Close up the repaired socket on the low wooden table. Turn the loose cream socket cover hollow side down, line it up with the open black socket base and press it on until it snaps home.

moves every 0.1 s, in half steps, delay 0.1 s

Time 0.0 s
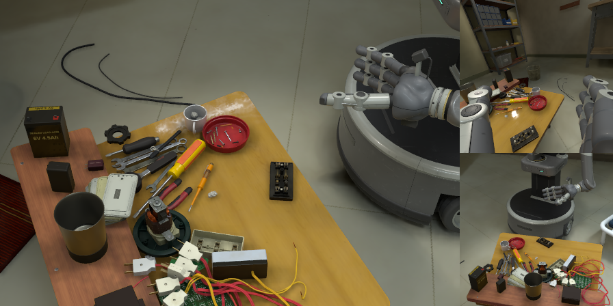C547 R561729513414513549551520584152t500408676i530590678m500590678r470590678e644632517

hold
R500500500498502498500
R500502500496506496500
R500502500494510494500
R500504500493516490500
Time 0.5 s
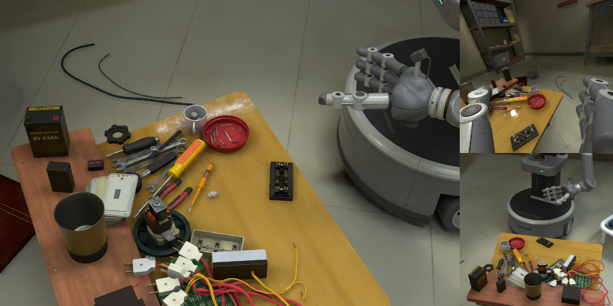C547 R561729513416516552554520582152t500408676i530590678m500590678r470590678e643631517

R500506500489522487500
R500508502485528483500
R502508502483530481500
R500506502483528483500
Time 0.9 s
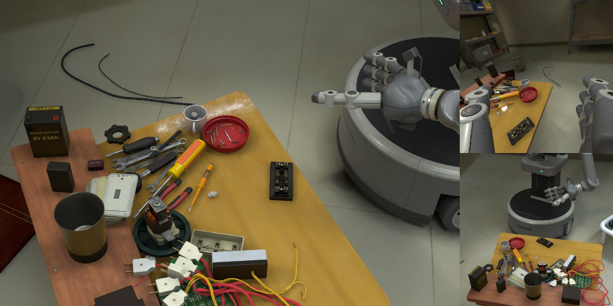C547 R562731514427527562568521571152t500408676i530590678m500590678r470590678e637629519

R500508502485528483500
R500508502485530483500
R498508502483530485500
R498508502481530487500
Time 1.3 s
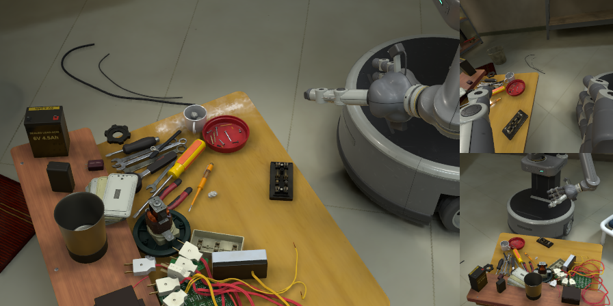C547 R562733514447544572584519551152t500408676i530590678m500590678r470590678e627627522

R498508502483530487500
R498508502483530489500
R498510502480530491500
R498510502480530493500
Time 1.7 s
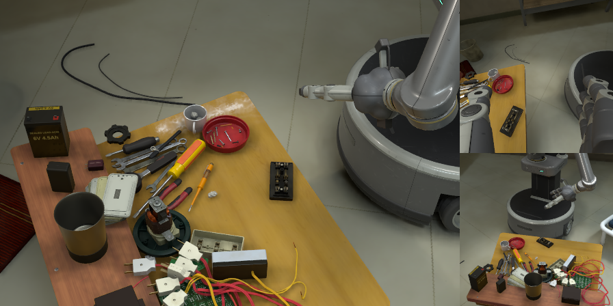C547 R563735515471560575596516524152t500408676i530590678m500590678r470590678e619626525

R498510502480530493500
R496508502480532495500
R496508502482532495500
R496508502482532495500
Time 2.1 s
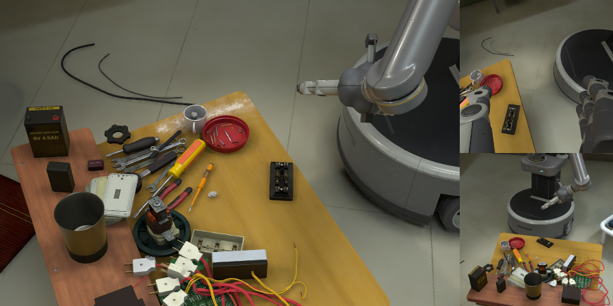C547 R562738515492571570599514498152t500408676i530590678m500590678r470590678e611625529

R496508502482532497500
R496508502482532499500
R496510502484534501500
R494510502484534503500
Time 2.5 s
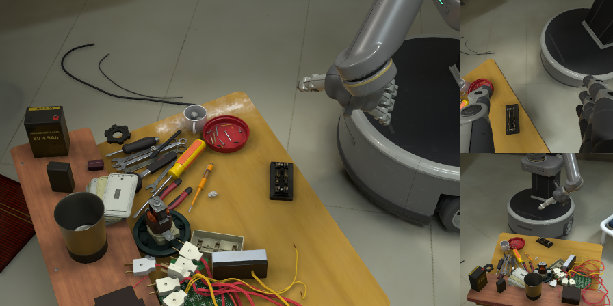C547 R562740515509580560595510472152t500408676i530590678m500590678r470590678e604624534

R494510500484534503500
R496508500486534503500
R494510500486534503500
R494510500488534503500
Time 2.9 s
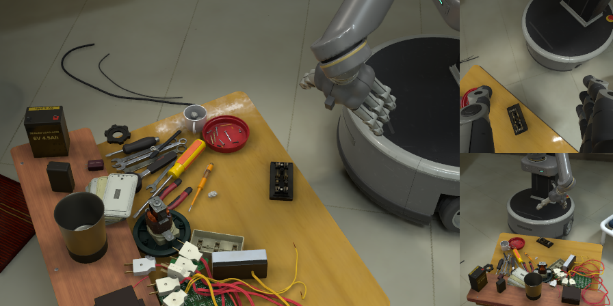C547 R561743514521586547584509447152t500408676i530590678m500590678r470590678e599622539

R494510500488534505500e493492514
R492510498490534505500
R492508498492534506500
R492510500492534506500
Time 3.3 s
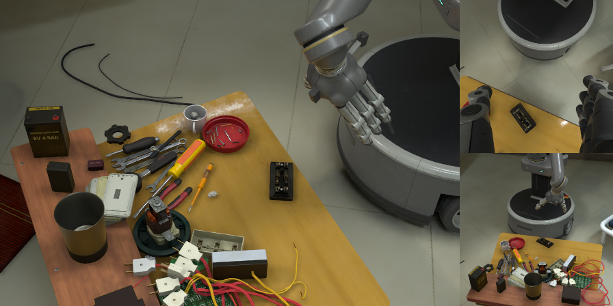C547 R560745514528590533566506425152t500408676i530590678m500590678r470590678e597620542

R492508498492536506500
R492508498494536506500
R492510496496536506500
R490510495496536506500
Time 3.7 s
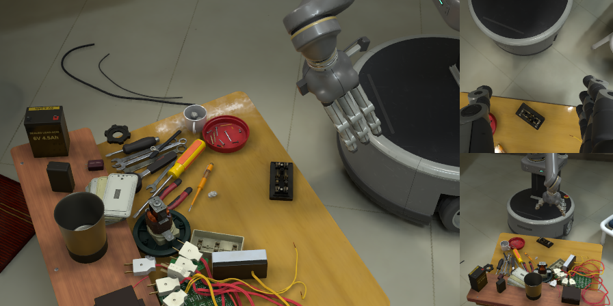C547 R558747513531593520543505410152t500408676i530590678m500590678r470590678e595619545

R488510495496536504500
R490510495496536502500
R490510493498536502500
R488508493498536502500e500502498
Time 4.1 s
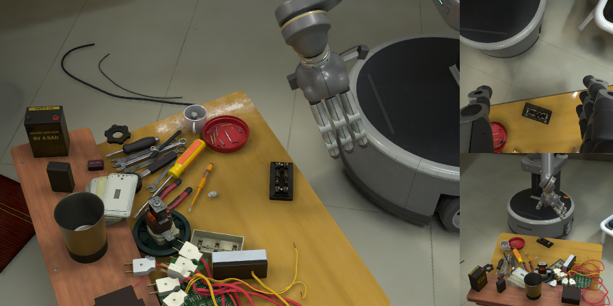C547 R556750511533594509516504401152t500408676i530590678m500590678r470590678e594619547

R486508493498536502500
R488510491498536502500
R488510491498536500500
R486508493498536498500
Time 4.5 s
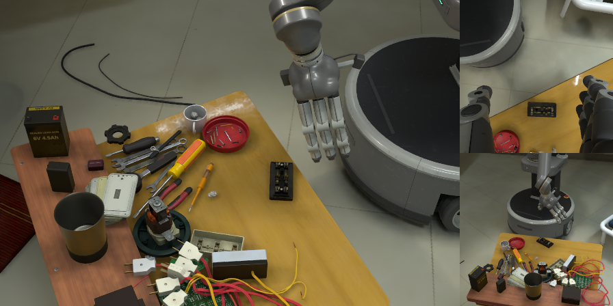C547 R553752509533594498487503401152t500408676i530590678m500590678r470590678e593619547

R484508493498536498500
R484508491496536498500
R485508489496536496500
R485508489496536494500
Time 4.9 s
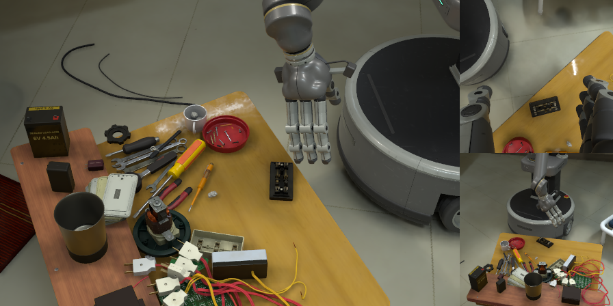C547 R550754507533594489463502407152t500408676i530590678m500590678r470590678e591620548

R485508489496536494500
R484508491494536496500
R485508489494536496500
R483508489492534494500e490504503
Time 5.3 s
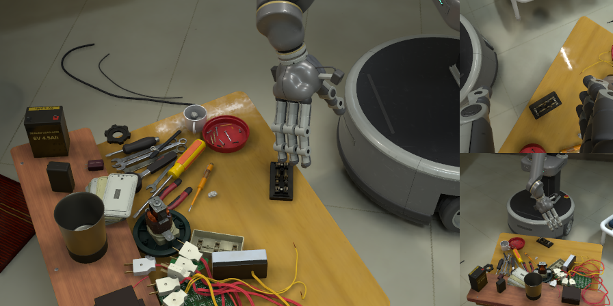C547 R546756504532592475436502423152t500408676i530590678m500590678r470590678e588622549

R481508489490534493500
R483508489490536493500
R483508489490534495500
R483506489488534495500
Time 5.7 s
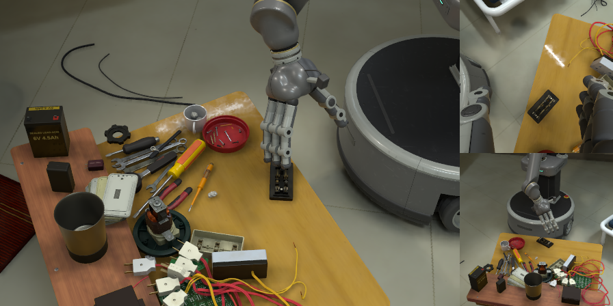C547 R542757501528588461417501444152t500408676i530590678m500590678r470590678e585623550

R483506487486534495500
R483508487486534495500
R481508487486534495500
R483506487484534497500
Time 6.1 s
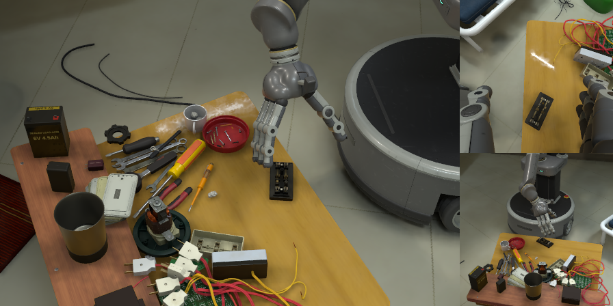C547 R538759498519583447406500467152t500408676i530590678m500590678r470590678e582623554

R481506487484532499500e489502513
R481506487482532499500e489504511
R483506485482532499500
R483506487482532501500
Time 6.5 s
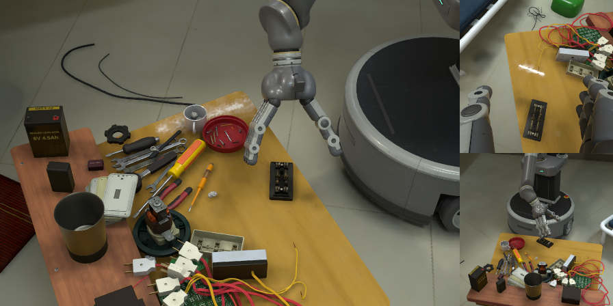C547 R533760495505575434400499492152t500408676i530590678m500590678r470590678e579624557

R485506485482530501500
R485506487484528499500
R486504491488522499500
R492502496492514500500
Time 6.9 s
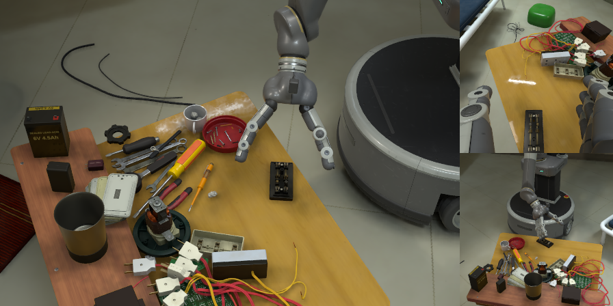C547 R529762492489566426401500514152t500408676i530590678m500590678r470590678e576626559

R496500498496508502500
hold
R500500500500500500500
R500500500
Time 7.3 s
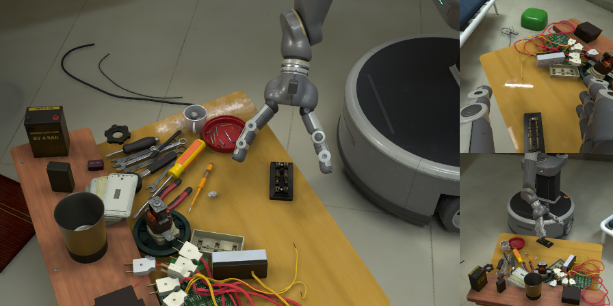C547 R528762491485564425402500519152t500408676i530590678m500590678r470590678e576627558

hold
Rt500509504i500495502m500495502r500495502
Rt500540512i500476509m500476509r500476509
Rt500581510i500449513m500449513r500449513
Rt500611490i500436509m500436509r500436509
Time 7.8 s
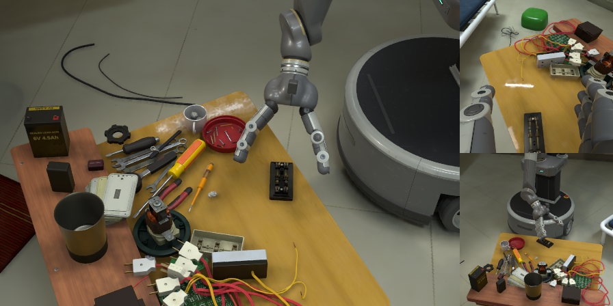C547 R528762491485564425402500519142t500418681i530583681m500583681r470583681e576627558

Rt500602474i500444502m500444502r500444502
hold
Ri500489499m500494499r500489499
Rt500518489i500480494m500472495r500480494
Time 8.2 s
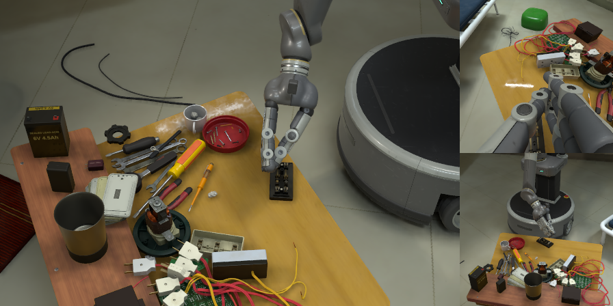C547 R528762491485564425402500519000t500515679i530521690m500530691r470521690e576627558

Rt500514488i500433450m500415452r500433451
Rt500498490i500431378m500406378r500430376
Rt500490487i500490353m500454338r500497346
Rt500495487i500537390m500471338r500540386
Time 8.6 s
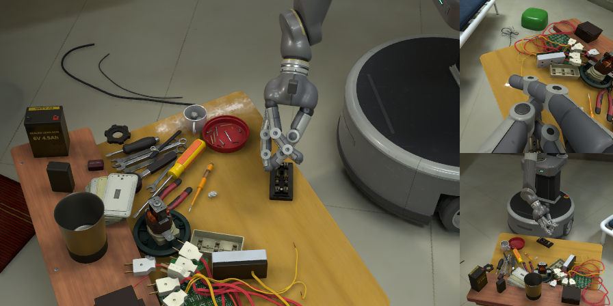C547 R528762491485564425402500519000t500510679i530448638m500523689r470448638e576627558

Rr500545454
Rt500504493i500534471m500489344
Rt500506494
Rt500512492i500539471m500486349r500542470
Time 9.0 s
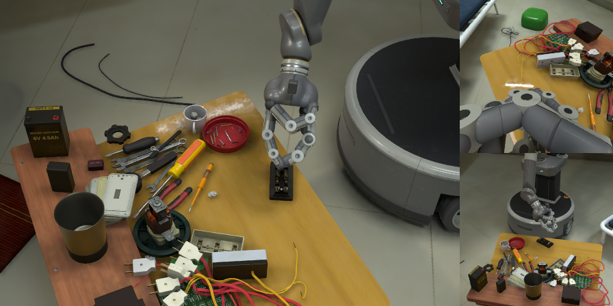C547 R528762491485564425402500519000t500488672i530451556m500501681r470450554e576627558

Rt500487498m500455387
Rt500486498m500458449
Rt500490498m500510501
Rt500502497m500509501
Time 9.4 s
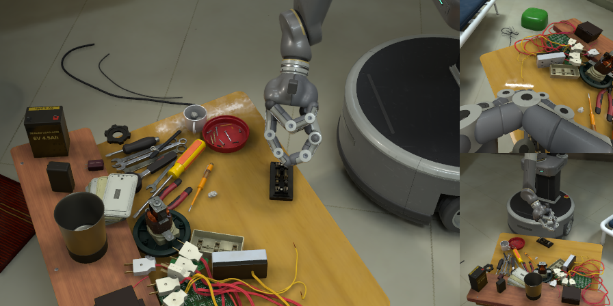C547 R528762491485564425402500519000t500472666i530451556m500486673r470450553e576627558

Rt500504499m500509501
Rt500503499m500509501
Rt500501501m500509502
Rt500500502m500511503
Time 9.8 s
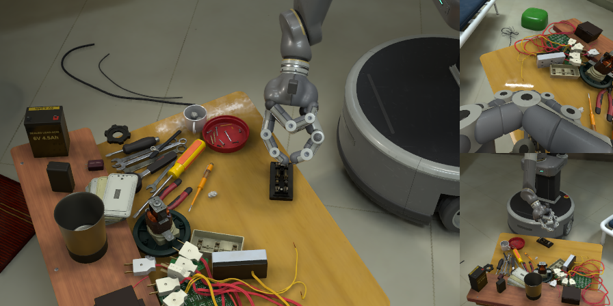C547 R528762491485564425402500519000t500472664i530451556m500496672r470450553e576627558

Rt500500502m500507502
Rt500500502
Rm500501500
hold
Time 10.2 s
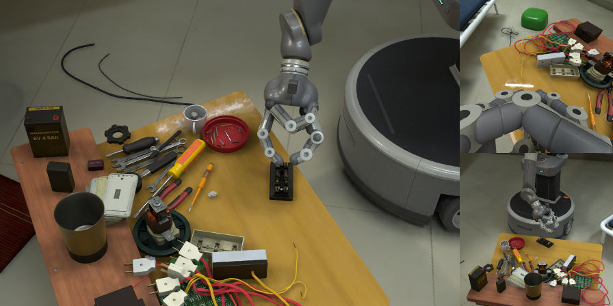C547 R528762491485564425402500519011t500472667i530451556m500506675r470450553e576627558

hold
R496504496
R489510489
R475524479
R462538468
R450552457
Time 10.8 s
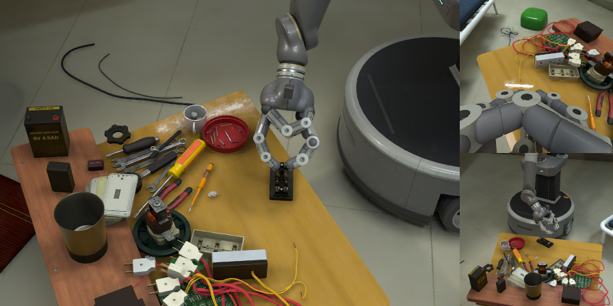C547 R525764489485564425402500519011t500472667i530451556m500506675r470450553e574631557

R442558451
R442558453
R448552457
R460540466
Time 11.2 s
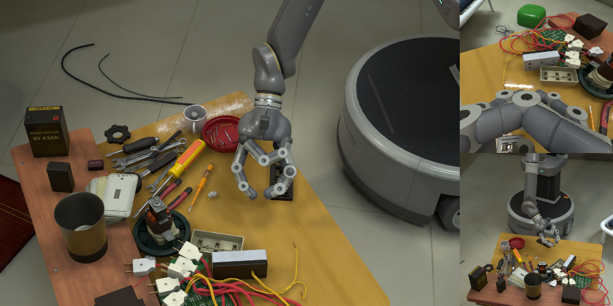C547 R513777478486564425402500518011t500472667i530451556m500506675r470450553e567647551

R475526479
R486512491
R494502498
hold
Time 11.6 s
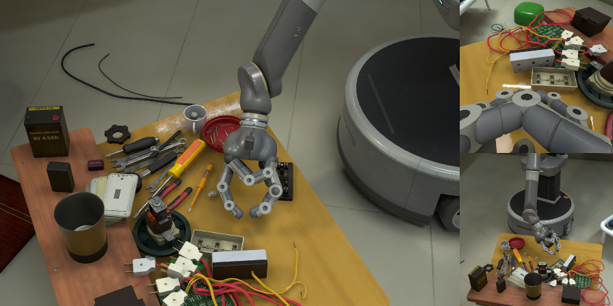C547 R507783473486564425402500519011t500472667i530451556m500506675r470450553e565656549

hold
R500500498
R499502490
R495506478
R494510464
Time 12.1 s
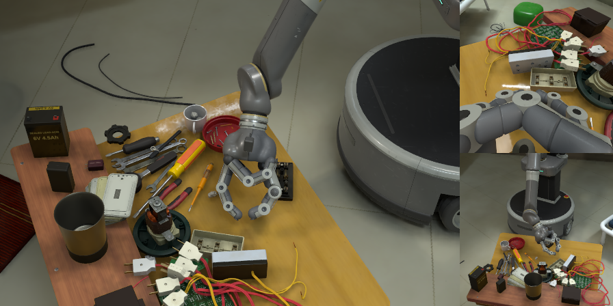C547 R506783473485564425402500519011t500472667i530451556m500506675r470450553e565656548

R493512452
R493516452
R492518460
R494520470
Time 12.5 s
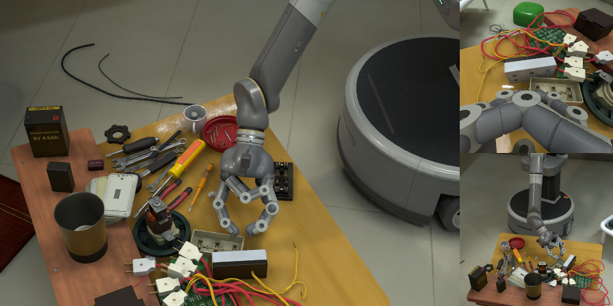C547 R505787463486564425402500519011t500472667i530451556m500506675r470450553e566663544

R497522480
R499520488
R499516490
R498510496
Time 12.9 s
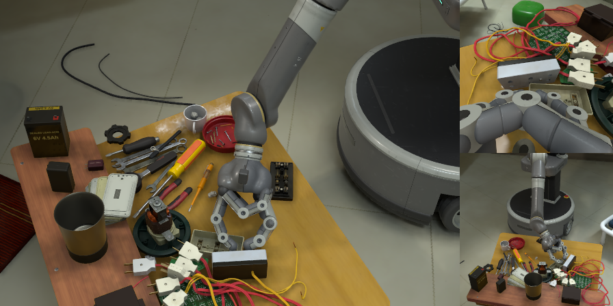C547 R504791458486564425402500519011t500472667i530451556m500506675r470450553e566669542

hold
hold
hold
Rm500489494
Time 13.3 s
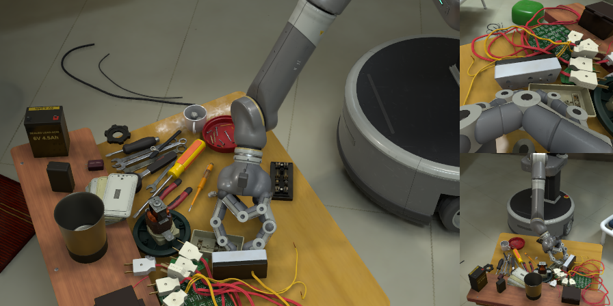C547 R503793457485564425402500519011t500472667i530451556m500506675r470450553e566671542

hold
Rm500490494
Rm500494495
Rt500501499m500495495
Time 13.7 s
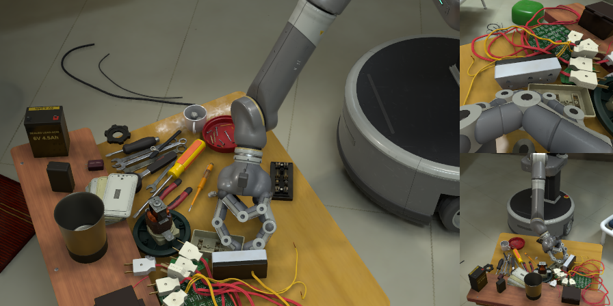C547 R503793457485564425402500519001t500472667i530451556m500496669r470450553e566671542

Rt500502497m500495495
Rt500500497m500494494
Rt500499497m500492493
Rt500501497m500491493
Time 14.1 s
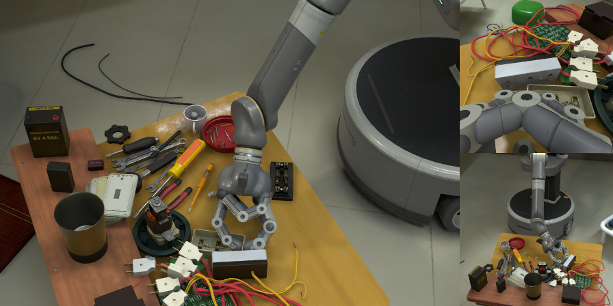C547 R503793457485564425402500519000t500472665i530451556m500494666r470450553e566671542

Rt500504496m500490492
hold
hold
Rt500509498m500496495
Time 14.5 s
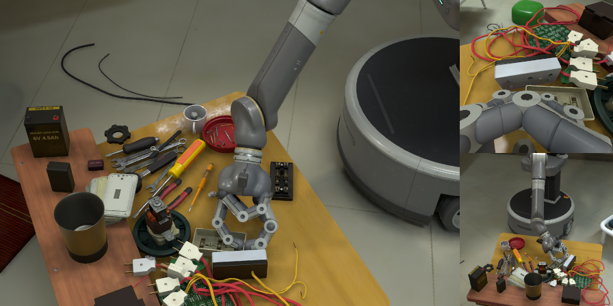C547 R503793457485564425402500519000t500470662i530451556m500491663r470450553e566671542

Rt500513495m500496495
R506498502t500513495m500495494
R514498509m500490492
R523494517502498500500t500510496m500488490
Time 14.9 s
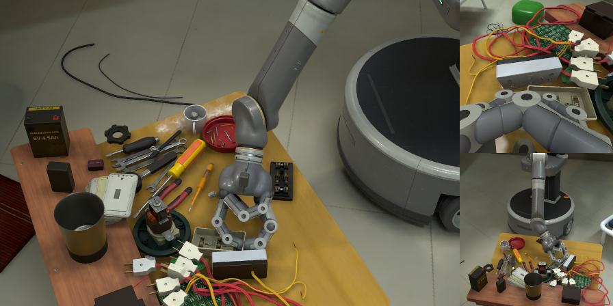C547 R504792457485564425402500519000t500474661i530451556m500495662r470450553e566670542

R533490526504498500500
R537482524512496501500
R533474518524492503500
R527466511530490504500
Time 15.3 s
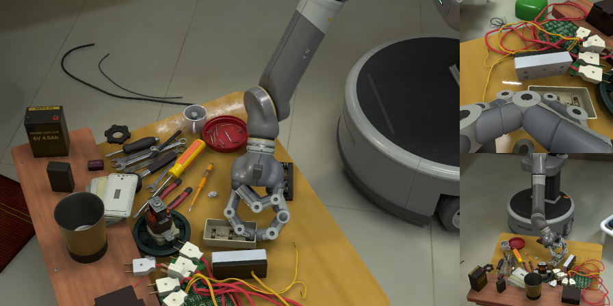C547 R511790463487569429401498517000t500476661i530451556m500496662r470450553e567662542

R524462509534488504500
R522464509536488506500
R522470507536488506500
R522476507536490506500
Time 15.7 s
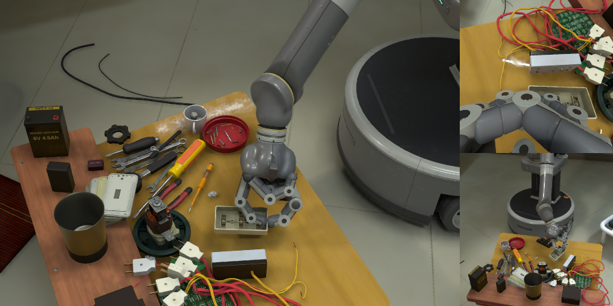C547 R516783465489582444401492508000t500476661i530451556m500496662r470450553e578650535

R522480507536490506500
R522482507536488506500
R522488507536490506500
R522492507536490506500
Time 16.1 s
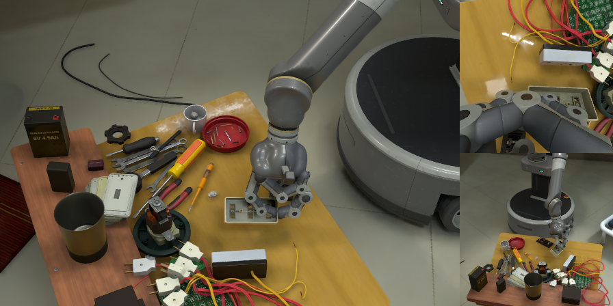C547 R522779468489594469401487495000t500475661i530451556m500495662r470450553e594648523

R522496507536488506500
R524500507536490506500
R524500505536490506500
R524500505536488506500
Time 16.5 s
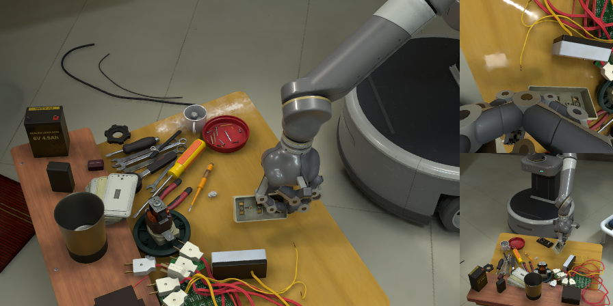C547 R526778470488599490402486485000t500476661i530451556m500496662r470450553e607654514

R522502507536488506500
R524506507536490506500e540560472
R524508507536490506500
R524508507536490506500
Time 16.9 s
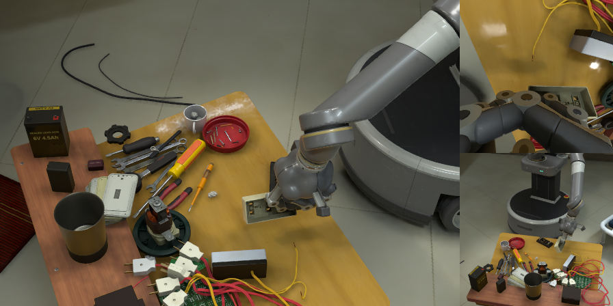C547 R531779472484598515404488474000t500476661i530451556m500496662r470450553e616664508

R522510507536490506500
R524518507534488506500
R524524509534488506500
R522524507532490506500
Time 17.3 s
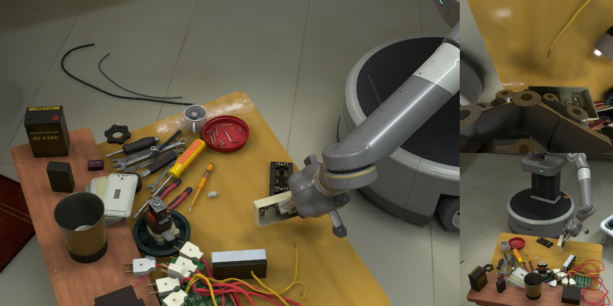C547 R537782474477588541408494462000t500475661i530451556m500495661r470450553e620677505

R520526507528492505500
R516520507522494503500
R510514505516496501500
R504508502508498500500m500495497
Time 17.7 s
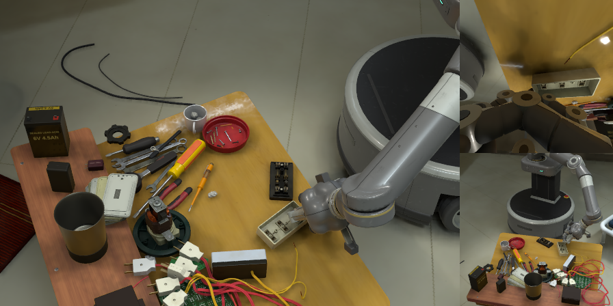C547 R541786476472578556410499455000t500477661i530451556m500493660r470450553e621691505

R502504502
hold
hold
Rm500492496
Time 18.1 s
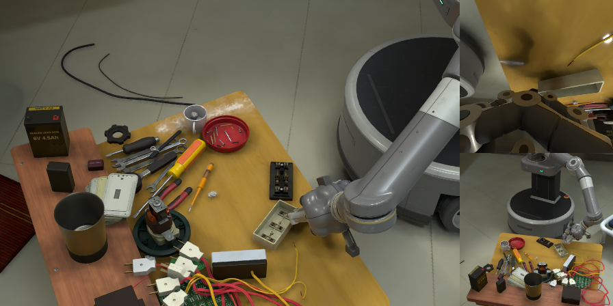C547 R541787476471577557411500455000t500478661i530451556m500496662r470450553e620694505

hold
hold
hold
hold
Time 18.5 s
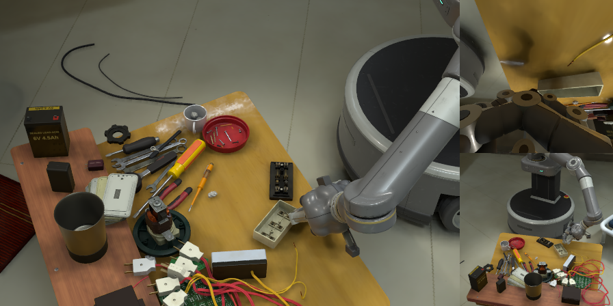C547 R541787476471577557411500455000t500477661i530451556m500495661r470450553e620694505

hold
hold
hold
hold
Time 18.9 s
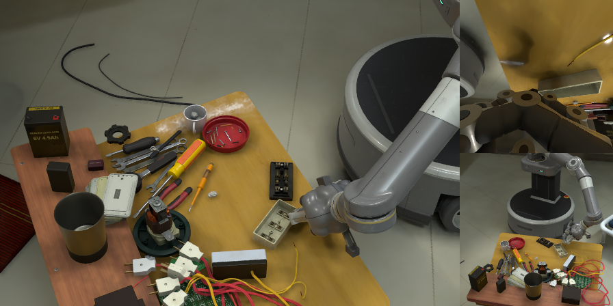C547 R541787476471577557411500455000t500477661i530451556m500495662r470450553e620694505

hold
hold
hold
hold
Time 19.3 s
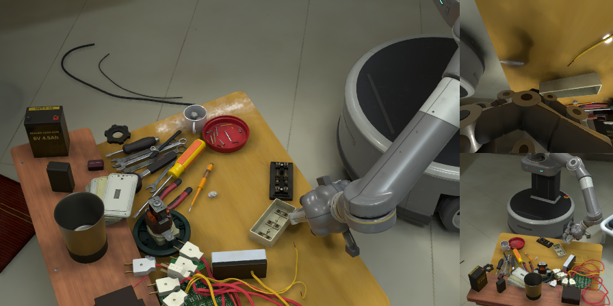C547 R541787476471577557411500455000t500477661i530451556m500495662r470450553e620694505

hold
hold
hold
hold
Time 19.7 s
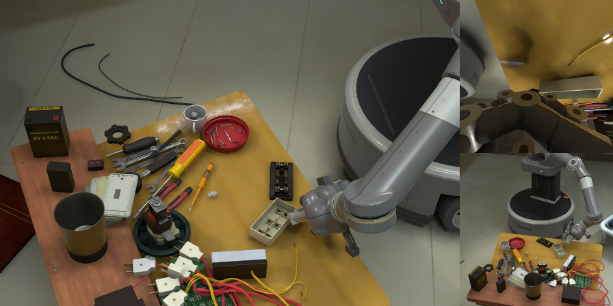C547 R541787476471577557411500455000t500477661i530451556m500495661r470450553e620694505

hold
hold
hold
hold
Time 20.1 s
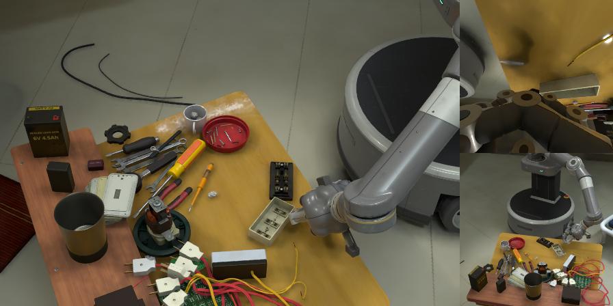C547 R541787476471577557411500455000t500477661i530451556m500495662r470450553e620694505

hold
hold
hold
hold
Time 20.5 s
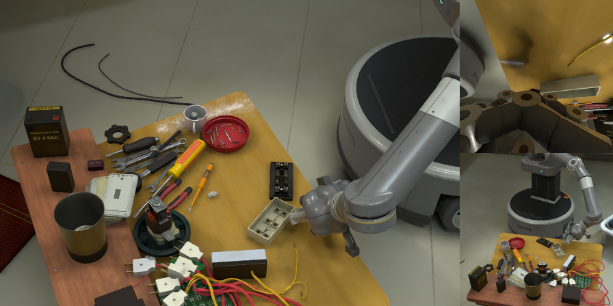C547 R541787476471577557411500455000t500477661i530451556m500495662r470450553e620694505

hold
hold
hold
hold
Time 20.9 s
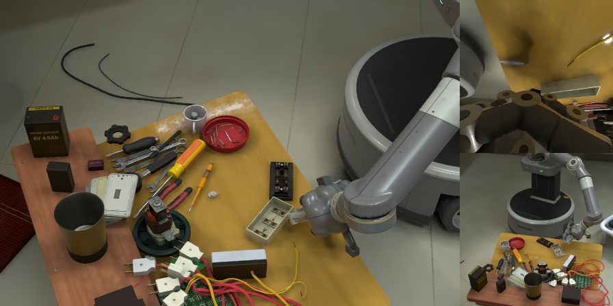C547 R541787476471577557411500455000t500477661i530451556m500495662r470450553e620694505

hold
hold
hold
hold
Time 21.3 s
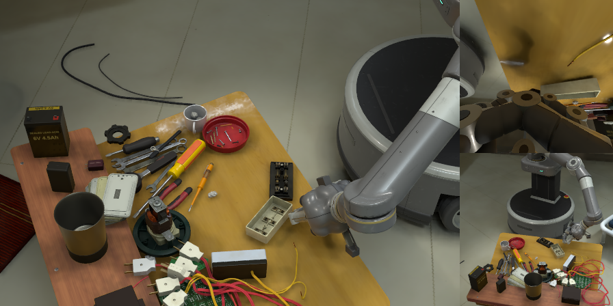C547 R541787476471577557411500455000t500477661i530451556m500495662r470450553e620694505

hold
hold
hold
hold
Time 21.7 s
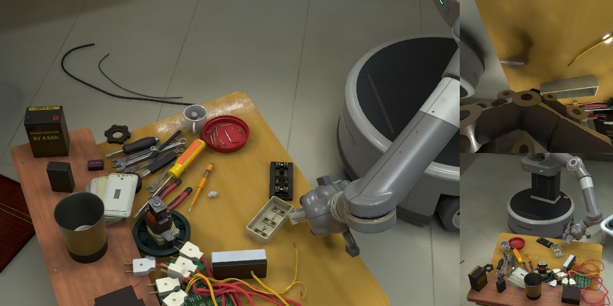C547 R541787476471577557411500455000t500477661i530451556m500495662r470450553e620694505

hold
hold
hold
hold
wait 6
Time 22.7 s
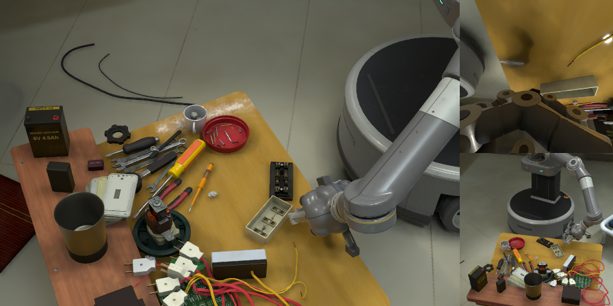C547 R541787476471577557411500455000t500477661i530451556m500495662r470450553e620694505

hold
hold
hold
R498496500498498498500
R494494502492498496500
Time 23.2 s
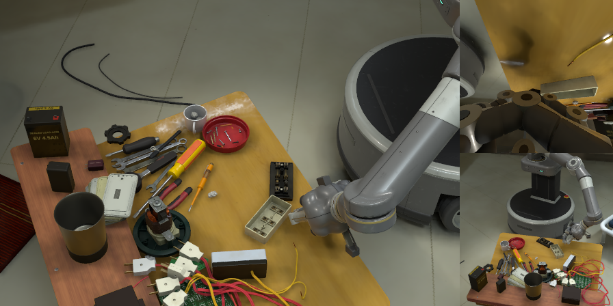C547 R541787476471577557411500455000t500477661i530451556m500495662r470450553e620694505

R488488503487496489500
R482482505481494485500
R480478505475494483500
R478478507471492480500
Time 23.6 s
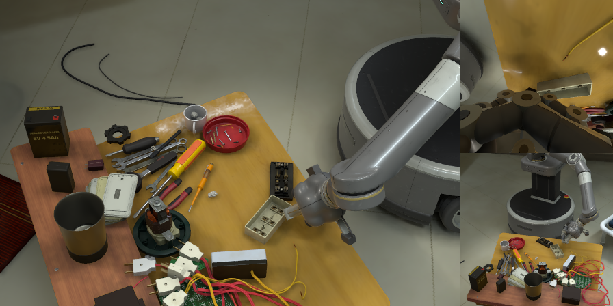C547 R538784477477585546413502452000t500477661i530451556m500495662r470450553e620684504

R476480507469492478500
R476482507469492476500
R476486507471492478500e449442527
R476488509471492478500
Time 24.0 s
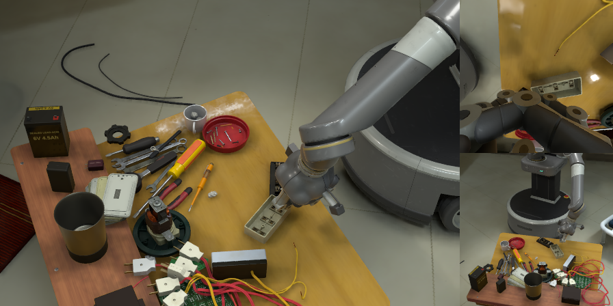C547 R533781478489596524416505445000t500477661i530451556m500495662r470450553e613666508

R476492509469492478500
R474494507469492478500
R474498507471492476500
R474500509471492476500
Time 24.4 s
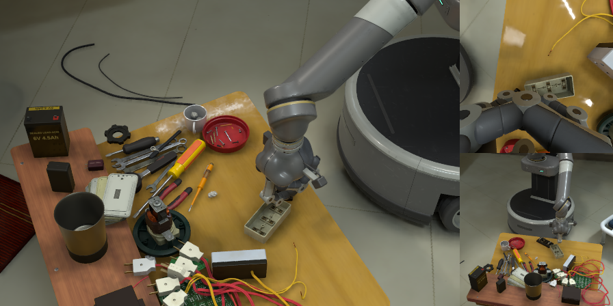C547 R528780479504600502421505439000t500477661i530451556m500495662r470450553e599656517

R476500507469492478500
R476502507469492478500
R476502509469492478500
R474504509471492476500
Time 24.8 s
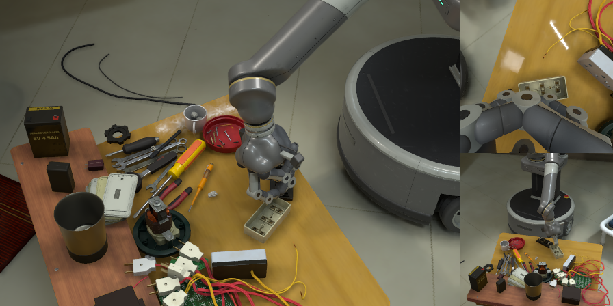C547 R524779480519597483425503434000t500477661i530451556m500495662r470450553e582656529

R476504507471492476500
R476506507469492478500
R478504507473494481500
R480504505477494483500
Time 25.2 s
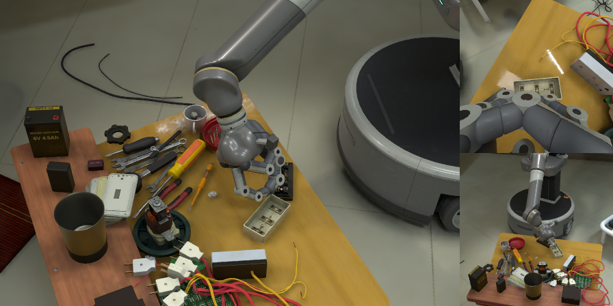C547 R519780481536586464430499429000t500477661i530451556m500495662r470450553e567665542

R488502503483496487500
R492502504488498491500
hold
hold
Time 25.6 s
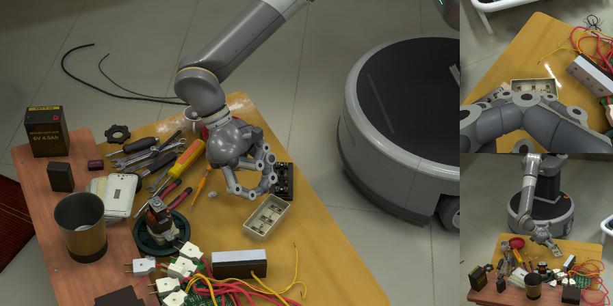C547 R515780481546576454432497427000t500477661i530451556m500495662r470450553e560675549

hold
hold
hold
hold
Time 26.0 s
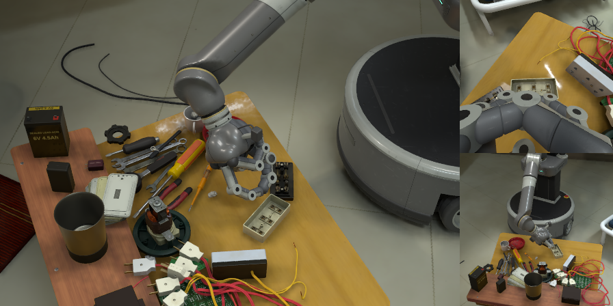C547 R516780481546576454432496427000t500478661i530451556m500495662r470450553e560676549

hold
Rt500486504m500504505
Rt500472509m500513508
Rt500472508m500514508
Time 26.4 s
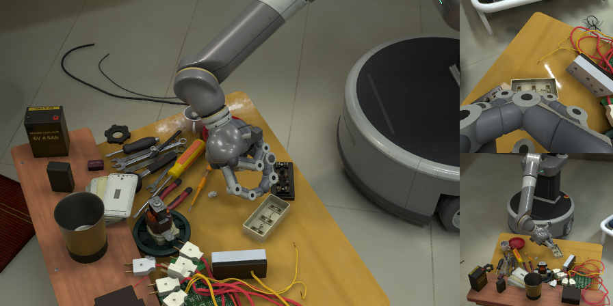C547 R516780481546576454432496427002t500471663i530451556m500496664r470450553e560676549

Rt500475506m500515507
Rt500479505m500515506
Rt500482504m500515506
Rt500484503m500516505
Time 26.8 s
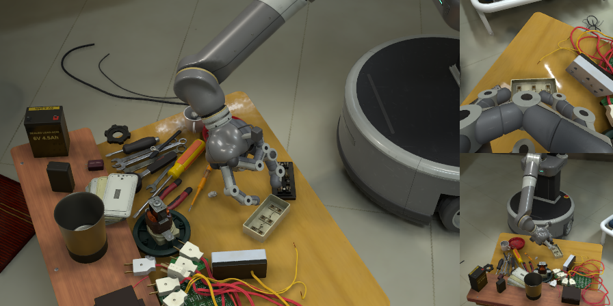C547 R516780481546576454432496427052t500440672i530451556m500516674r470450553e560676549

Rt500486502m500516504
Rt500489501m500516503
Rt500492501m500517503
Rm500517502
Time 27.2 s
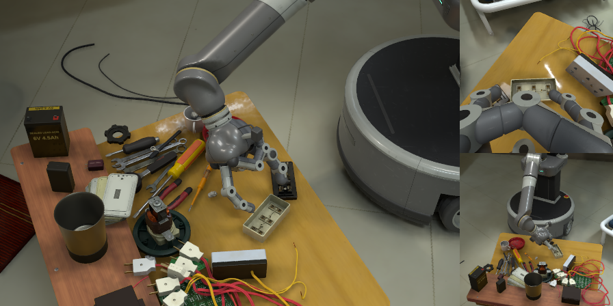C547 R516780481546576454432496427084t500425675i530451556m500533678r470450553e560676549

Rt500497501m500517501
Rm500517500
Rt500499500m500517499
Rt500499500m500517498
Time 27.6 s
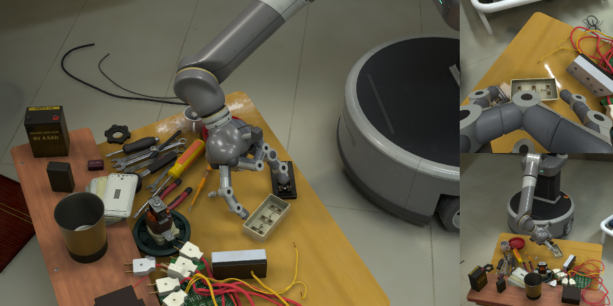C547 R516780481546576454432496427113t500420676i530451556m500557681r470450553e560676549

Rm500516498
Rm500513498
Rm500509499
Rm500507499
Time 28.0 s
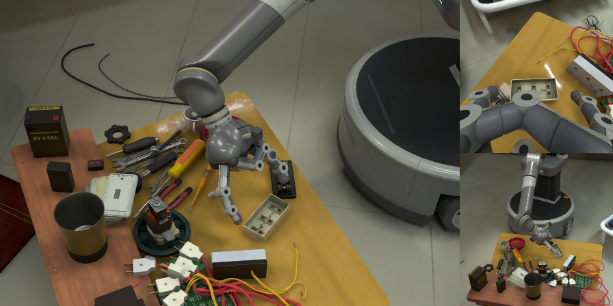C547 R516780481546576454432496427132t500419676i530451556m500575678r470450553e560676549

hold
hold
Rm500501500
hold
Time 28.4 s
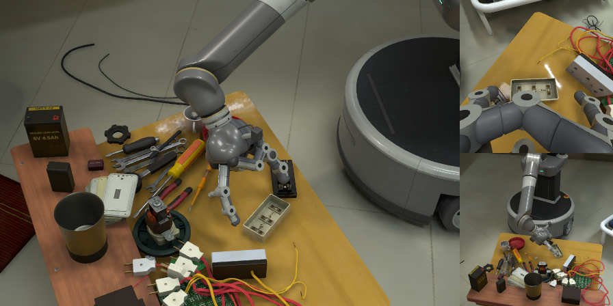C547 R516780481546576454432496427138t500419676i530451556m500580678r470450553e560676549

hold
hold
hold
hold
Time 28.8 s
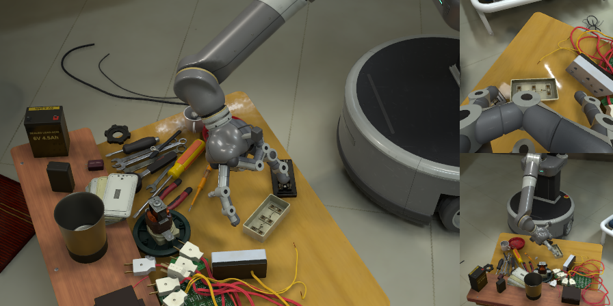C547 R516780481546576454432496427138t500419676i530451556m500581678r470450553e560676549

hold
hold
hold
hold
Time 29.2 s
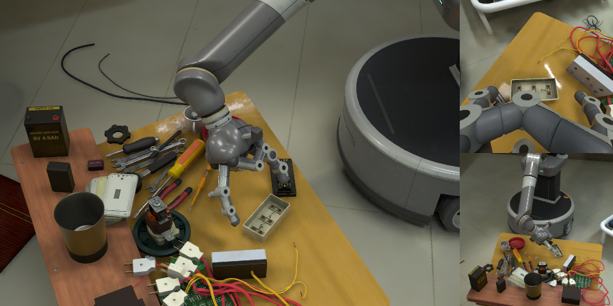C547 R516780481546576454432496427138t500419676i530451556m500581678r470450553e560676549

hold
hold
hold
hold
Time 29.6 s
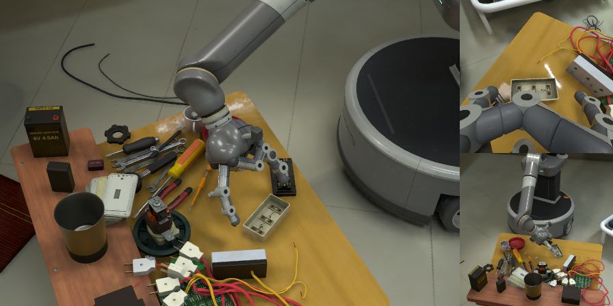C547 R516780481546576454432496427138t500419676i530451556m500581678r470450553e560676549

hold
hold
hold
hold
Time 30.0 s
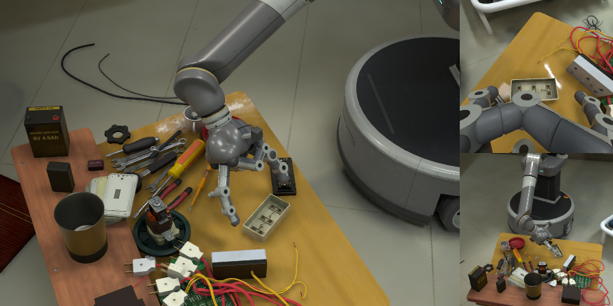C547 R516780481546576454432496427138t500419676i530451556m500581678r470450553e560676549

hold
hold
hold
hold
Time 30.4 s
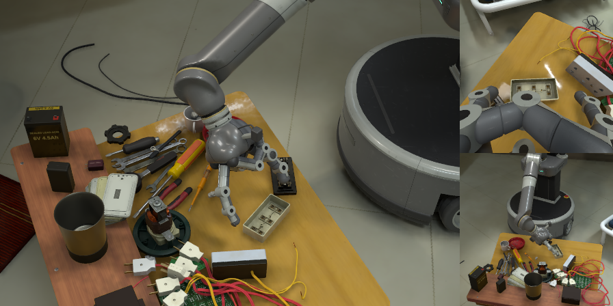C547 R516780481546576454432496427138t500419676i530451556m500581678r470450553e560676549

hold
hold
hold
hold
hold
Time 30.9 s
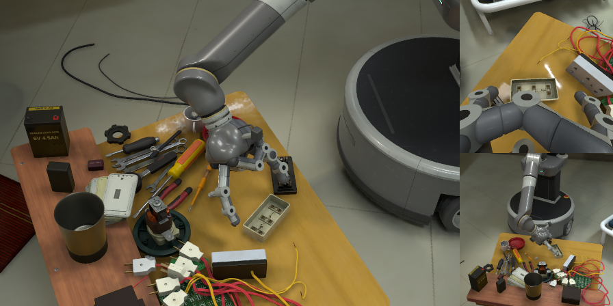C547 R516780481546576454432496427138t500419676i530451556m500581678r470450553e560676549

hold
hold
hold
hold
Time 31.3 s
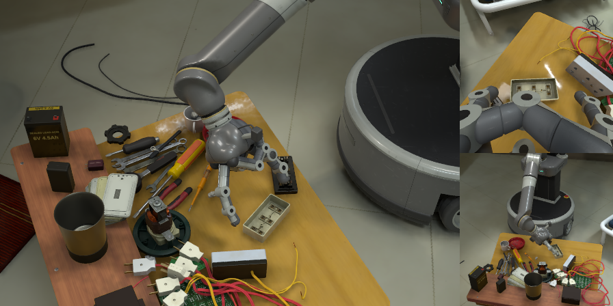C547 R516780481546576454432496427138t500419676i530451556m500581678r470450553e560676549

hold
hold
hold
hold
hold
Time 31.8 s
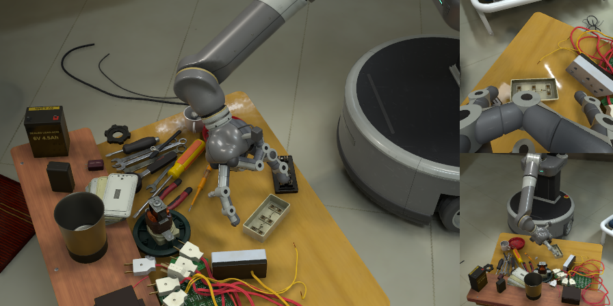C547 R516780481546576454432496427138t500419676i530451556m500581678r470450553e560676549

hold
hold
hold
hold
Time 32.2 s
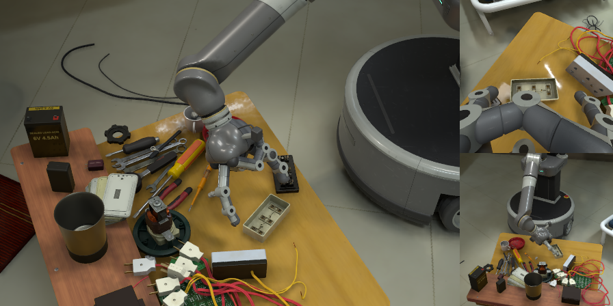C547 R516780481546576454432496427138t500419676i530451556m500581678r470450553e560676549

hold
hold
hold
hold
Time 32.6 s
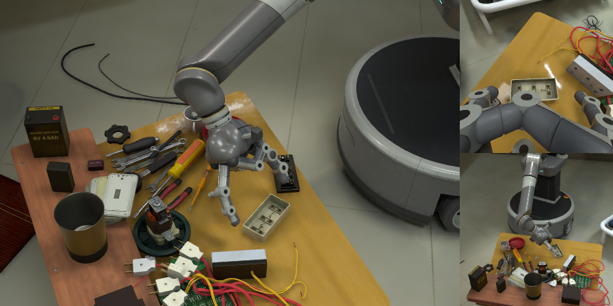C547 R516780481546576454432496427138t500419676i530451556m500581678r470450553e560676549

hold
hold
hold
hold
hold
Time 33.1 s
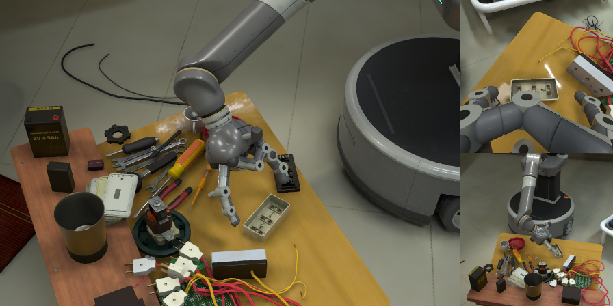C547 R516780481546576454432496427138t500419676i530451556m500581678r470450553e560676549

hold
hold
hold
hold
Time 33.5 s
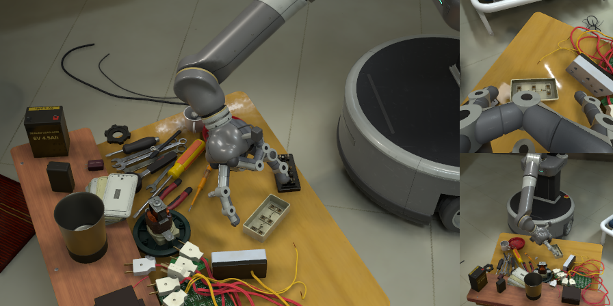C547 R516780481546576454432496427138t500419676i530451556m500581678r470450553e560676549

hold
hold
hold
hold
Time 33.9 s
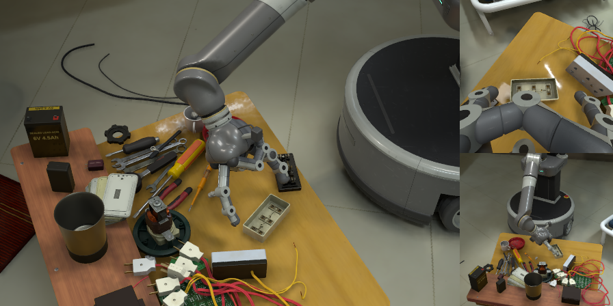C547 R516780481546576454432496427138t500419676i530451556m500581678r470450553e560676549

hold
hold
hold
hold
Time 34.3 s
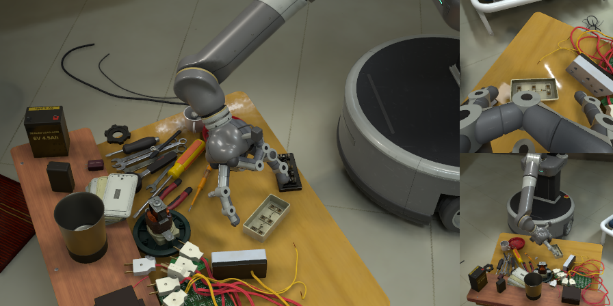C547 R516780481546576454432496427138t500419676i530451556m500581678r470450553e560676549

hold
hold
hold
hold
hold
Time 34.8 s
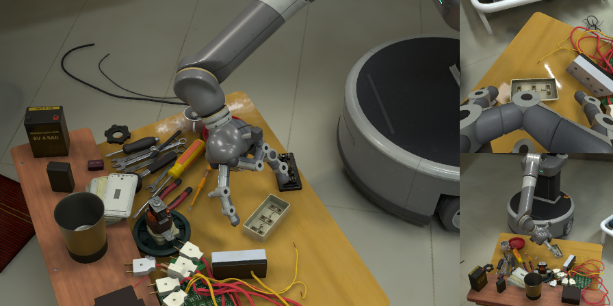C547 R516780481546576454432496427138t500419676i530451556m500581678r470450553e560676549

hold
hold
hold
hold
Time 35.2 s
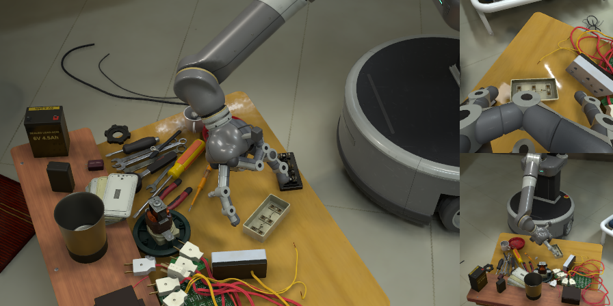C547 R516780481546576454432496427138t500419676i530451556m500581678r470450553e560676549

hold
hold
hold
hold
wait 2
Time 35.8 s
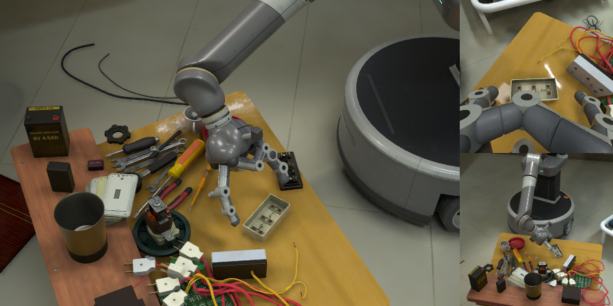C547 R516780481546576454432496427138t500419676i530451556m500581678r470450553e560676549

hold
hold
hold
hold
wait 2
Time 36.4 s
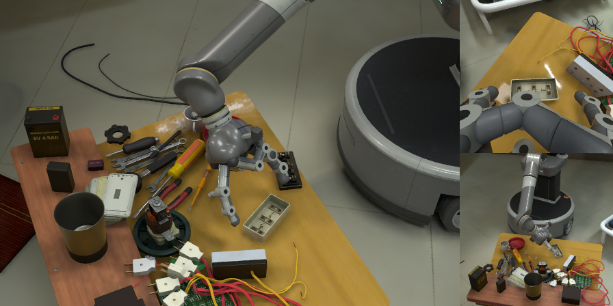C547 R516780481546576454432496427138t500419676i530451556m500581678r470450553e560676549

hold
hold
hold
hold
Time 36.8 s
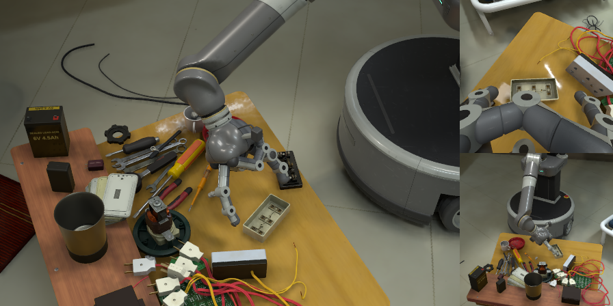C547 R516780481546576454432496427138t500419676i530451556m500581678r470450553e560676549

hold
R502500508500504500500
R507502518498510500500e502466502
R512502531498516500500
R516502543498520498500
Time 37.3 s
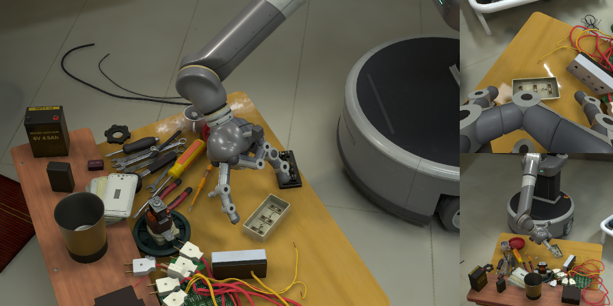C547 R516781483544576452429496429138t500419676i530451556m500581678r470450553e560672550

R519502555496526498500
R525504565496532498500
R529502568496534498500
R529502568498534498500
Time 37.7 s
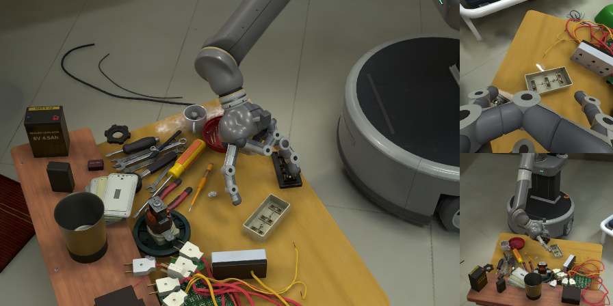C547 R520781493536574444419495442138t500419676i530451556m500581678r470450553e560657556

R526504569498532498500e500454540
R527506567496532498500e498464542
R527512563496532498500
R523520553496528498500
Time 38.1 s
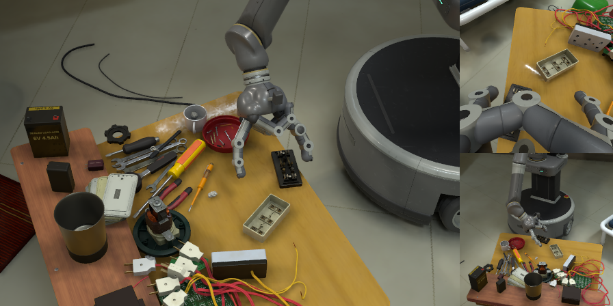C547 R526782509518572433405495469138t500419676i530451556m500581678r470450553e560646566

R514536531498516498500
R508546508500506498500
R504540498
R502526496
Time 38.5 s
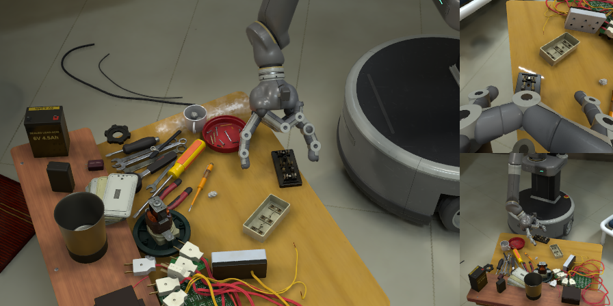C547 R530790517509571430402496483138t500419676i530451556m500581678r470450553e557648573

R500514498
hold
hold
hold
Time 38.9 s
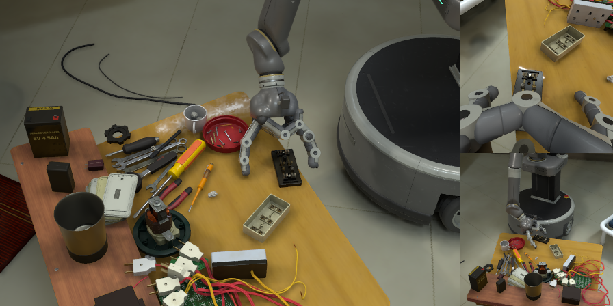C547 R530793516509571430402496483138t500419676i530451556m500581678r470450553e556651572

hold
hold
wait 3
Rt500504500m500488502
Rm500483503
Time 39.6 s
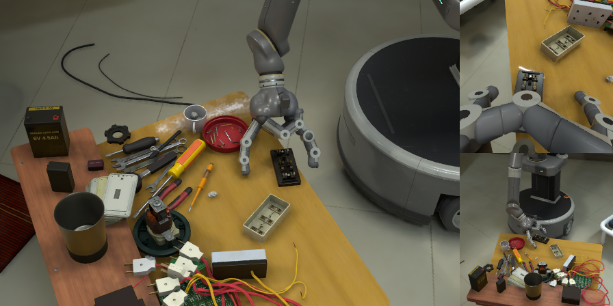C547 R530793516509571430402496483138t500419676i530451556m500581678r470450553e556651572

Rm500483503
Rt500504500m500483502
Rm500483501
Rt500504500m500483500
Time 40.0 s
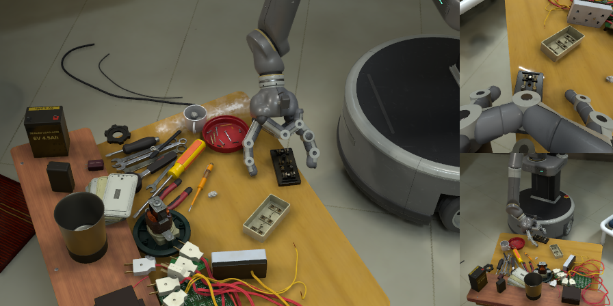C547 R530793516509571430402496483114t500424676i530451556m500561681r470450553e556651572

Rt500504500m500483499
Rm500483498
Rt500504500m500483498
Rm500483497
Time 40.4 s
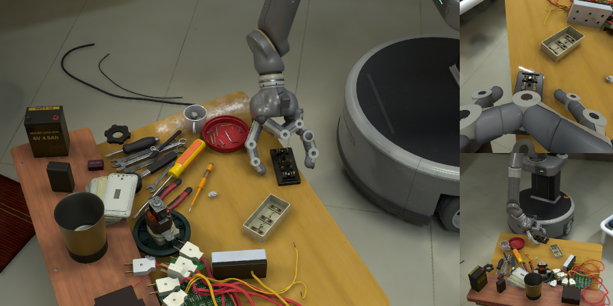C547 R530793516509571430402496483089t500428676i530451556m500540680r470450553e556651572

Rt500503499m500484496
Rt500503499m500484495
Rt500503499m500484495
Rt500504499m500486495
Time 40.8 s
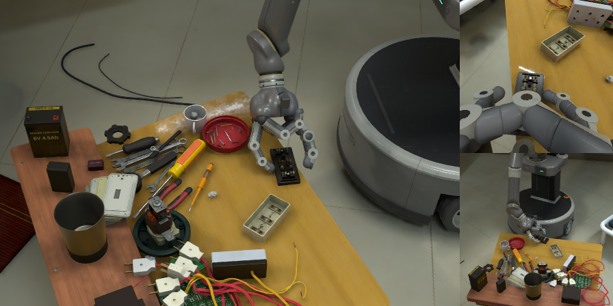C547 R530793516509571430402496483065t500432675i530451556m500520676r470450553e556651572

Rt500504499m500488496
Rt500504499m500488496
Rt500504499m500491497
Rt500502499m500489496
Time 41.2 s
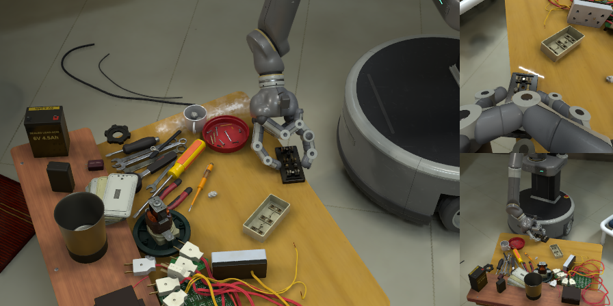C547 R530793516509571430402496483047t500435674i530451556m500506672r470450553e556651572

Rt500509500m500488495
Rm500488494
Rm500486492
hold
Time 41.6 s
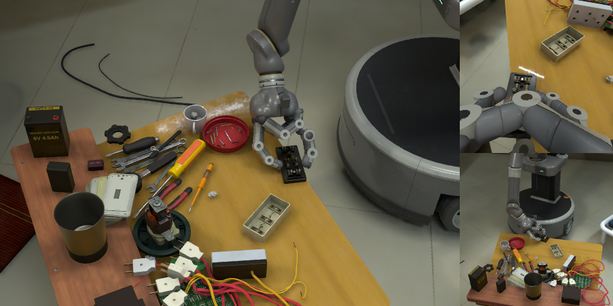C547 R530793516509571430402496483044t500435673i530451556m500502671r470450553e556651572

hold
hold
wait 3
R492500496500502500500
R484500491
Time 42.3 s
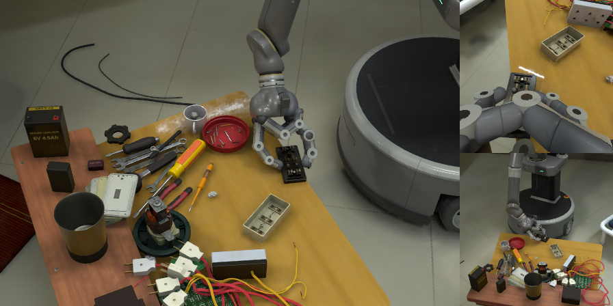C547 R530793516509571430402496483044t500434673i530451556m500502671r470450553e556651572

R479500489500504500500
R475500489
R473500487500504500500
R473500487500506500500
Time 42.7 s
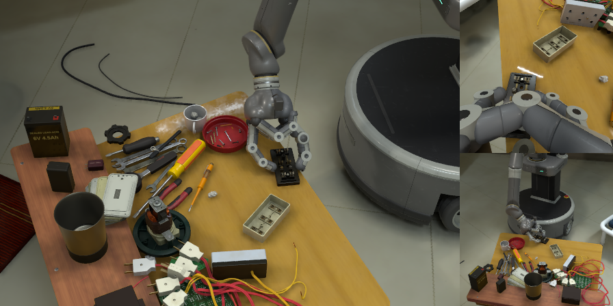C547 R526793515508571430401496485044t500434673i530451556m500502671r470450553e556653571

R467498482m500496497
R463498480498506502500
R459498478498510504500m500504501
R457496476498512504500
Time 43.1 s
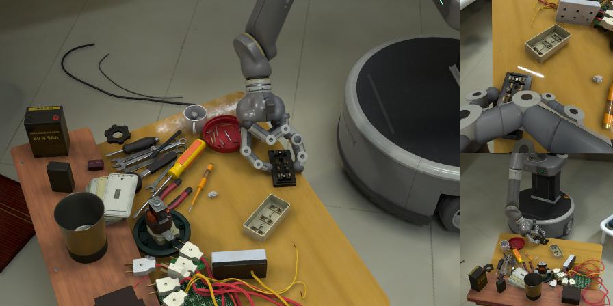C547 R522794513509571431401498485049t500422672i530451556m500494667r470450553e555655570

R459494474496512504500m500502502
R461492474m500501501
R477498485
Rt500511501m500495498
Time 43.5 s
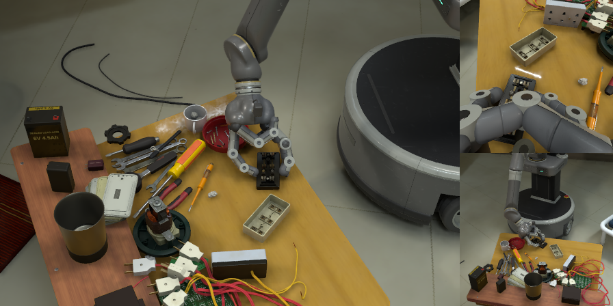C547 R514793509506571430401497489046t500432673i530451556m500501671r470450553e555657568

Rm500489494
R500502500m500486492
R500502500500502502500t500498502m500504502
Rt500503502m500510502
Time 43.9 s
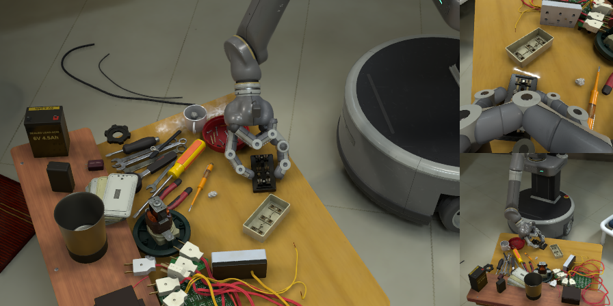C547 R513793509504571429400497491045t500436673i530451556m500504672r470450553e555657568

Rt500508503m500516506
Rt500507504m500516506
R502504500t500503505m500516505
Rt500497505m500517504
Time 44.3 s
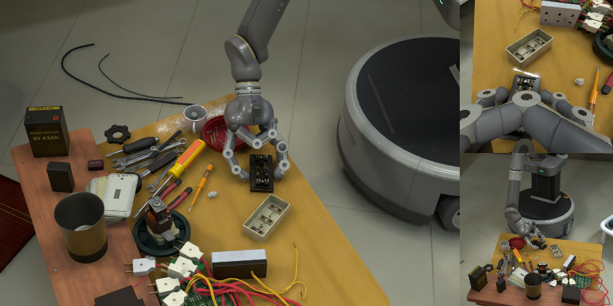C547 R514792509504570429400497491057t500438676i530451556m500518677r470450553e555656568

Rt500488502m500517503
Rt500476497m500517502
Rt500467491m500517501
Rt500470490m500517501
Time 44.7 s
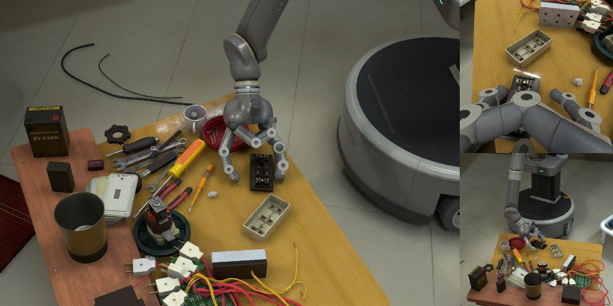C547 R513792509504570429400497491078t500434680i530451556m500536681r470450553e555656568

Rt500479490m500516500
Rt500496496m500515499
Rt500512503m500514498
Rt500515506m500512497
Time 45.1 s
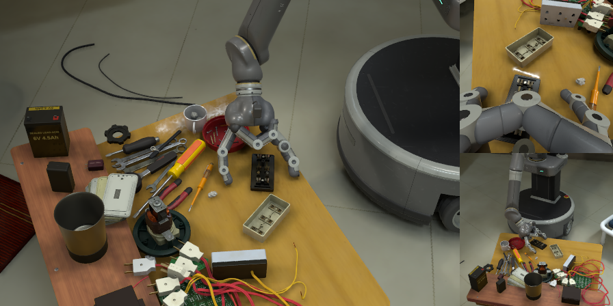C547 R514793509504571429400496491130t500402670i530451556m500555682r470450553e555656569

Rt500510505m500512497
Rt500510505m500509497
R498500500t500514506
R498490498t500517506e507492490
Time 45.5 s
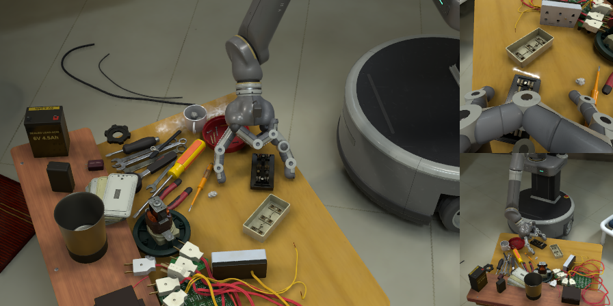C547 R514793509504571429400497491135t500413675i530451556m500572679r470450553e555656569

R500476494502496502500t500517505m500501500
R501458488502492502500t500503501
R497450484502486502500t500490497
R500462470502476502500t500486496
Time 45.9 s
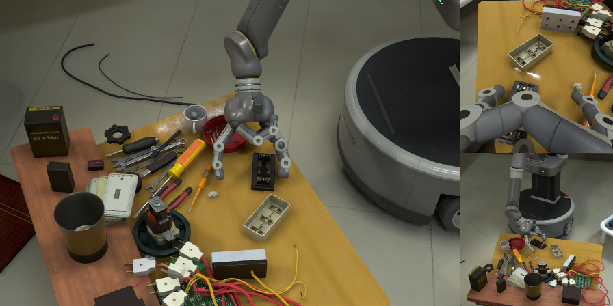C547 R514787507505571430401496488122t500429680i530451556m500575678r470450553e557652566

R498478460504470502500t500488496
R498494458506468500500
R498498454506466500500t500496499
R500500454506464502500
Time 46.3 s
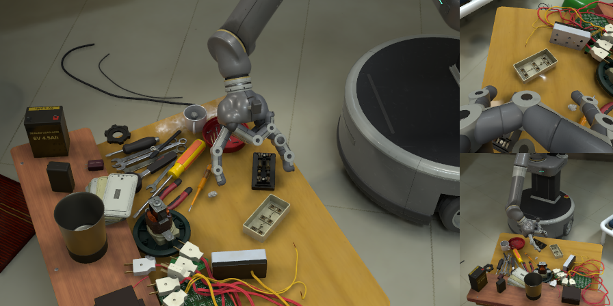C547 R513782500519573435405495468136t500416676i530451556m500575678r470450553e559653561

R500500454506466502500
R498500456506466502500
R498500458504468502500
R500500462504472502500
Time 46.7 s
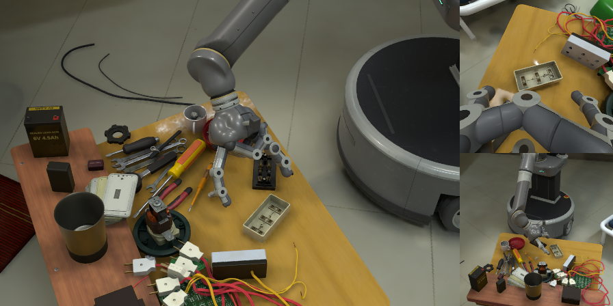C547 R514782490534577446418496443138t500413676i530451556m500575678r470450553e560664553

R502500468504478502500
R499498478502484500500
R499500488500490500500
R500500494
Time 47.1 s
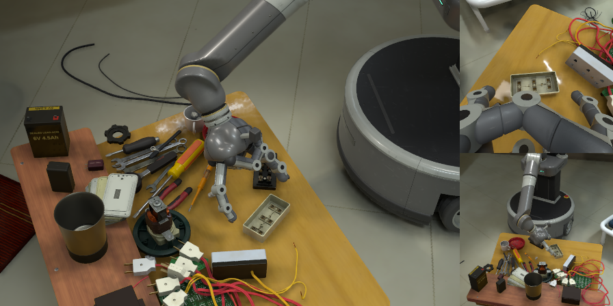C547 R514782483543579455430498429138t500413676i530451556m500575678r470450553e560675549

hold
R500500500500500500500
hold
hold
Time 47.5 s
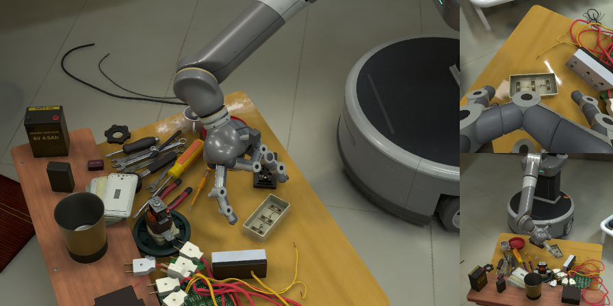C547 R514782482543579456431497428138t500413676i530451556m500575678r470450553e560676549

hold
hold
hold
hold
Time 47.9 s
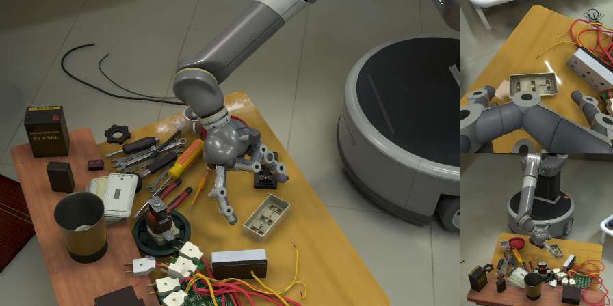C547 R514782482543579456431497428138t500413676i530451556m500575678r470450553e560677549

hold
hold
hold
hold
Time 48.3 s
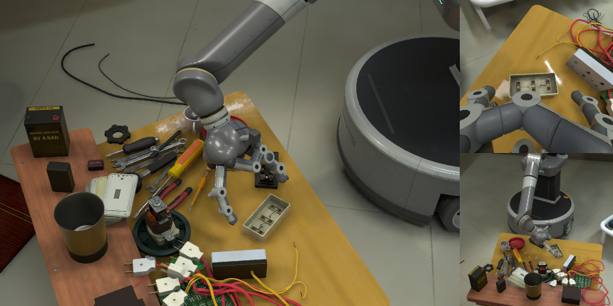C547 R514782482543579456431497428138t500413676i530451556m500575678r470450553e560677549

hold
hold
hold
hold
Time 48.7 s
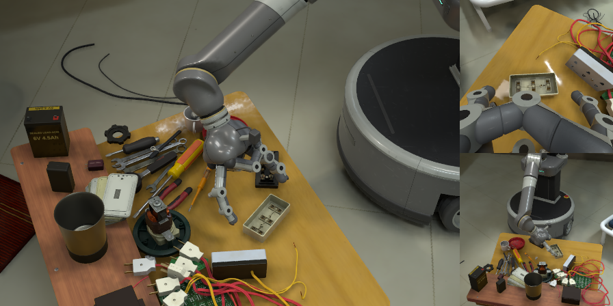C547 R514782482543579456431497428138t500413676i530451556m500575678r470450553e560676549

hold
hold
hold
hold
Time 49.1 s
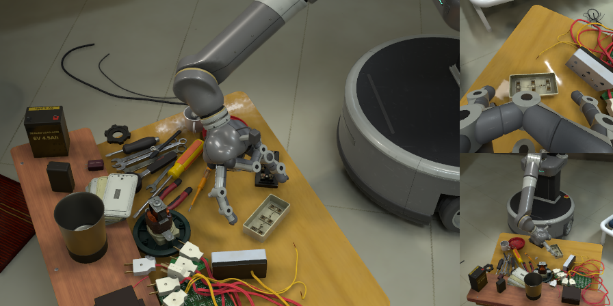C547 R514782482543579456431497428138t500413676i530451556m500575678r470450553e560677549

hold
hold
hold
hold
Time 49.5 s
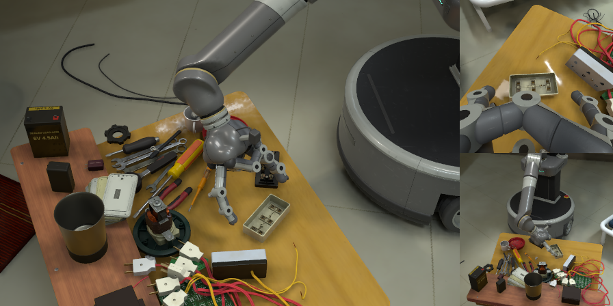C547 R514782482543579456431497428138t500413676i530451556m500575678r470450553e560677549

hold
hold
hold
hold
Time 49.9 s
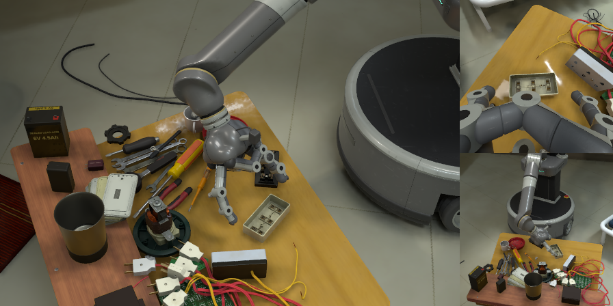C547 R514782482543579456431497428138t500413676i530451556m500575678r470450553e560677549

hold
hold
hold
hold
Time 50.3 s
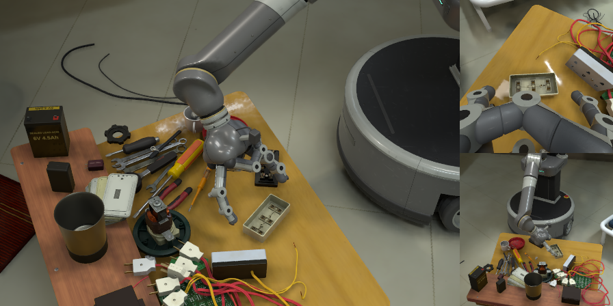C547 R514782482543579456431497428138t500413676i530451556m500575678r470450553e560677549

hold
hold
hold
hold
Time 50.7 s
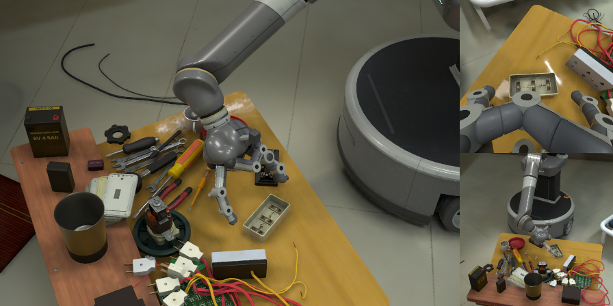C547 R514782482543579456431497428138t500413676i530451556m500575678r470450553e560677549

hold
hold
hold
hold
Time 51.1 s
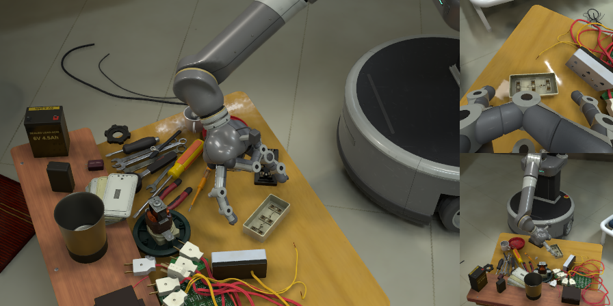C547 R514782482543579456431497428138t500413676i530451556m500575678r470450553e560677549

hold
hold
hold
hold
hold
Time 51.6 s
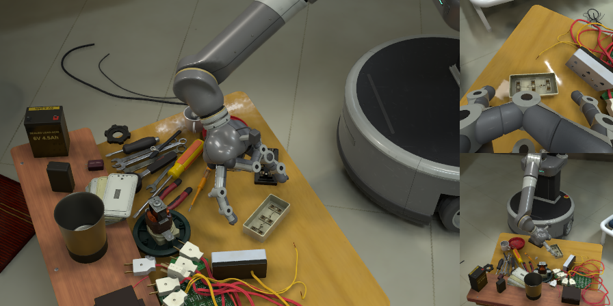C547 R514782482543579456431497428138t500413676i530451556m500575678r470450553e560677549

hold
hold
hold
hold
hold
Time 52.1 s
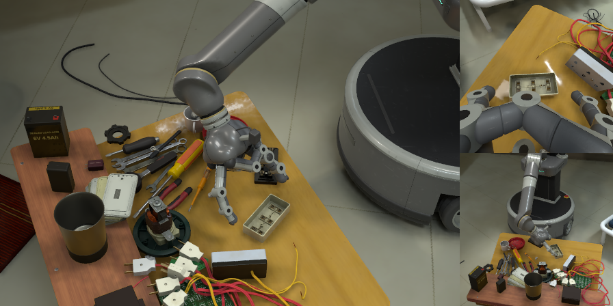C547 R514782482543579456431497428138t500413676i530451556m500575678r470450553e560677549

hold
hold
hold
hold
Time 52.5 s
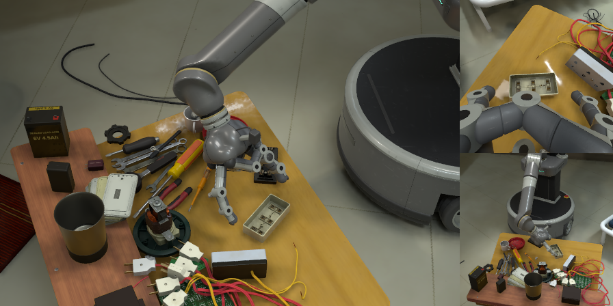C547 R514782482543579456431497428138t500413676i530451556m500575678r470450553e560677549

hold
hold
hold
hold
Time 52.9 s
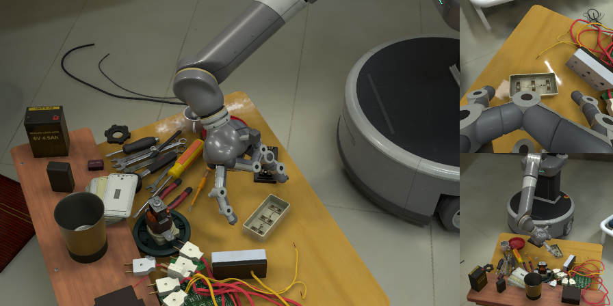C547 R514782482543579456431497428138t500413676i530451556m500575678r470450553e560677549

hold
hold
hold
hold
R497500512
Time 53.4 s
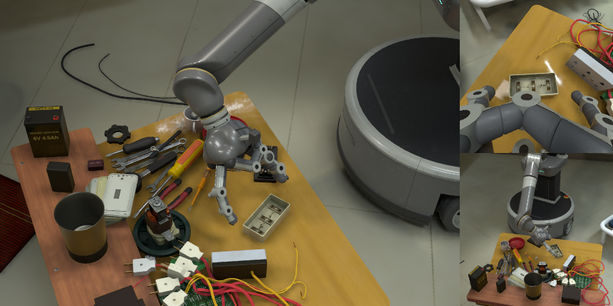C547 R514782482543579456431497428138t500413676i530451556m500575678r470450553e560677549

R493500526
R486500545
R483502565
R478502577
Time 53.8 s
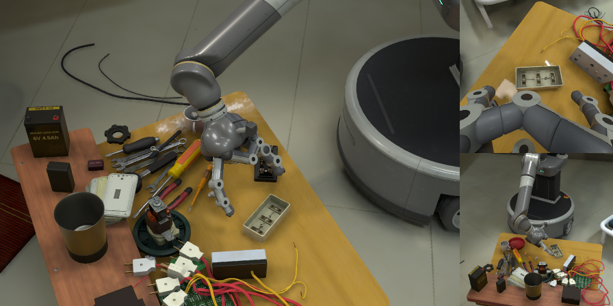C547 R512782488543579456431497428138t500413676i530451556m500575678r470450553e559675551

R480504577e486490529
R483508563
R488514545
R495518524
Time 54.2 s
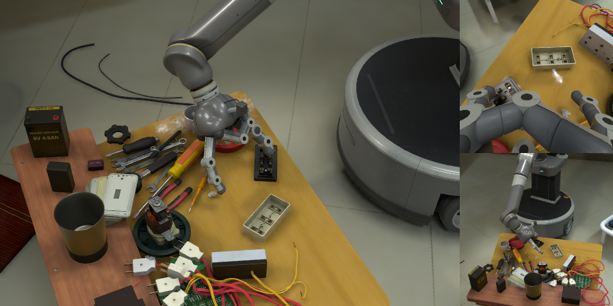C547 R507784505543579456431497428138t500413676i530451556m500575678r470450553e556673558

R500518506
R500516498
R500512498
R500506500
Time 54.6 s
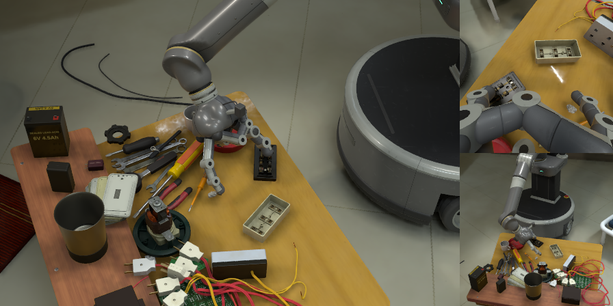C547 R507787507543579456431497428138t500413676i530451556m500575678r470450553e555676560

Rt500498498
Rt500493496
Rt500491495
Rt500492495
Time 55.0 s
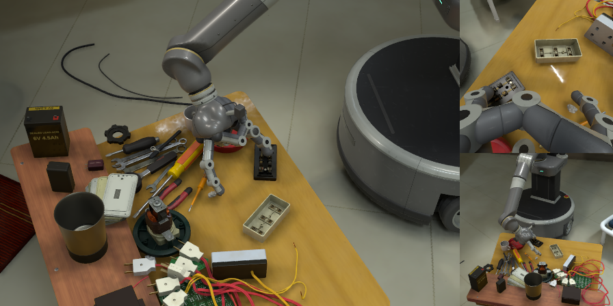C547 R507788507543579456431498428142t500410674i530451556m500575678r470450553e555677560

Rt500496497
Rt500506502
Rt500509505
hold
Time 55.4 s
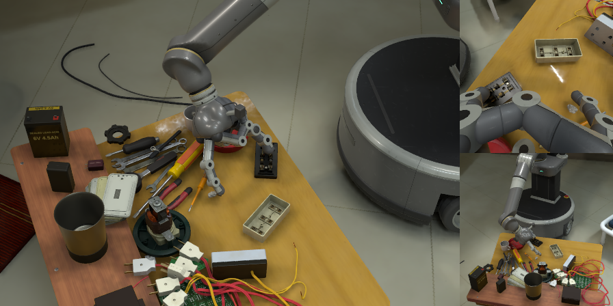C547 R507788507543579456431498428144t500407672i530451556m500575678r470450553e555676560

R500498500t500510505
R500498500t500514505
R500498500t500515505
Rt500510503
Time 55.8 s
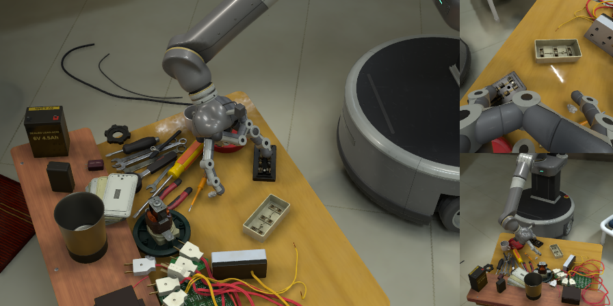C547 R507787507543579456431498428133t500418677i530451556m500575678r470450553e555676560

R500498500t500502500
Rt500493496
R500498500t500488494
R500492500t500488494
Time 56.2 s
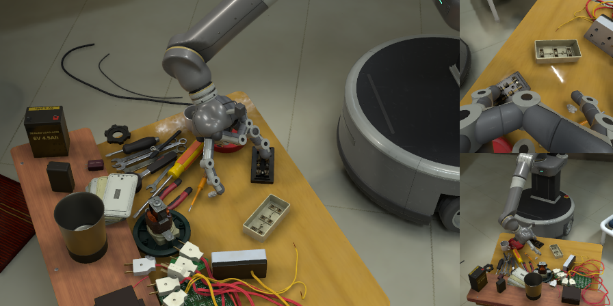C547 R507787507543579456431498428129t500422678i530451556m500575678r470450553e555676560

R500484496t500494499
R503478484t500500501
R510476468t500502502
R515484445t500501502
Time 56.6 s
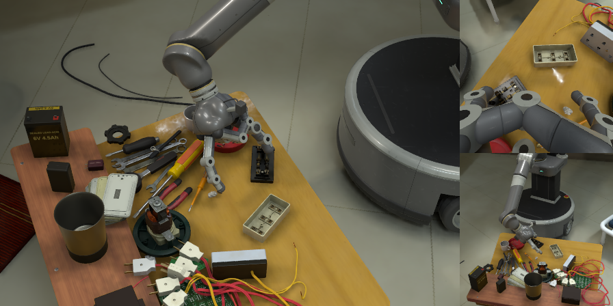C547 R508783505543579456431497428139t500412674i530451556m500575678r470450553e555673559

R520494427
R522500421t500500501
R520498427
R515500445t500501500
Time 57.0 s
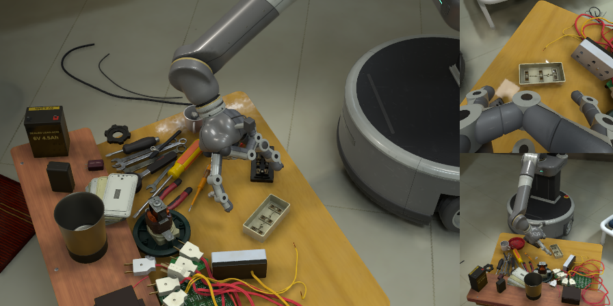C547 R512782489543579456431498428139t500413676i530451556m500575678r470450553e558674553

R510500466
R503500486
R500500496
hold
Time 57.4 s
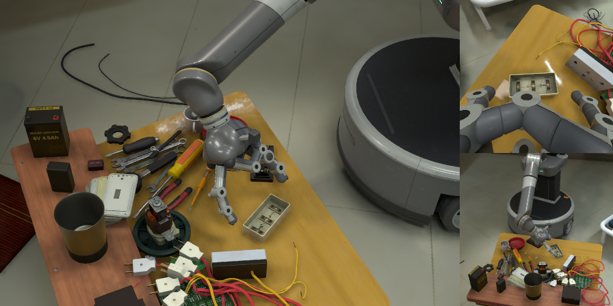C547 R513782482543579456431498428138t500414676i530451556m500575678r470450553e560677549

hold
hold
hold
hold
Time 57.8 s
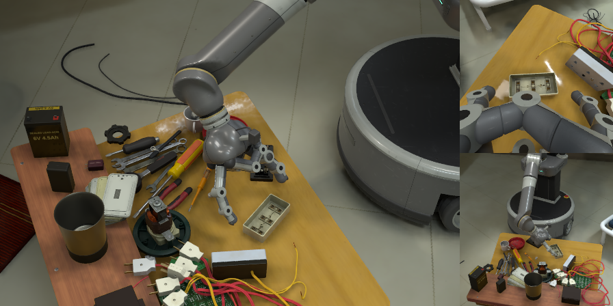C547 R514782482543579456431497428138t500414676i530451556m500575678r470450553e560677549

hold
hold
hold
hold
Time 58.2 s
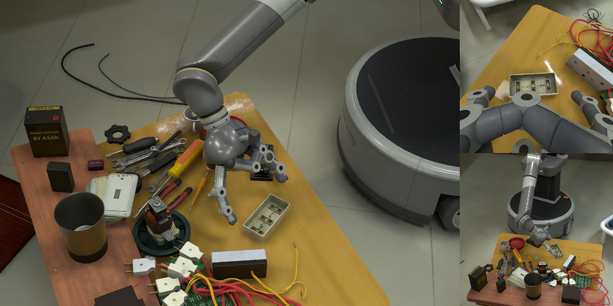C547 R514782482543579456431497428138t500414676i530451556m500575678r470450553e560677549

hold
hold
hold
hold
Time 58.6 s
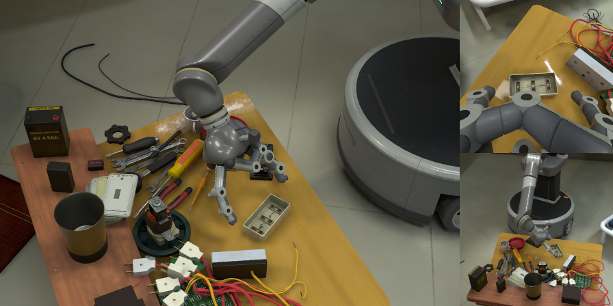C547 R514782482543579456431497428138t500414676i530451556m500575678r470450553e560677549

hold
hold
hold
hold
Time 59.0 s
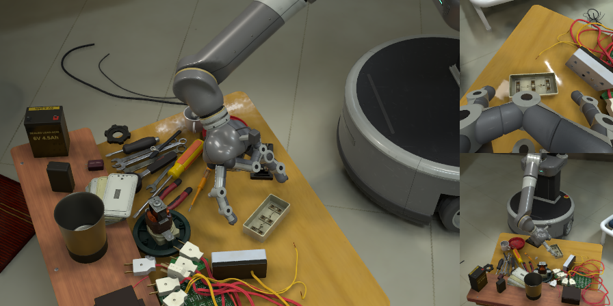C547 R514782482543579456431497428138t500414676i530451556m500575678r470450553e560677549

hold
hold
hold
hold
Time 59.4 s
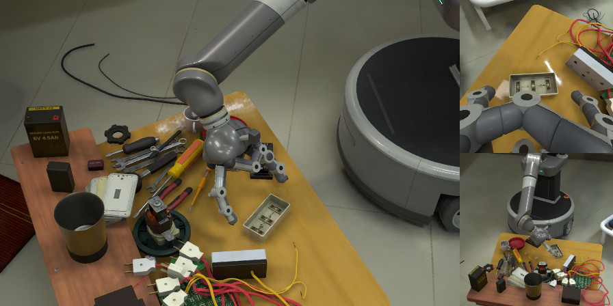C547 R514782482543579456431497428138t500414676i530451556m500575678r470450553e560677549

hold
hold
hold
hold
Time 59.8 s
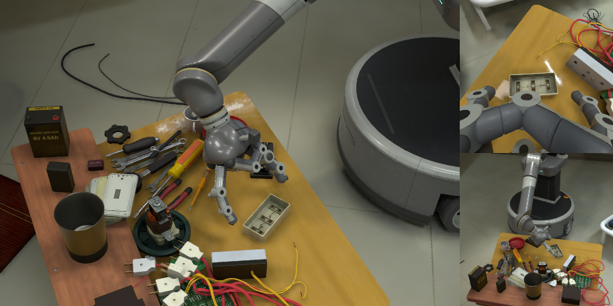C547 R514782482543579456431497428138t500414676i530451556m500575678r470450553e560677549

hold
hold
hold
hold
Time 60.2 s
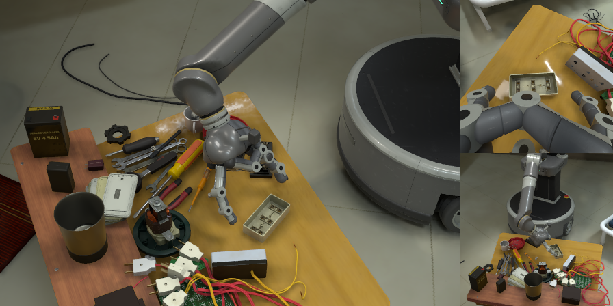C547 R514782482543579456431497428138t500414676i530451556m500575678r470450553e560677549

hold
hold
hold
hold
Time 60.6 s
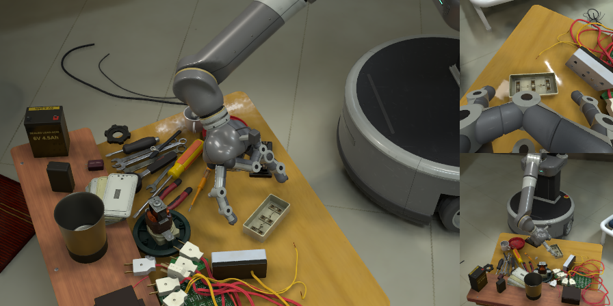C547 R514782482543579456431497428138t500414676i530451556m500575678r470450553e560677549

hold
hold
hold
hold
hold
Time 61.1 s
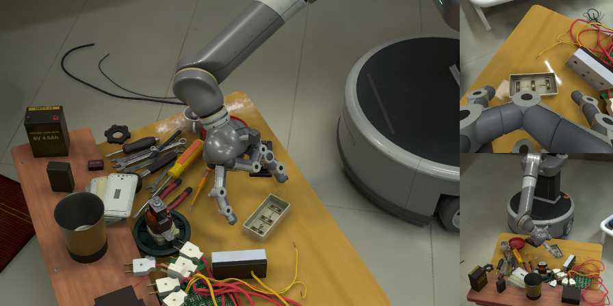C547 R514782482543579456431497428138t500414676i530451556m500575678r470450553e560677549

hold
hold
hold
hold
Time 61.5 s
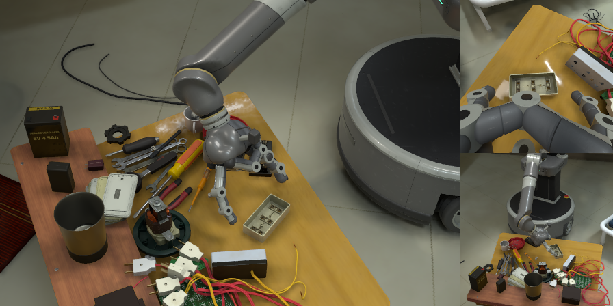C547 R514782482543579456431497428138t500414676i530451556m500575678r470450553e560677549

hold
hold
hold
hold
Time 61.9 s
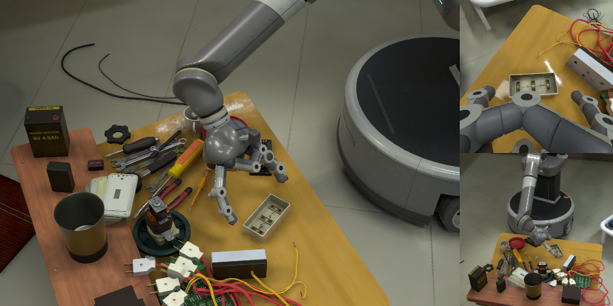C547 R514782482543579456431497428138t500414676i530451556m500575678r470450553e560677549

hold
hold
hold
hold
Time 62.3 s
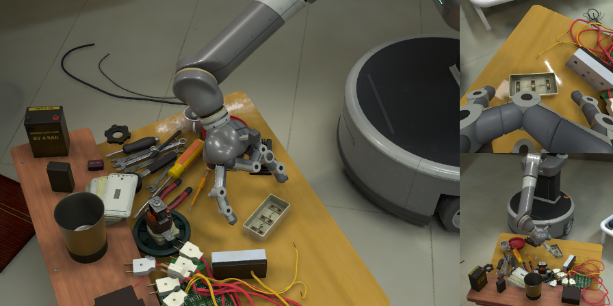C547 R514782482543579456431497428138t500414676i530451556m500575678r470450553e560677549

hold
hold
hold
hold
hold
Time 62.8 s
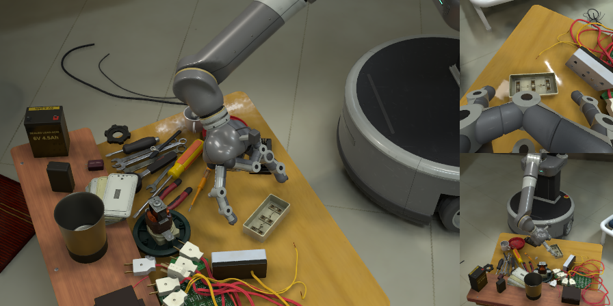C547 R514782482543579456431497428138t500414676i530451556m500575678r470450553e560677549

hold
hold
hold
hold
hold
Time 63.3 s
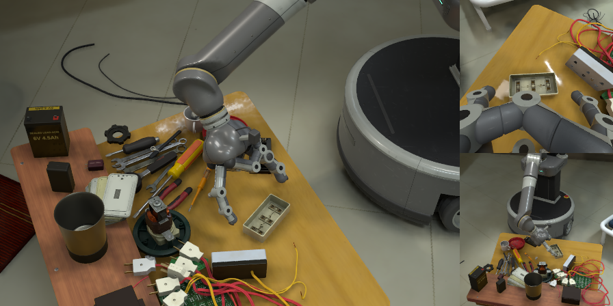C547 R514782482543579456431497428138t500414676i530451556m500575678r470450553e560677549

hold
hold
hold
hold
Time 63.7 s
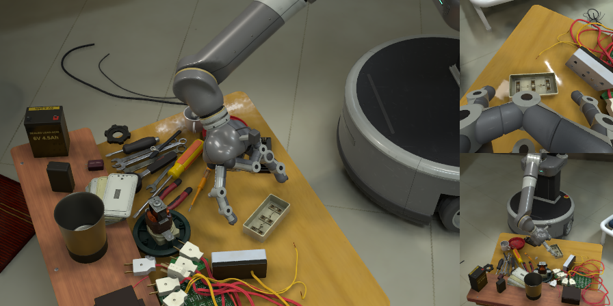C547 R514782482543579456431497428138t500414676i530451556m500575678r470450553e560677549

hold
R502498508500496502500
R503498520502490506500e504484494
R502498534504484508500e508478494
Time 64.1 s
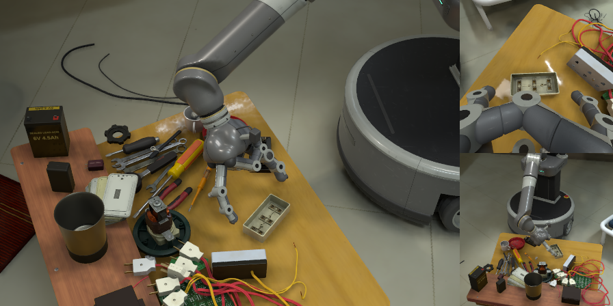C547 R514782484543579457433497426138t500414676i530451556m500575678r470450553e560676549

R506500544505478510500
R505500556507474514500
R505498564507470516500
R506498568507468516500
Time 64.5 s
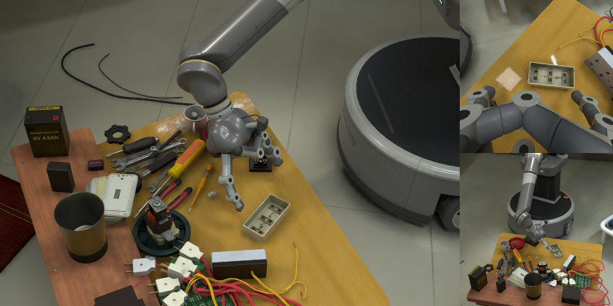C547 R515782495542585468447494415138t500414676i530451556m500575678r470450553e562669548

R506500570509468516500
R508498569509468516500
R508500569509468516500
R509500567509466518500
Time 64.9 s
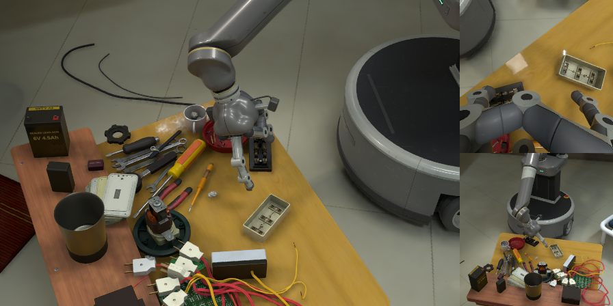C547 R517782511536591482470493405138t500414676i530451556m500575678r470450553e564659549

R507500564507468516500e520460493
R507510558507472514500e516474491
R505526548507478512500
R503538526504488506500
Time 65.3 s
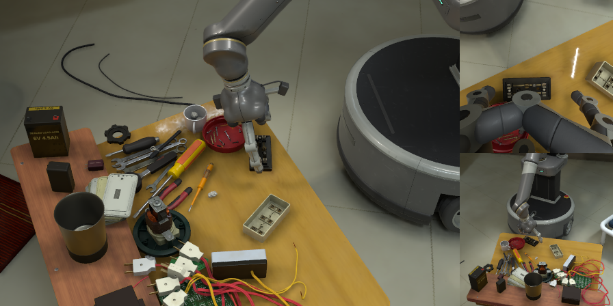C547 R518784525528596494493496400138t500414676i530451556m500575678r470450553e567650549

R502542506502496502500
R501532490
R499516478
R499508476
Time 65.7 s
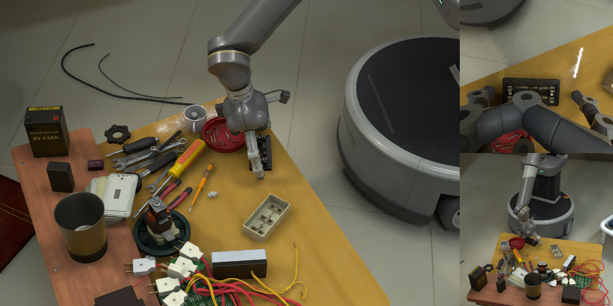C547 R518791525526597496497497400138t500414676i530451556m500575678r470450553e566654548

R501502478
R501498486
R500500496
hold
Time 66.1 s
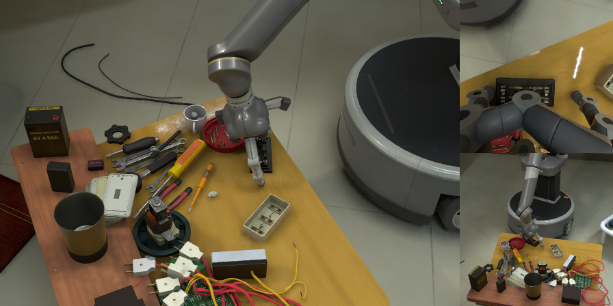C547 R518792521526597497497497400138t500414676i530451556m500575678r470450553e567656546

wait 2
Rm500491501
Rm500483502
Rm500483502
Rm500483501
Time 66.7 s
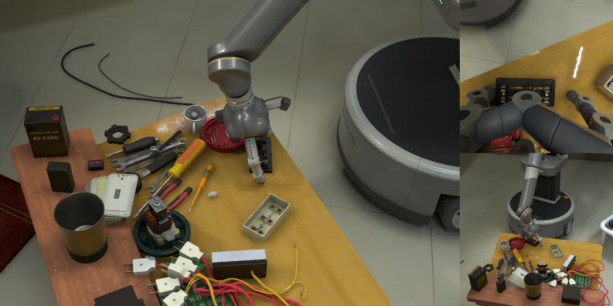C547 R518792522526597497497497400126t500414676i530451556m500563679r470450553e567656546

Rm500484500
Rm500487499
Rm500490498
hold
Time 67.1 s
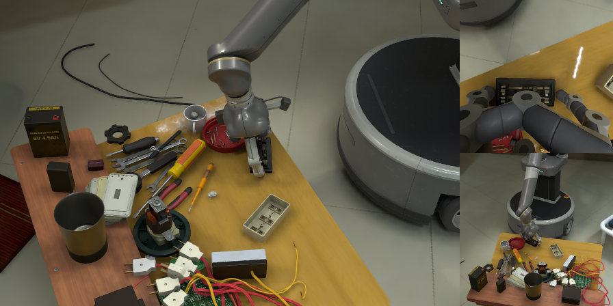C547 R518792522526597497497497400108t500414676i530451556m500545679r470450553e567656546

hold
Rt500502500m500496499
R498498494t500499499m500494499
R497498484500504500500t500497498m500493499
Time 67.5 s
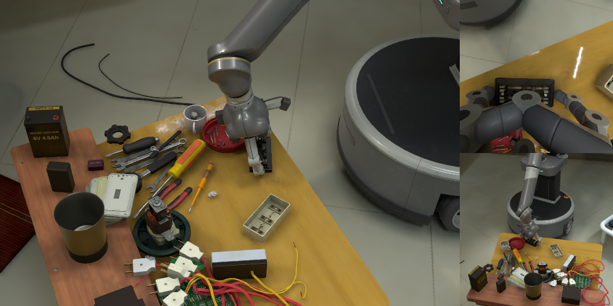C547 R518792521526597497497497400105t500413675i530451556m500542678r470450553e567656546

R493500472500508500500t500497498m500493499
R490500461500510500500
R488500457500512500500t500502500m500497500
R484500457500512500500
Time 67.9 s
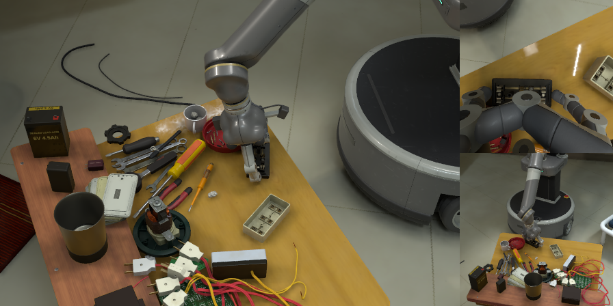C547 R516792514526597495491497400106t500409673i530451556m500538678r470450553e567659544

R482500457500514500500
R480498459500514502500
R478500461498514502500
R478500461498514500500
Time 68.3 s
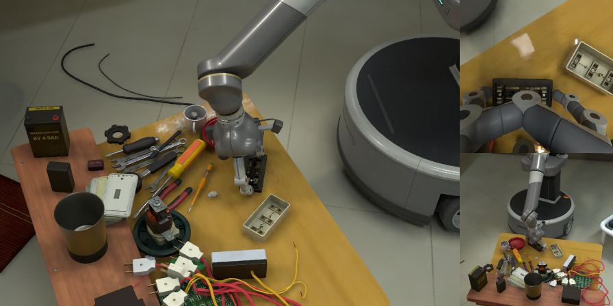C547 R512792505525597493480498402105t500410673i530451556m500538678r470450553e567665541

R478500461500514500500
R478498461500514500500
R478500461498514500500
R478500463498512500500
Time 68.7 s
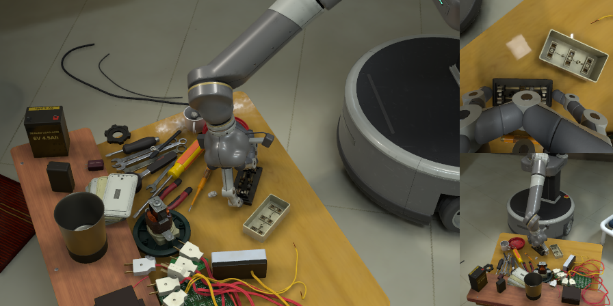C547 R507792496524596490469498405105t500410673i530451556m500539678r470450553e566673540

R484500469500510502500
R489500479
R495500488
R498500496498500500500
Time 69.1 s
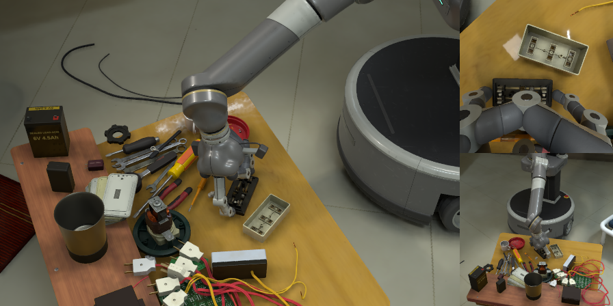C547 R504792490523597489464498407105t500410673i530451556m500539678r470450553e566681540

hold
R500500500
hold
hold
R498500496502502502500
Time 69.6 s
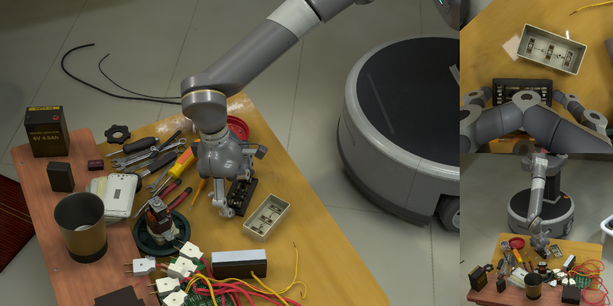C547 R504792490523597488464497407105t500410673i530451556m500539678r470450553e566682540

R494498492502506504500
R493498488502508506500
R493498490502508506500
R496500492502506504500
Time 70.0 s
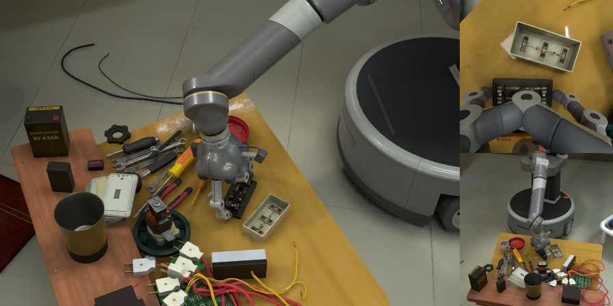C547 R503792488520597488461497408105t500410673i530451556m500538678r470450553e567682539

R496500496502504502500
hold
hold
hold
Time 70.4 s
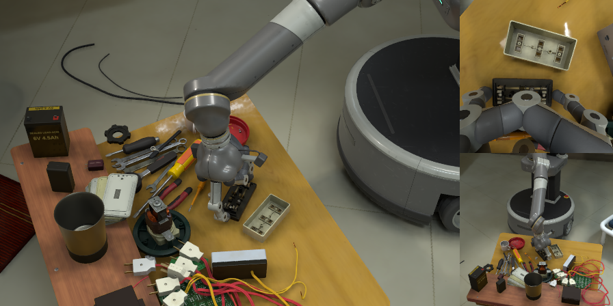C547 R502792487518598489458498409105t500410673i530451556m500539678r470450553e567682538

Rt500510505i500500499m500517501r500500499
Rt500517507
Rt500519507m500517500
Rt500512504m500517499
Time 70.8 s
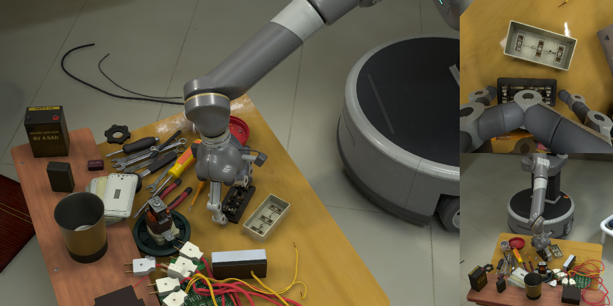C547 R502792487518598489458498409110t500417676i530449559m500550679r470447556e567682538

Rt500505501m500512499
Rt500495497m500506499
Rt500488494
hold
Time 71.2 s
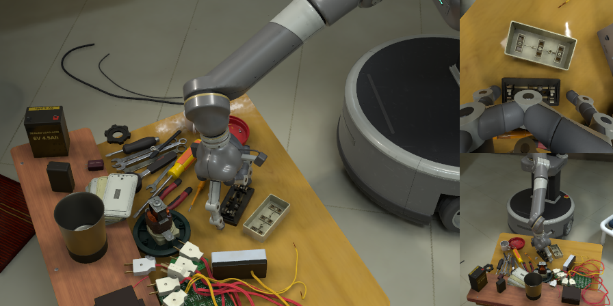C547 R502792487518598490458498409119t500423679i530449559m500565678r470447556e567683538

Rt500489495
Rt500497500
Rt500501502
hold
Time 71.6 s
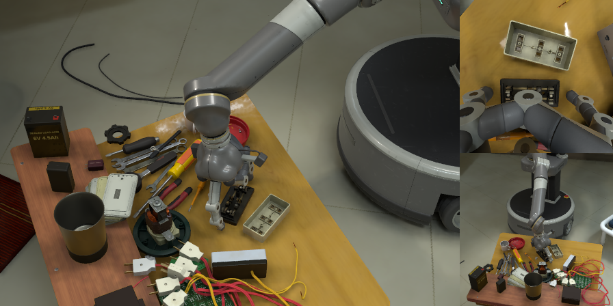C547 R502792487518598489458498409131t500411673i530449559m500565678r470447556e567682538

Rt500502502
hold
hold
hold
hold
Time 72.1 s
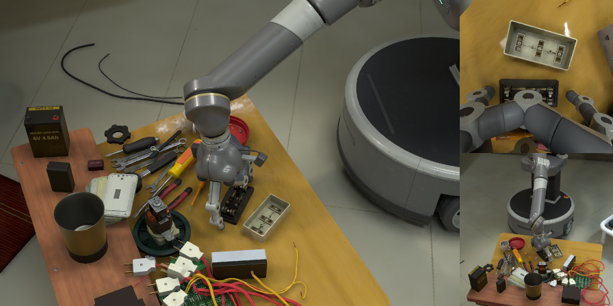C547 R502792487518598489458498409128t500413676i530449559m500565678r470447556e567682538

hold
R504492502
R506482504498502498500
R508462500496504496500
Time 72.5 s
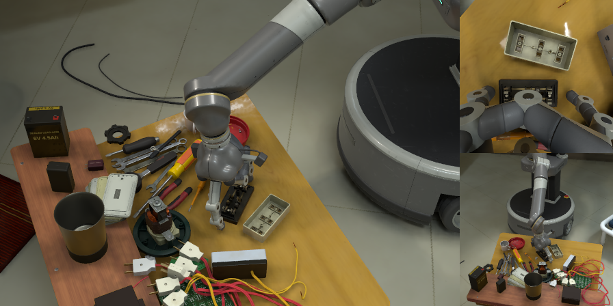C547 R502792487518598489458498409128t500413676i530449559m500565678r470447556e567681538

R512452497494506492500e502462500
R521458487491510485500
R529478481487514477500
R533494478485516473500
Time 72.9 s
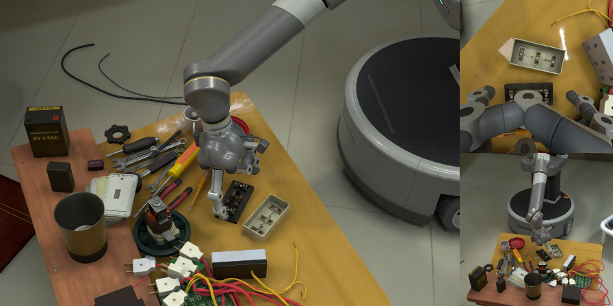C547 R504784486522596484454496411128t500413676i530449559m500565678r470447556e568673539

R533500476483518473500
R533504476483518475500
R531506478483516475500
R525516481487514479500
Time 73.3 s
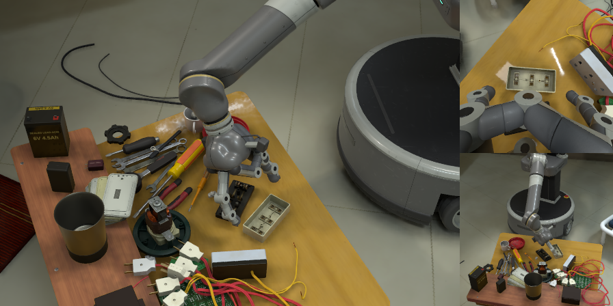C547 R513782480538587468441496420128t500413676i530449559m500565678r470447556e564676543

R517526489491510485500
R510530493492506494500
R504534498496502498500
R502530500498502498500
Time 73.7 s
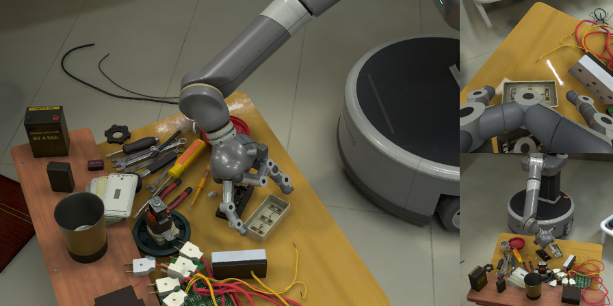C547 R517787477544579458434497425128t500413676i530449559m500565678r470447556e562682546

R502524500
R502512500
hold
hold
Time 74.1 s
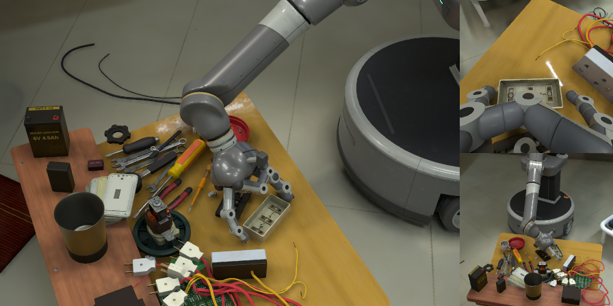C547 R518792477545579457433497425128t500413676i530449559m500565678r470447556e562687546

hold
hold
hold
hold
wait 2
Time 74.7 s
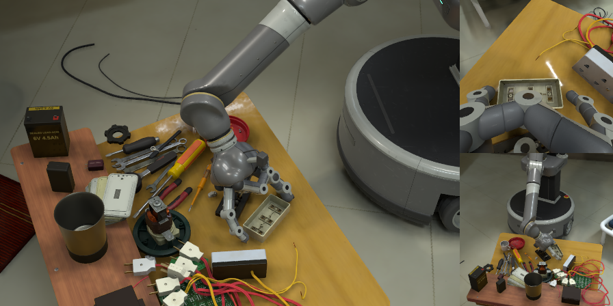C547 R518792477544579457433497425128t500413676i530449559m500565678r470447556e562687546

hold
hold
hold
hold
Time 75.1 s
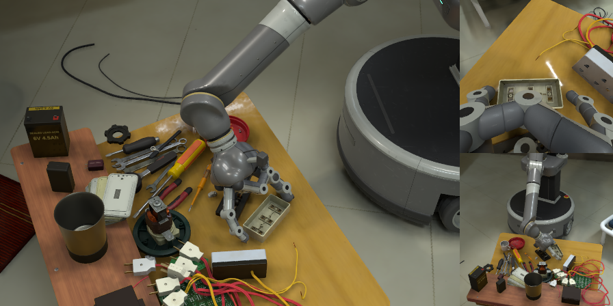C547 R518792477544579457433497425128t500413676i530449559m500565678r470447556e562687546

hold
Rt500497498m500486500
Rt500505501m500483501
Rt500509503m500484500
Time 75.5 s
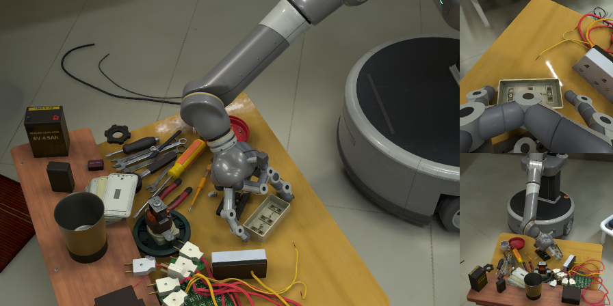C547 R518792477544579457433497425122t500413675i530449559m500558678r470447556e562687546

Rt500510503m500486500
Rt500508502m500487500
Rm500487500
Rm500486499
Rt500507502m500487499
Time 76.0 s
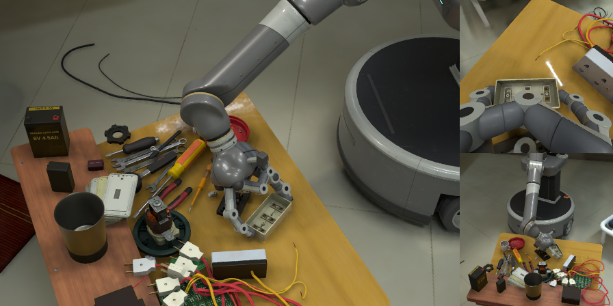C547 R518792477545579457433497425106t500418677i530449559m500547679r470447556e562687546

Rm500488499
hold
hold
hold
hold
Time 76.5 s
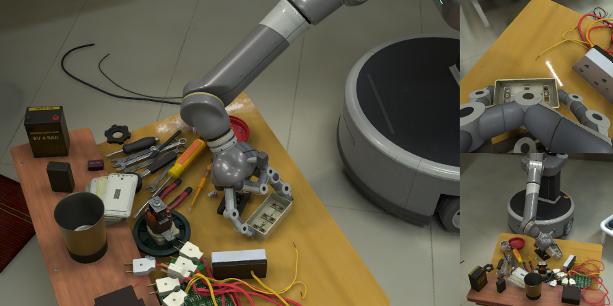C547 R518792477544579457433497425105t500417677i530449559m500546679r470447556e562687546

hold
hold
hold
hold
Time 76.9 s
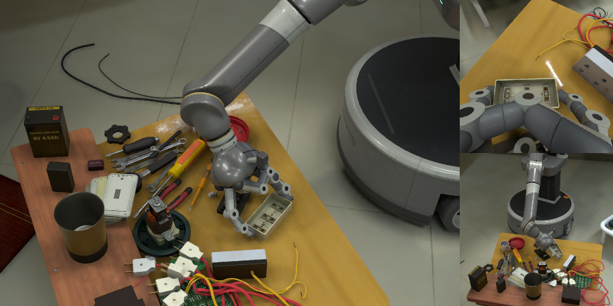C547 R518792477544579457433497425105t500417677i530449559m500546679r470447556e562687546

hold
hold
Re496504508
Re491504514
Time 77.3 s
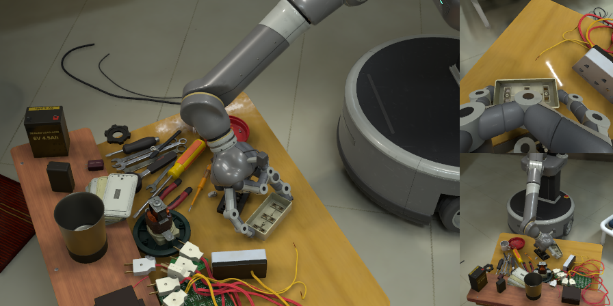C547 R518792477545579457433497425105t500417677i530449559m500546679r470447556e562687546

R498498500e491500512
R500492498504500502500e495484510
R502484498508502506500
R508472494513502513500
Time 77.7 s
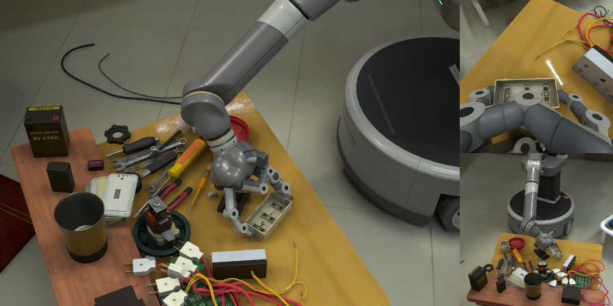C547 R518791476543580459433498426105t500417677i530449559m500546679r470447556e560686548

R510466497519502519500
R512468495523504523500
R514478493525506525500
R515486491527506527500
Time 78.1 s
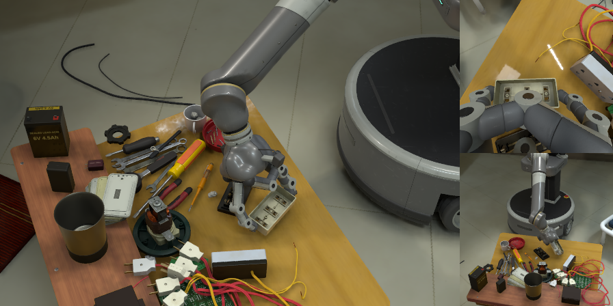C547 R520785475530591470431498427105t500417677i530449559m500546679r470447556e567669541

R514490493527504527500
R514492493527504527500
R514494493529506528500
R515496491529506528500
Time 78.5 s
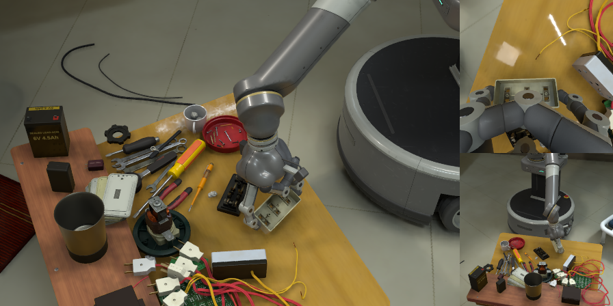C547 R522783474512598485429498429105t500417677i530449559m500546679r470447556e580658530

R515498491527504527500
R515500491527504527500
R515500491527506527500
R515500491527506527500
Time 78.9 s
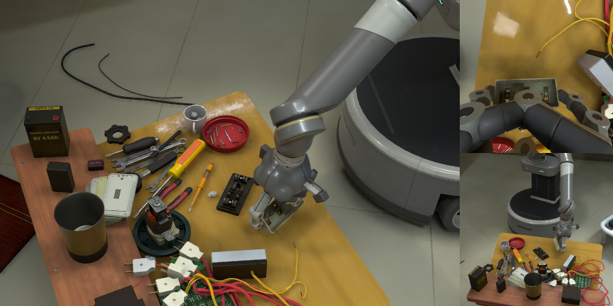C547 R525783473489599508426497432105t500417677i530449559m500546679r470447556e597659517

R515500491529504528500
R515502491529504528500
R514504493527506527500
R514504493527506527500
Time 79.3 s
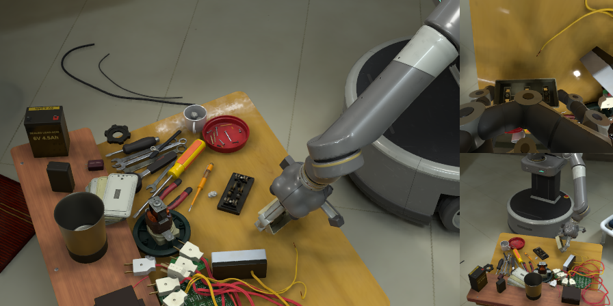C547 R527782471470591529424496435105t500417677i530449559m500546679r470447556e612669508

R514506493527504527500
R514508493527504527500
R512510493527506525500
R510514493523506523500
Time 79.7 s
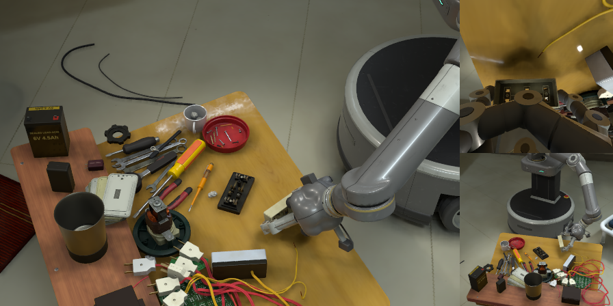C547 R530783470455576547423493437105t500417677i530449559m500546679r470447556e620686504

R510516497519504519500
R506514498515502515500
R504510500510502509500
hold
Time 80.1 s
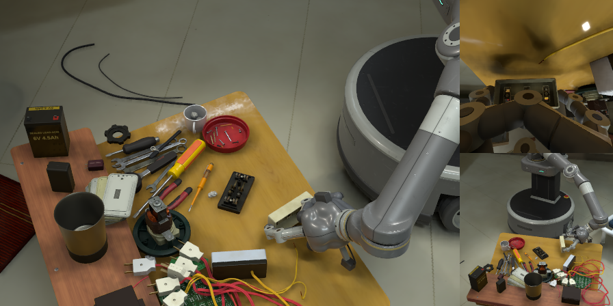C547 R532786469447562558422491438105t500417677i530449559m500546679r470447556e615705508

hold
hold
R498500500500500500500
hold
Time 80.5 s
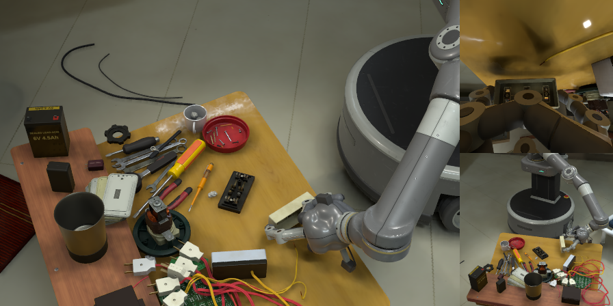C547 R532786469447562558422491438105t500417677i530449559m500546679r470447556e613708510

hold
hold
hold
hold
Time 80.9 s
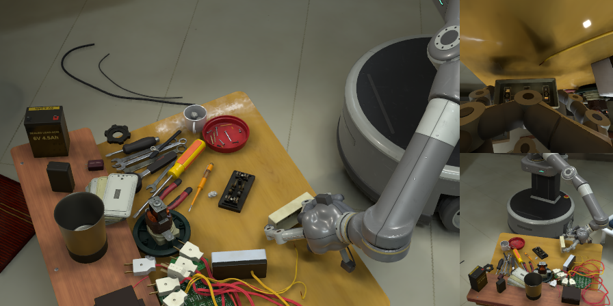C547 R532786469447561558422491438105t500417677i530449559m500546679r470447556e613709510

hold
hold
hold
hold
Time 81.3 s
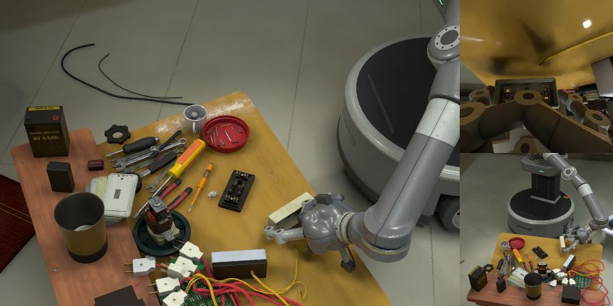C547 R532786469447561558422491438105t500417677i530449559m500546679r470447556e613709510

hold
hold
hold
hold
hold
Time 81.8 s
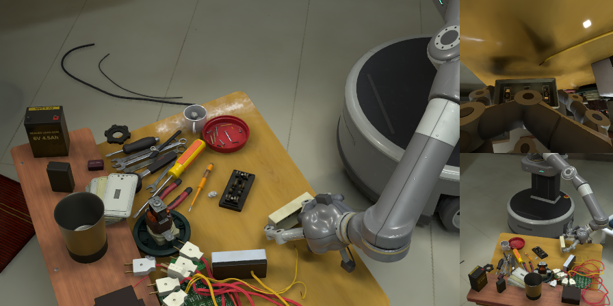C547 R532786469447561558422491438105t500417677i530449559m500546679r470447556e613709510

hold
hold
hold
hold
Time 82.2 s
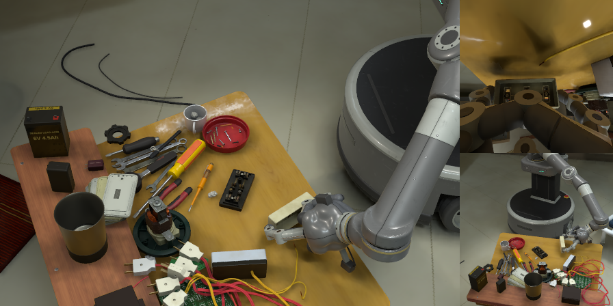C547 R532786469447561558422491438105t500417677i530449559m500546679r470447556e613709510

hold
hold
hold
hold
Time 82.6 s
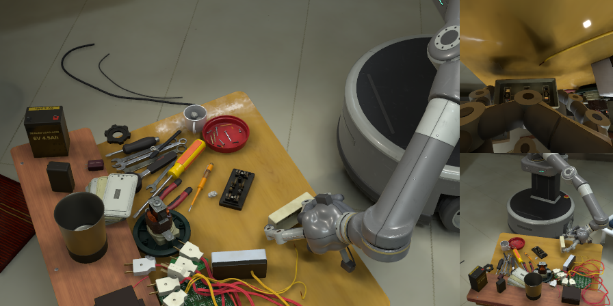C547 R532786469447561558422491438105t500417677i530449559m500546679r470447556e613709510

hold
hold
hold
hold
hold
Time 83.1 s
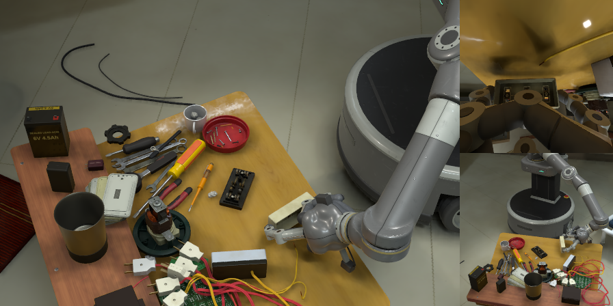C547 R532786469447561558422491438105t500417677i530449559m500546679r470447556e613709510

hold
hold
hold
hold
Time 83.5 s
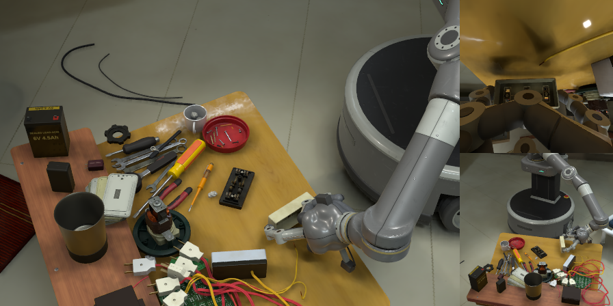C547 R532786469447561558422491438105t500417677i530449559m500546679r470447556e613709510

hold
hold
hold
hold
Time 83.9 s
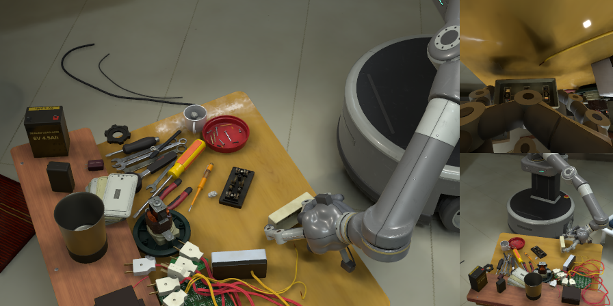C547 R532786469447561558422491438105t500417677i530449559m500546679r470447556e613709510

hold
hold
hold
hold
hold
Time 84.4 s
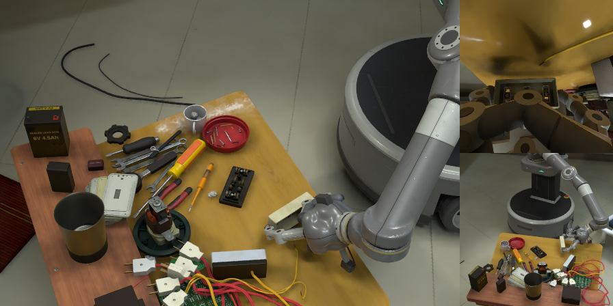C547 R532786469447561558422491438105t500417677i530449559m500546679r470447556e613709510

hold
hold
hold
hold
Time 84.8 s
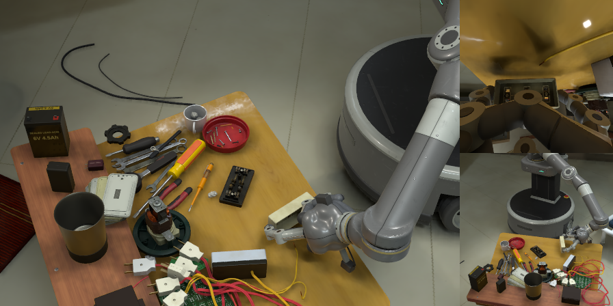C547 R532786469447561558422491438105t500417677i530449559m500546679r470447556e613709510

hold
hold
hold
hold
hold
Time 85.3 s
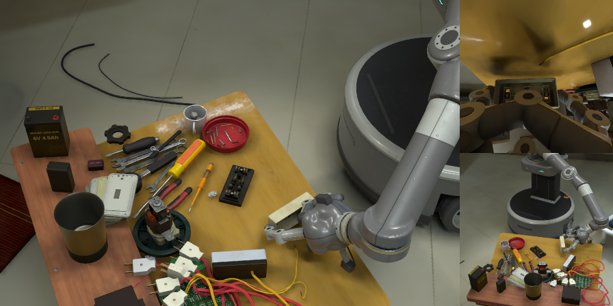C547 R532786469447561558422491438105t500417677i530449559m500546679r470447556e613709510

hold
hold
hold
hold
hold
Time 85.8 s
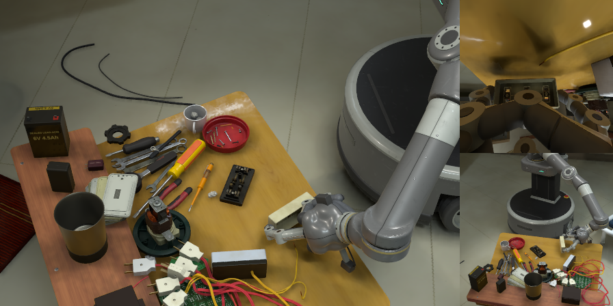C547 R532786469447561558422491438105t500417677i530449559m500546679r470447556e613709510

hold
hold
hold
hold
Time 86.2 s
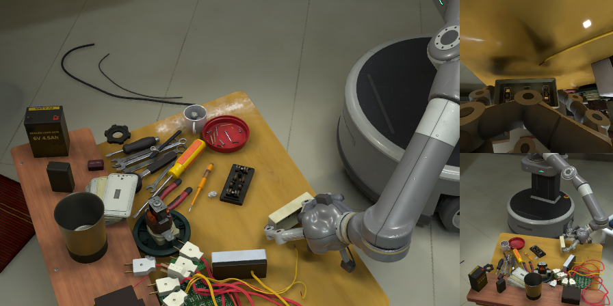C547 R532786469447561558422491438105t500417677i530449559m500546679r470447556e613709510

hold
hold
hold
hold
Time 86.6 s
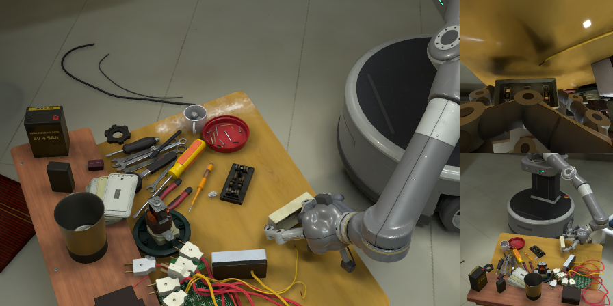C547 R532786469447561558422491438105t500417677i530449559m500546679r470447556e613709510

R498500504500496500500
R499504510498492498500
R501508514496490498500
R503514516498490498500
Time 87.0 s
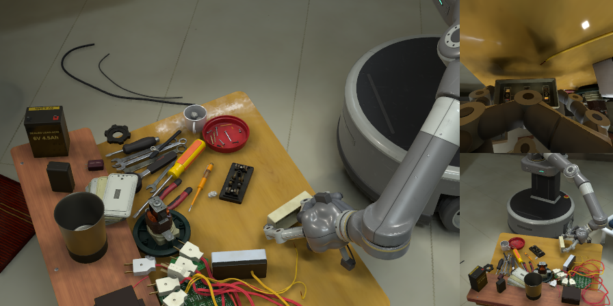C547 R532787470446562557424492436105t500417677i530449559m500546679r470447556e618704507

R503516510498494498500
R502512504
R500506500
hold
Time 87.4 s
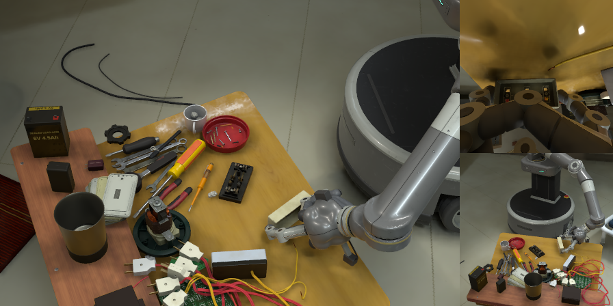C547 R532790472444564553427491433105t500417677i530449559m500546679r470447556e625700505

hold
R500502502
hold
hold
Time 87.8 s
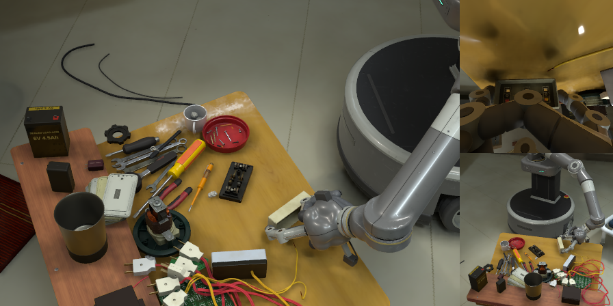C547 R532790472444563553427491433105t500417677i530449559m500546679r470447556e625700505

hold
Rt500500501m500501500
Rt500496501m500517500
Rm500517500
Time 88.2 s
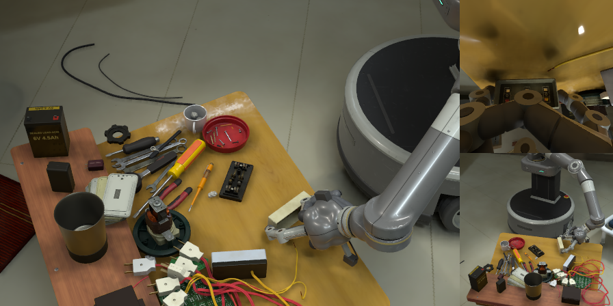C547 R532790472444564553427491433106t500417677i530449559m500546679r470447556e625700505

Rt500496500m500517499
Rt500497499m500516498
Rm500512499
Rt500498499
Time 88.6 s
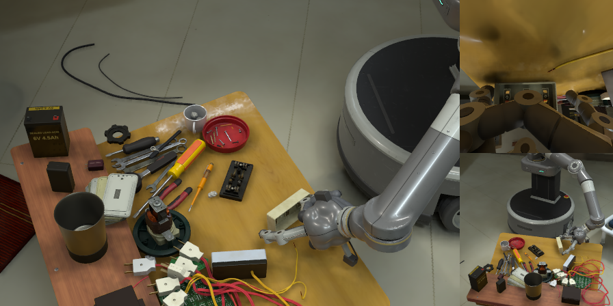C547 R532790472444564553427491433132t500412677i530449559m500567679r470447556e624700505

hold
hold
hold
hold
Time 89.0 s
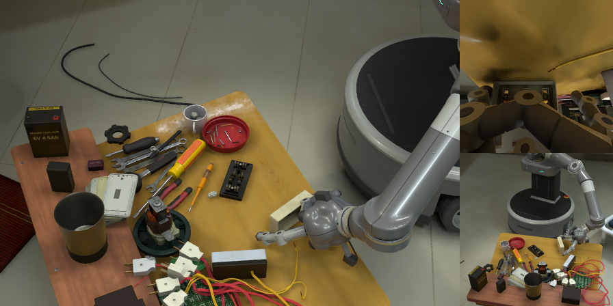C547 R532790472444564553427491433141t500410677i530449559m500574678r470447556e624700505

hold
hold
hold
hold
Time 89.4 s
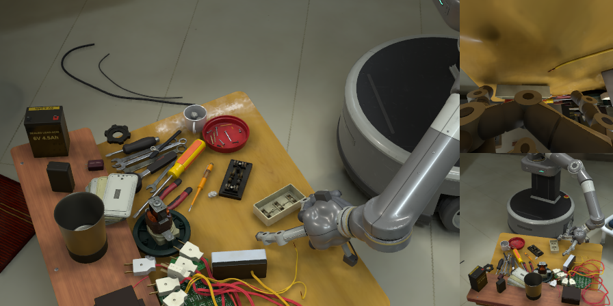C547 R532790472444564553427491433141t500410676i530449559m500574678r470447556e624700505

hold
R504494504
R506488506
R504484508498496496500
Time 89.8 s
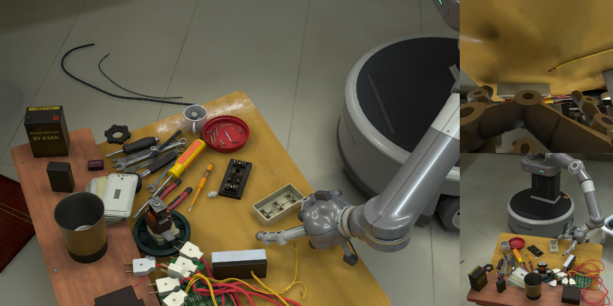C547 R532790473444564553427492433141t500410676i530449559m500574678r470447556e625700505

R499482510495494490500
R495480514491492482500
R489478515487488475500
R487476517485486473500
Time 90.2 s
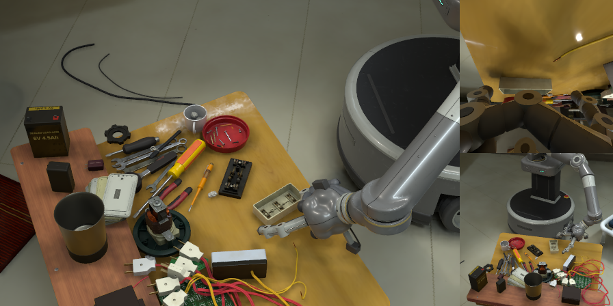C547 R532786475447570548429495430141t500410676i530449559m500574678r470447556e629688503

R487476517483484471500t500499500
R485480521483484471500
R481482525483484471500
R476486529486484469500
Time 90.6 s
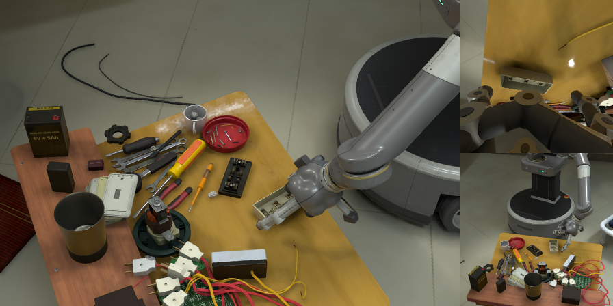C547 R529782479458585533438500422142t500409676i530449559m500574678r470447556e623667506

R474488533486486469500
R472494535484486469500
R470496538484486469500
R466498542483484471500
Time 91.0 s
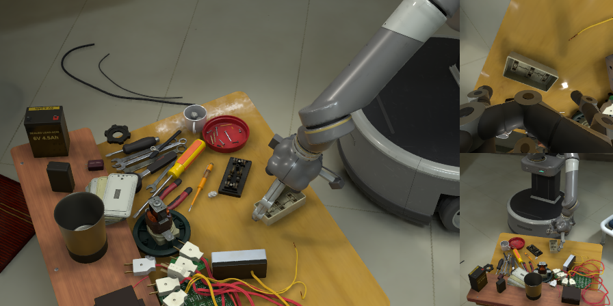C547 R525780485476595518448503415142t500409676i530449559m500574678r470447556e605652516

R464502544483484471500
R462504544484486469500
R462506546484486469500
R461506548484484469500
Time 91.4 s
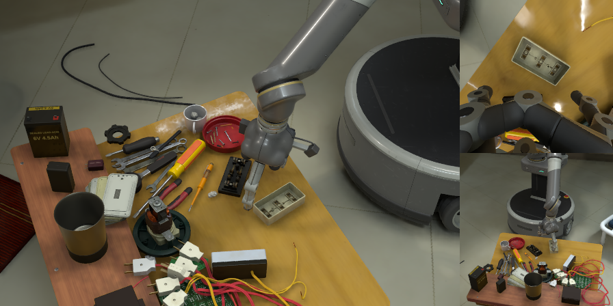C547 R517780494496600505459503409142t500409676i530449559m500574678r470447556e584647531

R464508546483484471500
R466514540485486473500
R470524534487488475500
R483536523493494486500
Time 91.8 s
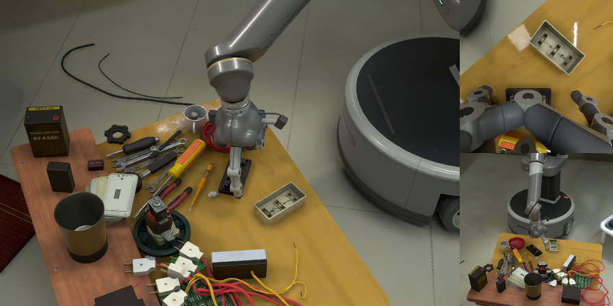C547 R510782504517598494471499404142t500409676i530449559m500574678r470447556e567655547

R493544510496498496500
R498538494
R497530488500500500500
R497514480
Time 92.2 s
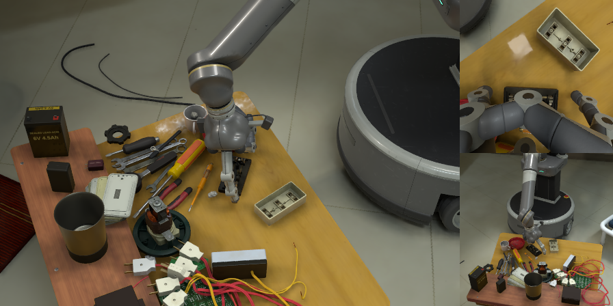C547 R507790507524597491474497403142t500409676i530449559m500574678r470447556e561665551

R495504480
hold
R500500496
hold
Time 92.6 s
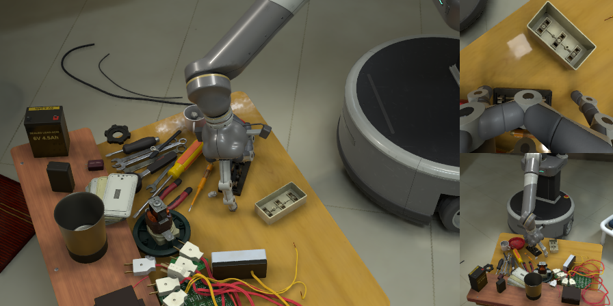C547 R506792503524597491474497403142t500409676i530449559m500574678r470447556e561670549

hold
hold
hold
hold
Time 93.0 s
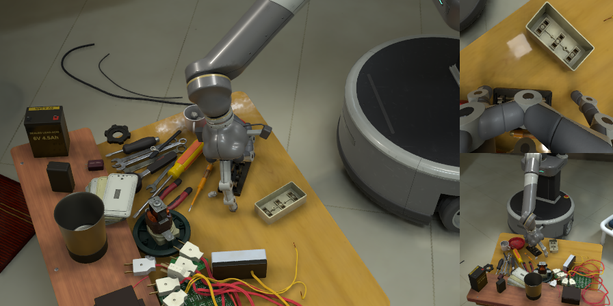C547 R507792503524597491474497404142t500409676i530449559m500574678r470447556e561670549

Rm500497500
Rm500483502
Rm500483502
Rm500483501
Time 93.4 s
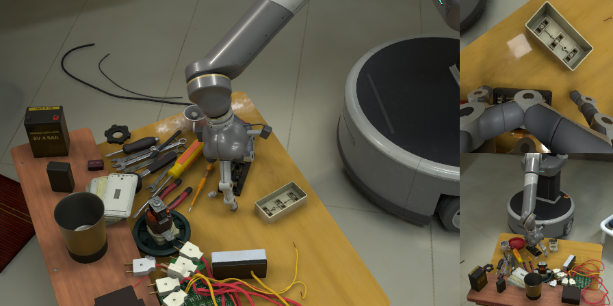C547 R507792503524597491474497404137t500409676i530449559m500569679r470447556e561670549

Rm500483500
Rm500483499
Rm500485499
Rm500490498
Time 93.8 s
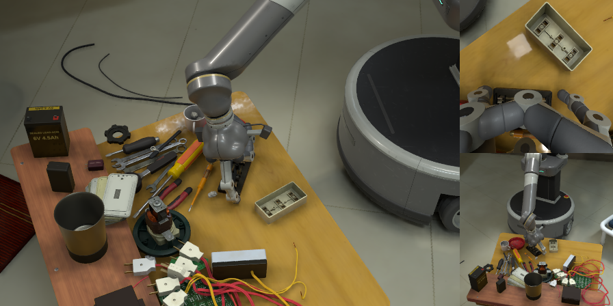C547 R507792503524597491474497404114t500409676i530449559m500546680r470447556e561670549

hold
Rt500499499
Rt500491495m500497499
Rt500491495
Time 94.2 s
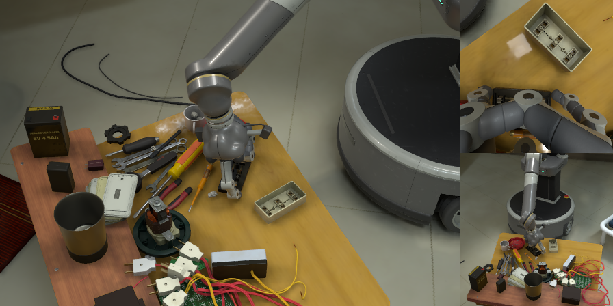C547 R507792503524597491474497404106t500408676i530449559m500538678r470447556e561670549

hold
Rt500496498m500500501
hold
hold
R506500494
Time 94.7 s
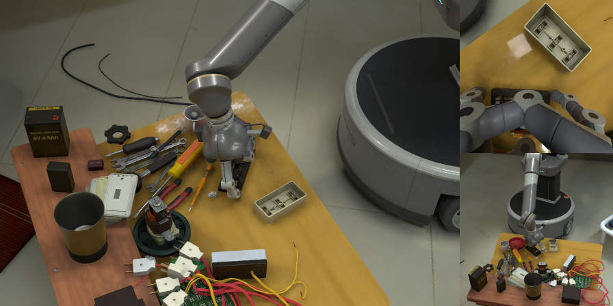C547 R507792503524597491474497404114t500399671i530449559m500536678r470447556e561670549

R515500489
R523498483
R527498479
R529500477
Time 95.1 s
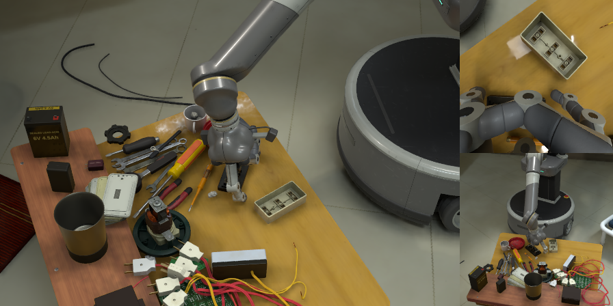C547 R510792500524597491474497403114t500399671i530449559m500536678r470447556e562668548

R529500475e517490477
R531500476e517490477
R529500477m500501500
R523500483
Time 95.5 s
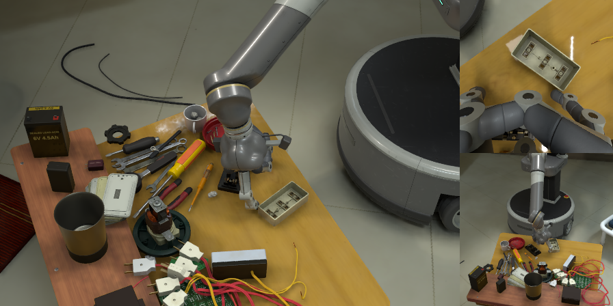C547 R517792494524597491474497403114t500399671i530449559m500536678r470447556e566665543

R517500487
R508500492
hold
hold
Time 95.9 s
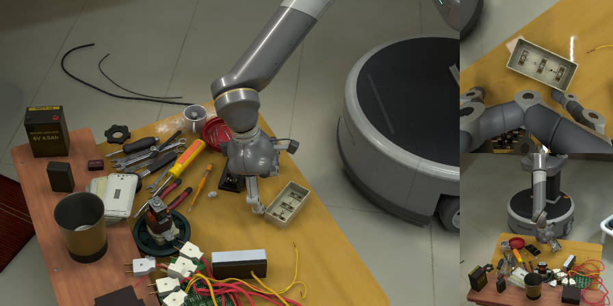C547 R520792492524597491474497404115t500399671i530449559m500537678r470447556e567664542

R500500500
hold
hold
hold
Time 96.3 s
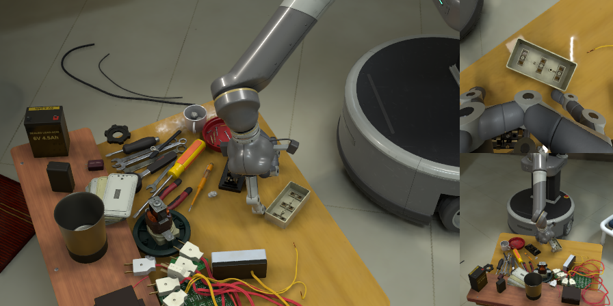C547 R520792492524597491474497404115t500399671i530449559m500537678r470447556e567664542

Rm500508500
Rm500517501
Rm500517501
Rm500517500
Rm500514499
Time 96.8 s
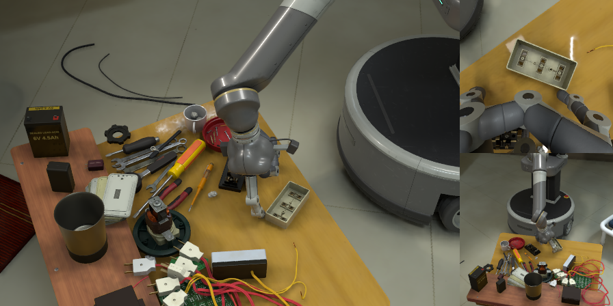C547 R520792492524597491474497404129t500399671i530449559m500551680r470447556e567664542

hold
Rm500505499
hold
hold
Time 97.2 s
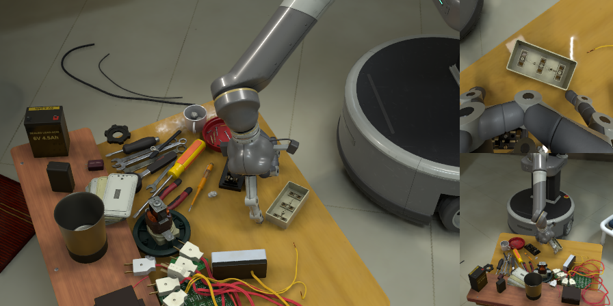C547 R520792492524597491474497404142t500399671i530449559m500564678r470447556e567664542

hold
hold
hold
R502492504498500498500
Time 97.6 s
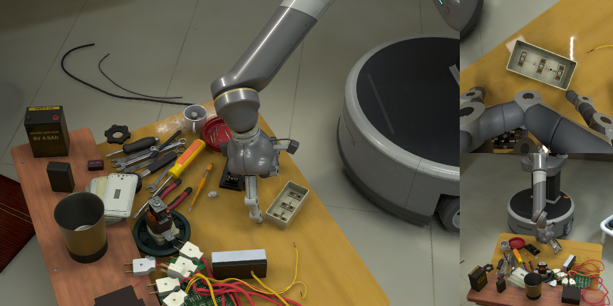C547 R520792492524597491474497404142t500399671i530449559m500564678r470447556e567664542

R504480506496504496500
R504466504492508492500
R504458500489512487500
R504464498485516483500
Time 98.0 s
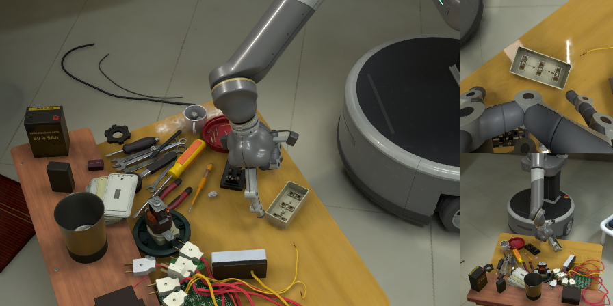C547 R521787493528595485470494405142t500399671i530449559m500564678r470447556e566660544

R506474496481518479500
R506484496479520477500
R506488496477520477500
R506492496477520477500
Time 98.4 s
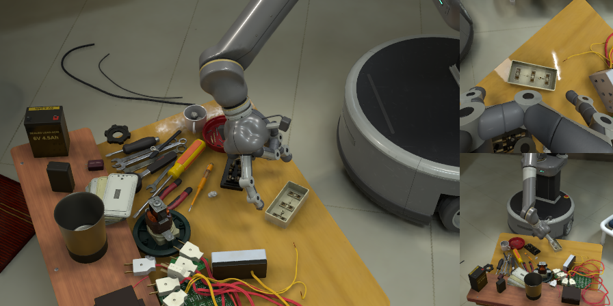C547 R522781491537588470457488411142t500399671i530449559m500564678r470447556e561659553

R506492496477520477500
R506492494477520477500
R508494496479522477500
R508496496479522477500
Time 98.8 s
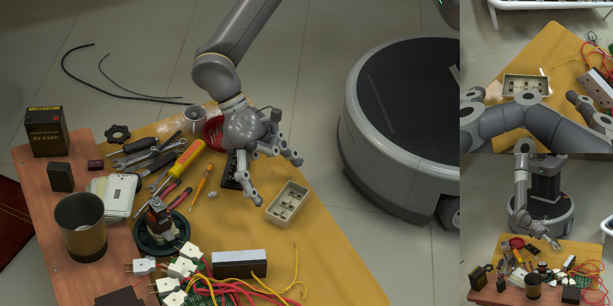C547 R524779489545572447439482423142t500399671i530449559m500564678r470447556e555663564

R506494496477520477500
R506496496479518479500
R506496496483516483500
R506496498489510487500
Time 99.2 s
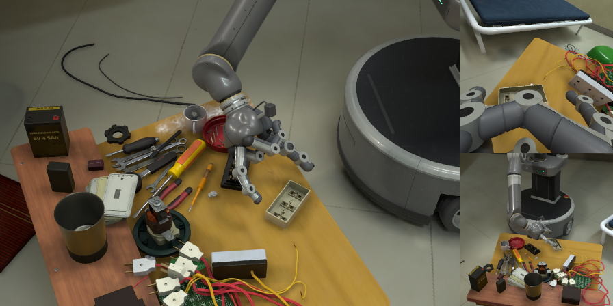C547 R525778488546555430425482436142t500399671i530449559m500564678r470447556e551668573

R502498500492506494500
R502500498496504498500
hold
hold
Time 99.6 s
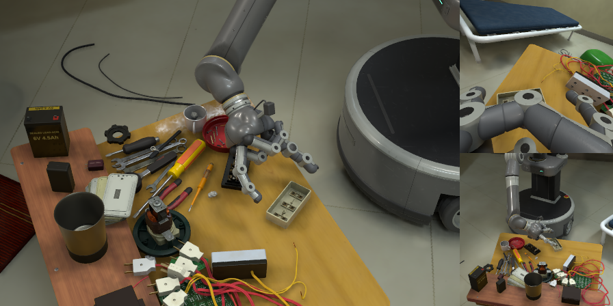C547 R526777488545549426422482440142t500399671i530449559m500564678r470447556e550670577

hold
hold
hold
hold
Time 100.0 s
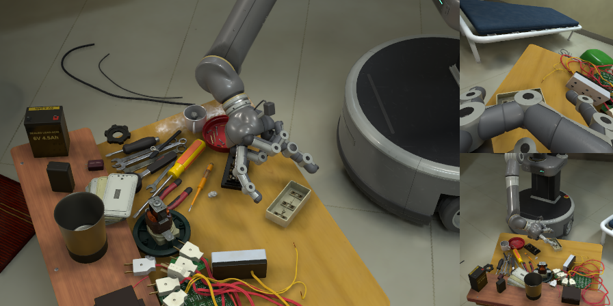C547 R526777488545549426422483440142t500399671i530449559m500564678r470447556e550670577

Ri500502496r500502496
Rt500501500i500496518m500503500r500495519
Rt500503502i500508578m500511501r500507578
Rt500506504i500563618m500519501r500560620
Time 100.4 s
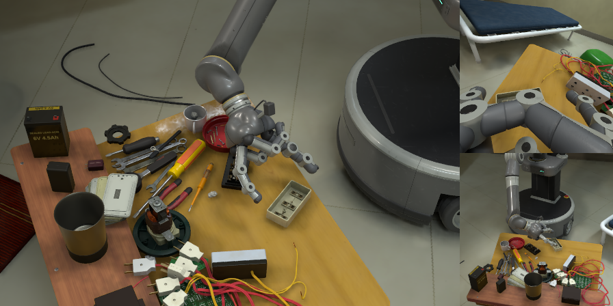C547 R526777488545550426422483440143t500399671i530445570m500566678r470443567e550670577

Rt500507504i500644595m500521499r500639600
Rt500506503i500667527m500514499r500666533
Rt500504502i500619482m500507499r500619488
hold
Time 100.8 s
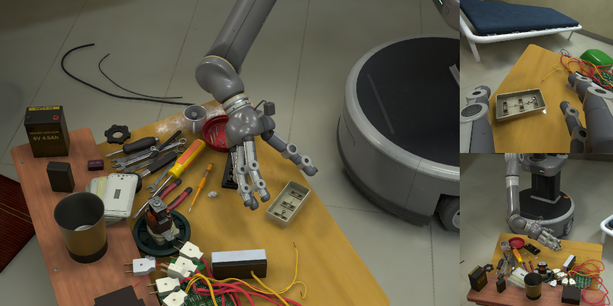C547 R526777488545549426422483440152t500406675i530590679m500590678r470584681e550670577

Ri500520486r500518488
Ri500509493r500514489
hold
Ri500501499
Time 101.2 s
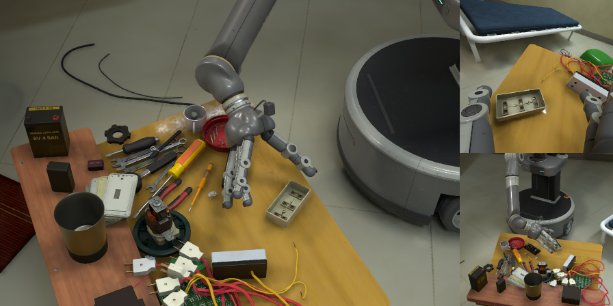C547 R526777488545550426422483440152t500407676i530624658m500591678r470620661e550670577

Ri500503497
hold
Ri500503497
Ri500503497
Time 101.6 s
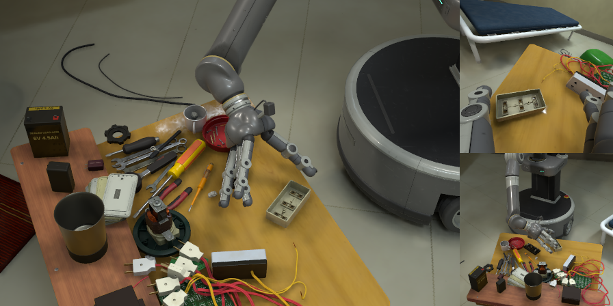C547 R526777488545550426422483440152t500407676i530623659m500591678r470624657e550670577

hold
hold
hold
hold
hold
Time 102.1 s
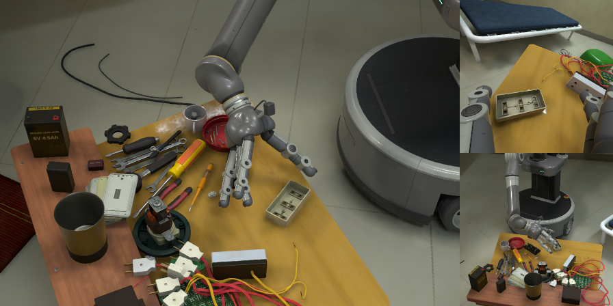C547 R526777488545550426422483440152t500407676i530622659m500591678r470624657e550670577

hold
hold
hold
hold
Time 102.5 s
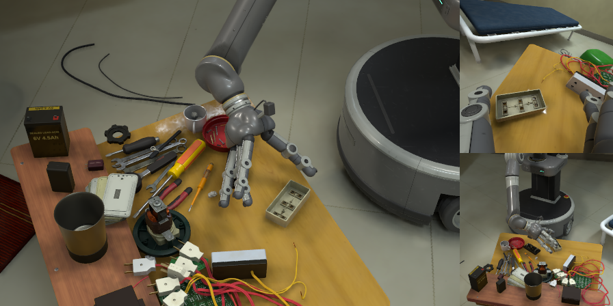C547 R526777488545550426422483440152t500407676i530622659m500591678r470624657e550670577

hold
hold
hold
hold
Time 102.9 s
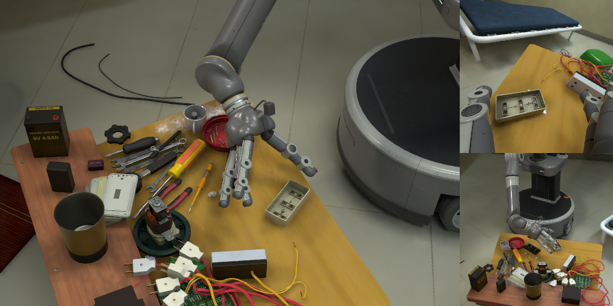C547 R526777488545550426422483440152t500407676i530622659m500591678r470624657e550670577

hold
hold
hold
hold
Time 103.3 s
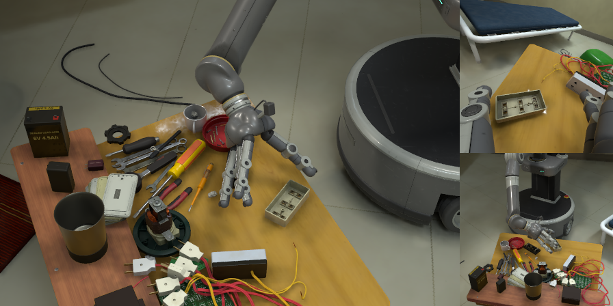C547 R526777488545550426422483440152t500407676i530622659m500591678r470624657e550670577

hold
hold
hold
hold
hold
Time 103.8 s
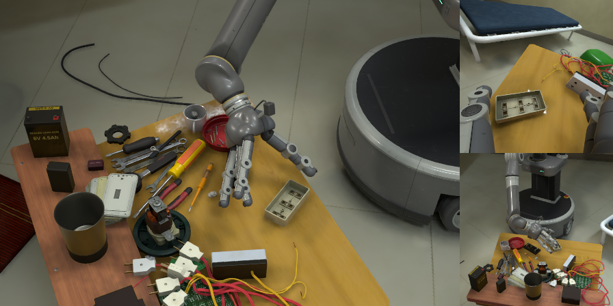C547 R526777488545550426422483440152t500407676i530622659m500591678r470624657e550670577

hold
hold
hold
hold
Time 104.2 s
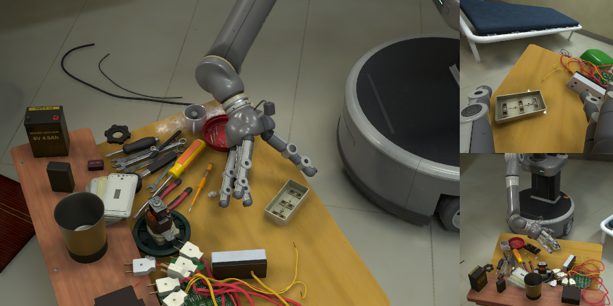C547 R526777488545550426422483440152t500407676i530622659m500591678r470624657e550670577

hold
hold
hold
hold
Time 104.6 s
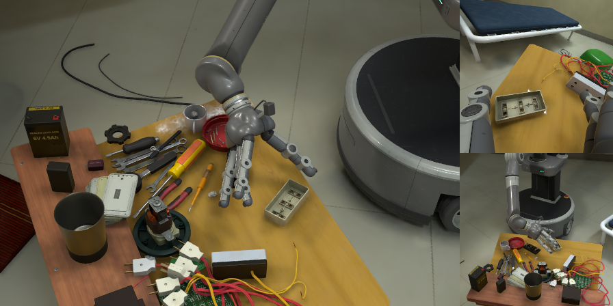C547 R526777488545550426422483440152t500407676i530622659m500591678r470624657e550670577

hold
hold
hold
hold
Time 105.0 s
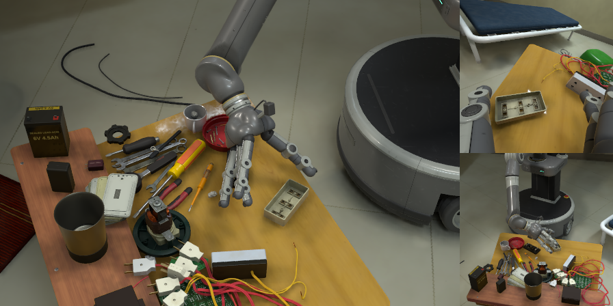C547 R526777488545550426422483440152t500407676i530622659m500591678r470624657e550670577

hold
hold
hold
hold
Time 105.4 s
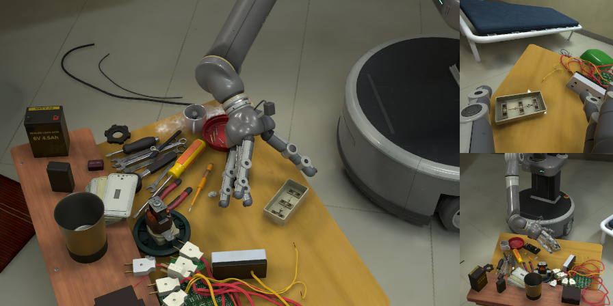C547 R526777488545550426422483440152t500407676i530622659m500591678r470624657e550670577

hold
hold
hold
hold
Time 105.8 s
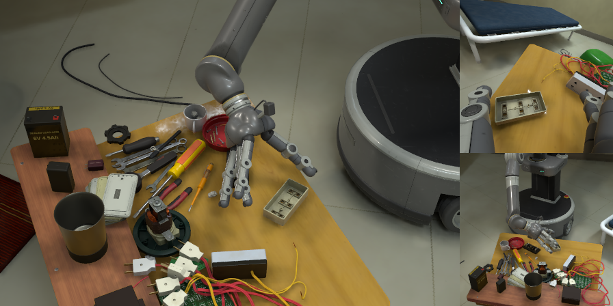C547 R526777488545550426422483440152t500407676i530622659m500591678r470624657e550670577

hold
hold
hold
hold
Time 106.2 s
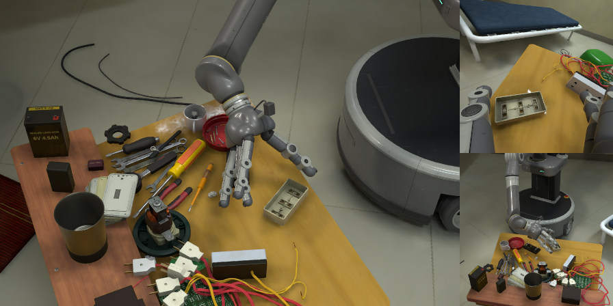C547 R526777488545550426422483440152t500407676i530622659m500591678r470624657e550670577

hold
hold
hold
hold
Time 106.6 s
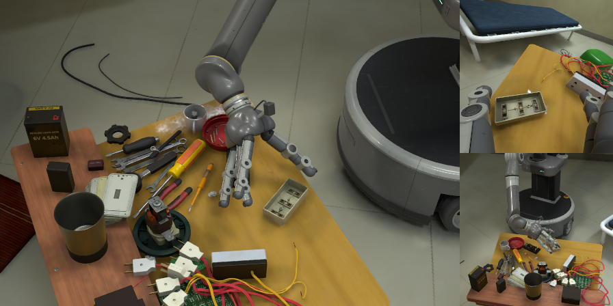C547 R526777488545550426422483440152t500407676i530622659m500591678r470624657e550670577

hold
R500502502502498500500t500506500i500502498m500494500
R502506502508496502500t500512500m500488500
R502512504514494507500t500511500m500488500
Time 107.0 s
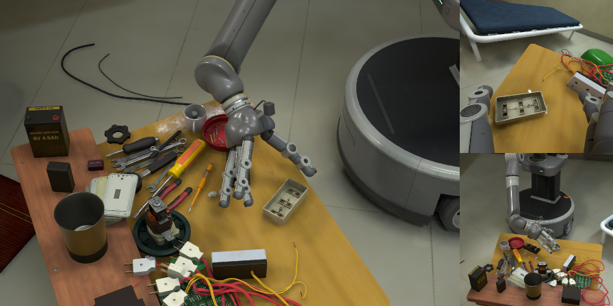C547 R526778488546551427422483439152t500411677i530622660m500586678r470624657e550670577

R504516504519492511500t500505500i500503497m500499500
R506522506525490513500t500506502i500502498m500489503r500498502
R508524506527488515500t500499499i500504497m500497500r500501499
R506526508527490515500t500501499
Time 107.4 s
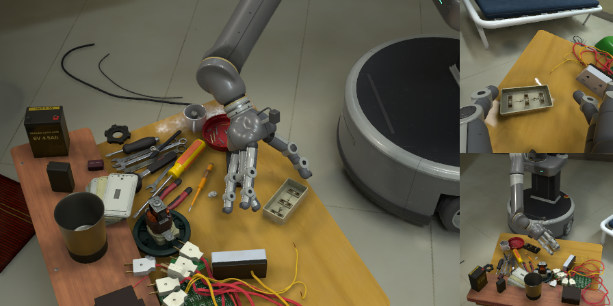C547 R527782489546565440428488432132t500420677i530620661m500575680r470624658e552666570

R506526506525490513500t500501498r500501499
R508526502518492509500t500511502i500499501m500484502r500497503
R508524498510496505500t500501500i500501499m500501500r500501500
R508522496506498502500m500504499
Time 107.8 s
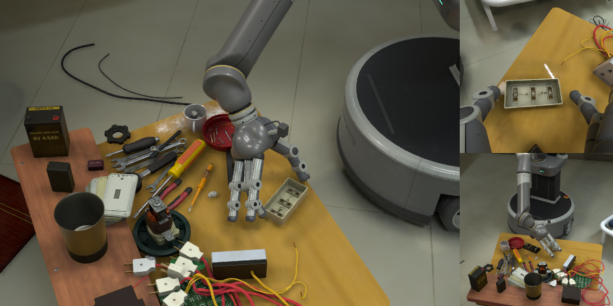C547 R529788491544577454433493426120t500424677i530624658m500568680r470624658e556664561

R508518494r500501499
R504510498i500503497
R500504500t500500499
hold
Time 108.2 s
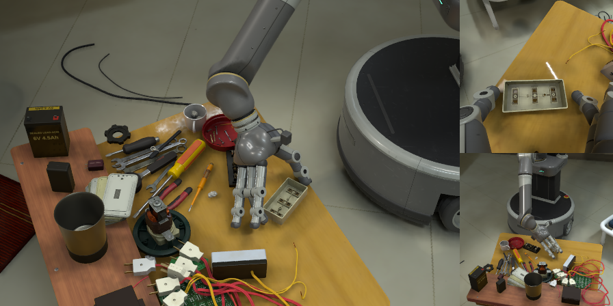C547 R530792490543578455434494426131t500422676i530622659m500576678r470623658e557666558

Rr500502498
hold
hold
hold
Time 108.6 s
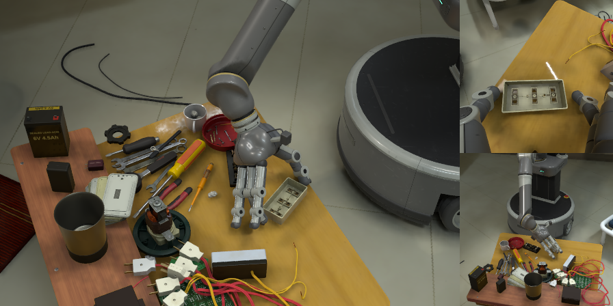C547 R530792490543578455434494426130t500422676i530622659m500576678r470623659e557666558

hold
hold
hold
hold
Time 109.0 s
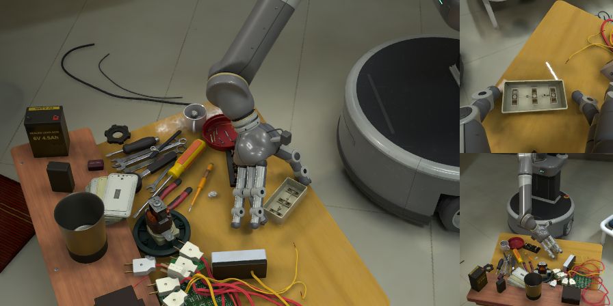C547 R530792490543578455434494426130t500422676i530622659m500576678r470623659e557666559

Rt500503500i500502498m500498500r500502498
Rt500505500m500496500
Rm500496500
Rt500503500i500503497m500495500
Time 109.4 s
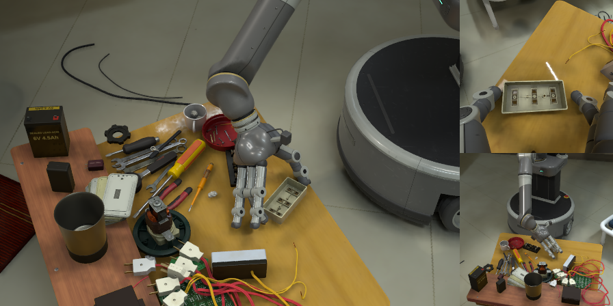C547 R530792490543578455434494426125t500425676i530622660m500573678r470622659e557666559

Rt500503500m500495500
Rm500495500
Rt500503500m500495500
Rt500503500m500495500
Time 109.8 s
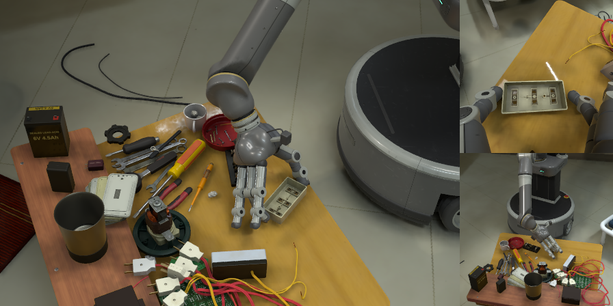C547 R530792490543578455434494426117t500428676i530621660m500568678r470622659e557666559

Rt500503500m500495500
Rt500504500m500495500
Rt500504500m500495500
Rt500499500m500499500
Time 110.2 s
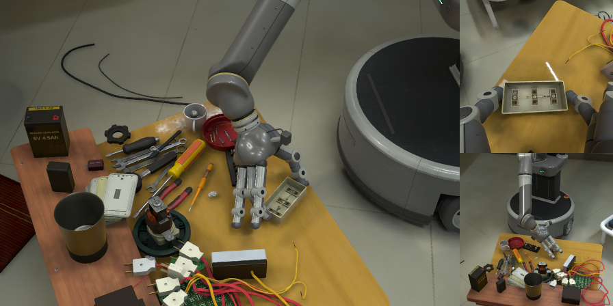C547 R530792490543578455434494426109t500431676i530621660m500563678r470622659e557666559

Rt500504501i500503498m500492501r500502498
Rt500510501i500499501m500484500r500498502
Rt500516501i500494505m500477499r500494505
Ri500492506r500492506
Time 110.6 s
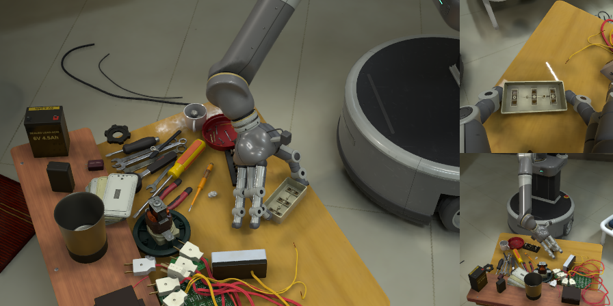C547 R530792490543578455434494426105t500431676i530621660m500560678r470620661e557666559

Rt500518500i500491507m500476498r500492506
R502494500502500504500i500492505r500494504
R502486498504500506500i500492505r500498501e513472489
R502476496509502513500t500516501i500493505e525452475
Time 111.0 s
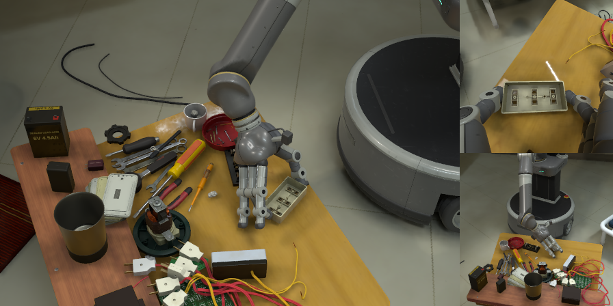C547 R530791490542579456434494425104t500433676i530610668m500560678r470607671e557665558

R506468496515502519500i500492505r500503498
R508466496519500523500i500495503
R508476494523502527500i500500499r500504497
R508486494525502529500i500499500m500476499
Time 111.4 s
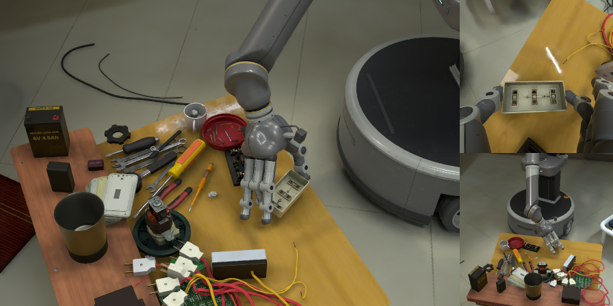C547 R531785490529589466434493426104t500432676i530602674m500560678r470605672e564652552

R508490494525500529500i500497501
R508494494525500529500i500495503
R508496492525502529500i500495502
R508496494525502529500
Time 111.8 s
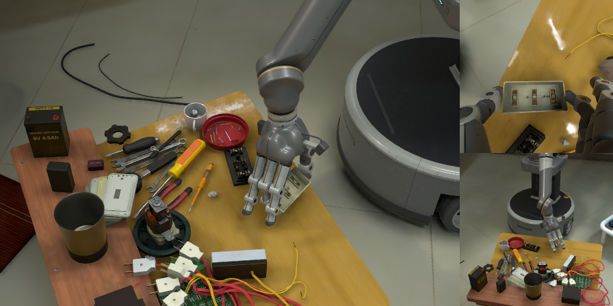C547 R532783489508598482434492425104t500432676i530599675m500560678r470602674e579642539

R510500495525502529500
R508500494524500531500i500498501
R508500494524500531500
R508500492525502529500
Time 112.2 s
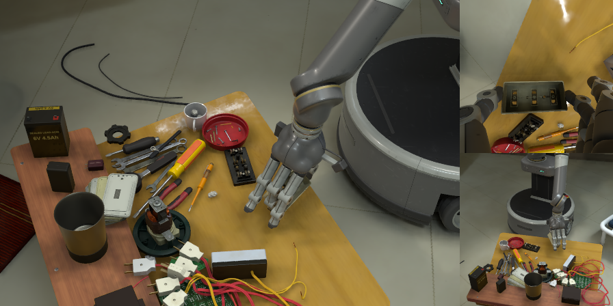C547 R533783488489599498435491425104t500432676i530596675m500560678r470602674e598641524

R508502492525502529500
R508504494524502531500
R508504494524500531500
R508506494525500529500
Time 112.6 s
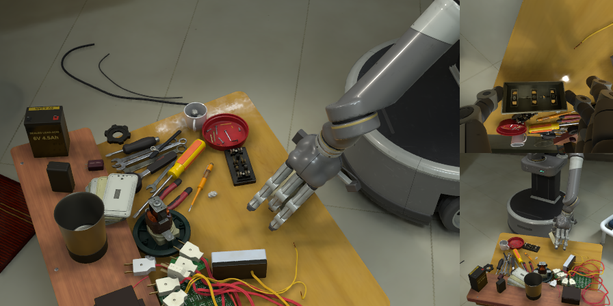C547 R535783487465592517436490424104t500432676i530595676m500560678r470602674e620651511

R508506494524502531500
R508508496524502531500
R510510495524502531500e579608482
R508514494523500527500e565604491
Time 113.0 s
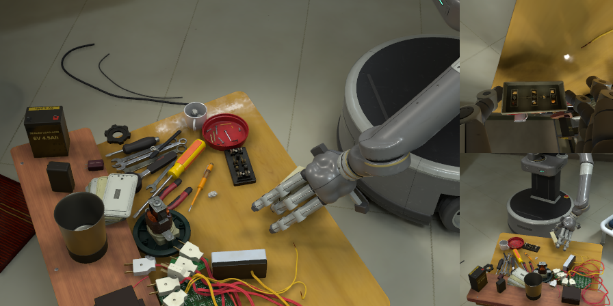C547 R536784486446577534437490423104t500432676i530595676m500560678r470602674e640668503

R506516494521500523500
R502514498515500519500
R504510500509500513500
hold
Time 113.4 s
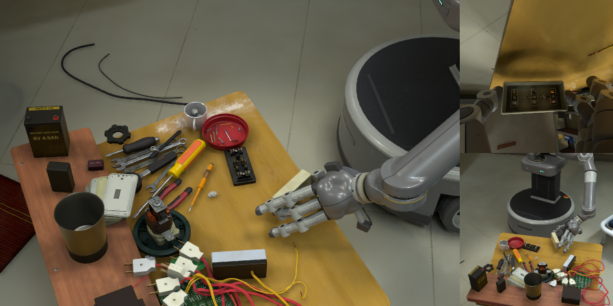C547 R537786485435563543438490422104t500432676i530595676m500560678r470602674e650688502

R500502500
hold
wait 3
R500504500
R500510500498502498500
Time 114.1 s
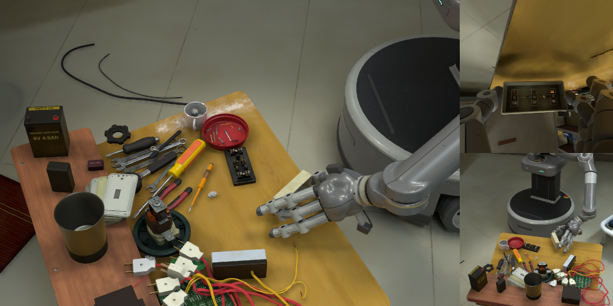C547 R537787486435562544438490422104t500432676i530595676m500560678r470602674e651690502

R500516500498502496500
R500516500500502496500
R500514500
R498512500
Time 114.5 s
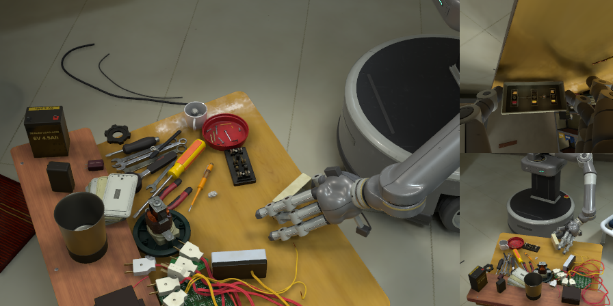C547 R537790485437563545437491423104t500432676i530595676m500560678r470602674e648691502

hold
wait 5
Rt500512501m500483500r500504497
Rt500503500m500495500r500502499
Rt500499500m500501500r500501500
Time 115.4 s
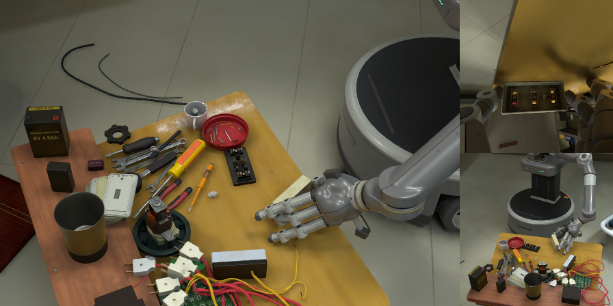C547 R537791485437563544437491423105t500432676i530595676m500560678r470601675e648692502

Rt500498500m500502500
Rt500497501m500503500
Rt500495501i500502499m500505500r500502499
R500502500500500498500t500488501i500511494m500515500r500512492
Rt500490500i500524486m500513500
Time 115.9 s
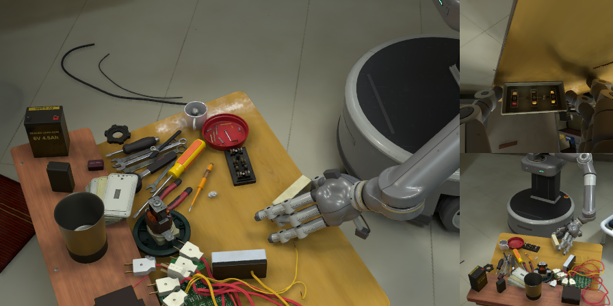C547 R537791485436563544437491423113t500428676i530595676m500564678r470602674e648692502

Rt500494499i500521487r500515489
Rt500500499i500518487r500510492
Rt500502499
R500496500496500498500r500505496
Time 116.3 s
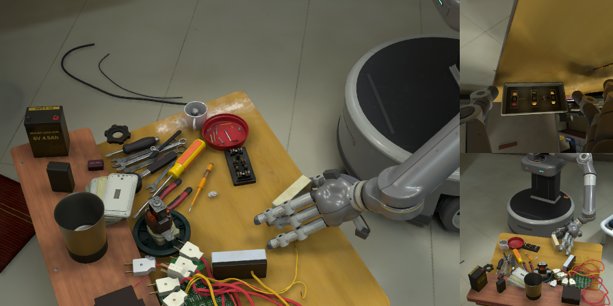C547 R537791485437564544437491423134t500419676i530619662m500576678r470616664e647692502

R500492502492498494500
R498486504487498485500
R496484504481498479500i500501499r500505496
R496486504477498477500r500505496
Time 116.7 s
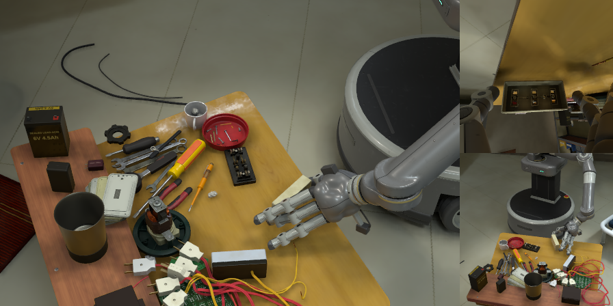C547 R537790486440570540437490423132t500421676i530624658m500577678r470620661e646685502

R496490506475498475500
R496492506473498473500
R496492506472498470500
R494492506473498471500
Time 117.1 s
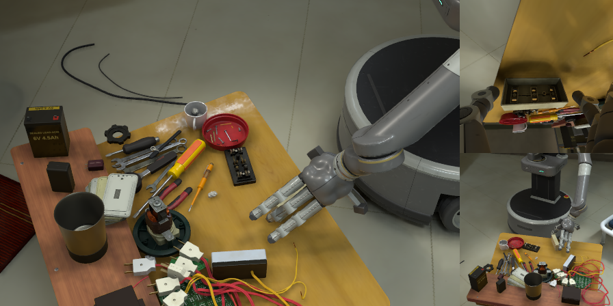C547 R536788486454586524437488423132t500421676i530623658m500577678r470624658e634665504

R494492506473498473500
R496494506471498472500
R494492506471498472500
R494494506473498471500e390456572
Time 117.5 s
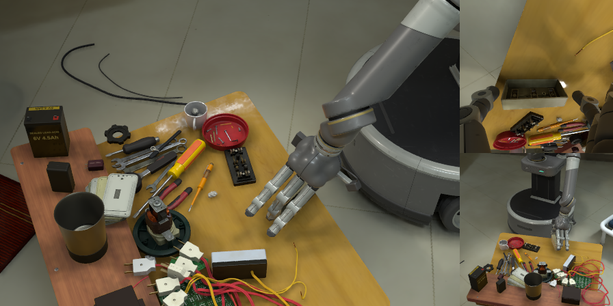C547 R536787487473596504436485425132t500421676i530623658m500577678r470625657e612646515

R494496506473496471500e398472573
R494498506473496471500
R494498508473498473500
R494500508471498472500
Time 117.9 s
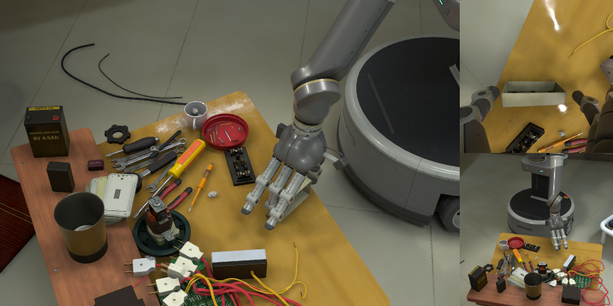C547 R535786488493599485435484426132t500421676i530623658m500577678r470625657e590639531

R496502506472498470500
R494502506472498470500
R494504506472496470500e426542574
R494504506472496470500
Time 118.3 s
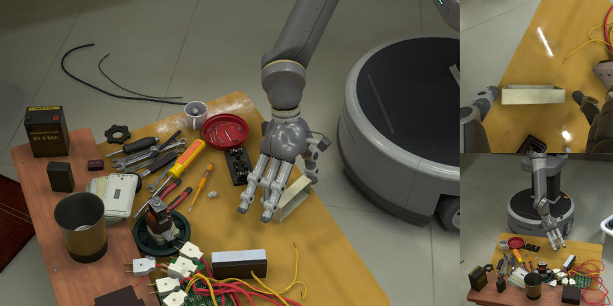C547 R534785488512593465432482429132t500421676i530623658m500577678r470625657e570642551

R496506506473498471500
R496506508473498471500
R496508506472498470500
R496508506472498470500
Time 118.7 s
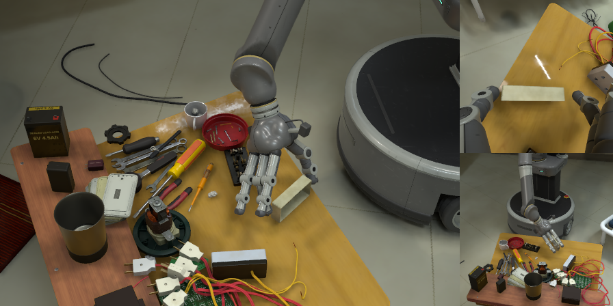C547 R533786489531579448431482430132t500421676i530623658m500577678r470625657e558653564

R496510506473496471500
R498512504475498473500
R498514504477498477500
R498512504483498485500
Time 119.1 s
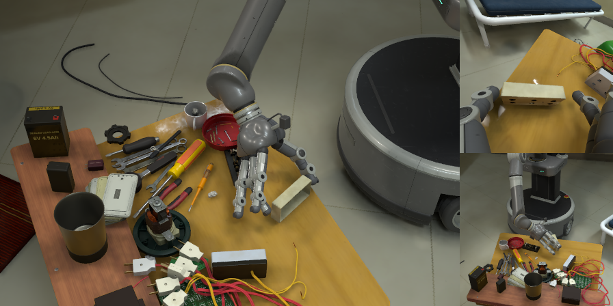C547 R532787490547559435428483432132t500421676i530623658m500577678r470625657e550671574

R500510504490500491500
hold
R500500500500500498500
R500500500500500498500
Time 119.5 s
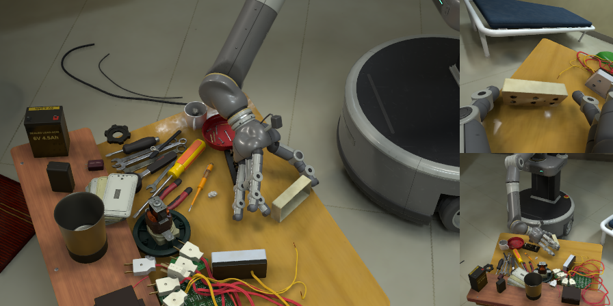C547 R532789490552550430428482433132t500421676i530623658m500577678r470625657e549680577

hold
Rt500504500m500496500
Rt500505500m500495500
Rm500495500
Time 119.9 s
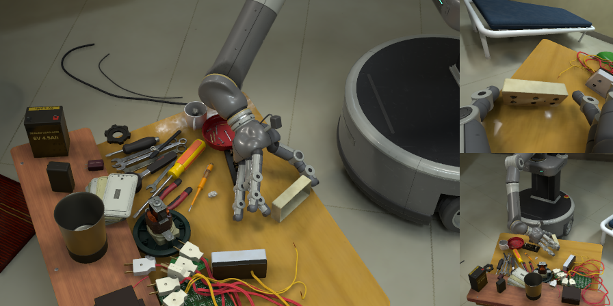C547 R532789490552549430427483433131t500422676i530623658m500576678r470625657e549681577

Rt500503500m500495500
Rt500502500m500495500
Rt500502500m500495500
Rt500503500m500495500
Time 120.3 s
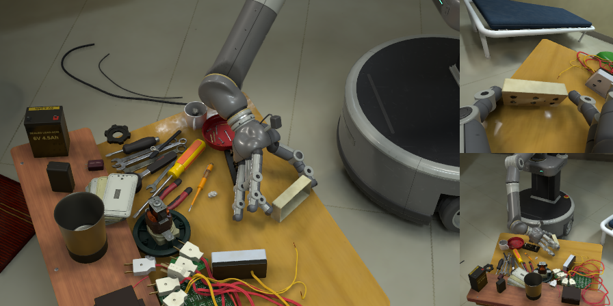C547 R532789490552549430427483433119t500427676i530623658m500569678r470625657e549680577

Rt500503500m500495500
Rt500504500m500495500
Rt500504500m500495500
Rt500504500m500494500
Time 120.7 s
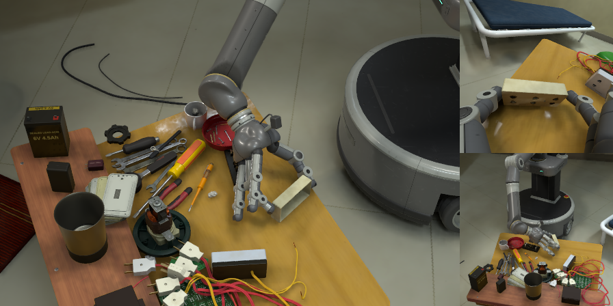C547 R532789490552549430427483433110t500430676i530623658m500563678r470625657e549680577

Rt500510501i500499500m500483500r500497502
Rt500522501i500496503m500465497r500494505
Rt500532499i500493505m500452492r500493506
Ri500494505r500492506
Rt500536498i500496503m500451491r500492506
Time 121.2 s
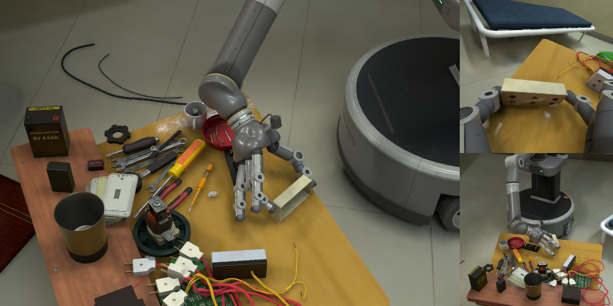C547 R532789490552549430427483433105t500431676i530615665m500559678r470620661e549680577

R500498500i500498502r500492506
R498494502502500504500i500498501r500492505
R496486504504498508500i500498501r500492505
R492470506505494514500i500497502r500492505
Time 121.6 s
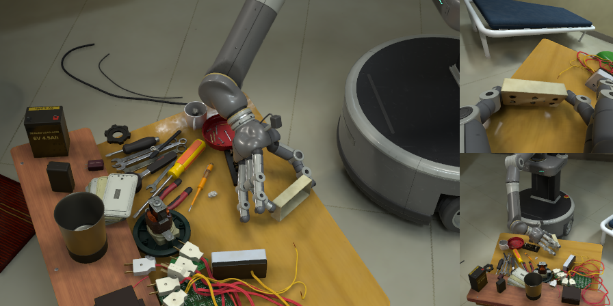C547 R532788490552550431428482433104t500432676i530609670m500560678r470610669e549679577

R487458509509492520500i500495503r500492505
R485452513513492527500
R483454515515490529500
R483462515514490531500i500498501
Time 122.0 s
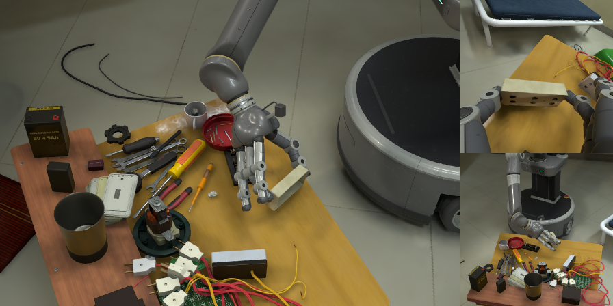C547 R529780493546562437434477429104t500432676i530604672m500560678r470600674e551664576

R483472513516490531500
R483478515516490531500i500498501
R483484513514488531500
R483488515514488531500i500497501
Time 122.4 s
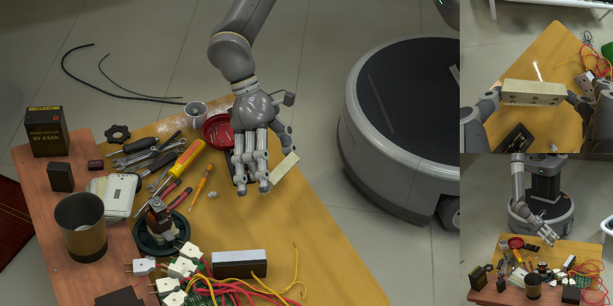C547 R525774496534579448446471421104t500432676i530602673m500560678r470599675e557648572

R483490515516490531500
R483492515516490531500i500497501
R483494515514490531500i500496502
R485496515514490531500
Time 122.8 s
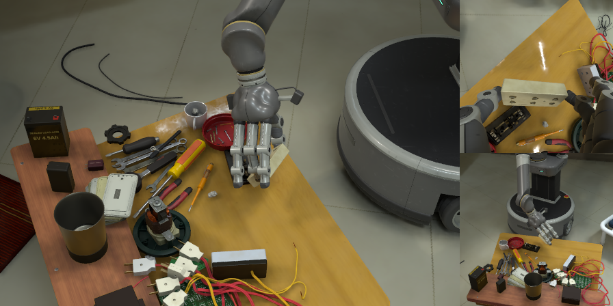C547 R521772500518590460460470413104t500432676i530599675m500560678r470599675e564638567

R485496515516490531500
R485496515516490533500
R483498515514490533500
R483500515514490531500
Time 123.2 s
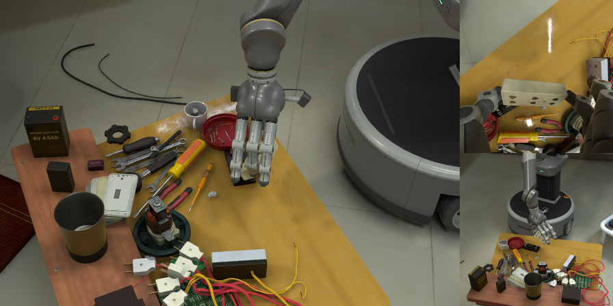C547 R517771504498596472474472408104t500432676i530596676m500560678r470599675e572631560

R485500515516490531500
R485502515516490533500
R485506515514490533500
R485512515514490531500
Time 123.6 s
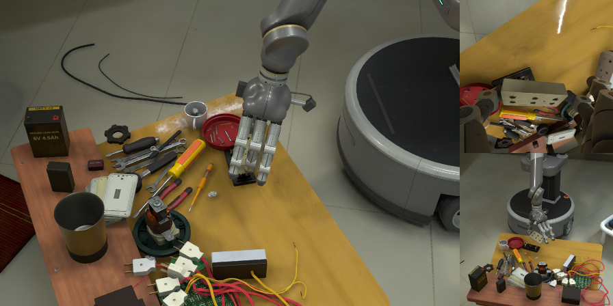C547 R513771507477595481488478403104t500432676i530596676m500560678r470599675e580627551

R485516515516492531500
R485522513515492529500
R489524511513492525500
R491520512509496518500
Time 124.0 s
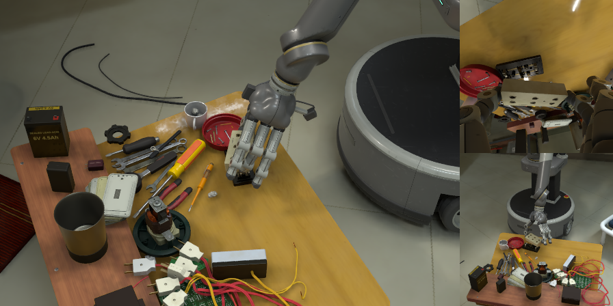C547 R509775511457590489499487401104t500432676i530596676m500560678r470599675e590630538

R496512506505498512500
R498506504
hold
hold
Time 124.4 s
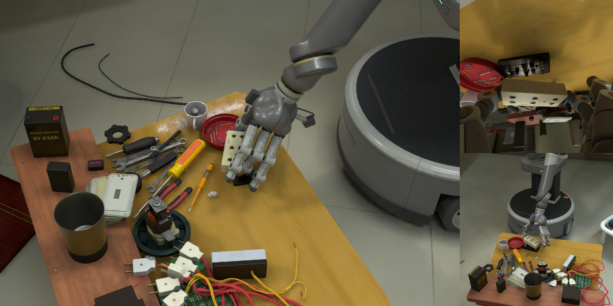C547 R507777512449586492503492400104t500432676i530596676m500560678r470599675e595635531

hold
R498500508504498502500
R495498518508498504500
R494498530512496509500
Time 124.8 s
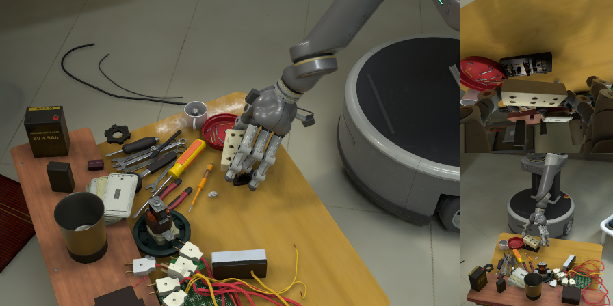C547 R507777513448585493504494400104t500432676i530596676m500560678r470599675e595635530

R490496544517494511500
R487496551521494515500
R485494555521494517500
R487496553521494515500
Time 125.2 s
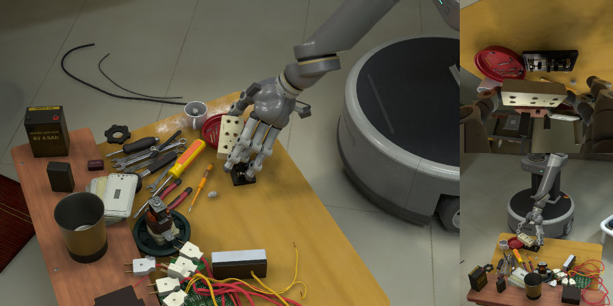C547 R505777524441581502508508401104t500432676i530596676m500560678r470599675e602639523

R488496547521494513500
R490506532515496511500
R495516518508498506500
R498520508
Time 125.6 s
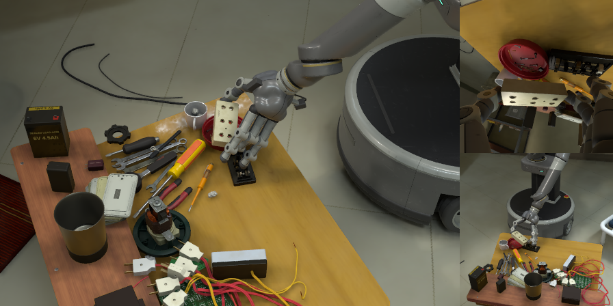C547 R502777533434575509511521403104t500432676i530596676m500560678r470599675e608647516

R500518502
hold
hold
hold
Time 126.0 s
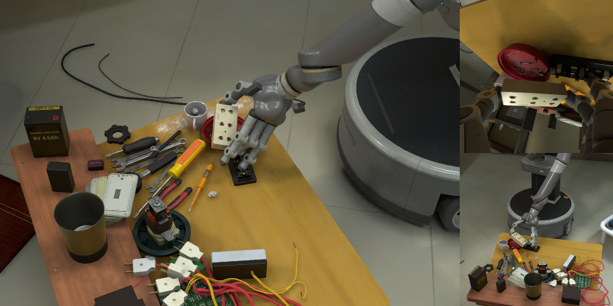C547 R502780533434574509511522403104t500432676i530596676m500560678r470599675e608651514

hold
R502500494
R503500488
R505500482
R511500479
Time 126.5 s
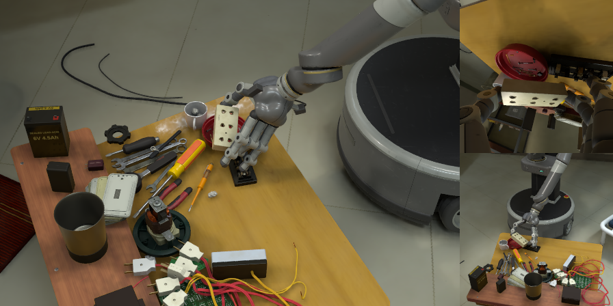C547 R502780532434574509511522403104t500432676i530596676m500560678r470599675e609652514

R519500475
R528500471
R530500470
R532500470
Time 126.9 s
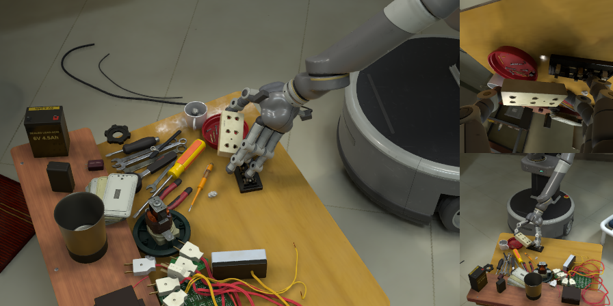C547 R506780526434574509511522403104t500432676i530595676m500560678r470599675e615653511

R532500472
R532500472
R530500472
R525500473
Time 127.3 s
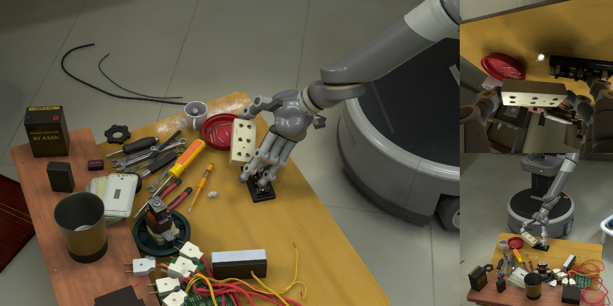C547 R513780520434574509511522403104t500432676i530595676m500560678r470599675e624655508

R519500481
R513498487
hold
R502500498
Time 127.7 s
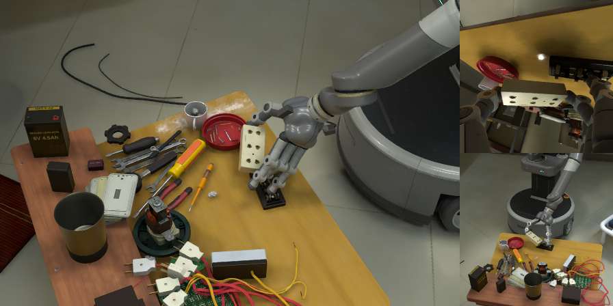C547 R518780515434574509511522403104t500432676i530595676m500560678r470599675e631656507

hold
hold
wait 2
R500490500
R500480500
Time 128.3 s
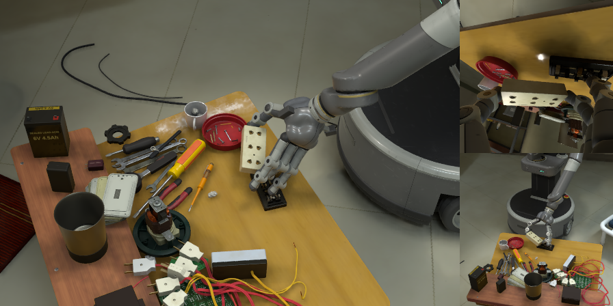C547 R518780515434574509511522403104t500432676i530595676m500560678r470599675e631656507

R502474494498496496500
R507478486494492492500
R513490479489486487500
R520504469485480483500
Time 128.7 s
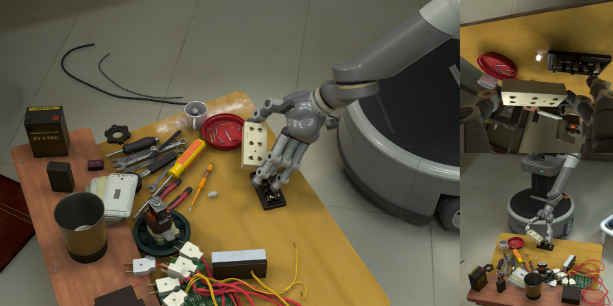C547 R519775513436576506514520403104t500432676i530595676m500560678r470599675e628648510

R520512465481478481500e388426574
R520516461481478479500e382442580
R518522465483480481500
R516526469485482483500
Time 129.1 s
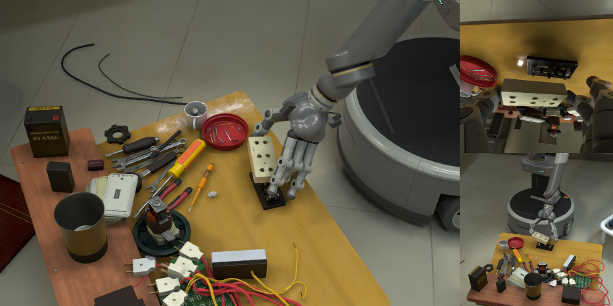C547 R523778505447584487531505405104t500432676i530595676m500560678r470599675e608634524

R511522479489486487500
R507514488492492492500
R504508494496496496500
hold
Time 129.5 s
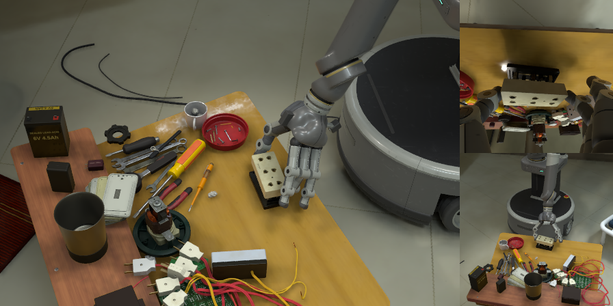C547 R526782500456586475540494409104t500432676i530595676m500560678r470599675e593632533

hold
hold
hold
hold
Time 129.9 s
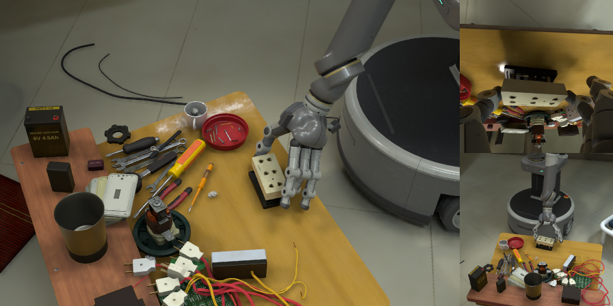C547 R526783500457586474541493409104t500432676i530595676m500560678r470599675e592633534

hold
hold
hold
hold
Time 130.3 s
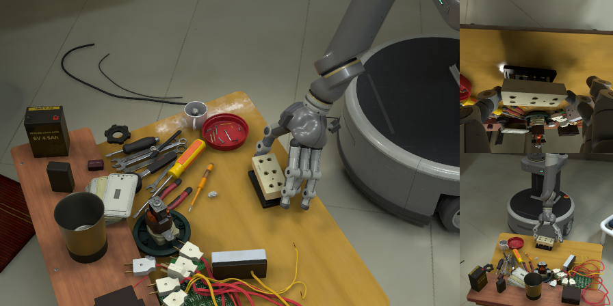C547 R526783500457586474541493409104t500432676i530595676m500560678r470599675e592633534

hold
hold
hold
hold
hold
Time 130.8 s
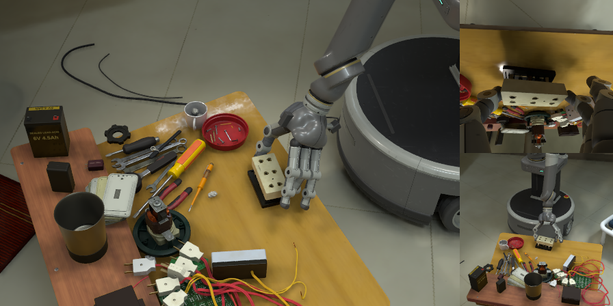C547 R526783500457586474541493409104t500432676i530595676m500560678r470599675e592633534

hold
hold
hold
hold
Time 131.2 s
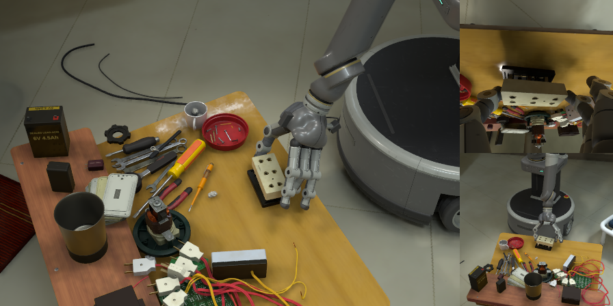C547 R526783500457586474541493409104t500432676i530595676m500560678r470599675e592633534

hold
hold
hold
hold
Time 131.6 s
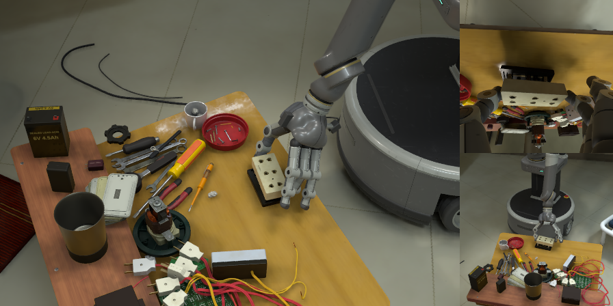C547 R526783500457586474541493409104t500432676i530595676m500560678r470599675e592633534

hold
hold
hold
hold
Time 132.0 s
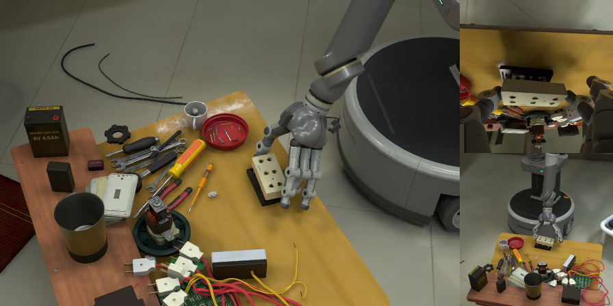C547 R526783500457586474541493409104t500432676i530595676m500560678r470599675e592633534

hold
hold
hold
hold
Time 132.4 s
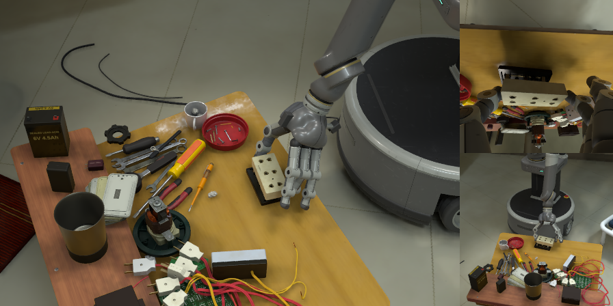C547 R526783500457586474541493409104t500432676i530595676m500560678r470599675e592633534

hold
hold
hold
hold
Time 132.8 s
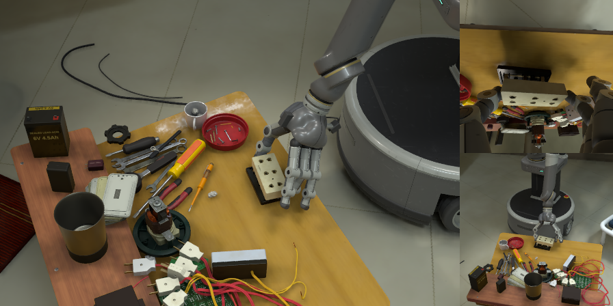C547 R526783500457586474541493409104t500432676i530595676m500560678r470599675e592633534

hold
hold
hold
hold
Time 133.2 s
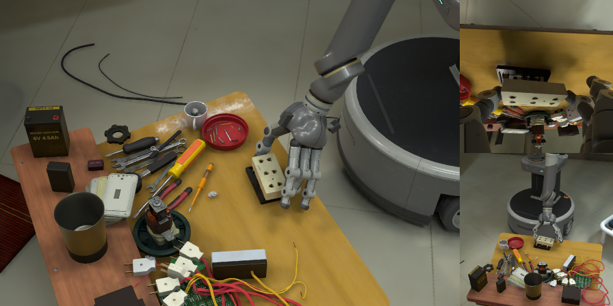C547 R526783500457586474541493409104t500432676i530595676m500560678r470599675e592633534

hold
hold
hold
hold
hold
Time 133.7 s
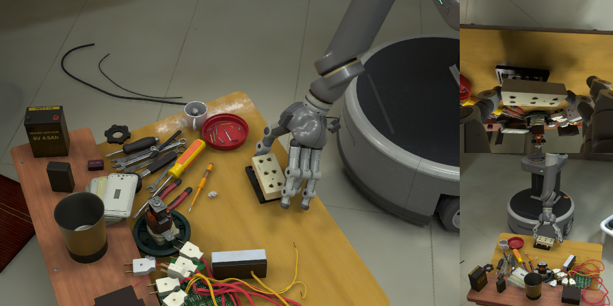C547 R526783500457586474541493409104t500432676i530595676m500560678r470599675e592633534

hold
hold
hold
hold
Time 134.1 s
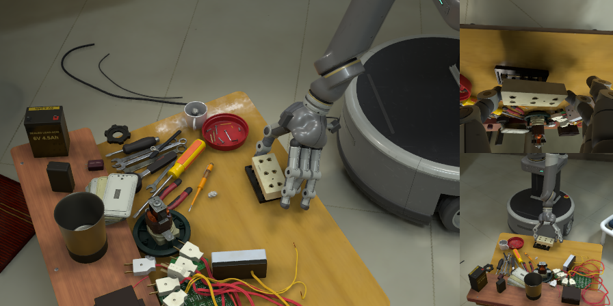C547 R526783500457586474541493409104t500432676i530595676m500560678r470599675e592633534

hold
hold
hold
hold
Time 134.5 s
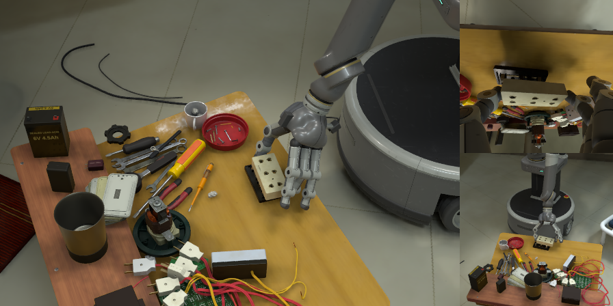C547 R526783500457586474541493409104t500432676i530595676m500560678r470599675e592633534

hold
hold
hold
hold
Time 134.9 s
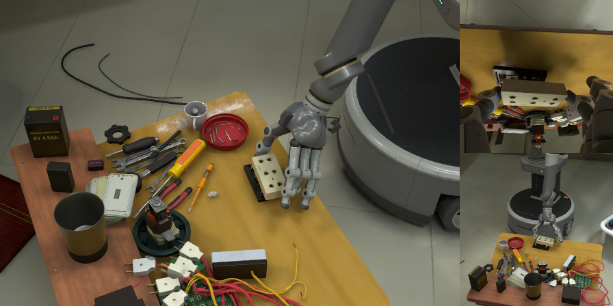C547 R526783500457586474541493409104t500432676i530595676m500560678r470599675e592633534

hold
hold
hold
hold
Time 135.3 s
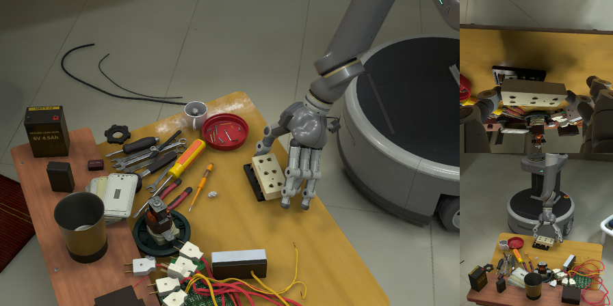C547 R526783500457586474541493409104t500432676i530595676m500560678r470599675e592633534

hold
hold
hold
R496500506
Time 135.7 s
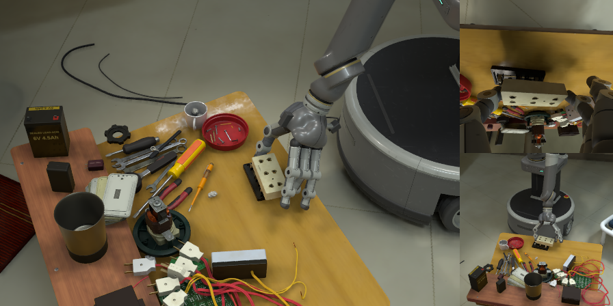C547 R526783500457586474541493409104t500432676i530595676m500560678r470599675e592633534

R491500514498498500500
R487502523
R482502529500498500500
R482502531500496500500
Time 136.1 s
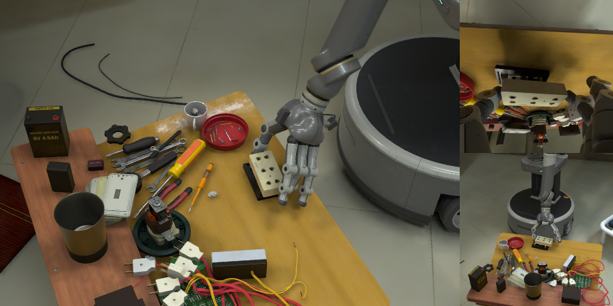C547 R524783503457586473541493409104t500432676i530595676m500560678r470599675e589632537

R482502531
R487502525498498500500
R491502516
hold
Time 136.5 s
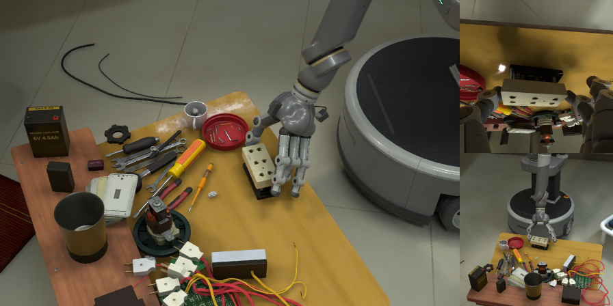C547 R521784509457586472543492410104t500432676i530595676m500560678r470599675e583632543

R498500502
hold
hold
hold
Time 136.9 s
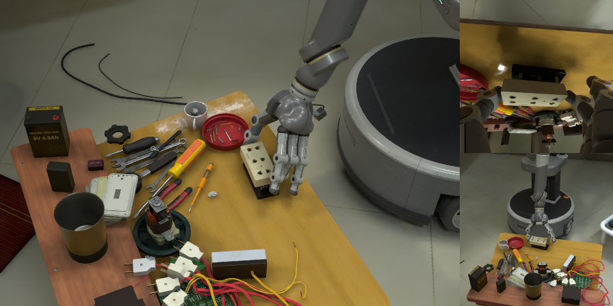C547 R520784510457586472544492410104t500432676i530595676m500560678r470599675e582632544

hold
hold
hold
hold
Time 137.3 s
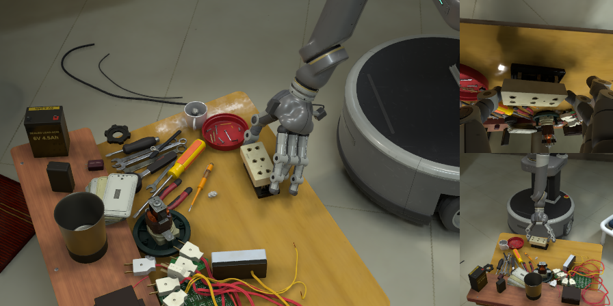C547 R520784510457586472543492410104t500432676i530595676m500560678r470599675e582632543

hold
hold
hold
hold
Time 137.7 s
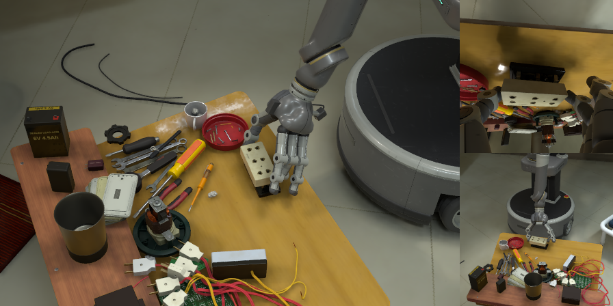C547 R520784510457586472543492410104t500432676i530595676m500560678r470599675e582632543

hold
hold
hold
hold
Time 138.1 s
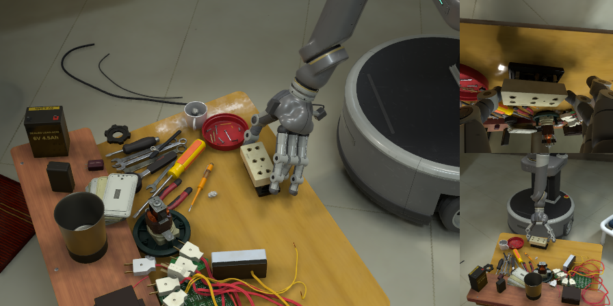C547 R520784510457586472543492410104t500432676i530595676m500560678r470599675e582632543

hold
R508504504500498500500
R516510509
R516516509500498500500
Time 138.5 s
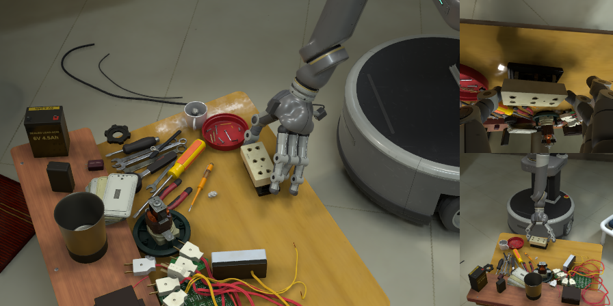C547 R521784510458586472544492411104t500432676i530595676m500560678r470599675e582632544

R510520505
R506522504
R502520502
R500516500
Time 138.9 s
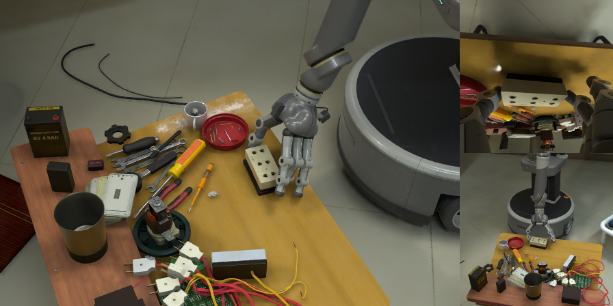C547 R524788512458586471545492411104t500432676i530595676m500560678r470599675e582635542

R500516500
R502520500
R502522500
R502524500
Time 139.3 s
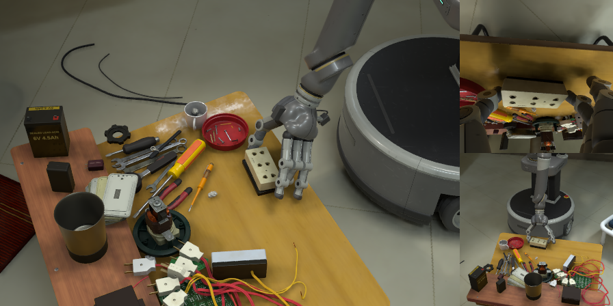C547 R523790512456585471545493411104t500432676i530595676m500560678r470599675e582637540

hold
hold
R504518500
R504512500
R504504500
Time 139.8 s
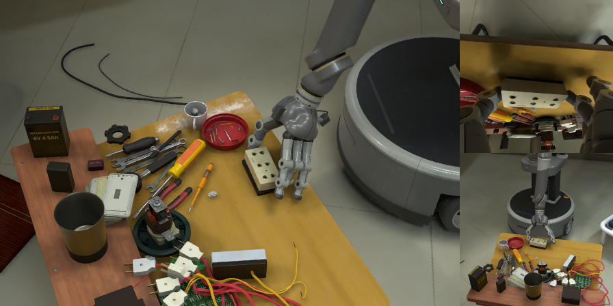C547 R523790512456585471545493411104t500432676i530595676m500560678r470599675e582637540

R502496502
R502492500
R502490500
R500492500
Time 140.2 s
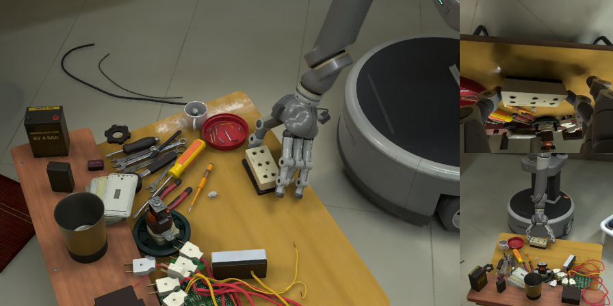C547 R524789512458586471545493411104t500432676i530595676m500560678r470599675e582635541

hold
R500498500
hold
R500500500
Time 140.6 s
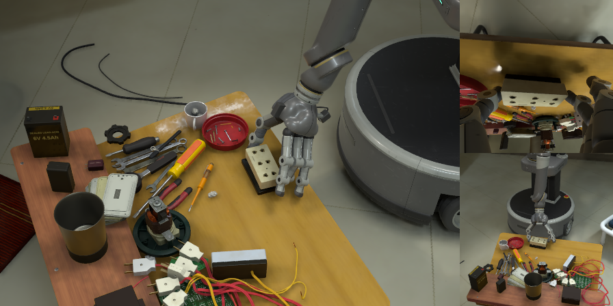C547 R523788512458586471545492411104t500432676i530595676m500560678r470599675e582634542

hold
hold
hold
hold
hold
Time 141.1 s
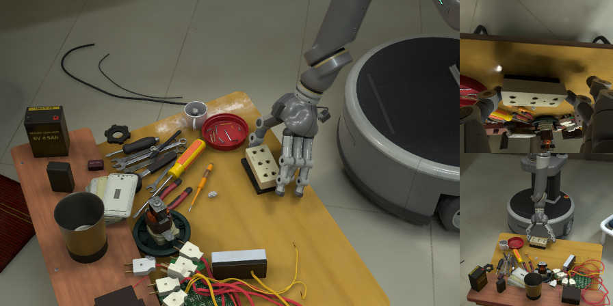C547 R524788512458586471545492411104t500432676i530595676m500560678r470599675e582634542

hold
hold
hold
hold
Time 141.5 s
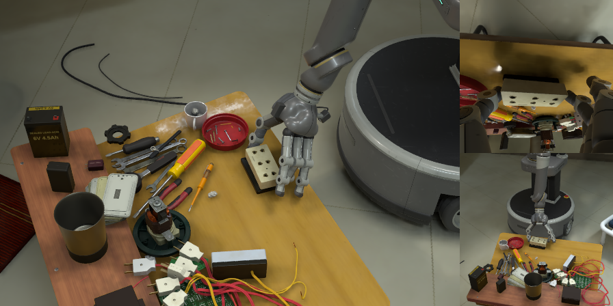C547 R523788512458586471545492411104t500432676i530595676m500560678r470599675e582634542

hold
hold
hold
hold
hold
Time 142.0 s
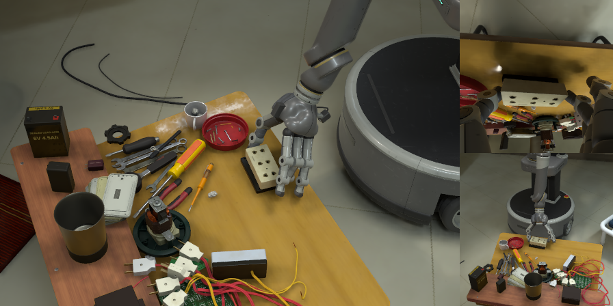C547 R523788512458586471545492411104t500432676i530595676m500560678r470599675e582634542

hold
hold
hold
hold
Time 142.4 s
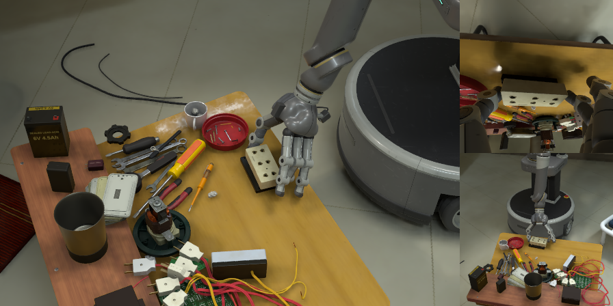C547 R523788512458586471545492411104t500432676i530595676m500560678r470599675e582634542

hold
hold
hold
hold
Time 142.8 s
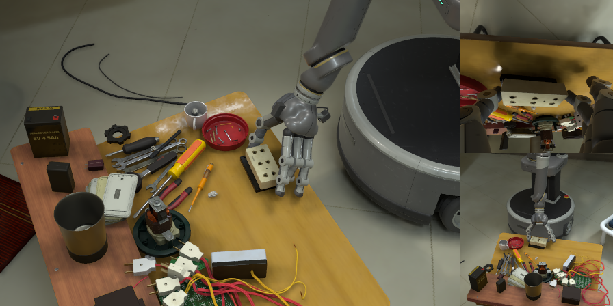C547 R523788512458586471545492411104t500432676i530595676m500560678r470599675e582634542

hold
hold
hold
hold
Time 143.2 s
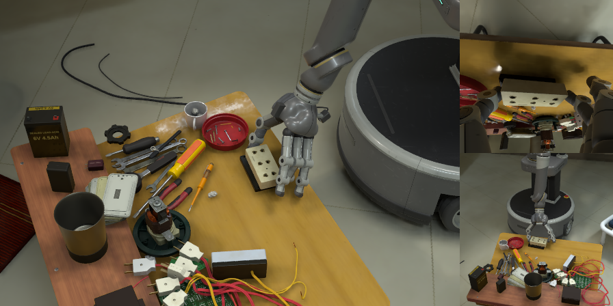C547 R523788512458586471545492411104t500432676i530595676m500560678r470599675e582634542

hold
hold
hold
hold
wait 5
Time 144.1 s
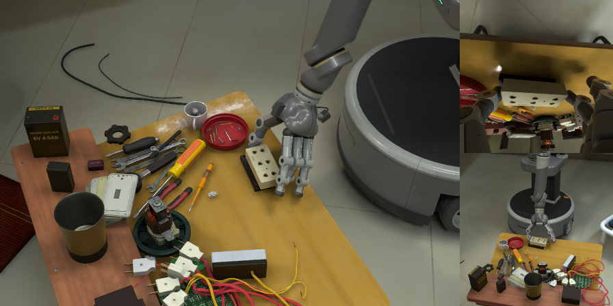C547 R523788512458586471545492411104t500432676i530595676m500560678r470599675e582634542

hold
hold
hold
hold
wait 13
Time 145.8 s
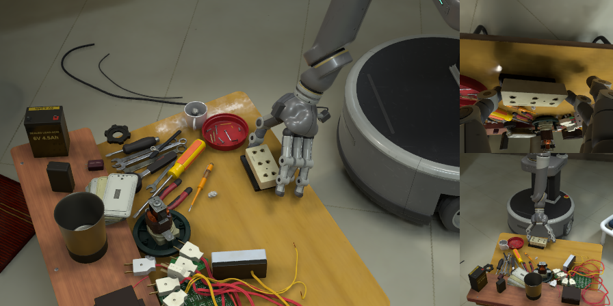C547 R523788512458586471545492411104t500432676i530595676m500560678r470599675e582634542

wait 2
R486502507
R475506515
R483510511
R496512504
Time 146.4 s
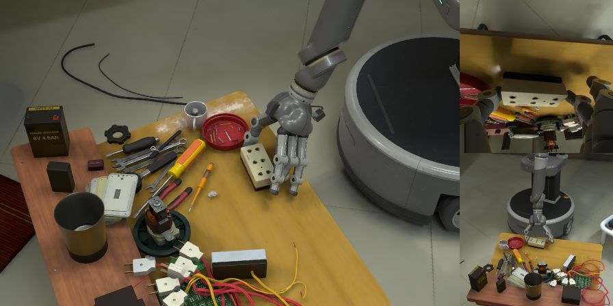C547 R520789514458586471545492411104t500432676i530595676m500560678r470599675e580635544

R500514500
R500516500
R502520500
R502524502
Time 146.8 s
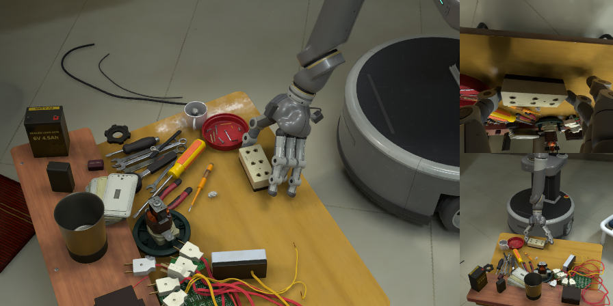C547 R520790514457586471545492411104t500432676i530595676m500560678r470599675e579637543

R504524502
hold
hold
hold
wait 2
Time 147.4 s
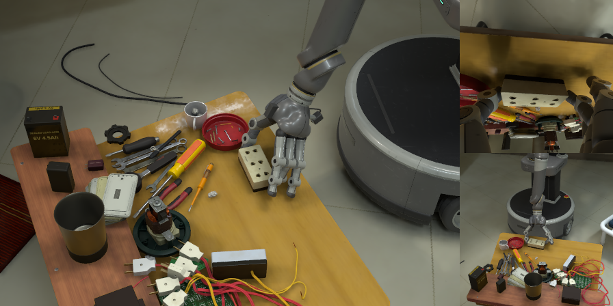C547 R519790513457585471545492411104t500432676i530595676m500560677r470599675e579637543

hold
hold
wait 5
R504518504
R504510504
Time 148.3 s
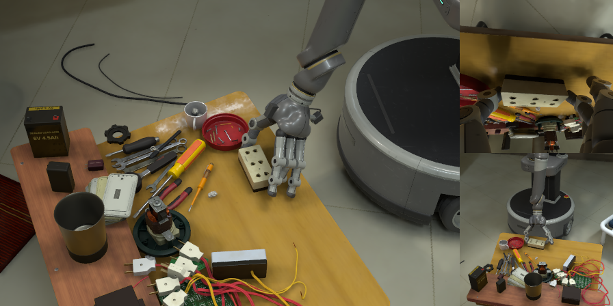C547 R519790513457585471545492411104t500432676i530595676m500560677r470599675e579637543

R504504502
R502496502
R500490500
R498486500
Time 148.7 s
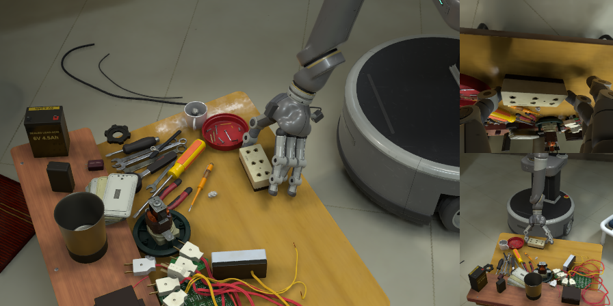C547 R520789514458586471545492411104t500432676i530595676m500560678r470599675e579636544

hold
R500496500
hold
hold
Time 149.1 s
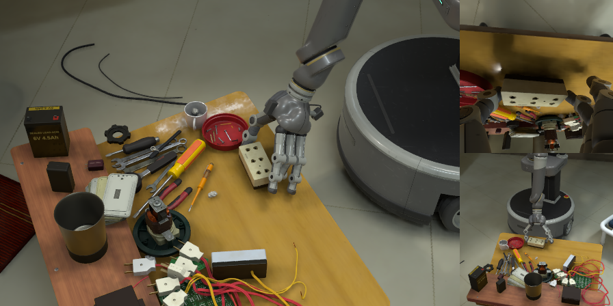C547 R520788514458586471545492411104t500432676i530595676m500560678r470599675e579635545

hold
R504498494500502500500
R511496487500508500500
R521494475500514500500
R528496465500520500500
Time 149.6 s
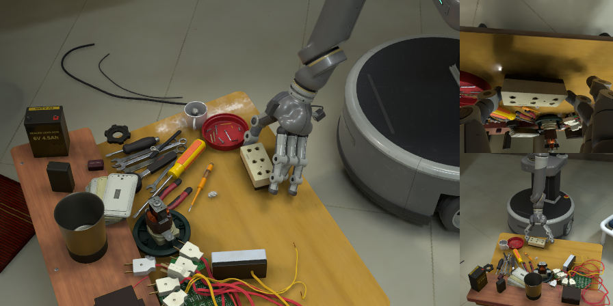C547 R521787512457586472542492410104t500432676i530595676m500560678r470599675e581635543

R532500460500524500500
R532504460500524500500
R528506465502520500500
R521510475502514502500
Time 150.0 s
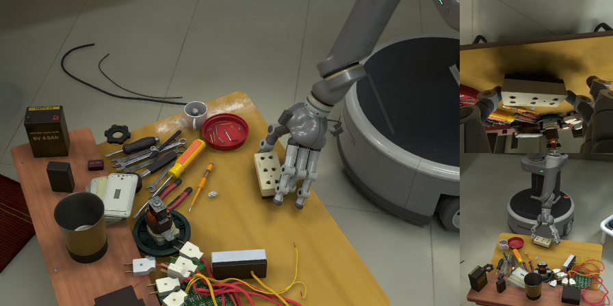C547 R527787504454586479526491404104t500432676i530595676m500560678r470599675e595636530

R513512487500508502500
R504514496
hold
hold
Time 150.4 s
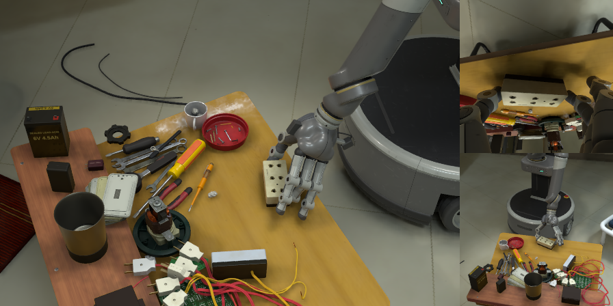C547 R530790501452586483520492402104t500432676i530595676m500560678r470599675e602640523

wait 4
Rt500526500i500499500m500462495
Rt500509501i500499500m500487500
Rt500499500i500501500m500501500
Rt500498500i500501500m500502500
Rt500497500m500502500
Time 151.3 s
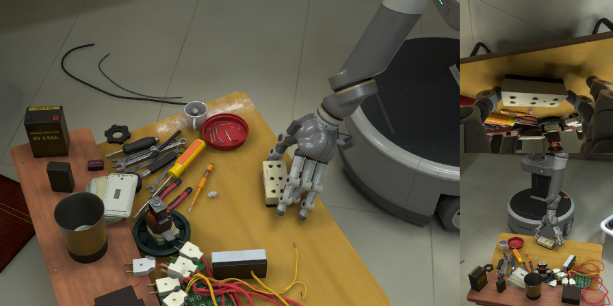C547 R530790501452586483520492402108t500430676i530596676m500562678r470599675e602640523

Rt500496500m500503500
Rt500488500i500514492m500515500r500512492
Ri500521487m500513500r500515491
Rt500494500i500520487r500516489
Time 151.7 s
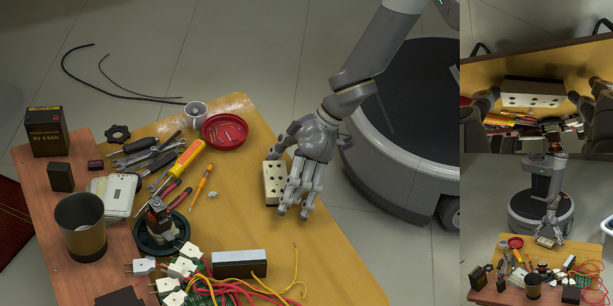C547 R530790501452586483520492402126t500422676i530603673m500572678r470605672e602640523

Rt500501500i500515489m500502500r500514489
Rt500504500i500510492r500511491
R502490502t500503500
R506478504r500504497
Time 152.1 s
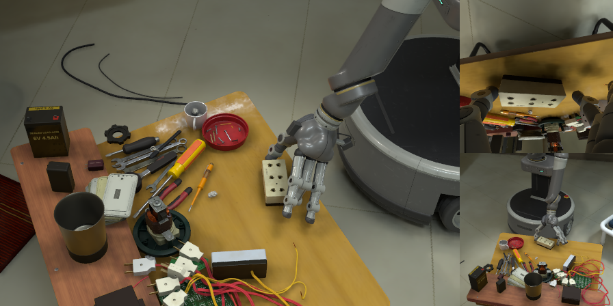C547 R530790501452586483520492402132t500421676i530622659m500576678r470622659e602640523

R512464505i500502498
R516454505
R518438505
R520430507
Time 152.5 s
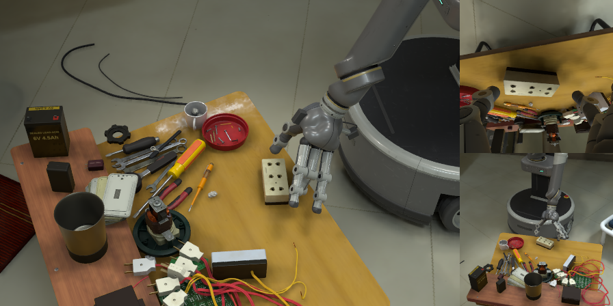C547 R532782502452586483520492402131t500422676i530624657m500576678r470625657e605633525

R522428509
R522432507
R516448505
R510470505
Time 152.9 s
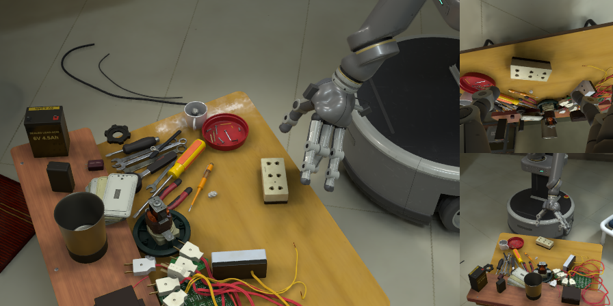C547 R538765503452586483520491402131t500422676i530625657m500576678r470625657e614620531

R504488502
hold
R500500500
hold
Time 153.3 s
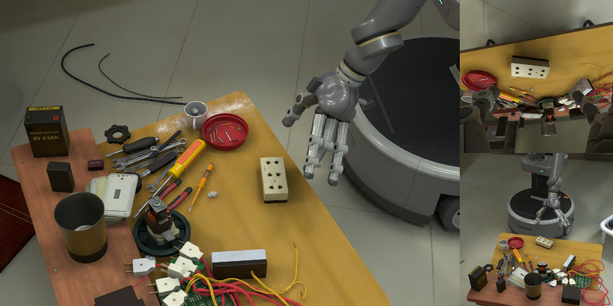C547 R539763504452586483520492402131t500422676i530625657m500576678r470625657e617617533

hold
hold
hold
hold
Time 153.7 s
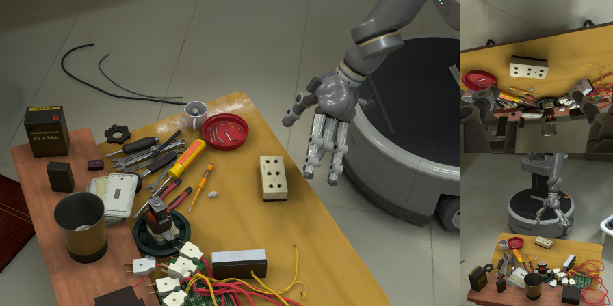C547 R539763504452586483520492402131t500422676i530625657m500576678r470625657e617617533

hold
hold
hold
hold
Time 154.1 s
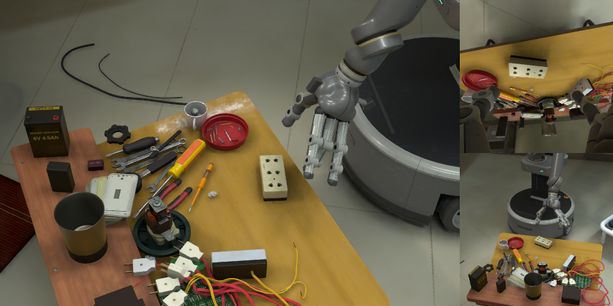C547 R539763504452586483520492402131t500422676i530625657m500576678r470625657e617617533

hold
hold
hold
hold
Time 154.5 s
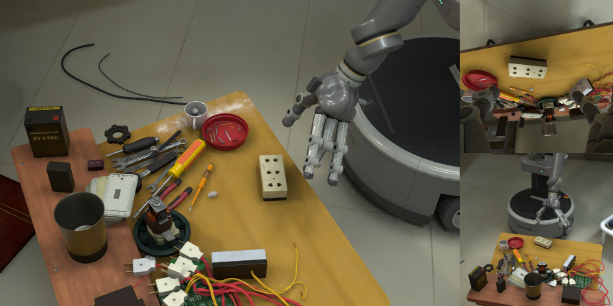C547 R539763504452586483520492402131t500422676i530625657m500576678r470625657e617617533

hold
hold
hold
hold
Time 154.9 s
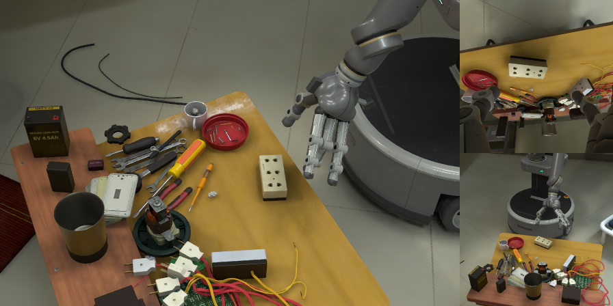C547 R539763504452586483520492402131t500422676i530625657m500576678r470625657e617617533

done
